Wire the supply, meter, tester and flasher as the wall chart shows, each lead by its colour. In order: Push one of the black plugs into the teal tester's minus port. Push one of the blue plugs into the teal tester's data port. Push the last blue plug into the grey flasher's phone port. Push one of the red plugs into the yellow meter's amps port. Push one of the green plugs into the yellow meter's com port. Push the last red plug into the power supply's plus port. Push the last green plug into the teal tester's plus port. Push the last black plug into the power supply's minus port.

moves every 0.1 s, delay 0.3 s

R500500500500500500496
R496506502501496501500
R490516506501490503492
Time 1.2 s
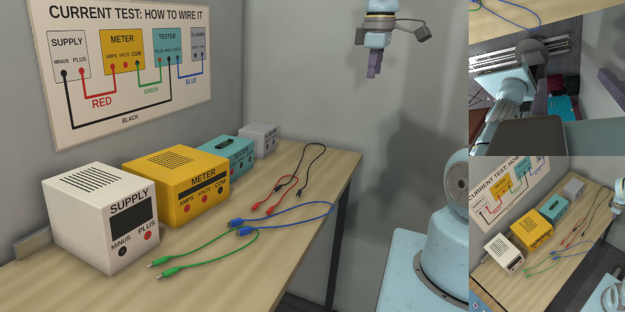C522 R578530448500600500550500587072e594453372

R483527511502484505500
R477536514503478508492
R474540515502475509500
R473542516501474509492
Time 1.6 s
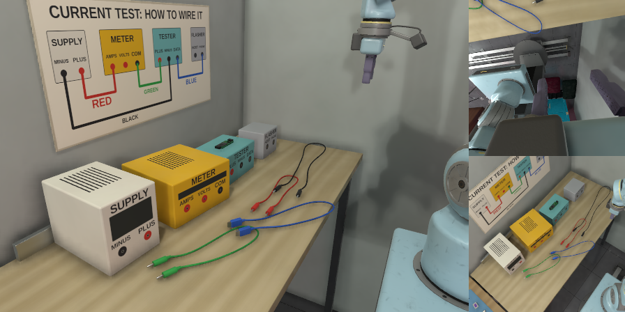C522 R575535450497600501541500591061e593453374

R473543516501474509500
R474542515500475510493
R474542514499475510500
R474542515499474510492
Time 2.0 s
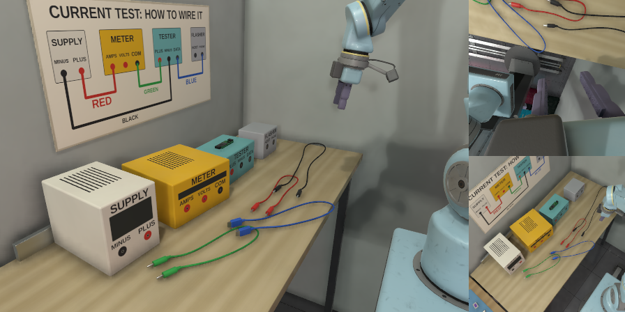C522 R564552456484599500505501600047e591456388

R474541515498474509500
R475540514497475509492
R474542514496474509500
R475541514495475508494
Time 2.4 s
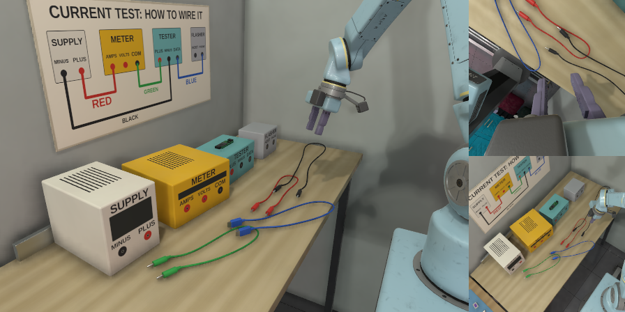C522 R553571463472596490467500594033e591465410

R476539513494476507500
R479536512495478506500
R484528509496482504500
R489519506497488503500
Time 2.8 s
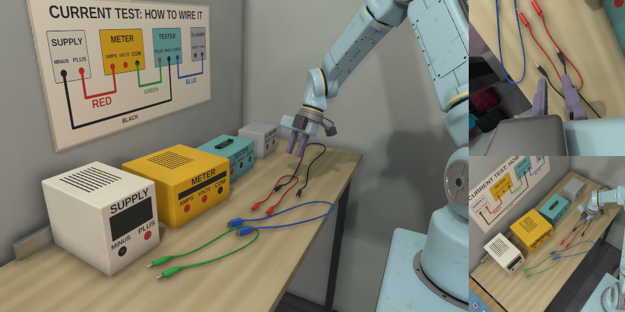C522 R542589469469591471433500575021e591482433

R494510503498494502500
R498504501499498500497
hold
hold
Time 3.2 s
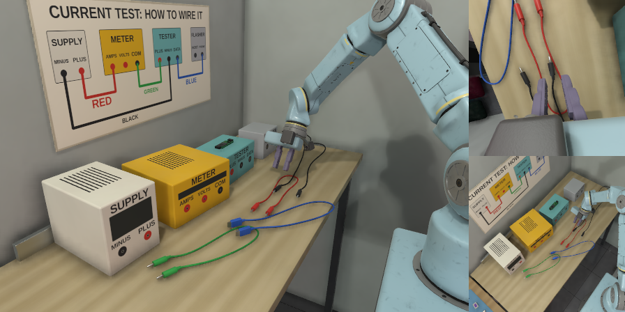C522 R536600472472587459418500557021e587498446

hold
hold
R500501500
R499508497
R498516494
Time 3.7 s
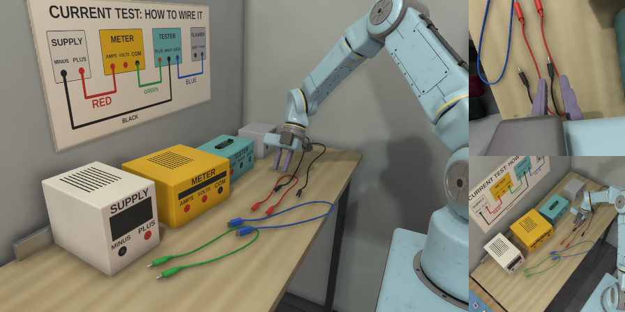C522 R535600472472587458417501556018e587500447

R497522492501500501500
R497524493
R498519496
R499513499
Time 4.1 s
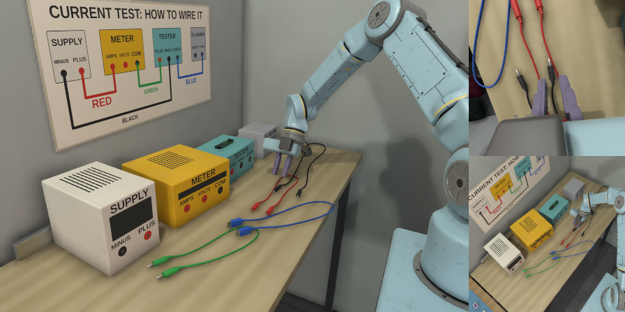C522 R535605471472587459417500556018e586502448

R500506500
hold
hold
R500500500500500500482
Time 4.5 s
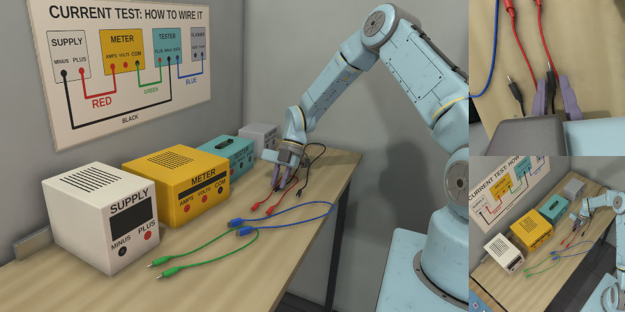C522 R534612469471587459417499556018e586506450

hold
hold
hold
hold
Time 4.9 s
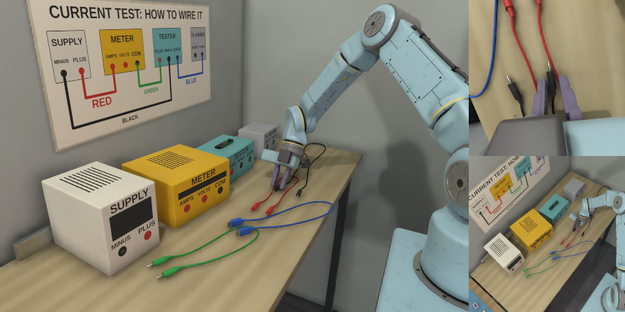C522 R534612469471587459417499556016e586506451

hold
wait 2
R500487500500501499500
R499474500500504499500
R496468503500514500500
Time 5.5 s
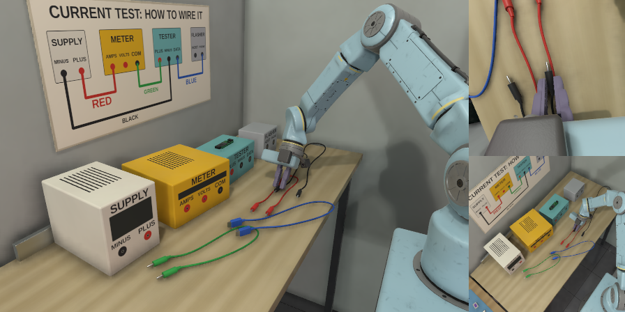C522 R534612469471587459417499556010e586506451

R493471506499524500500
R491481508500530500500
R490492509500532500500
R491498509500533500500
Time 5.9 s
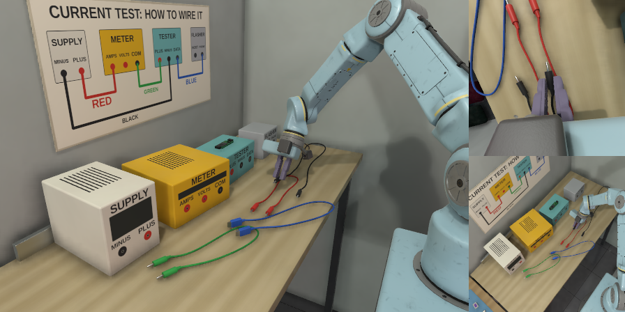C522 R533603470468587462423500564010e587499447

R491499509500533499500
R491499509500533499500
R491500509500532499500
R493500509500532500500
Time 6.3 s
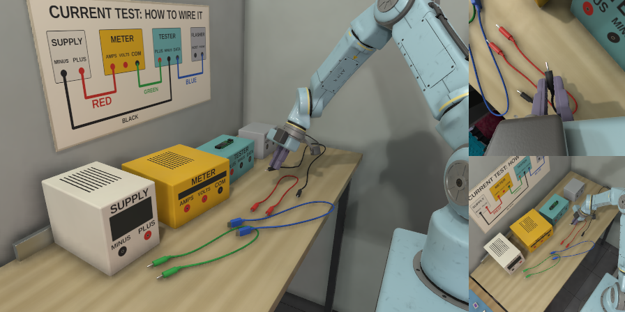C522 R530598474455587480460500592010e588493442

R492500509500531500500
R492502509500529499500
R490504509500526499500
R485511511500520500500
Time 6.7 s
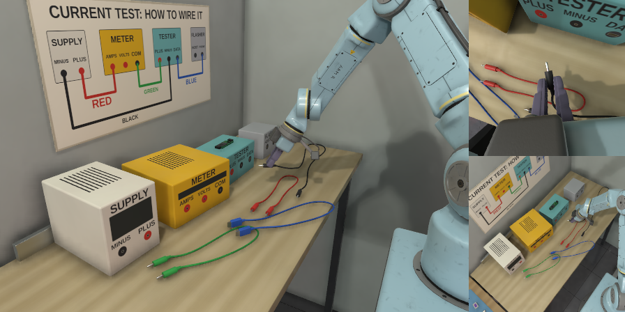C522 R526598478451587504509500600010e585489439

R480516514500512500500
R480513512500506500500
R485506508
R492501505
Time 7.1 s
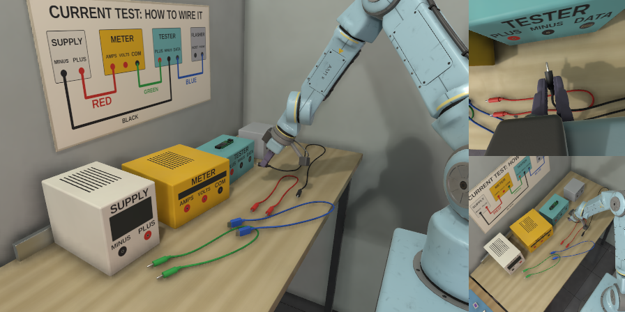C522 R521600482457588522546500589010e578489438

R497501502
hold
hold
hold
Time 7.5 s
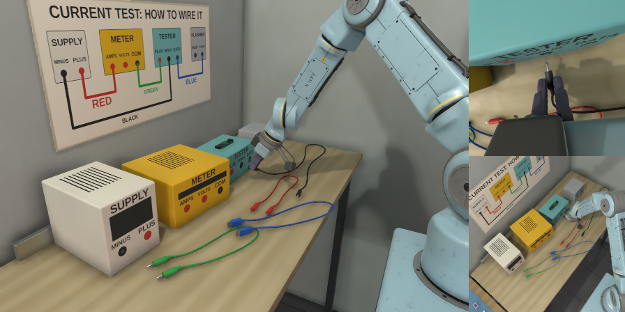C522 R515604486458588524550500586010e570493439

R499499500
R498499502
R497499502
R497499502501500500500
R496499503
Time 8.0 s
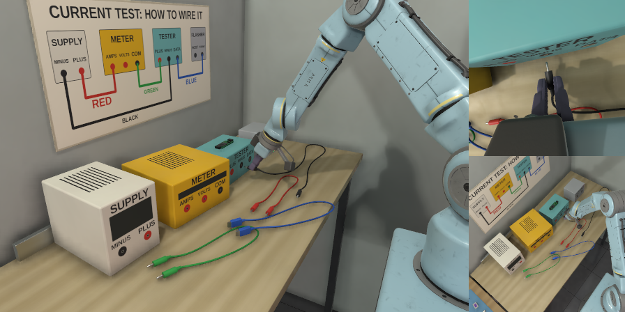C522 R515604486458588524550500586010e570493439

R495500503
R495501503
R495500503
R495500502
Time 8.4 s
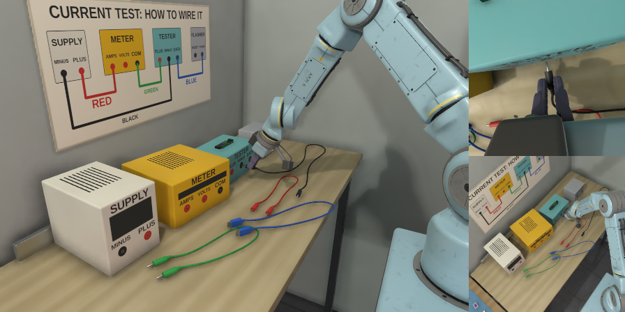C522 R513603487458587525550500587010e569493438

R494500503
R492500504
R492500504
R492500504
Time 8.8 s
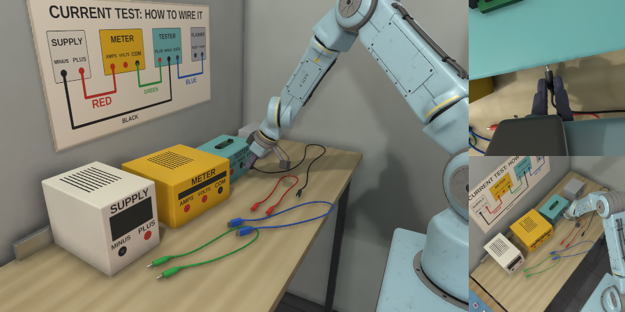C522 R512604488458588525550500586010e566494438

R490500505
hold
hold
hold
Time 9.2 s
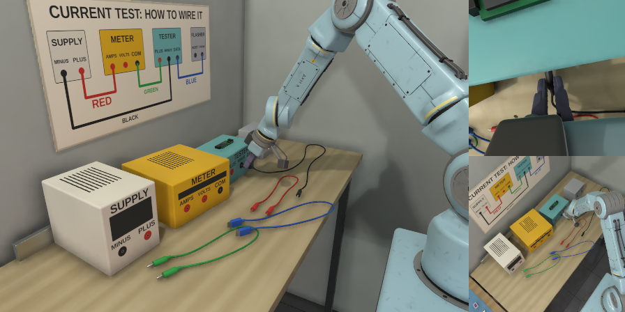C522 R511604489459588524550500586010e563495437

R497499501
R500499499
hold
hold
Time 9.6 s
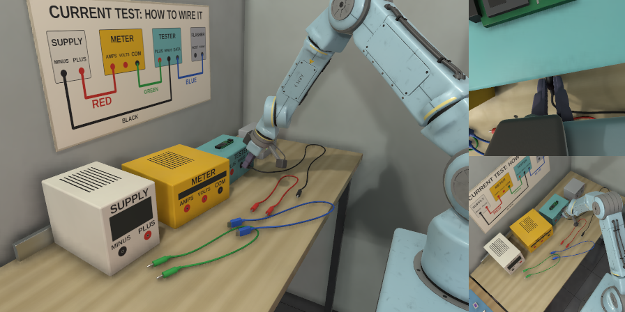C522 R510604490459588524550500586010e562495437

R500500499500500500511
hold
hold
hold
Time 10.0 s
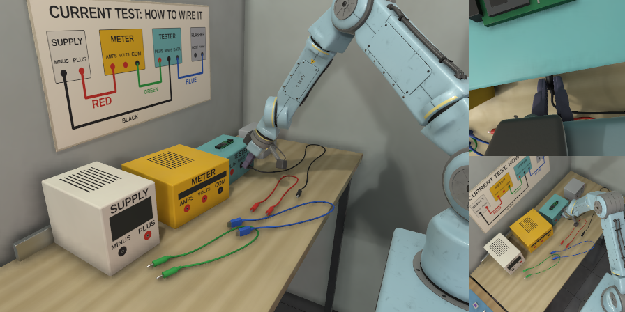C522 R510604490458587525550499586010e564495438

R501498500
R505490496
R509481489499498500500
R509479475499492501500
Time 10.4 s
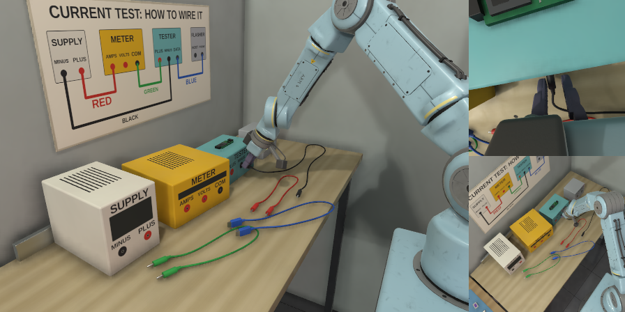C522 R510604489458587525550499586021e564495438

R505484461499485501494e522480491
R501491451498479501500e520486494
R496497447497476501491e517492498
R495500446497476501500e513496500
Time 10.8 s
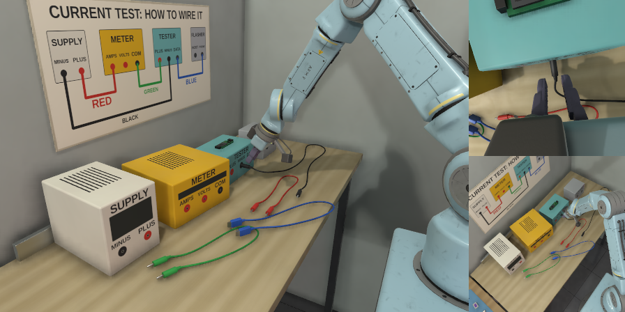C522 R512597484457587522546500589021e569489434

R496500446497476501497e508497499
R496501446497476501500e503497498
R496502446497476501500
R497505447498477500500
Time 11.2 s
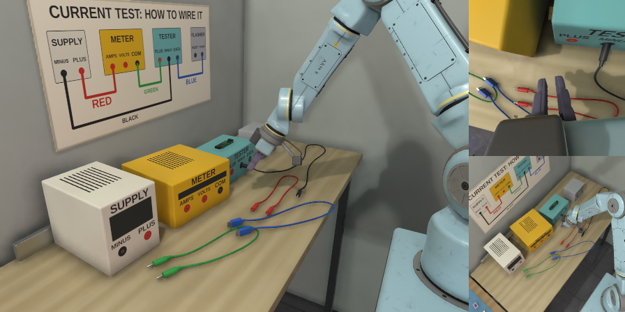C522 R511595462451587504515504599013e576484432

R498509447498478500500
R499512453497481500500
R500515460498484500503
R500513471499489500503
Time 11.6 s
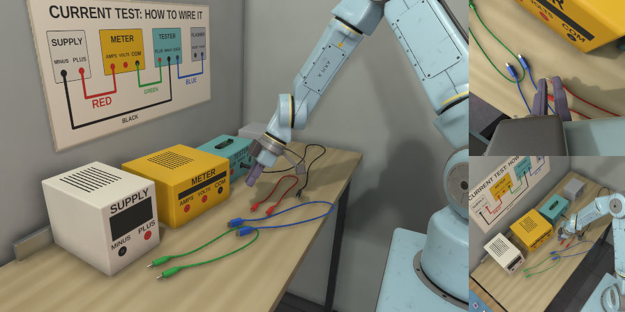C522 R509596438453586484480507598009e576483432

R500508483499494500497
R500504492
hold
hold
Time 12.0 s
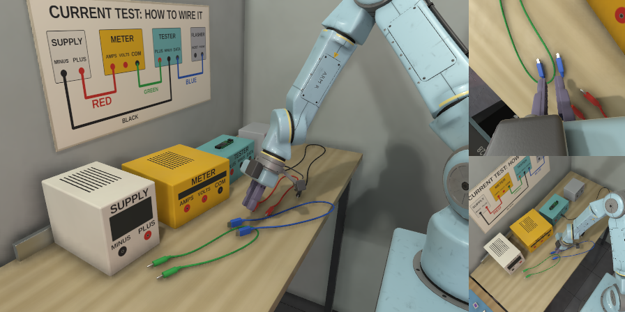C522 R509601421458586471457510590012e573487434

hold
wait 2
R494509499500499499500
R489517497
R490519497500499499500
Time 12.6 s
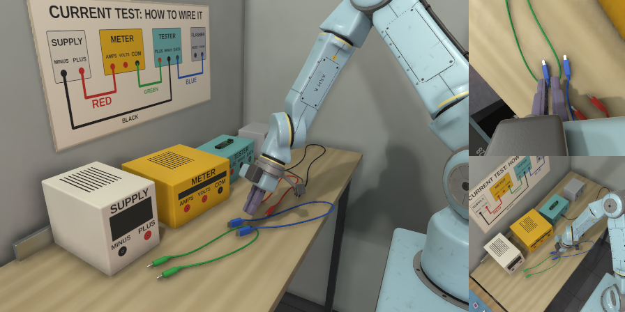C522 R509602419459586469455510589007e572488435

R496513499
R499507500
hold
hold
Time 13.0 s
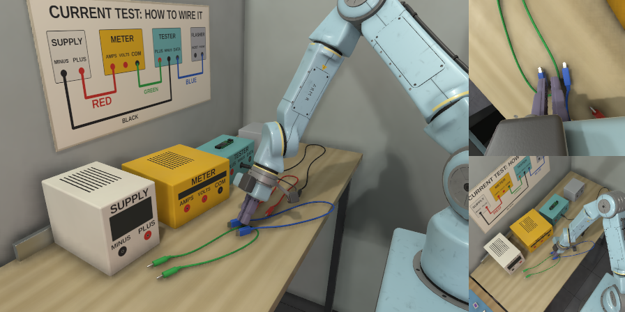C522 R505609418460586469454511588007e567493437

R502501497498500499506
R503500494496500498513
R504500492496500497500
R505501491496500497500
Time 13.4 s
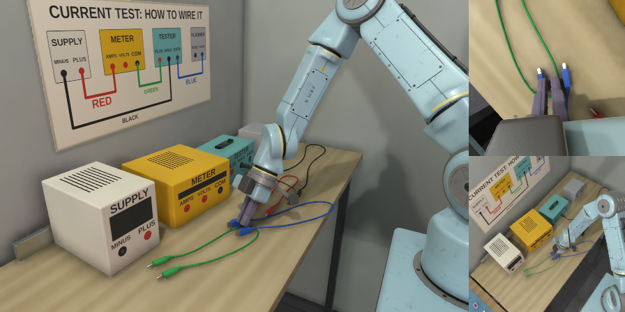C522 R505609418460586468454511588007e567494438

R505503491495500497500
R504504492495500497500
R503505494495500497500
R503504494496500498500
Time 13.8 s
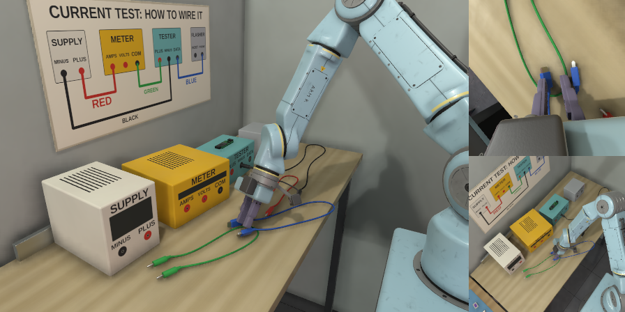C522 R507609415463585463455518587020e566493437

R502502497498500499500
R501500499499500499500
hold
hold
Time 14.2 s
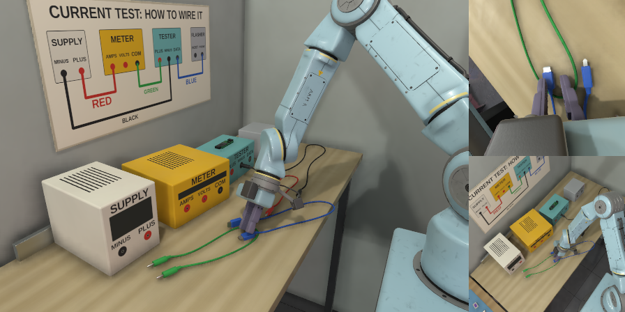C522 R508610412466584457455526586020e564495438

hold
R501500499
R503500498500502500500
R504500497500504500500
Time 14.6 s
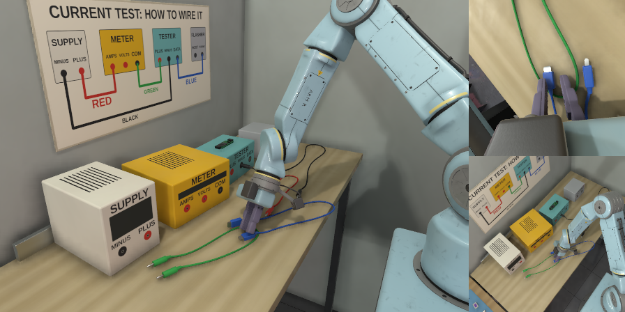C522 R508610412467584457456526586020e564495438

R504500495
R503500495500501500500
R502500495
R502501495501500501500
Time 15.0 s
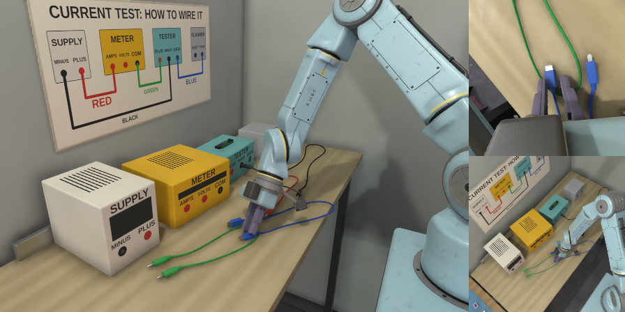C522 R510610411465584458459526587020e565495438

R502503496506500503500
R501504498511500505500
R501504499512500506500
R501504499511500506500
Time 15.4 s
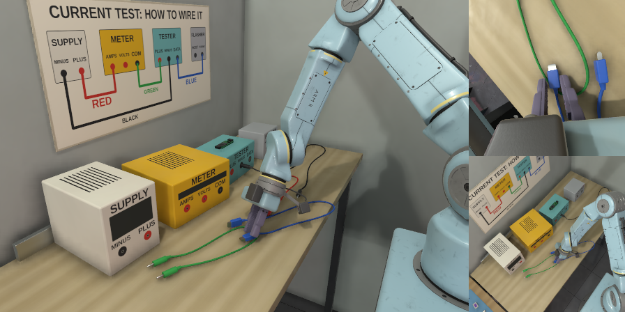C522 R511611409464584460459524588020e567495439

R500502500507501504500
hold
R500500500500500500500
R500500500500499500480
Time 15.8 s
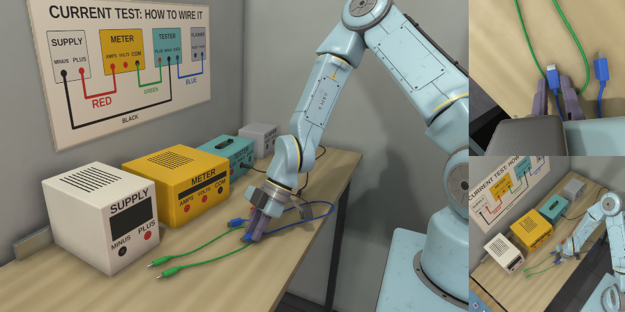C522 R511612408457587474458506590020e572499443

hold
R500500500500500500500
hold
hold
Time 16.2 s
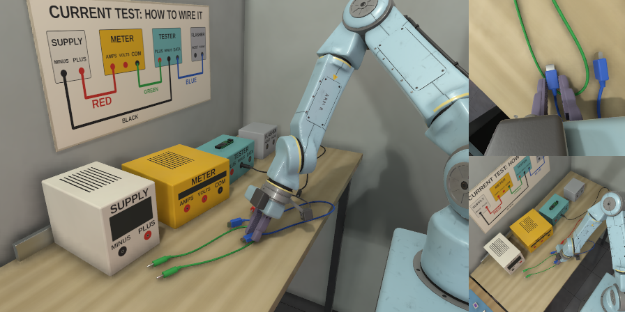C522 R511612409457587475457505590017e572500444

hold
R503500494
R506500488
R508500485e505507505
R508498486e506504504
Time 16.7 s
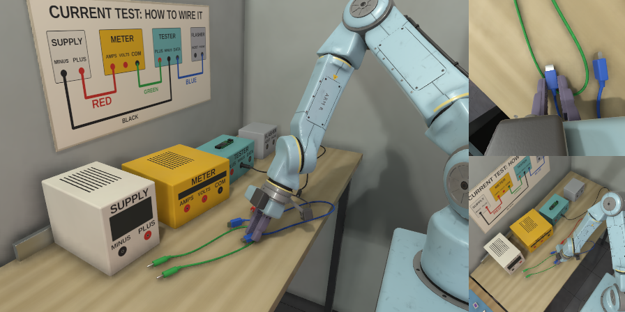C522 R511612409457587475458505590016e572500444

R506485492e506485492
R503471500e508464477
R501462513500503500500e514453467
R502461527500507500500
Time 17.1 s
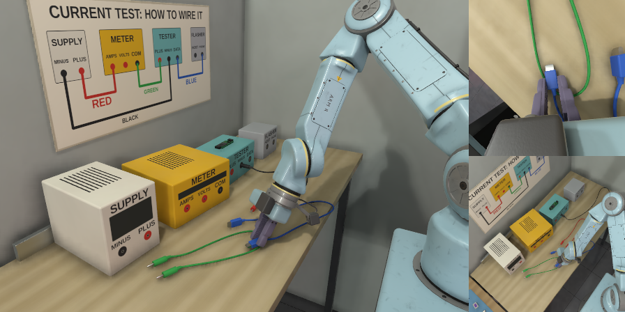C522 R514612403457587475458505590016e574501446

R505470540501512500500
R508481549501515500500
R509488553501516501500
R509489554502517501500
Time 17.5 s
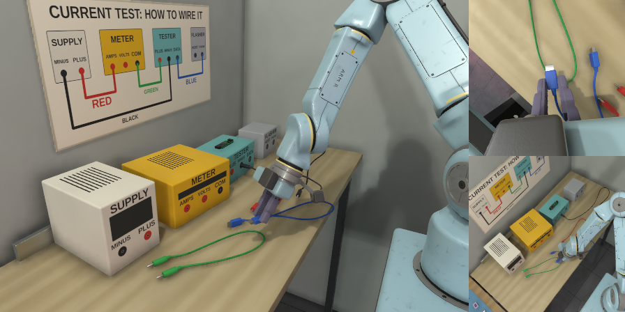C522 R515597408456587477462505592016e580484433

R509489555502517500500
R508491554502517500500
R508496554502517501500e504500501
R509500555502517502500e505506508
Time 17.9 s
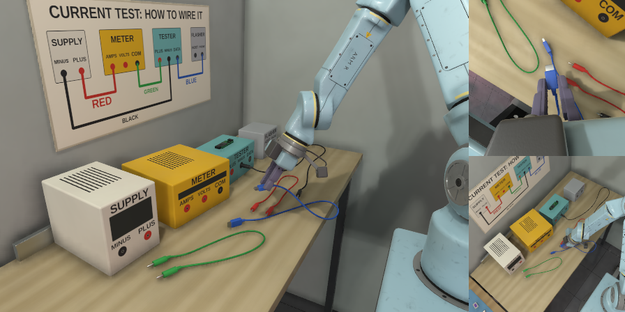C522 R519590430451587490485503599016e589477428

R508506555501517503500
R508510554501516504500
R507513553501516504500
R507514553502516504500
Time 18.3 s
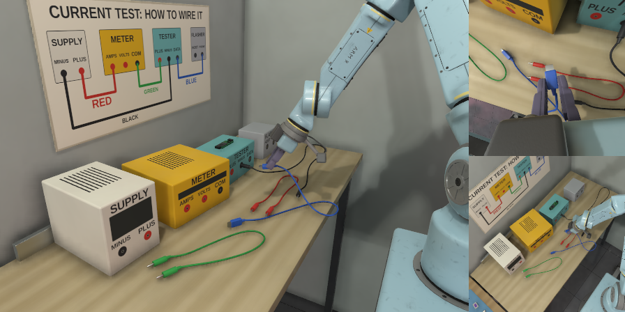C522 R523588454449586505511501599016e591477428

R506516553502516504500
R503518551502515503500
R493522543502512502500
R483524532501507502500
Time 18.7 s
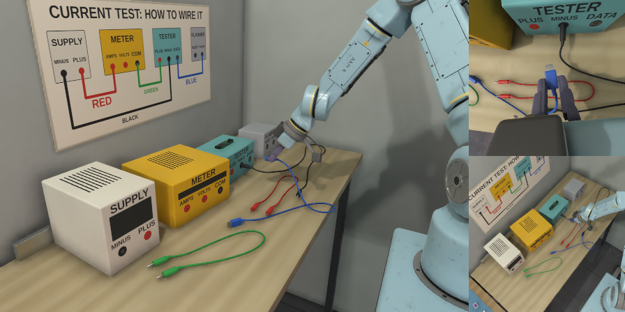C522 R527593477447583519534500594016e596487438

R482517520
R485507511
R491501504
hold
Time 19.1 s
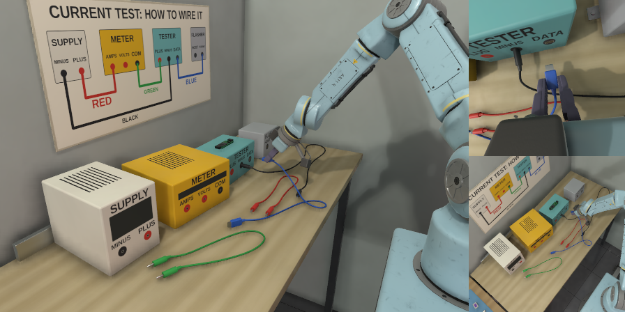C522 R525602496448580529550500587016e594500447

R499500499500501500500
hold
hold
R500500500
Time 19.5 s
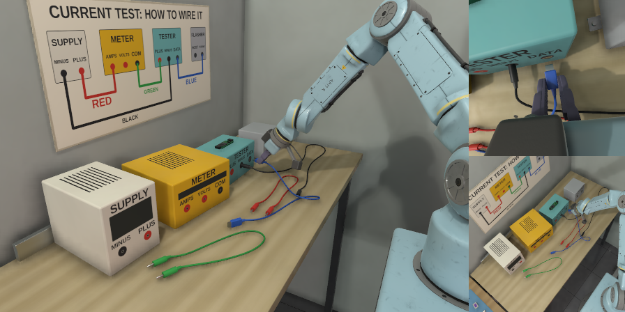C522 R521604499448580530550500587016e590502449

R498500501500499499500
R497500502
R496500502499499499500
R496500502499499499500
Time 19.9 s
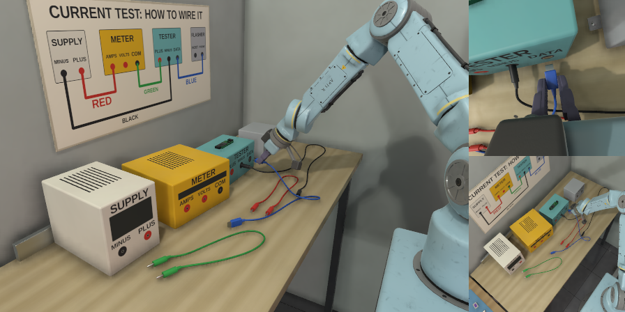C522 R521604499449580530551500586016e590502448

R495500502
R496500502
R496499503
R495500503
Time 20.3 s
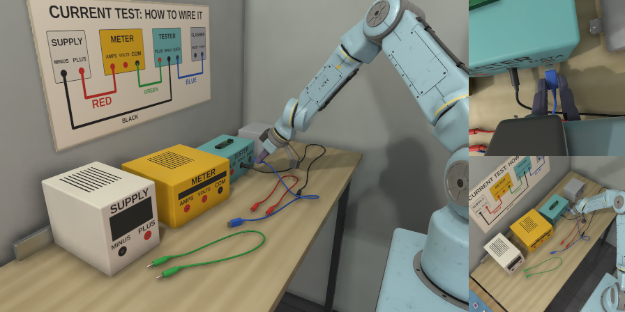C522 R520604500449581529549500587016e585501448

R494500503
R493500503
R492500504
R491500504
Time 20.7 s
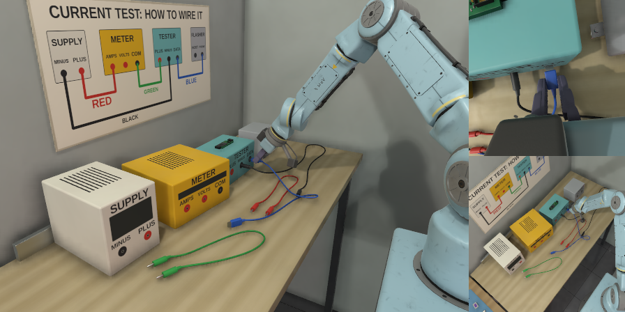C522 R518604501450582528549500587016e582501447

R491500504
hold
hold
hold
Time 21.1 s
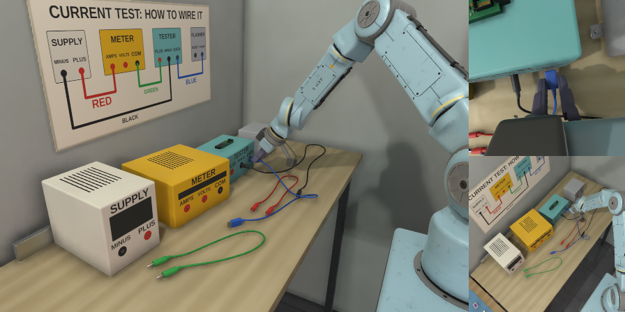C522 R518604501450582528550500587016e580501446

R497500501
R500500499
hold
R501500498
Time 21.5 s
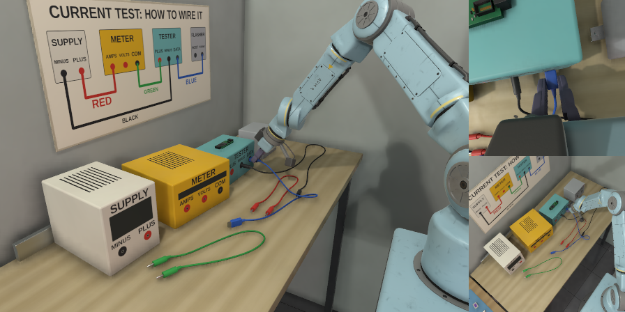C522 R517604501450582528550500587016e579501447

R501500498500500500500
hold
hold
R500500499500500500511
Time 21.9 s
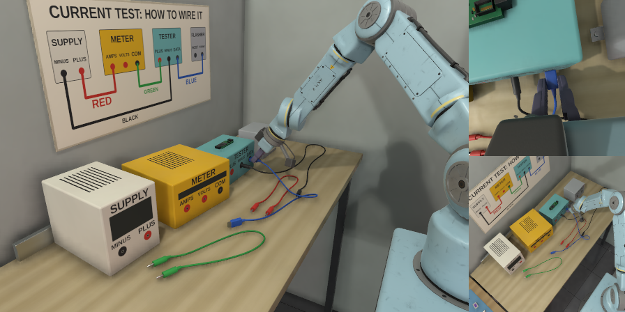C522 R517604501450581529549500587016e581502447

R501498498
R506490494
R511481488499498500500
R507480472498491499497e506476485
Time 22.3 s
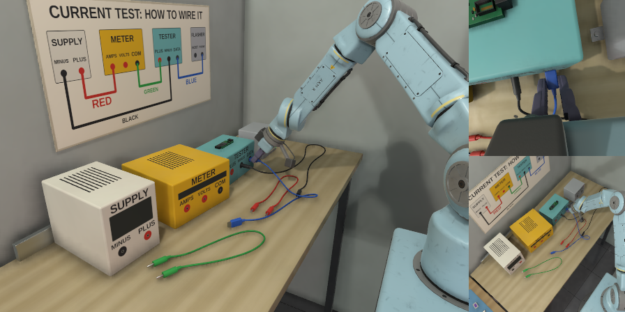C522 R517604501450581529550499587020e581502447

R498485456498484499492e504478484
R491492448498479499500
R488497446497477499496
R485499446497477498500
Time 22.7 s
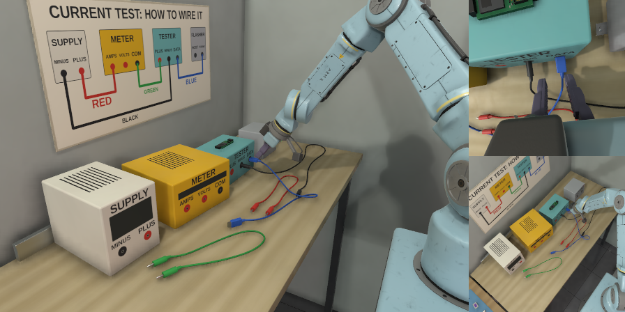C522 R519597492448582523542501591023e584495443

R484499444497476498495
R486499445497476498500
R487500445497476497500
R487503446497477497500
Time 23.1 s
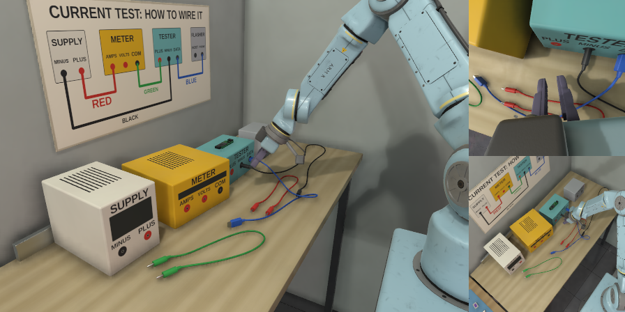C522 R513595469445584502510504599013e583489438

R488507448498478497500
R490512451498481498500
R492515457498484498503e479506499
R495514469499489499503e482506499
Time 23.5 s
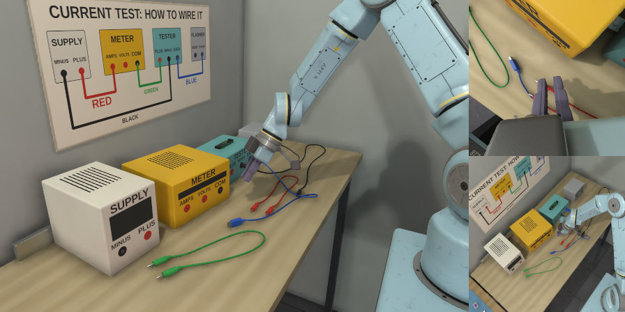C522 R507596446452585480475508597010e576486434

R497510481500493499497e489505500
R499504492e496503501
Re499501501
R500500500
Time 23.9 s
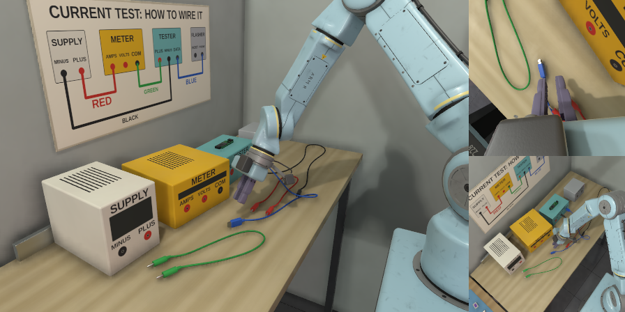C522 R504602429459586470456510589013e568488434

hold
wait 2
R495508498
R490516497
R491518498
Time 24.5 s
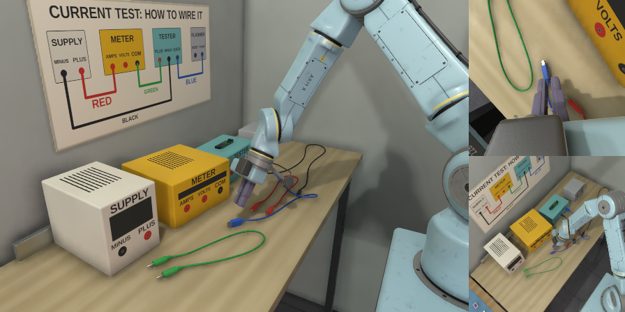C522 R504602428460586469454510588007e567489434

R496513499
R499507500
hold
hold
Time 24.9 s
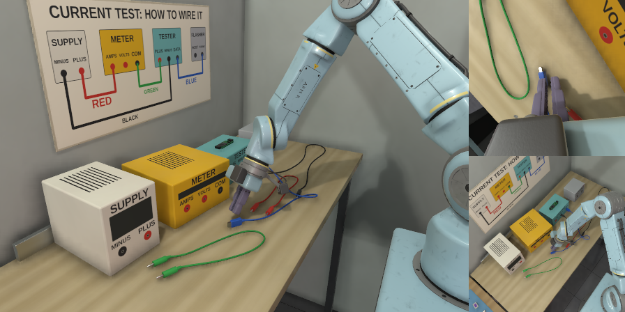C522 R501608427460586469454511588007e564494437

hold
R502501496498500499506
R503500493496500498513
R504501491495500497500
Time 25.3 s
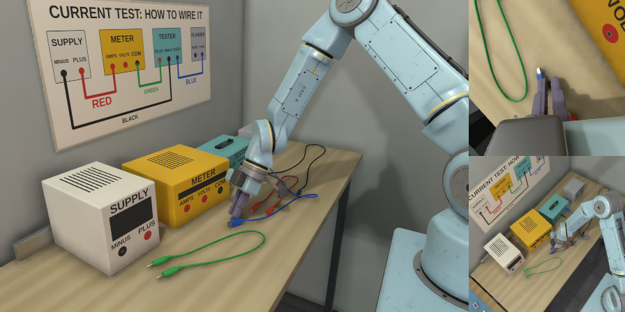C522 R501609427460586469454511588007e563495438

R504502491495500497500
R504503492495500497500
R504504492495500497500
R503504493495500498500
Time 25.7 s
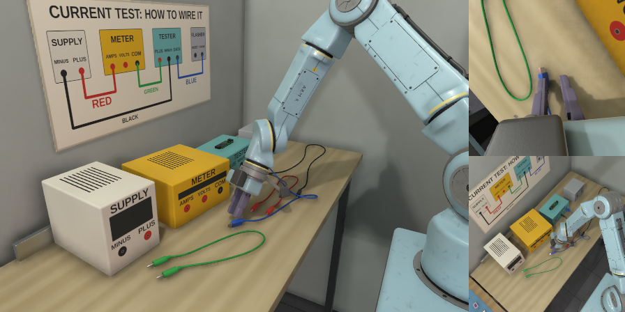C522 R502609425462585465455516588020e563495437

R503503494496500498500
R502502497
hold
hold
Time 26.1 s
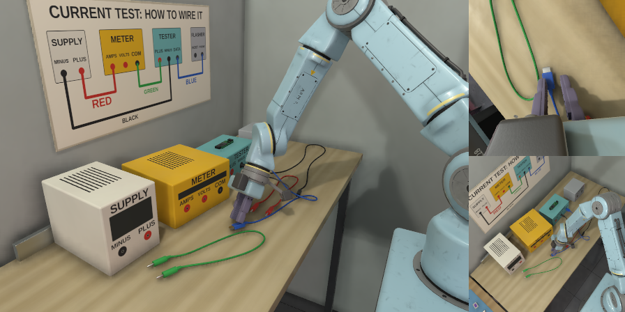C522 R503610422465584459455524586020e562496437

hold
hold
R501500499
R503500497
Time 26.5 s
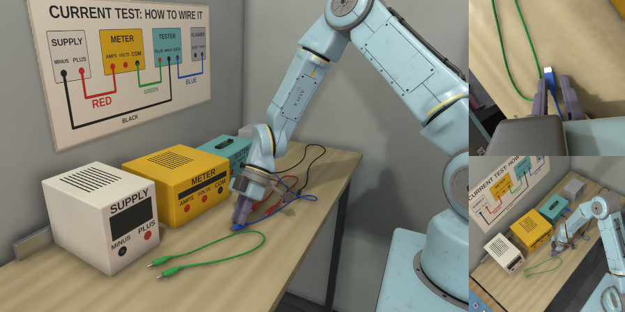C522 R504610421466584457456526586020e561496438

R505500496
R505500494
R504500494
R502502496505500503500
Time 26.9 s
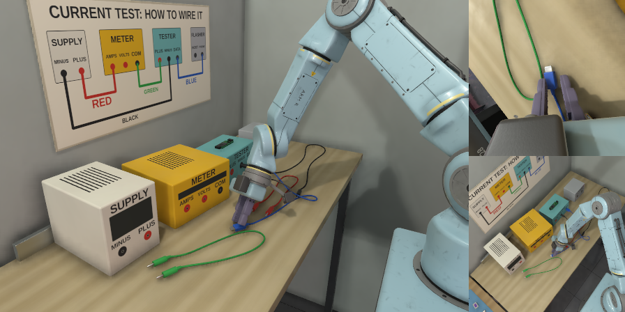C522 R504610420466584457456526586020e562496438

R501504498510500506500
R501504499512500507500
R500504499511500506500
R500502499507500503500
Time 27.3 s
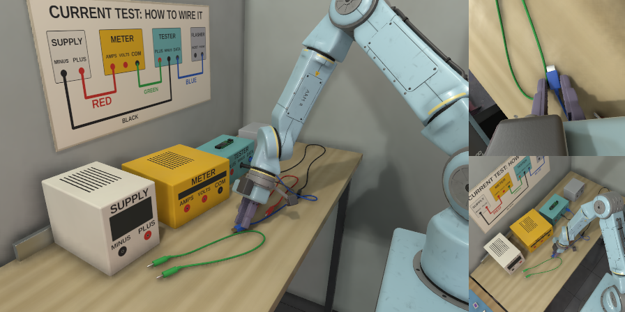C522 R506611418463585462455520587020e563496438

hold
hold
R500501500500500500480
hold
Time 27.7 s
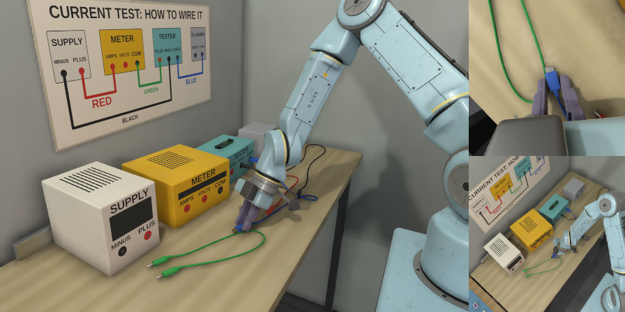C522 R506612418458587473454506589020e568498441

hold
hold
hold
hold
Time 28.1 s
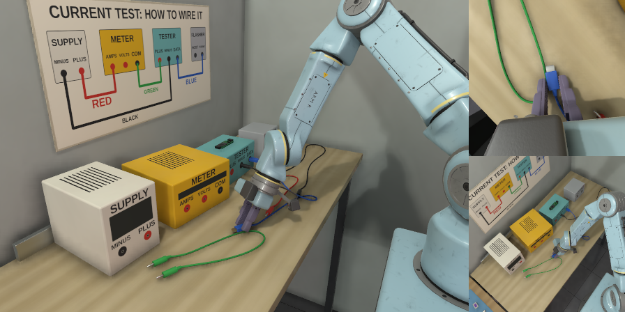C522 R506612418458587473454505589017e568498441

R501486501
R502472503500501500500
R509462511500504500500
R516460522501508501500e526463473
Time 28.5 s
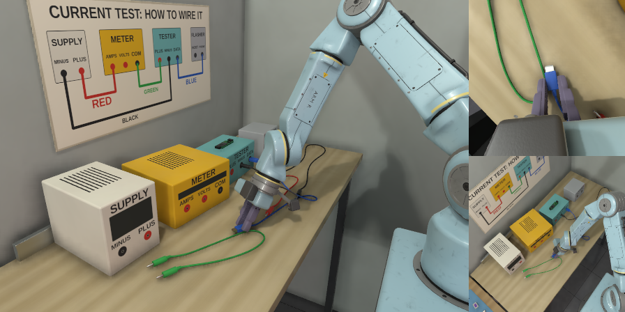C522 R506612418458586473454506589016e568498441

R524465533501512501500e532468477
R528474538501514500500
R530478543502515500500
R531479544502516501500
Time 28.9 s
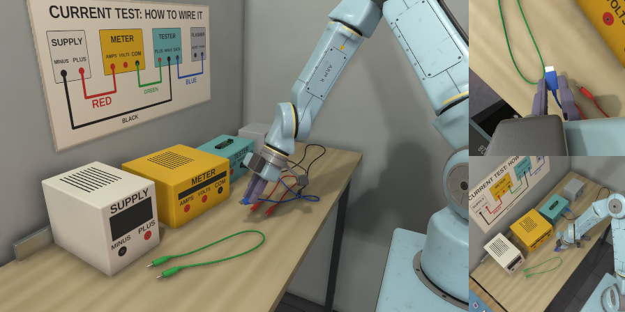C522 R511595425455586478462504592016e575483432

R529483545502515501500
R527486548501514500500
R523491550501513500500
R520495552501513500500
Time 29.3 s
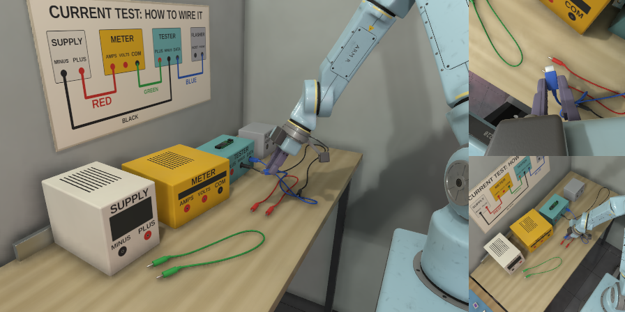C522 R524586443450586491484502599016e589475425

R519499554500513500500
R517501554500512500500
R516502555500511500500
R516501555500511500500
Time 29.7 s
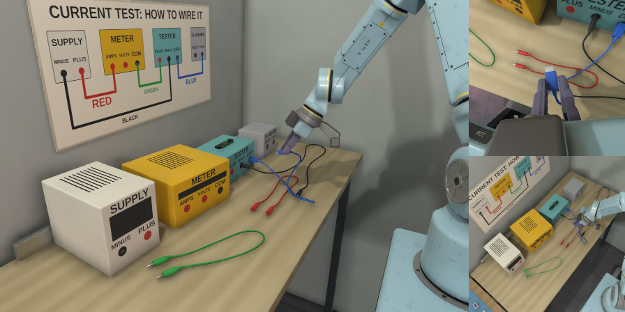C522 R535582465450586502504500600016e594474424

R516501554501512500500e494514516
R517502555501512500500
R515506554500511500500
R514510555500511500500
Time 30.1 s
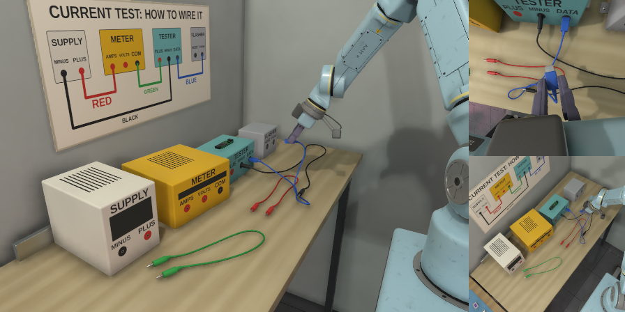C522 R543583488451586510521501598016e595480431

R511515553500510500500
R508520551501510500500
R505526550501509500500
R501530547501508501500
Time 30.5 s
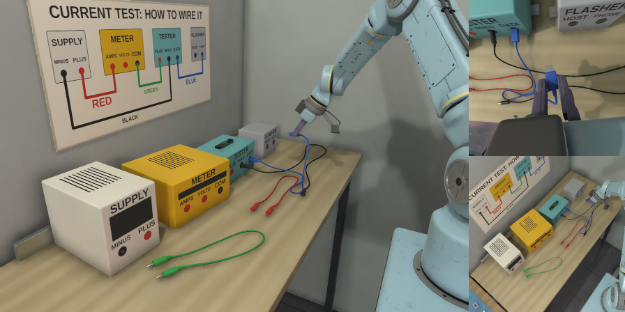C522 R550586512453586518537501593016e592489440

R491532539501506501500
R483530530500504500500
R480520519
R484509511
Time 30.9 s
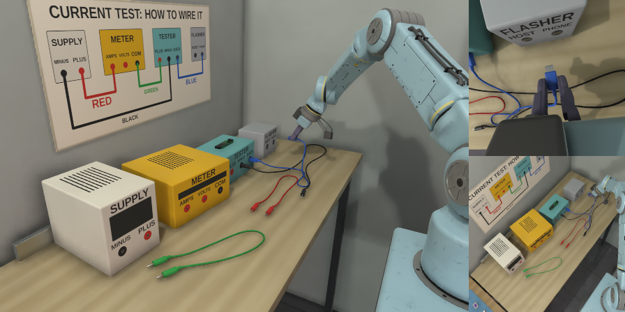C522 R552597533455586524548501588016e589507451

R492502505
hold
R499500500
hold
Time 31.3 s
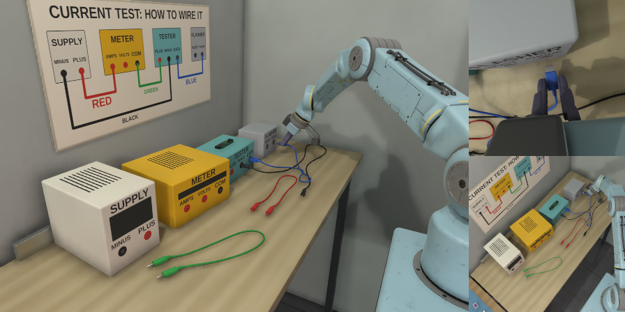C522 R545604540456586525550501587016e582522457

hold
R499499500
R497498501
R496498501
R496499501501500499500
R496499502
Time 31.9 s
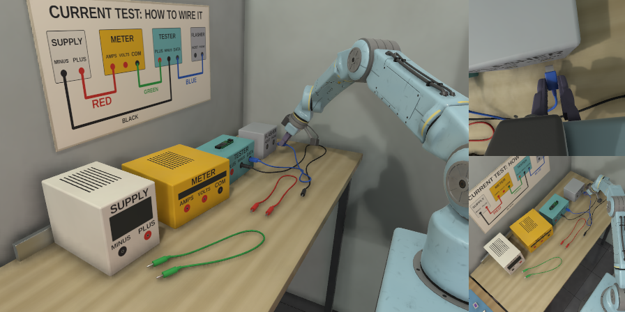C522 R544604541456586525550501587016e582522457

R496499502500500500500
R496500502
R495500503
R494500503
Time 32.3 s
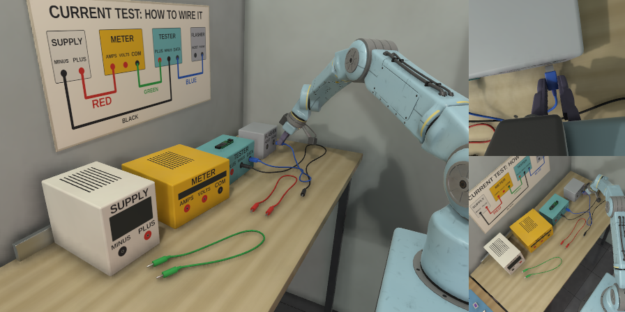C522 R542604541457586526550499587016e580523457

R493500503
R492500504
R491500504
R492500504
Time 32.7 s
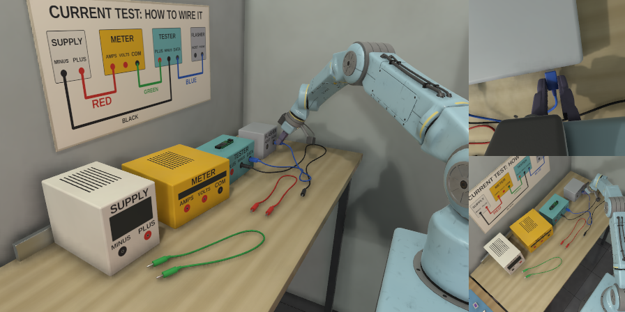C522 R541604542457587525550500587016e579524457

hold
hold
R498500501
R500500499
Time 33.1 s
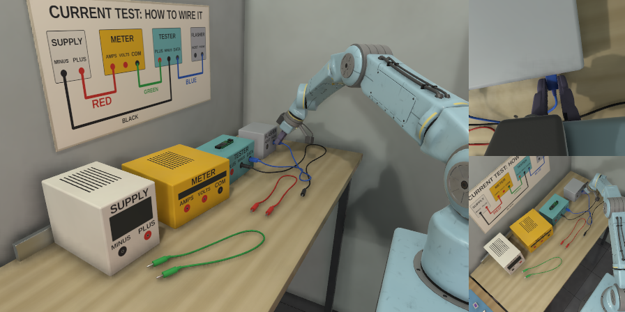C522 R540604542457587525550500587016e578525457

R501500499
hold
hold
R500500499500500500511
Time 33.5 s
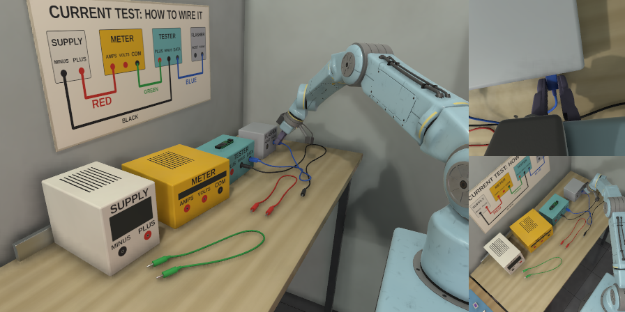C522 R540604543457586525550500587016e578525457

hold
hold
hold
R503494497
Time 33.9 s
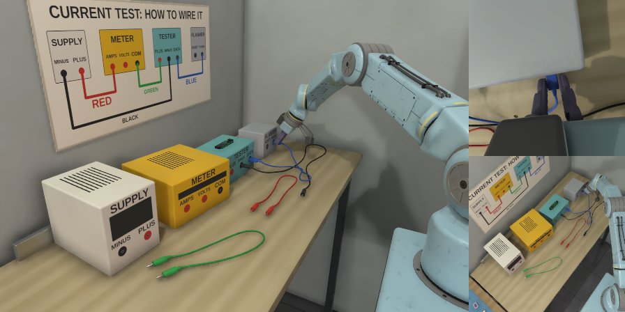C522 R540604542457586526550499587022e579525457

R508483493500499500500
R507477481500494500500
R500481464500485500500
R493488452500478500500
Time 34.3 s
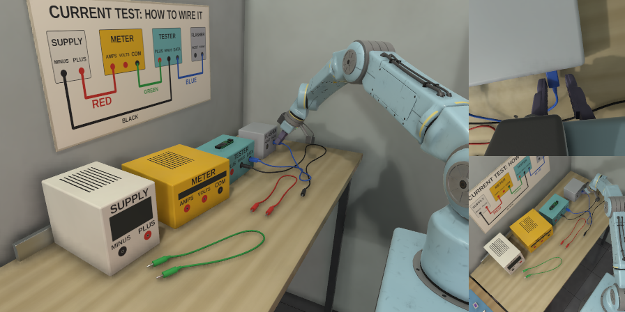C522 R541602541457586525550500587027e579523457

R488494447500475500500
R485498444500473500497
R483500444499472500500e503482490
R484500444499472500500e500485490
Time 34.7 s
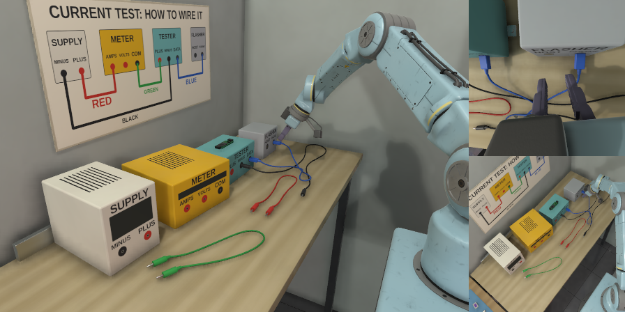C522 R540595525452586515528499596027e585509452

R484500445500472500500
R485499445500473500500
R485499445500473500500
R485500444499472500500
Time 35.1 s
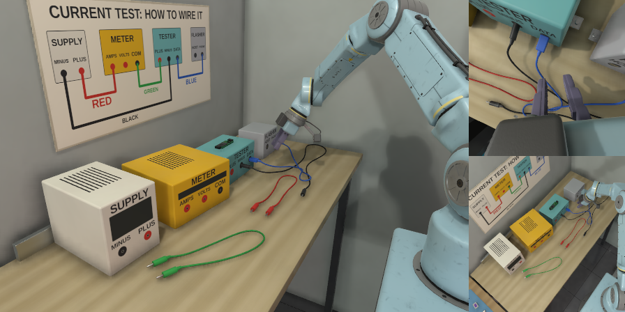C522 R533595501450586494488500599024e587500447

R486500445499472500497
R486502445500472500500
R487505446500473500500
R488509449500475499500
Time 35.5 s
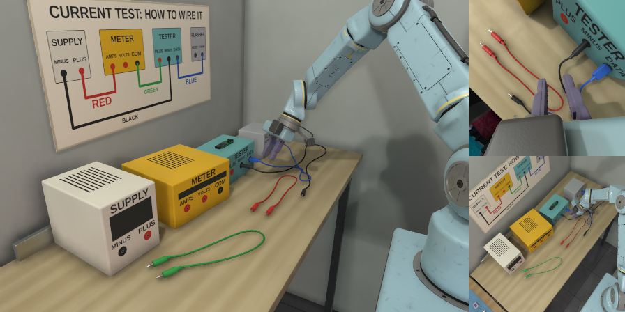C522 R526594478456586475449500586024e586495443

R489514453500477499500
R492515463500481500500
R496512477499488500500
R498507487499494500500
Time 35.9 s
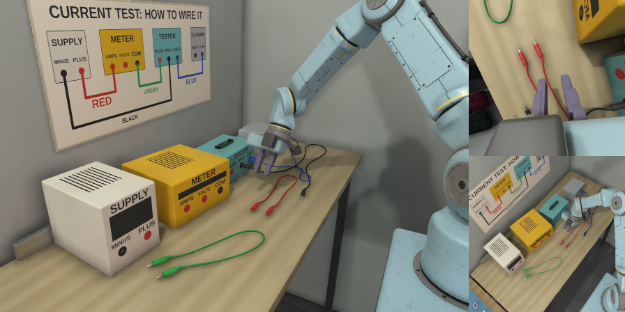C522 R520597455470587460420500560021e581493441

R499503495500498500500
hold
R500500500
hold
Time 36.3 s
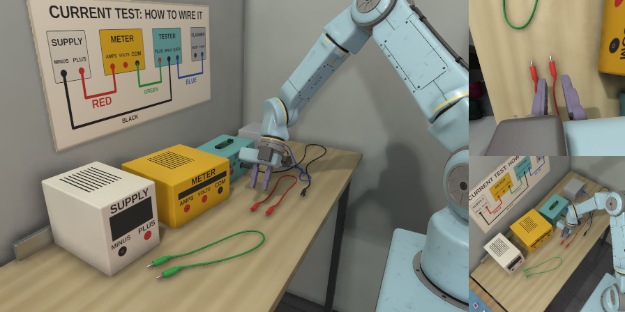C522 R518602446477586455412500547021e576495441

R499504498e496501500
R497510495500499500500e492505502
R495517493
R496521494500499500500
R497520496
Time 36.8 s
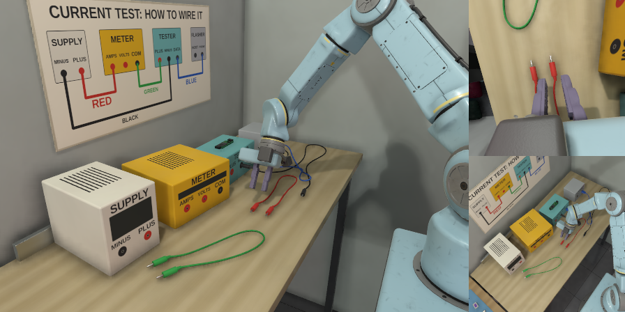C522 R518602446476587456412500547021e575495441

R498514498
R499508500
hold
hold
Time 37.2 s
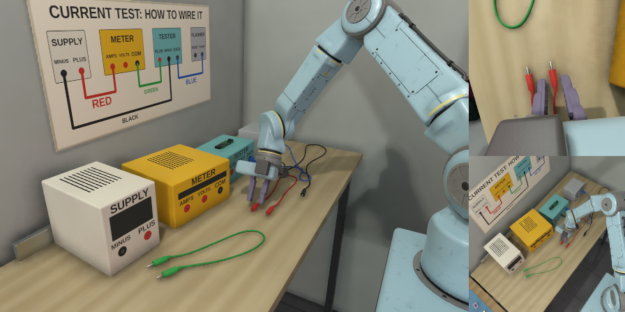C522 R517610443477586455411500545021e572500444

R500500500500500500479
hold
hold
hold
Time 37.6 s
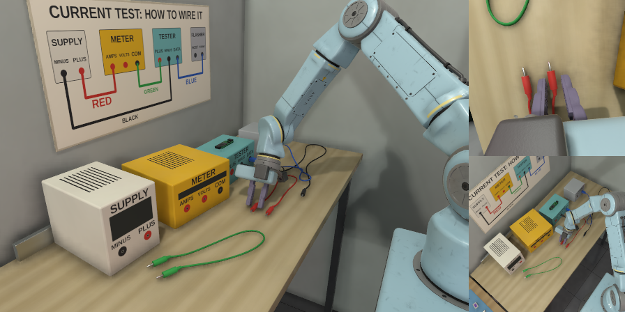C522 R516612443477587455411500545021e571502445

hold
hold
hold
hold
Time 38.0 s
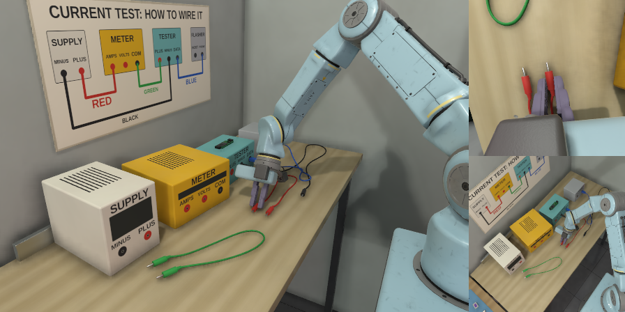C522 R516613443477587455411500545011e571502445

R500486499
R498472497500503500500
R492468491500514500500
R485473485500525500500
R481482481500531500500
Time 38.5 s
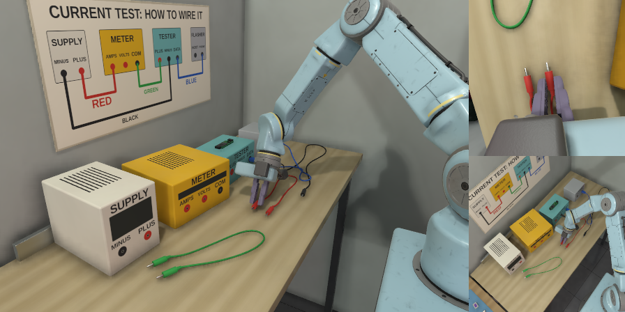C522 R516608443477586455411500546011e572500444

R480491480500533500500
R480498480500533500500
R481499480500533500500
R481499481500533501500
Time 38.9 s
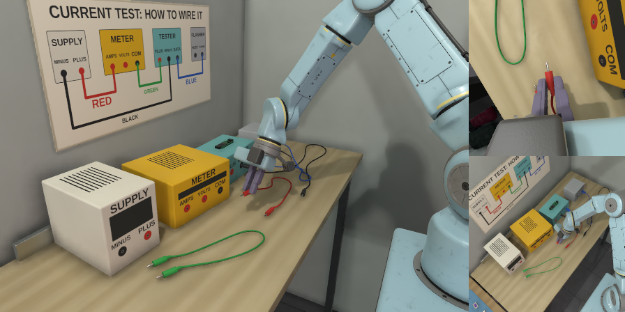C522 R509599436462587467435500576011e574489436

R482499482500534500500
R483499482500533500500e493507504
R483499481500533500500e488511505
R484500483500533500500e479509500
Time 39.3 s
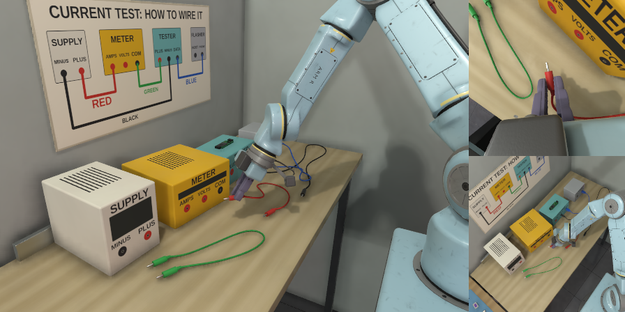C522 R501598428451586489479500598011e572486433

R483500483500532500500e468506491
R482502484500530500500e463504485
R482504488500527500500e462505482
R480511496500521500500e466511488
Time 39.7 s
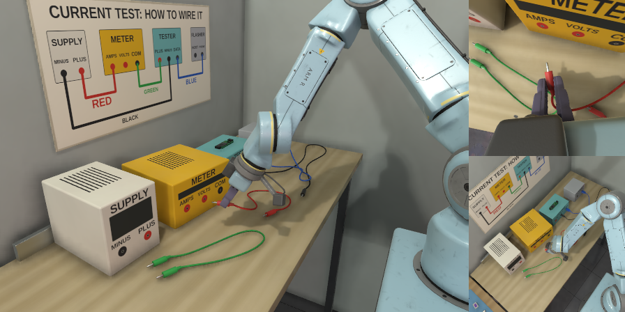C522 R494598420452586514528501596011e567489434

R478515505500514500500e472517496
R481512510e483515501
R486506509500502500500e491509502
R493502506e497504501
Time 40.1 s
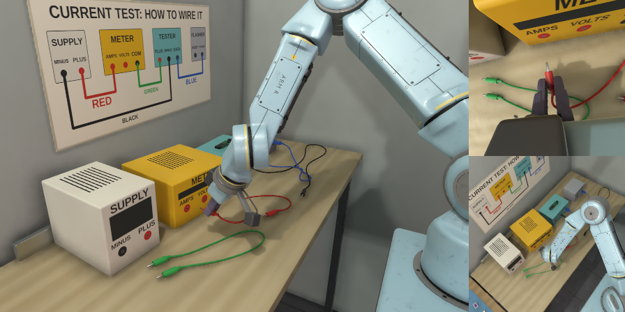C522 R485601416460586530560501580011e551492428

R497501502e499502500
hold
R500499500
hold
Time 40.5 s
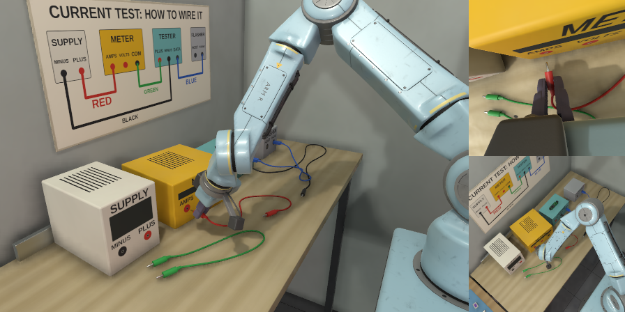C522 R480604420461587531563500577011e546496429

R499500502
R498500503500500499500
R498501503
R497500502
R497500503
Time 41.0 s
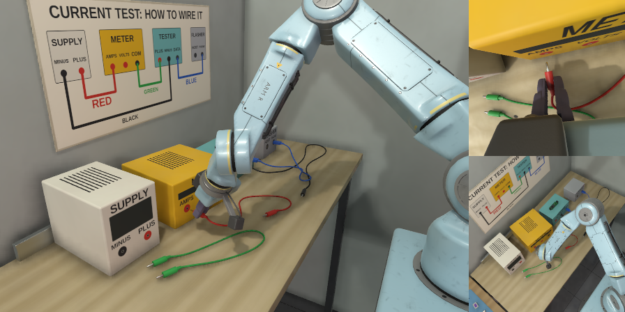C522 R480604420461586531563500578011e546497429

R497500503
R497500503
R496500503
R496500503
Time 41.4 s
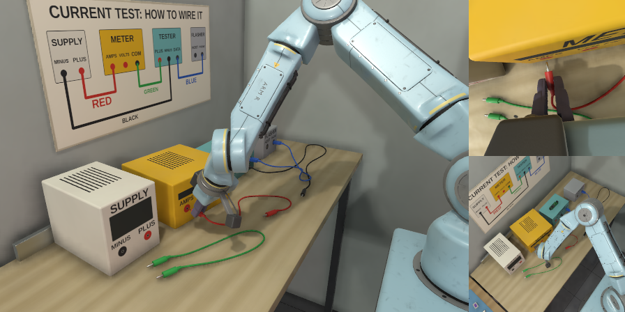C522 R479604421462587531563500578011e546497429

R496500503
R496500504
R495500505501499500500
R494500505
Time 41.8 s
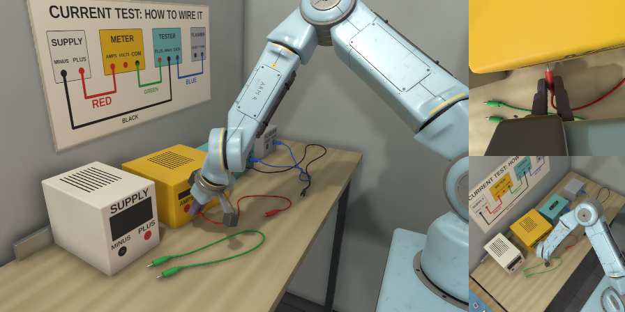C522 R477604423462587531563500578011e545497429

R494500505
R493500505e500504504
R492500506
hold
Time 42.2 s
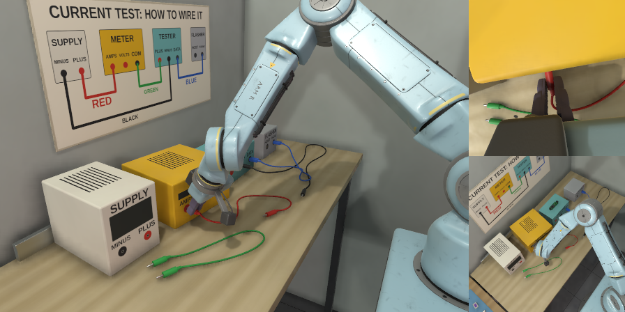C522 R476604424462587531563500578011e545497428

hold
R498499502501500501500
R501499500
hold
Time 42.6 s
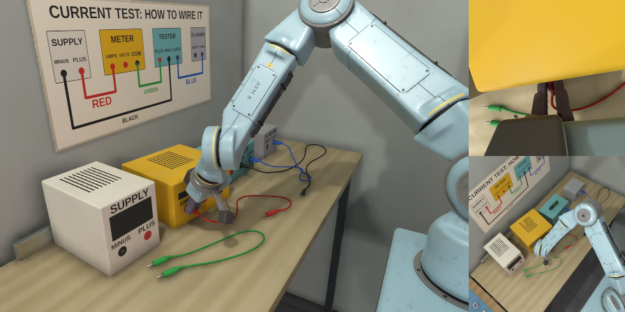C522 R475604424463587531563499578011e544498429

hold
R501499500500500500512
hold
hold
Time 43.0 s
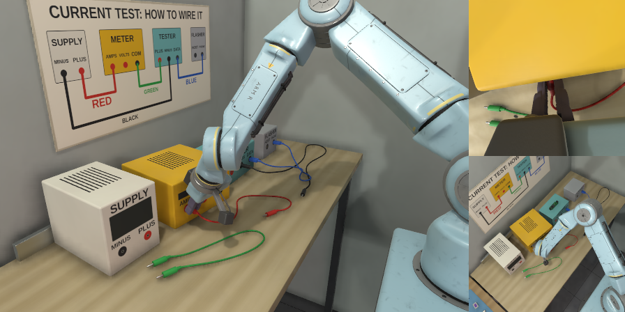C522 R475604424462587531563500578011e545498429

R500500501
R501498500
R505490495
R508481489500497500500
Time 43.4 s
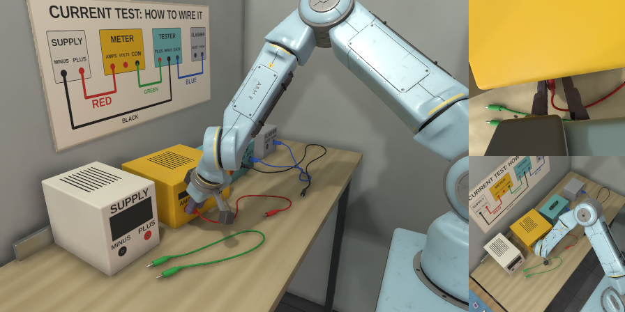C522 R475604424462587531562500578023e545498429

R504479478500487500500e512482492
R497483471500477500505e510489497
R491490468500471500500e506496500
R488496468500469501504e500502502
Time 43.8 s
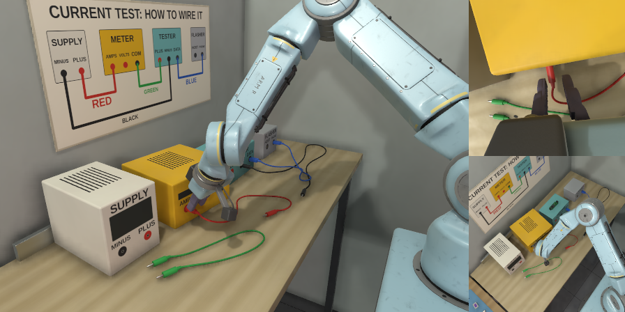C522 R477600422461587530561500579023e547493427

R487503466500469501500e494507503
R487507462500470500500e488510501
R488512459500474500500
R490515461500479501500
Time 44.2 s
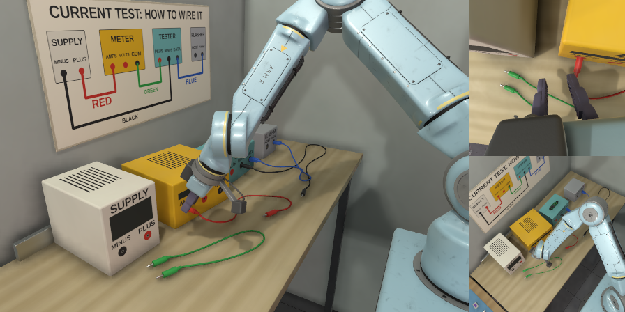C522 R474595409452587513526500597030e549491426

R494513471500486501500
R497509483500493500500
R499504493
hold
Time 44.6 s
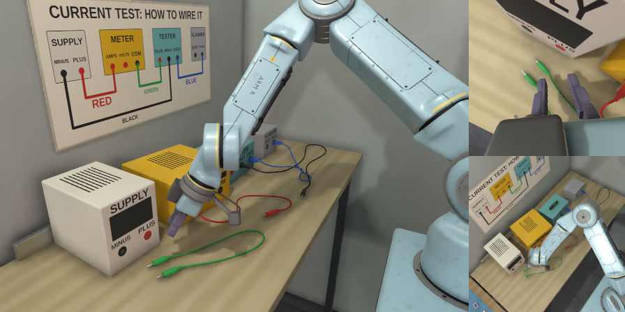C522 R468599392450587494487499599030e542496426

hold
hold
R496506500499499500500e497509505
R493514500e493516507
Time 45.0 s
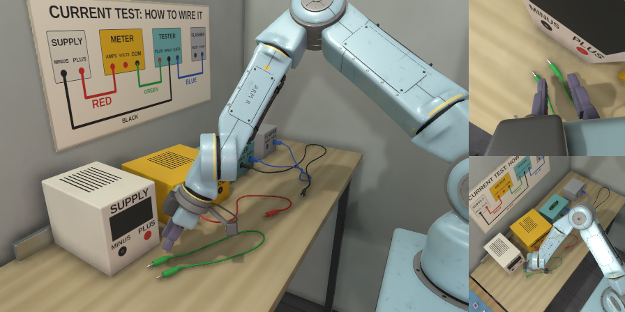C522 R467602388451587491481499598030e539499425

R492520501500499500500e490521508
R494521500500498500500e490522508
R496517501e494518508
R499511501500500500488
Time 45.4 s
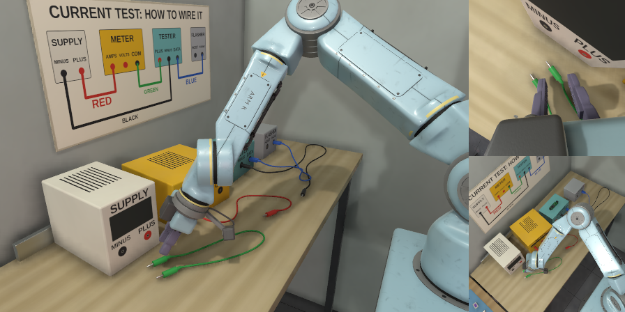C522 R466606388451587490480500598030e538502427

R499504502
R499501504
hold
hold
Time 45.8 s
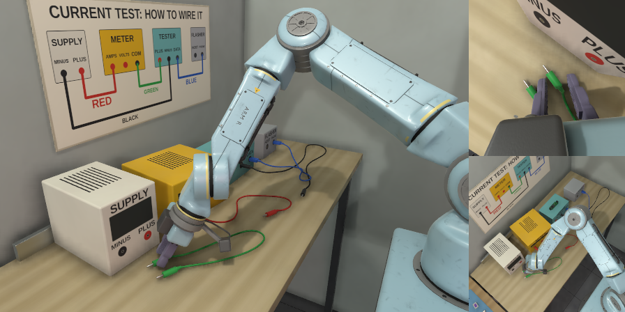C522 R464612388451587489478500598026e535510430

R500500500
R500500500500500500482
hold
hold
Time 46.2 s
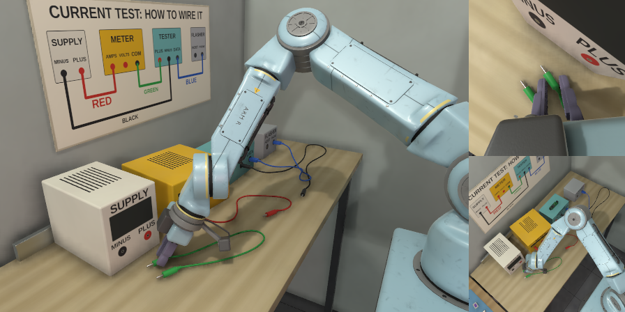C522 R464612389451587489479500598018e535510430

hold
hold
hold
hold
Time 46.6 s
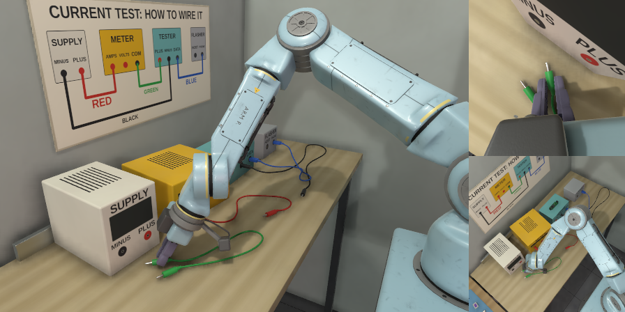C522 R464612389451587489479500598011e535510430

hold
R501487500
R503473503499502500500
R512467514500508500500e522466493
R522471527500514500500e532471503
R530482537500518500500e536482513
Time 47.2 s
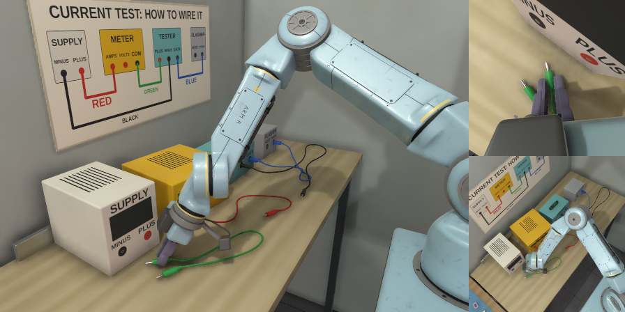C522 R464610389451587489479500598011e535508429

R534494542500521500500e535492519
R536499545500523500500e535497520
R537499544500523500500e534497517
R537500543500523500500e533496513
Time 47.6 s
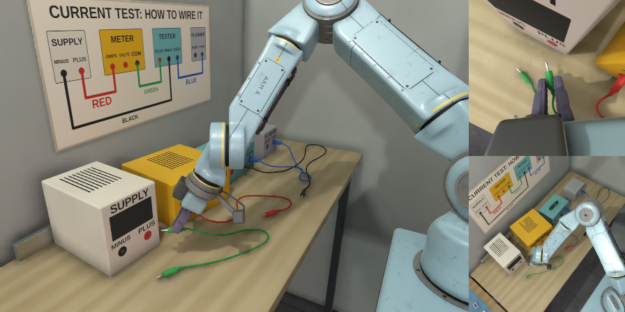C522 R473598399450586498497500600011e548495429

R536500543500523500500e531495510
R536500544500523500500e530495508
R533502544500522500500e526497507
R518511541501518499500e514508511
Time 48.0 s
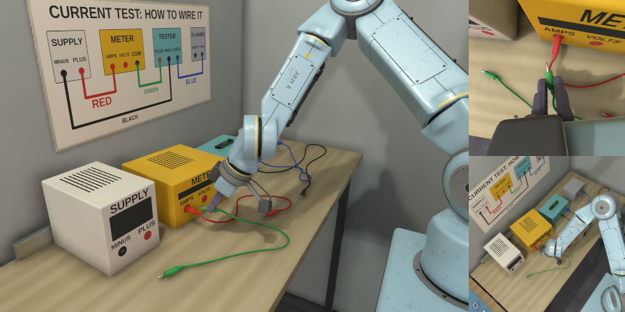C522 R489598418452586515532501595011e563494436

R501518534501512499500e500518514
R491515524500506500500
R489507514
R492501505
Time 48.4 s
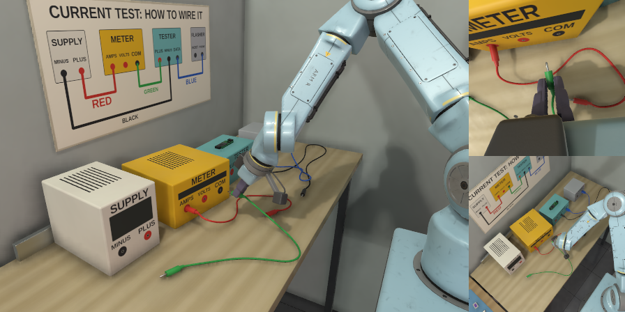C522 R502600437459586530560500580011e574494440

R497500501
hold
hold
R499500500
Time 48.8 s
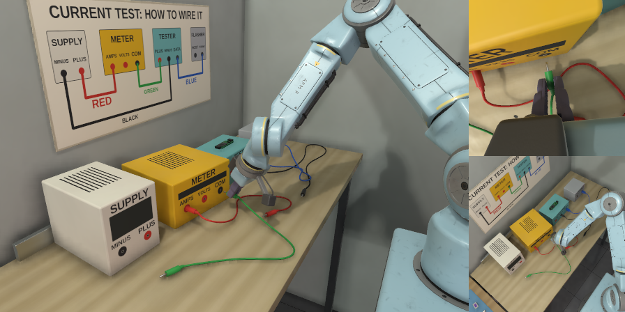C522 R499604444461586532564500577011e571499443

R498500501
R497500503500499499500
R497500503
R497499503
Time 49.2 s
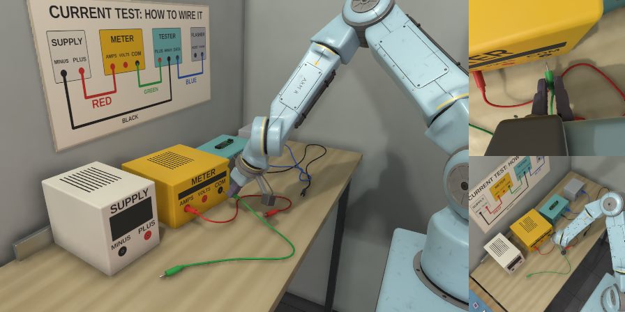C522 R499604444461586532564500577011e571499443

R496500503
R496500503
R496500503
R495499503
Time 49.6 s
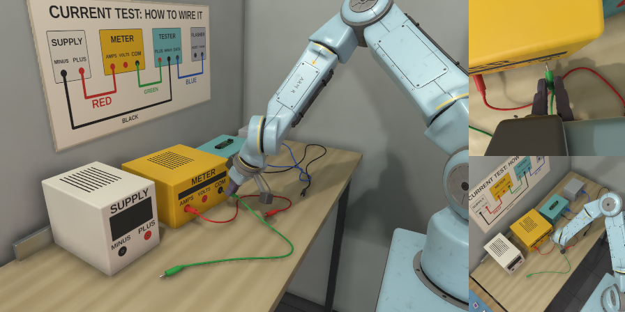C522 R497604445461587532563500578011e570498442

R495500504
R495500504
R495500504
R494500505
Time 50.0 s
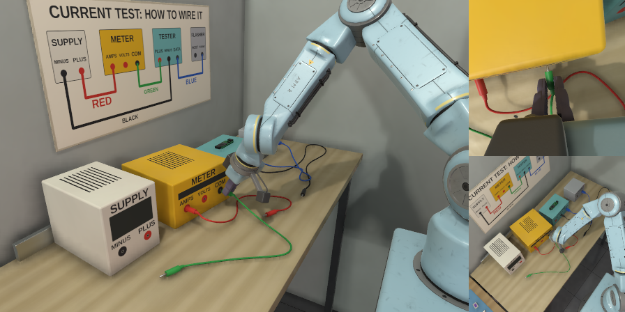C522 R496604446462587532563500577011e569498442

R493500506
R493500506e499505503
R495500504
hold
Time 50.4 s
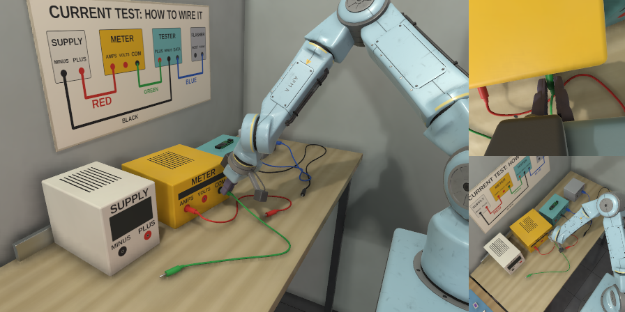C522 R494604447462587531563500577011e568498441

hold
R498500502
R500500500
R501500500
hold
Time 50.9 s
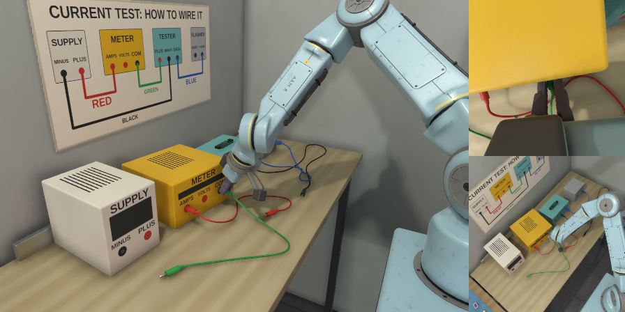C522 R494604448462587531563500577011e568498442

hold
R501500500500500500512
hold
hold
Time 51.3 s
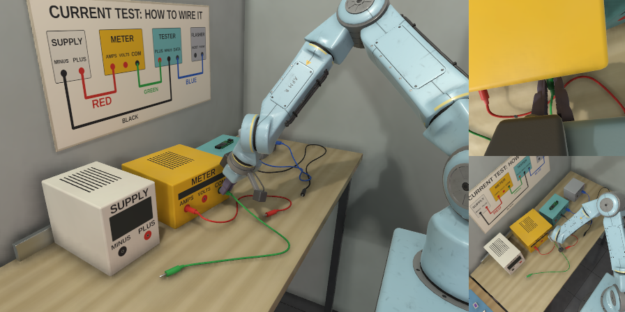C522 R494604448461587532563500578011e568499442

hold
R503494498
R509483493500499500500
R515478489500491500500e519478490
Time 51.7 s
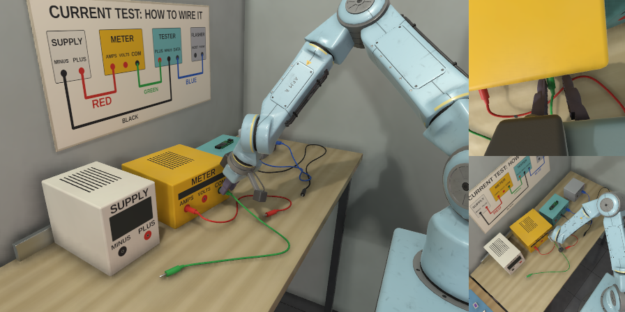C522 R494604447461587531563500578023e568499442

R520481488500478500500e530480493
R521489492500470500500e531485496
R520495494500467500500e524486494
R518499495500468500500
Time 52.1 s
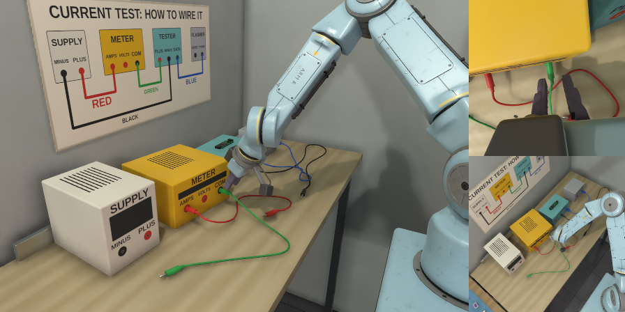C522 R498598445459587529559500581023e573493439

R518501495500468500500
R521501495500468500500
R524503495500468500500
R529507494500468500500
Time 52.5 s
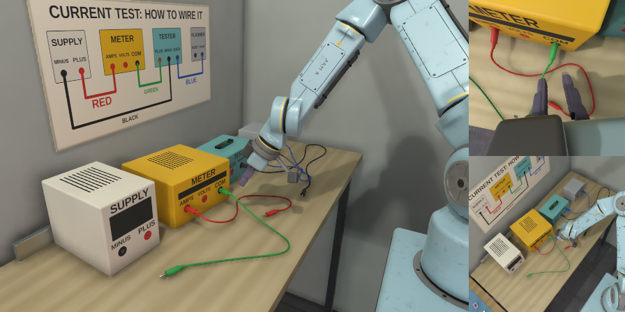C522 R506595442451587508516500599023e582486436

R534513492500470500500
R534515492500475500500
R527513493499483500500
R515509496499491500500
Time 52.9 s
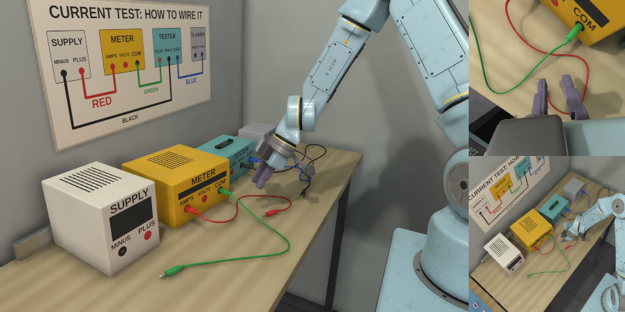C522 R517596439452587485469499595023e579481431

R506504498
hold
R499500500
hold
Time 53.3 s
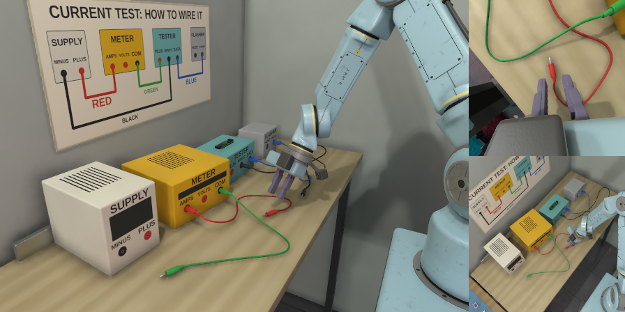C522 R528602436458586472444500583023e584485435

R498502500
R495508498e492505503
R492515497e489511508
R492520497501499499500e492517513
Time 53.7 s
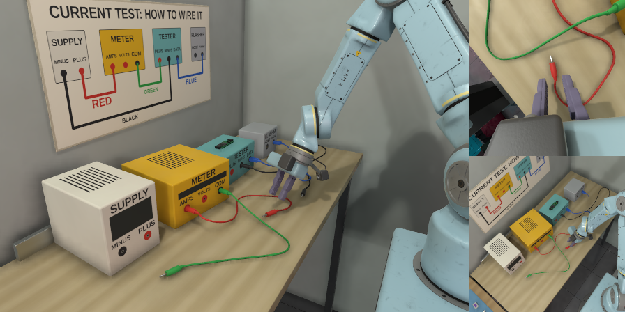C522 R528602436458586472444500583023e584485435

R495520498e495518514
R497515499e498514510
R499508500e500508506
Re501504503
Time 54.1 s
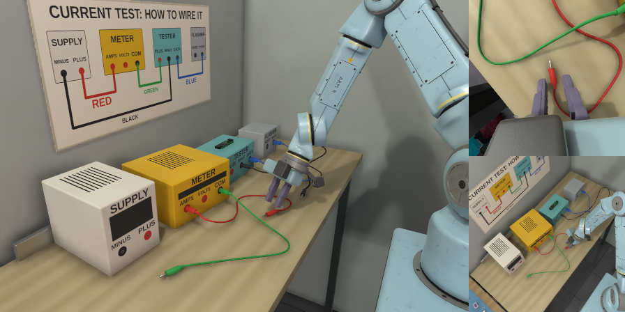C522 R526608435459587472443500582023e580490439

R500501500
hold
R500500500500500500477
hold
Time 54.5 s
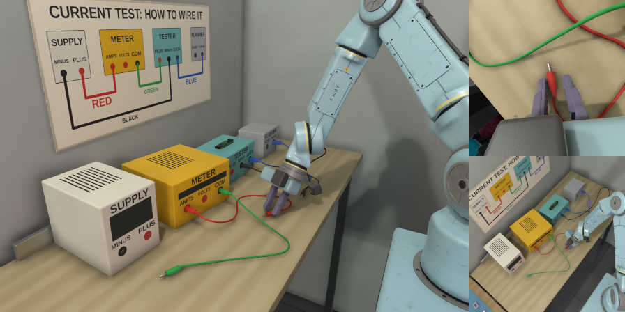C522 R525612435459587472443500582023e580494442

hold
hold
hold
hold
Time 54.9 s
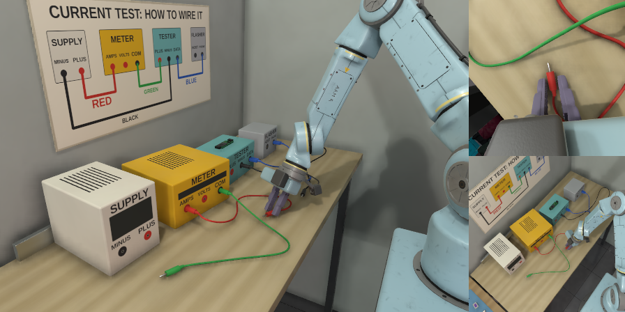C522 R525612435459587472443500582012e580494442

hold
hold
R500486499
R498471497500502500500e499474478
R489464487500508500500e497468471
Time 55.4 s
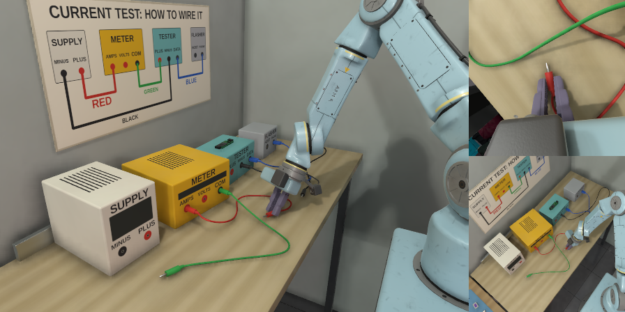C522 R525612435459587472443500582011e580494442

R478466478499515500500e497472472
R472475472500519500500e499483482
R470486469500520501500e503498499
R470492469500520500500e506512514
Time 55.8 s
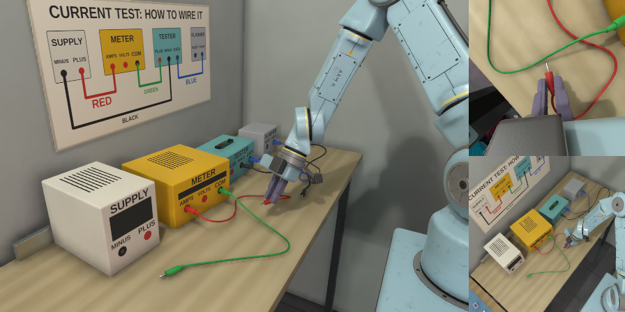C522 R521600431457587476451500587011e580485434

R470493468499522500500e502520521
R469493469500522501500e490522519
R464495468500524501500e472523513
R462499467500525500500
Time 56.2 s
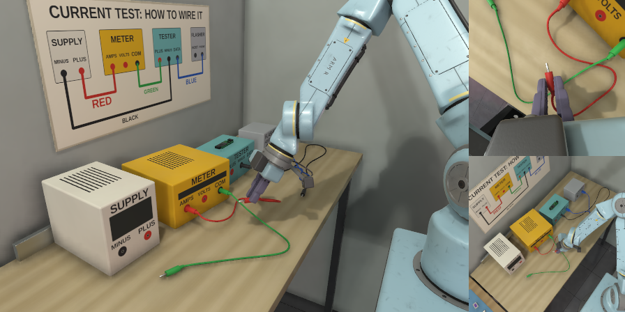C522 R508594418452587489478500598011e580482432

R461503468500525500500
R459506467500526500500e435511477
R457509467500527500500e433512469
R458511469500527500500e436512462
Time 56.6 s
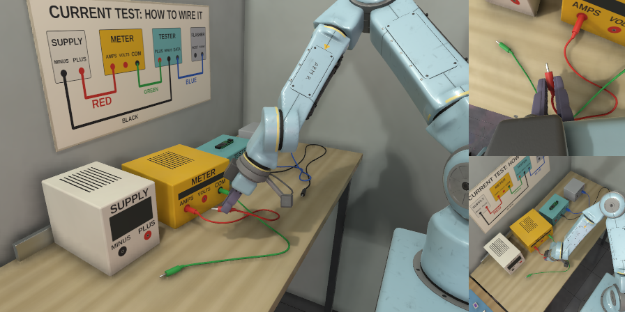C522 R493593405451587506513500599011e569491436

R459515480500521500500e448517469
R461521494500514500500e461524482
R471518505500507500500e477522494
R481509508
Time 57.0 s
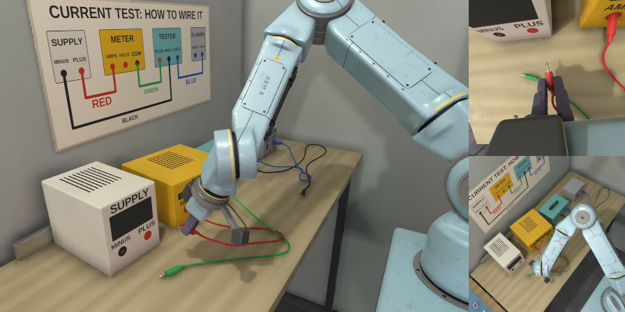C522 R475597391457587524549500587011e541496424

R490502506500501501500
hold
R500500500
hold
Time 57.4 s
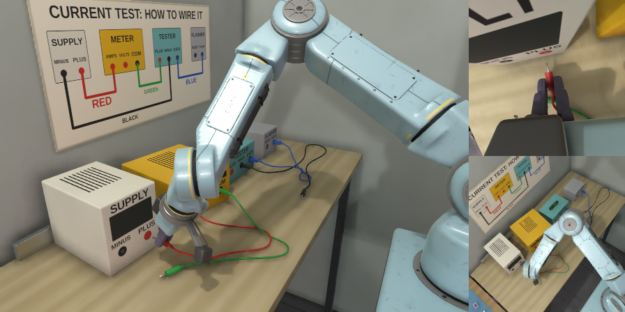C522 R463604393459587529557500582011e529504420

hold
R499500501500499499500
R497500503
R496501504499499499500
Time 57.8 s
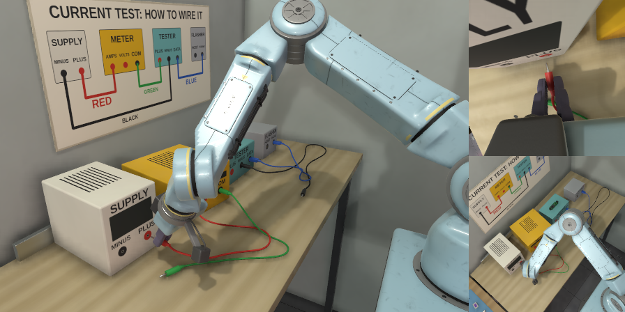C522 R463604394459586529558500582011e529505420

R496501504
R496500504500499500500
R496500503
R496500503
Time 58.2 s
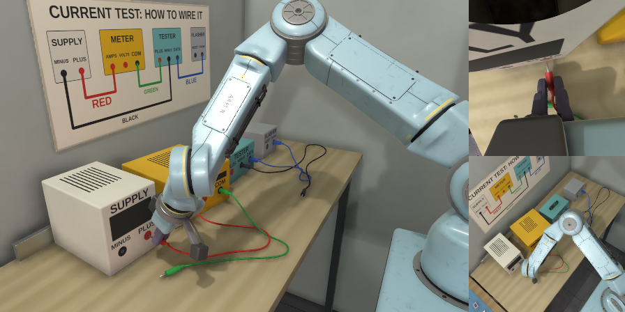C522 R462604395460587528557500582011e529505421

R496500503
R495500503
R494500504
R495500504
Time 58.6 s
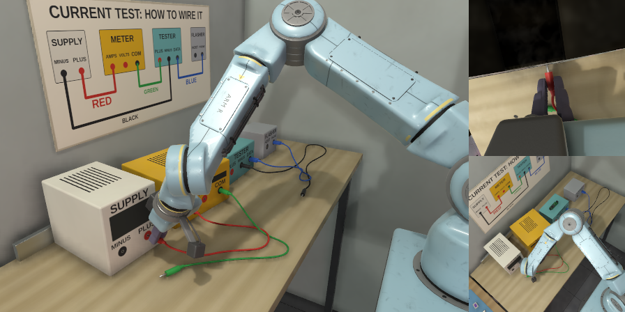C522 R460604396460587527556500583011e529506421

R494500504
R493500505e499505503
R492500505
R494500505
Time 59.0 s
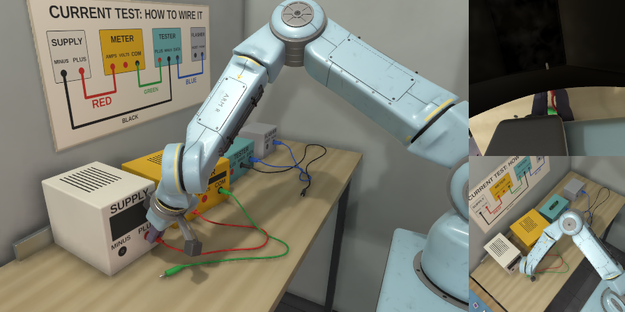C522 R459604397460588527556500583011e529506421

hold
hold
R498500502
R501500501
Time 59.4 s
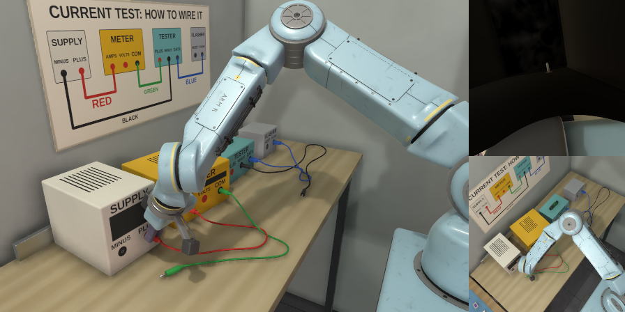C522 R458604397461588527556500583011e529507422

R501500500
hold
hold
R501500500500500500511
R501500501
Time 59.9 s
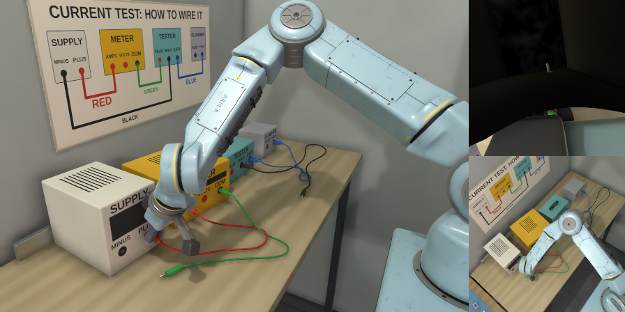C522 R458604397459587527556500583011e529507422

hold
hold
R503495499
R508485494
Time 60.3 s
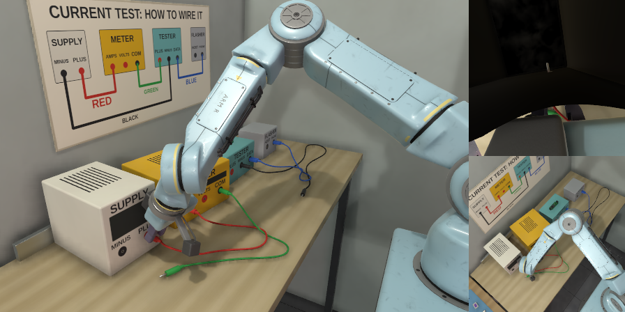C522 R458604397459587527556500583022e529507422

R510480492503495504500e512488503
R507482493507487512500e515498514
R504487495509481518500e515506521
R503491492507477517500e517511526
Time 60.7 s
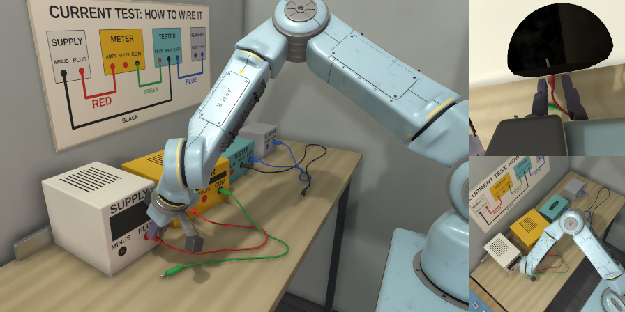C522 R460600396458587527555500583022e530504421

R503496492503473510500e521514529
R504501493501470505500e525514530
R505502493500469503500e525511526
R508504492500469499500e520500514
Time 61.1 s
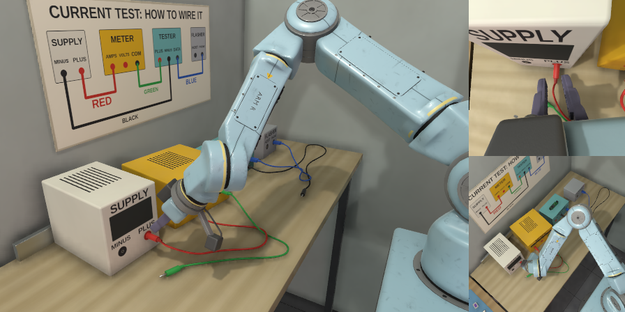C522 R462595392434572519528500596022e537505428

R511506492502471493500e509483495
R513508490503474489500e497469477
R514509490504479488500e487463463
R515509491505482487500e480462451
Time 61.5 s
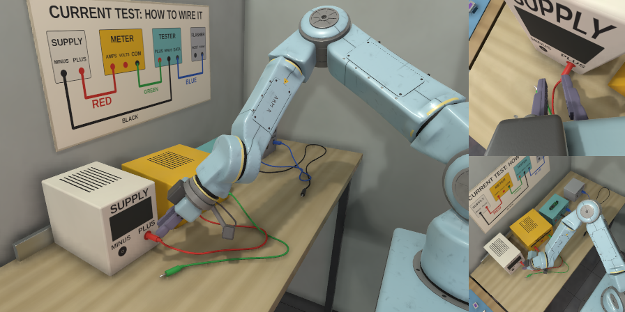C522 R465596389432572488483499598022e547508438

R515508492506485488500
R513506492504488492500
R511506493502491497500
R507504496
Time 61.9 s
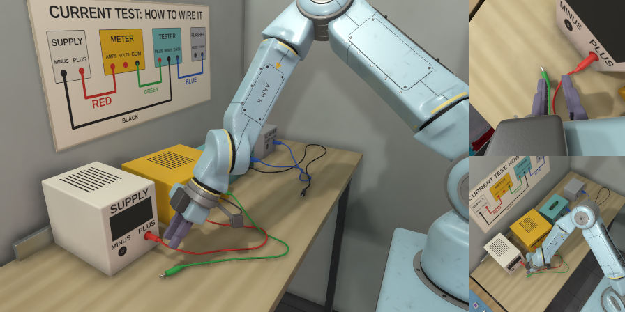C522 R471600385452584475453500588022e542494424

R503502498
hold
hold
R497507499499498500500
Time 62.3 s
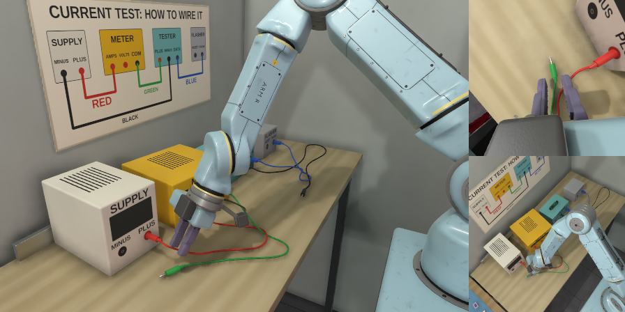C522 R475602383459587472444499583022e538490415

R494514498499497500500
R493520498500497500500
R494520498500497500500
R497516499
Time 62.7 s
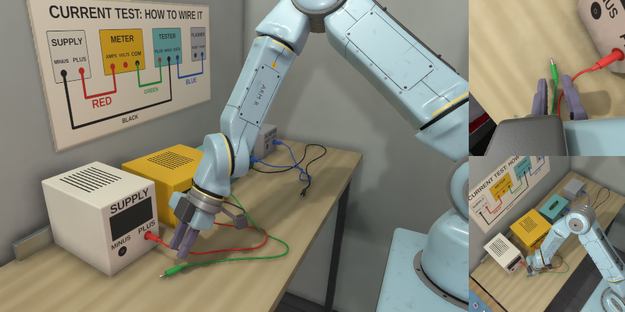C522 R474604382459587471442500582022e537491416

R499511500
hold
R500502500
hold
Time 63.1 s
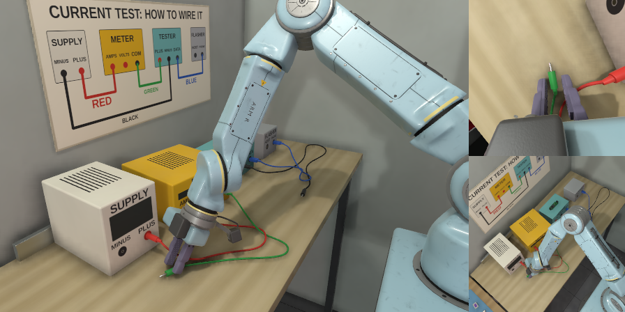C522 R472612382460587470440500580022e533499419

R500500500500500500478
hold
hold
hold
hold
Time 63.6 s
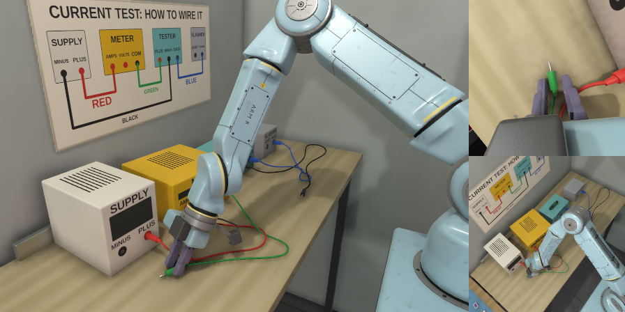C522 R472613382460587470440500580020e532500420

hold
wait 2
R500486501
R503471503500501500500
R511463513500507500500
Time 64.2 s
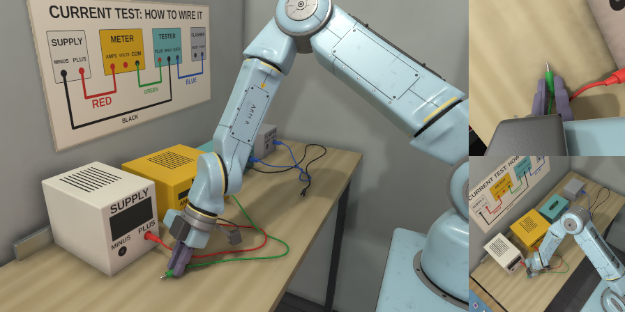C522 R472612382460587470440500580011e532500420

R520464524500513500500
R528472534500518500500
R533481541500521500500
R534487544500522500500
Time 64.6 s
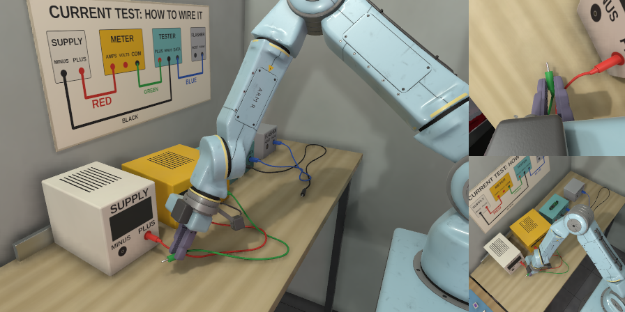C522 R474602384459587472444500583011e538490415

R534488545500523500500
R532491546500522500500
R528495548500520500500e537496512
R524499551500519500500e531501513
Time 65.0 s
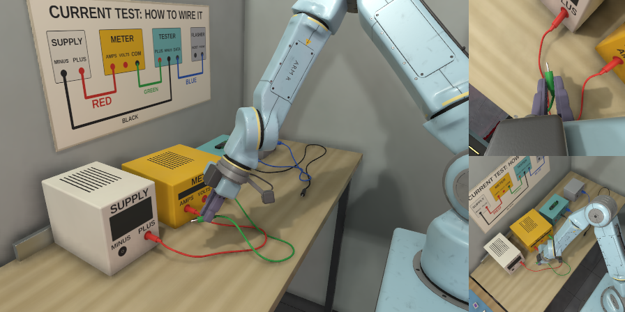C522 R488593401452586485470500596011e558481422

R521503553500519500500e525504513
R518508553500517500500e519507514
R516510554500516500500e515510514
R515510555500516500500e512510513
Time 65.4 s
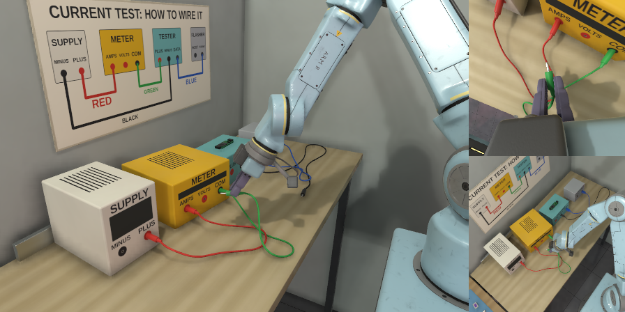C522 R501590422449586501502500600011e575479427

R515510554500516500500e508510511
R514510554500516500500e505510511
R511512554500516500500e500513512
R500518546500512499500e490518514
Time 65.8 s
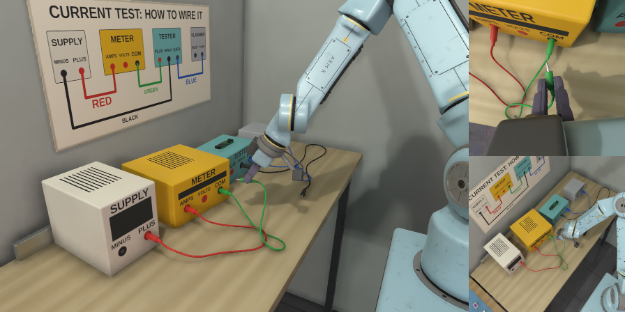C522 R509594445451586513527501596011e582483433

R489522536501508499500e481523515
R483516522e479516508
R485507512e481508501
R491502504e488502498
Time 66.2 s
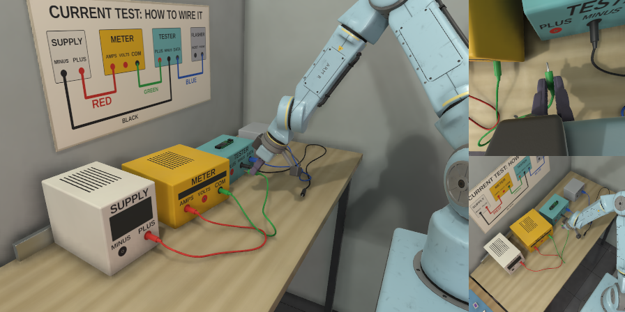C522 R513600467456587523547501588011e581489438

hold
hold
hold
hold
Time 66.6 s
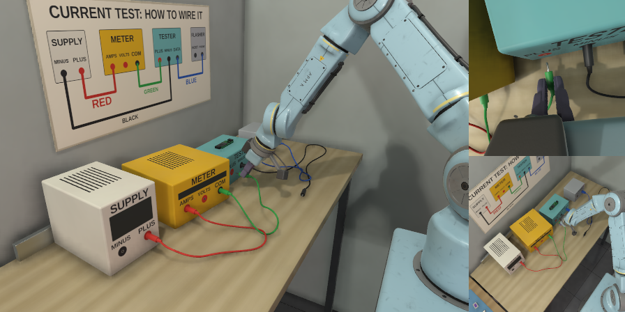C522 R508604474457587525550500587011e574494440

hold
hold
hold
hold
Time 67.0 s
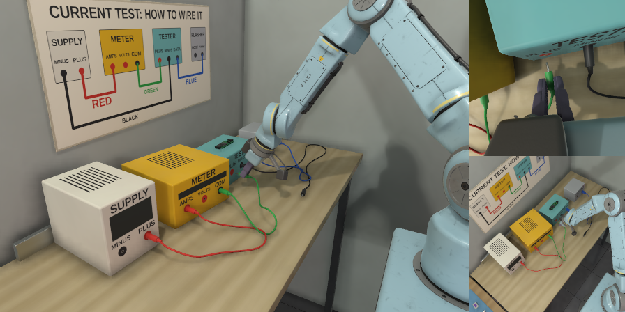C522 R508604474457586525550500587011e574494440

hold
hold
R499500501
R498499502499500500500
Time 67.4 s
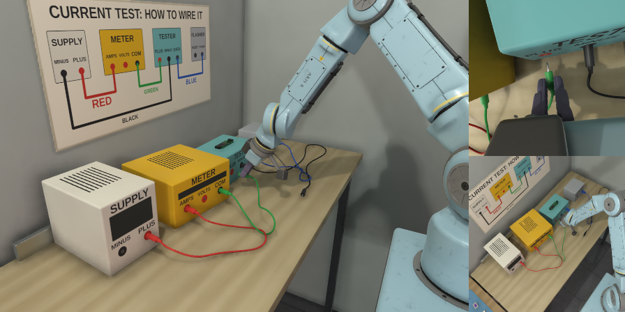C522 R508604474457586525550500587011e574494440

R496499502
R496499502
R496499503
R495499503
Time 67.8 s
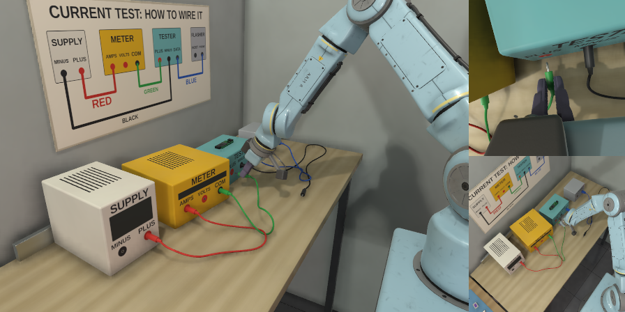C522 R507604474457587525550500587011e572493439

R495500502
R496500502
R495500503
R494500503
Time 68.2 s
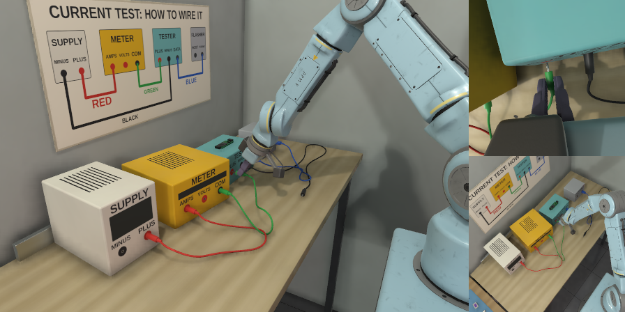C522 R505604475457587524550500587011e568493438

R494500503
R494500503
R493500504
R492500505
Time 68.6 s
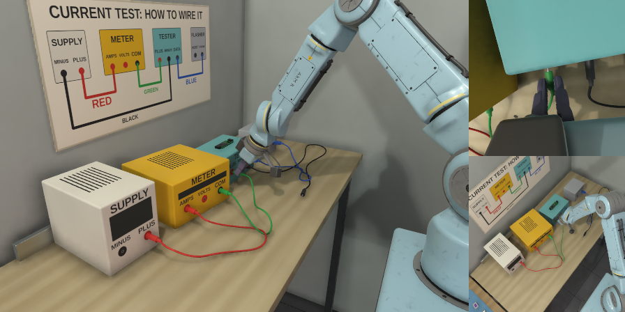C522 R504604476457587524550500587011e565493436

R492500504
hold
hold
hold
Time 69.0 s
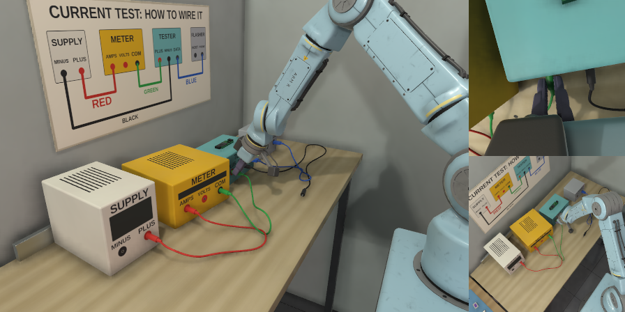C522 R502604477457587524550501587011e561493435

R497500502
R500500500
R501500500
hold
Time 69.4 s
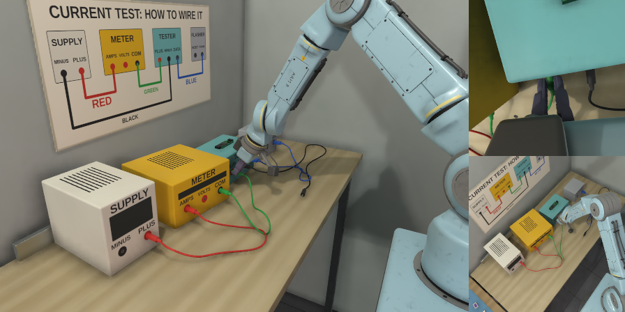C522 R502604477458587524550500587011e560492434

hold
R501500499500500500512
R500500500
hold
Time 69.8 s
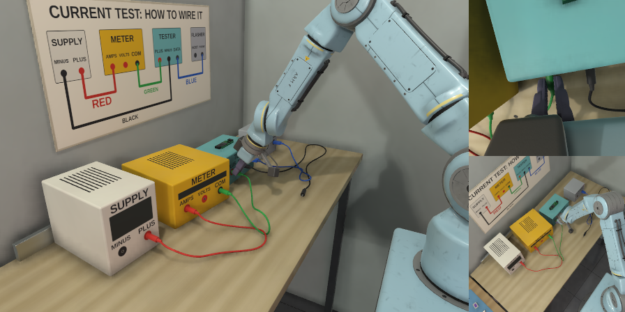C522 R502604477457587525550500587011e563493436

hold
R503494498
R509484494500499501500
R513482492502497502500
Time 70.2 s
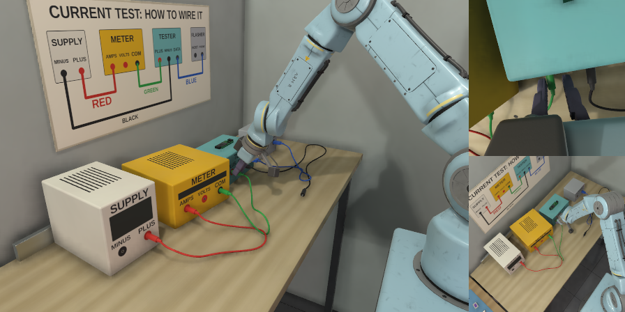C522 R502604477457587524550500587023e563493436

R512487495504494503500
R510492498505492505500
R509493498505491506500
R510493499505491506500
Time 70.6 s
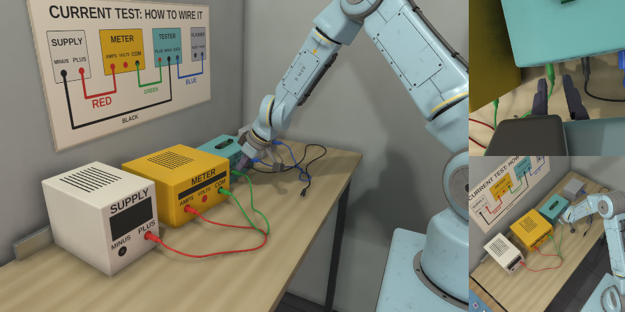C522 R506599475455586525548500588023e570489435

R510493498505490506500e538511512
R514495497505483507500
R519497496505476509500
R523499497503471509500
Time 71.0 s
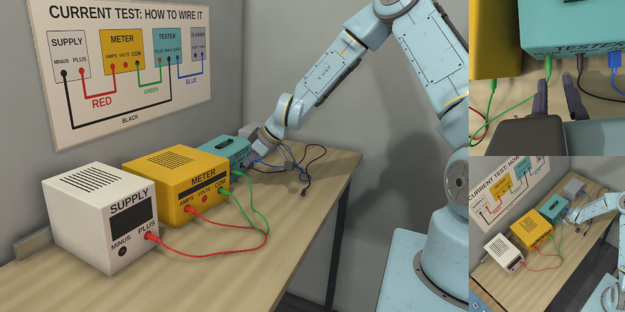C522 R510595474446580525536496593023e589494443

R524499495502469507500
R523500494501469504500
R525500495500468502500e509505501
R527501495500467498500
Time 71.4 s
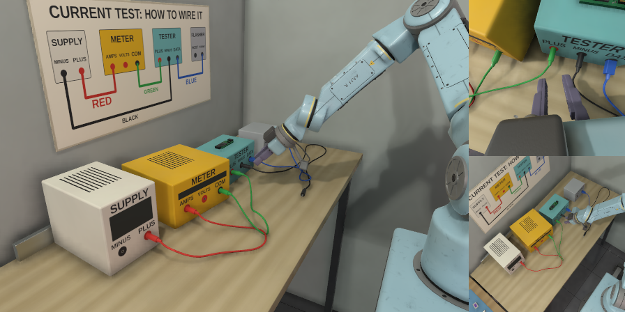C522 R518594472431572510505492600023e609501447

R528503494501466495500
R532506494503464490500
R535509495505464487500
R538513496508464486500
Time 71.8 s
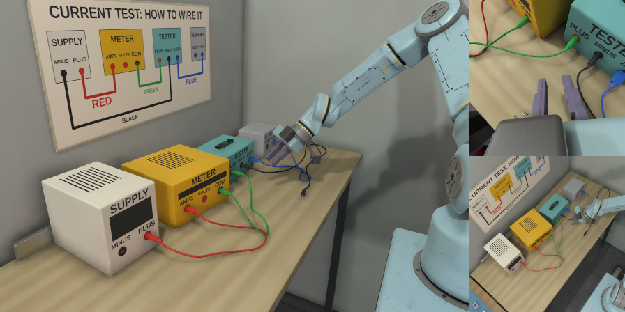C522 R528594470432570477459490591023e614504448

R540516496510466487500
R531514497507475491500
R519510497503486496500
R509506499500494499500
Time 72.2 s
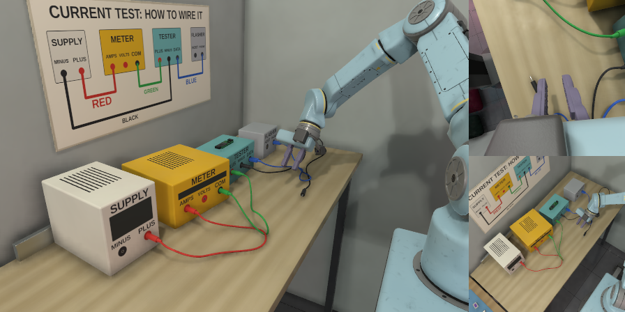C522 R543597467464581454418496557023e607502448

hold
hold
hold
R499507496501501500500
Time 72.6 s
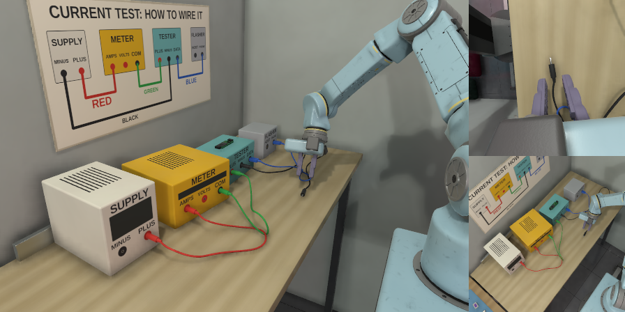C522 R553602466483586453406500534023e605502448

R497515493
R496520492500502500500
R497521493
R498517496501501500500
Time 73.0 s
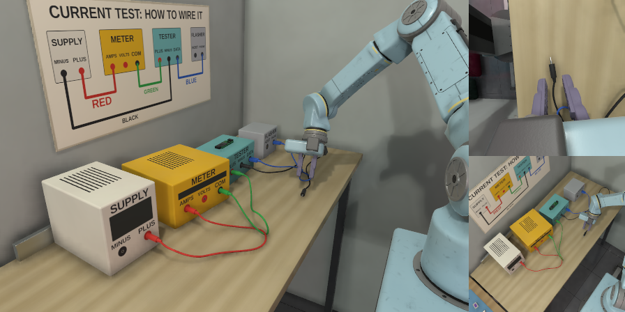C522 R553603465483587453406500534023e605502448

R499511499
R500505500
hold
hold
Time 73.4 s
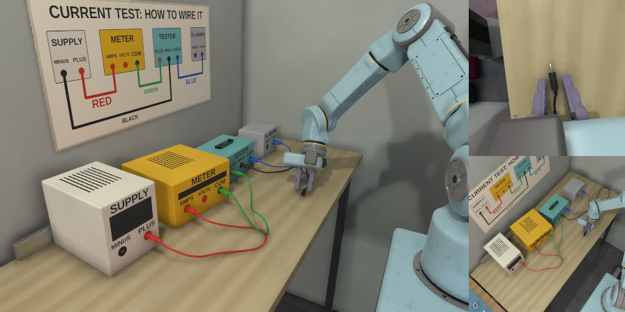C522 R552612462482587454407500536023e604507451

R500500500500500500477
hold
hold
hold
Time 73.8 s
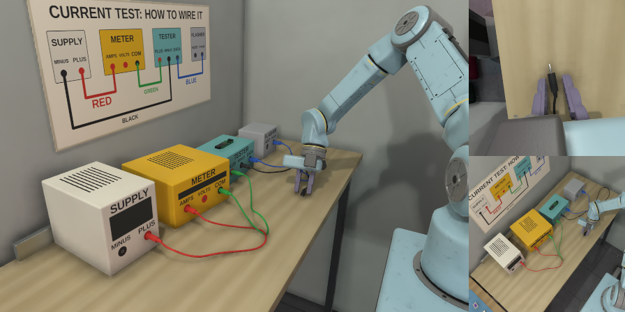C522 R552613462482587454407500536023e604507451

hold
hold
hold
hold
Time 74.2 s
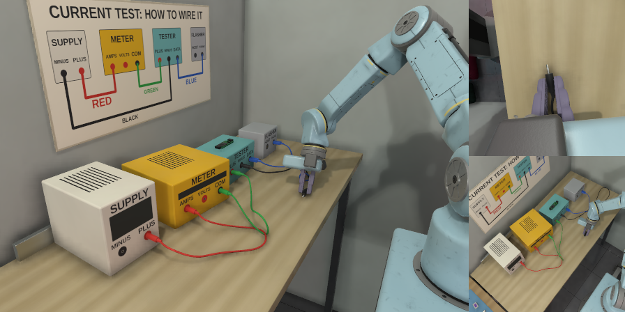C522 R552613462482587454407500536011e604508451

R500487500
R498473498501501499500
R489465489504506498500
R480466479506512497500
R472475470507517496500
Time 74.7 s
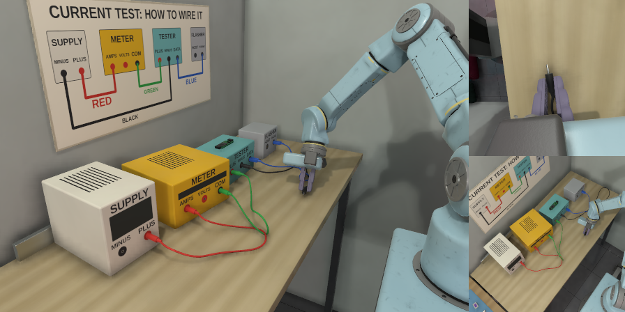C522 R552609462482587454407500536011e604506451

R467485464508520495500
R464491462507521495500
R465491462506521495500
R466491462505522495500
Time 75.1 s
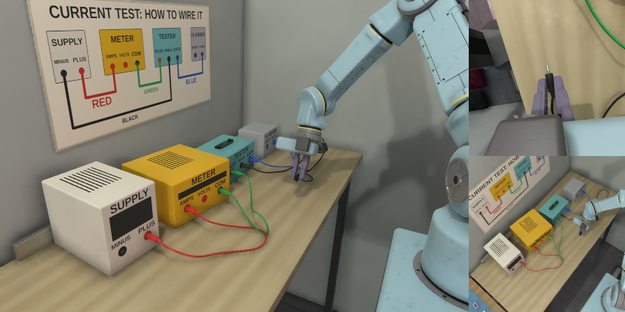C522 R542597453479592467416500554011e599490441

R465491461504522495500
R466492462502521496500
R467492463502521497500
R467494463501521498500
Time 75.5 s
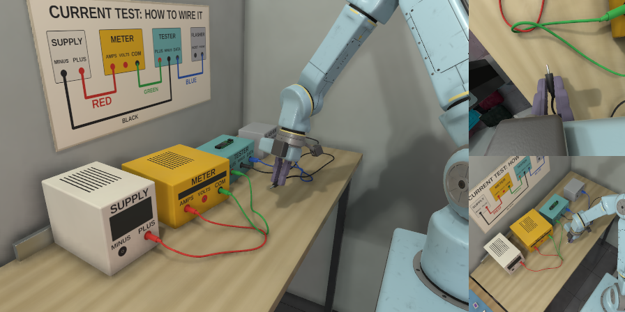C522 R526593436478596482438500578011e582478427

R466497464501520499500
R466500466500520500500
R466502466500520500500
R466505466500520501500
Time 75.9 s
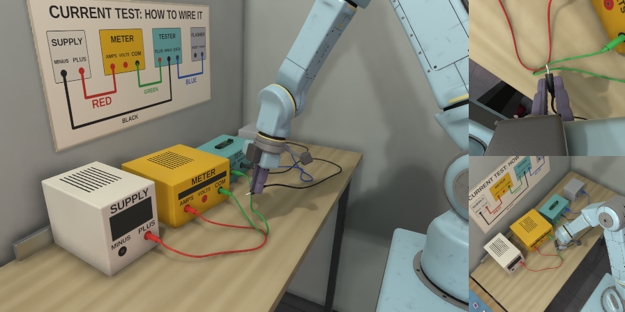C522 R511590420477597491465500594011e565471411

R465507466500519503500
R466507466500519504500
R466507467500520505500
R465507467500520505500
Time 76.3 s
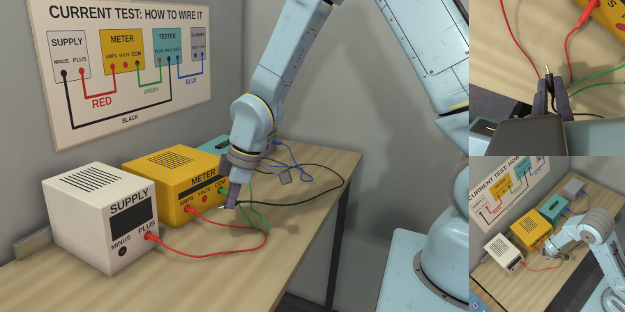C522 R496591406474597499494500600011e550471397

R467507469501518505500
R469507470502517506500
R470507471502517506500
R469508473503517506500
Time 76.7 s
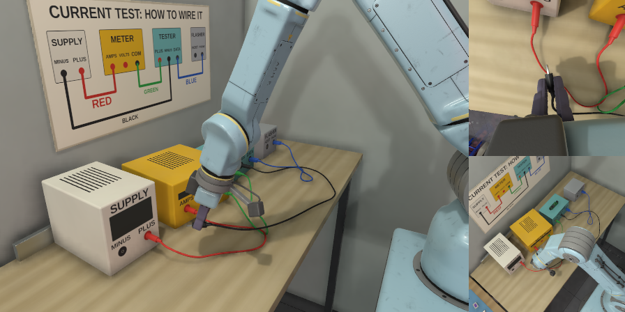C522 R481595392469595507523500597011e536474380

R469510477503516506500
R468516486503512506500
R468520498503508505500
R474516506502504503500
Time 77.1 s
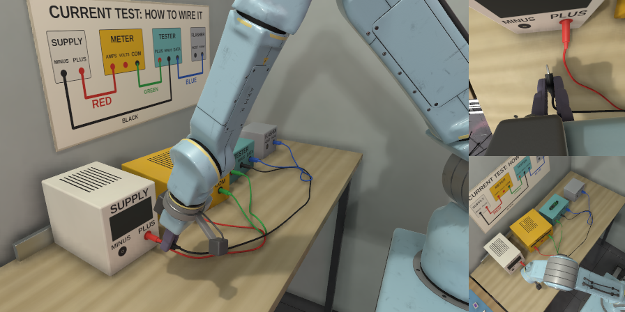C522 R467598381463591520547500588011e526480357

R484507507
R493501506
hold
hold
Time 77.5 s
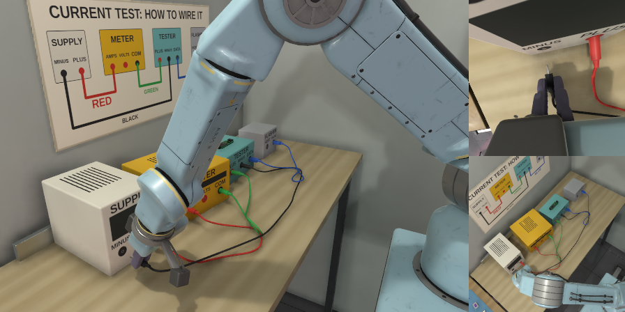C522 R455604380461588527556500583011e517492345

hold
R500500500500501500500
R498499500
R497498501
R497498502
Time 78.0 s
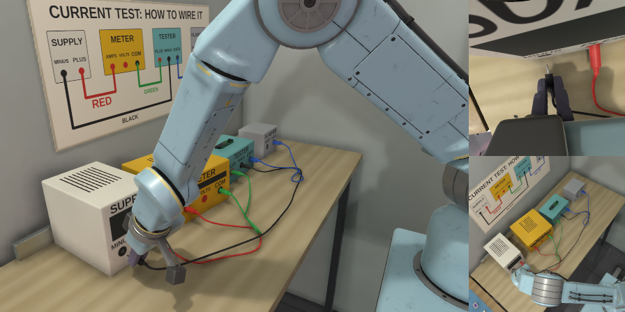C522 R454604381460588527556500583011e516493346

R497498502500501500500
R497499502
R497499501
R496499502
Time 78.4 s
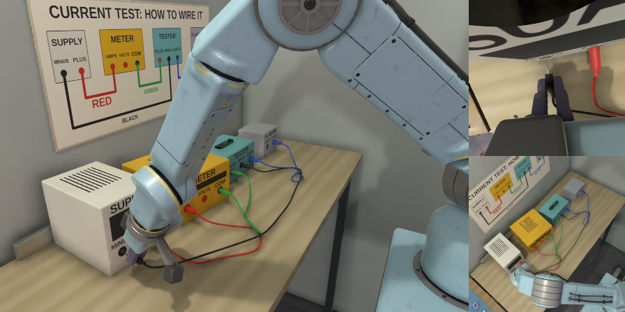C522 R453604381461588527557500582011e516493345

R495500502
R495500503
R496500503
R495500503
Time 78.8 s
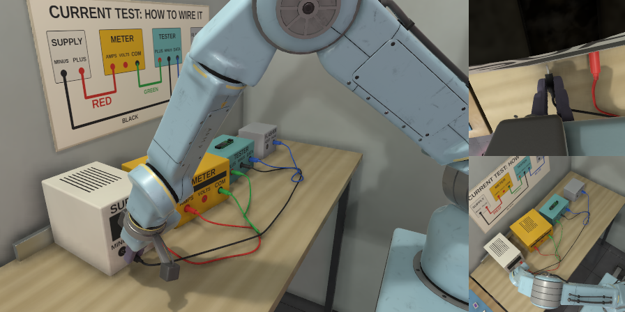C522 R451603382461588527557500582011e515494344

R494500504500500500500
R494500504
R494500504
R493500505e497502507
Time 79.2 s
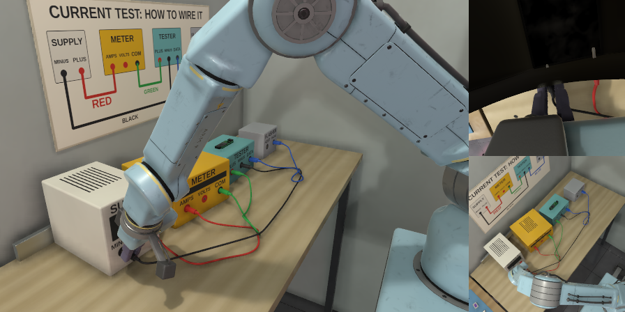C522 R450603383461588527558500582011e515495345

R492500505
hold
R495500503
hold
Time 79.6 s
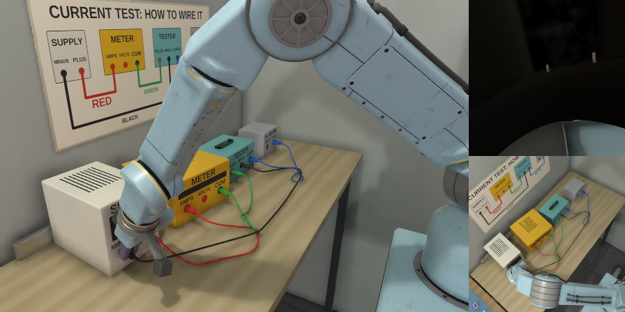C522 R448603384462588527558500582011e514496345

hold
R498500501
R500500500
R501500499
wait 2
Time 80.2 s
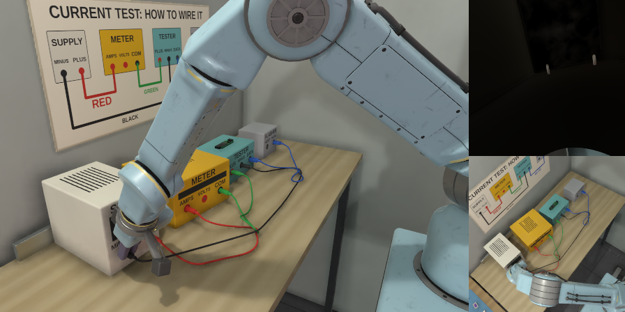C522 R448603385462588527558500582011e514496346

R501499499500500500512
R500500500
hold
hold
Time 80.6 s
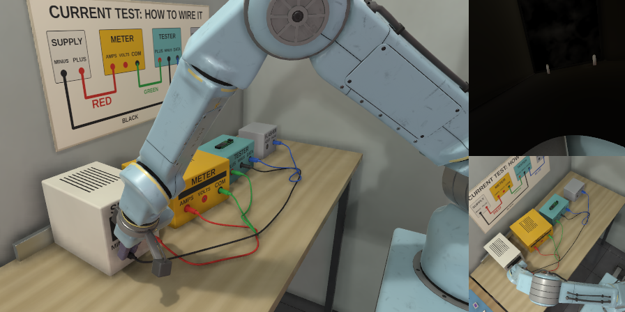C522 R448603385461588527557500582011e514495346

R503494497
R508483493
R516471489500500500506
R523463487
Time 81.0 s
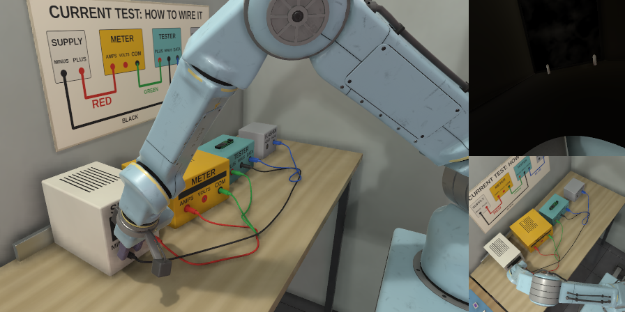C522 R448603384461588527557500582023e514495346

R528460486501500501513
R529463487
R524471489501500501505
R517480493
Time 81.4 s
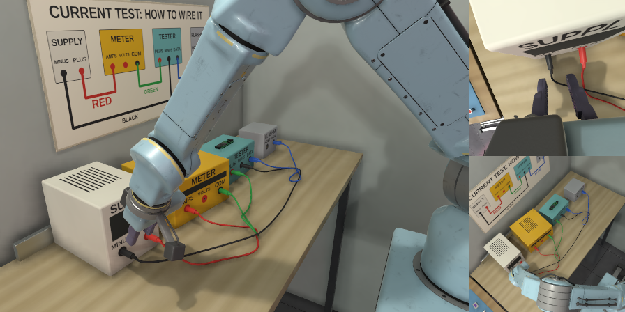C522 R456590379461588527557500582031e523486341

R509490496
R503496499
hold
hold
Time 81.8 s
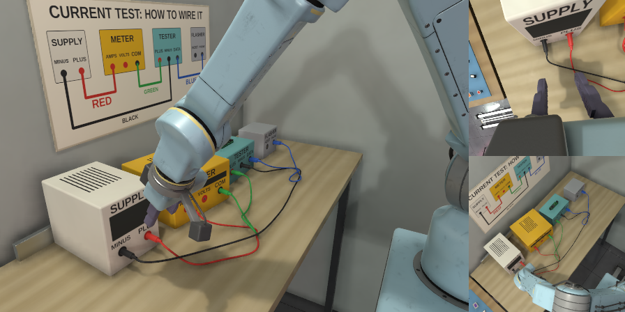C522 R465579375459587528557500582040e536476335

hold
hold
hold
hold
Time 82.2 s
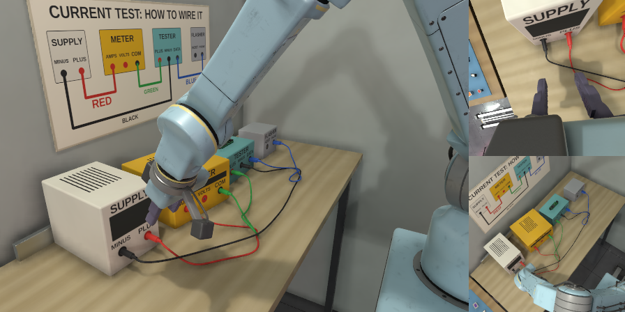C522 R465578375459587528557500582040e537475334

hold
hold
hold
hold
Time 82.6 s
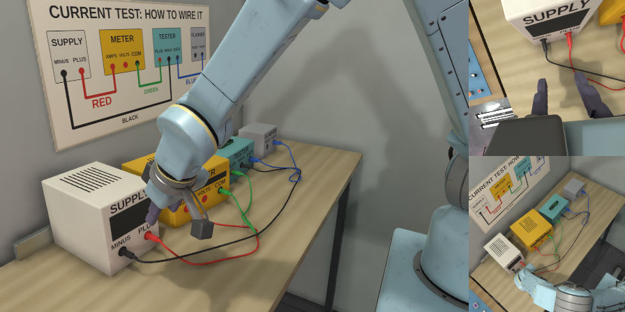C522 R465578375459587528557500582040e537475334

done
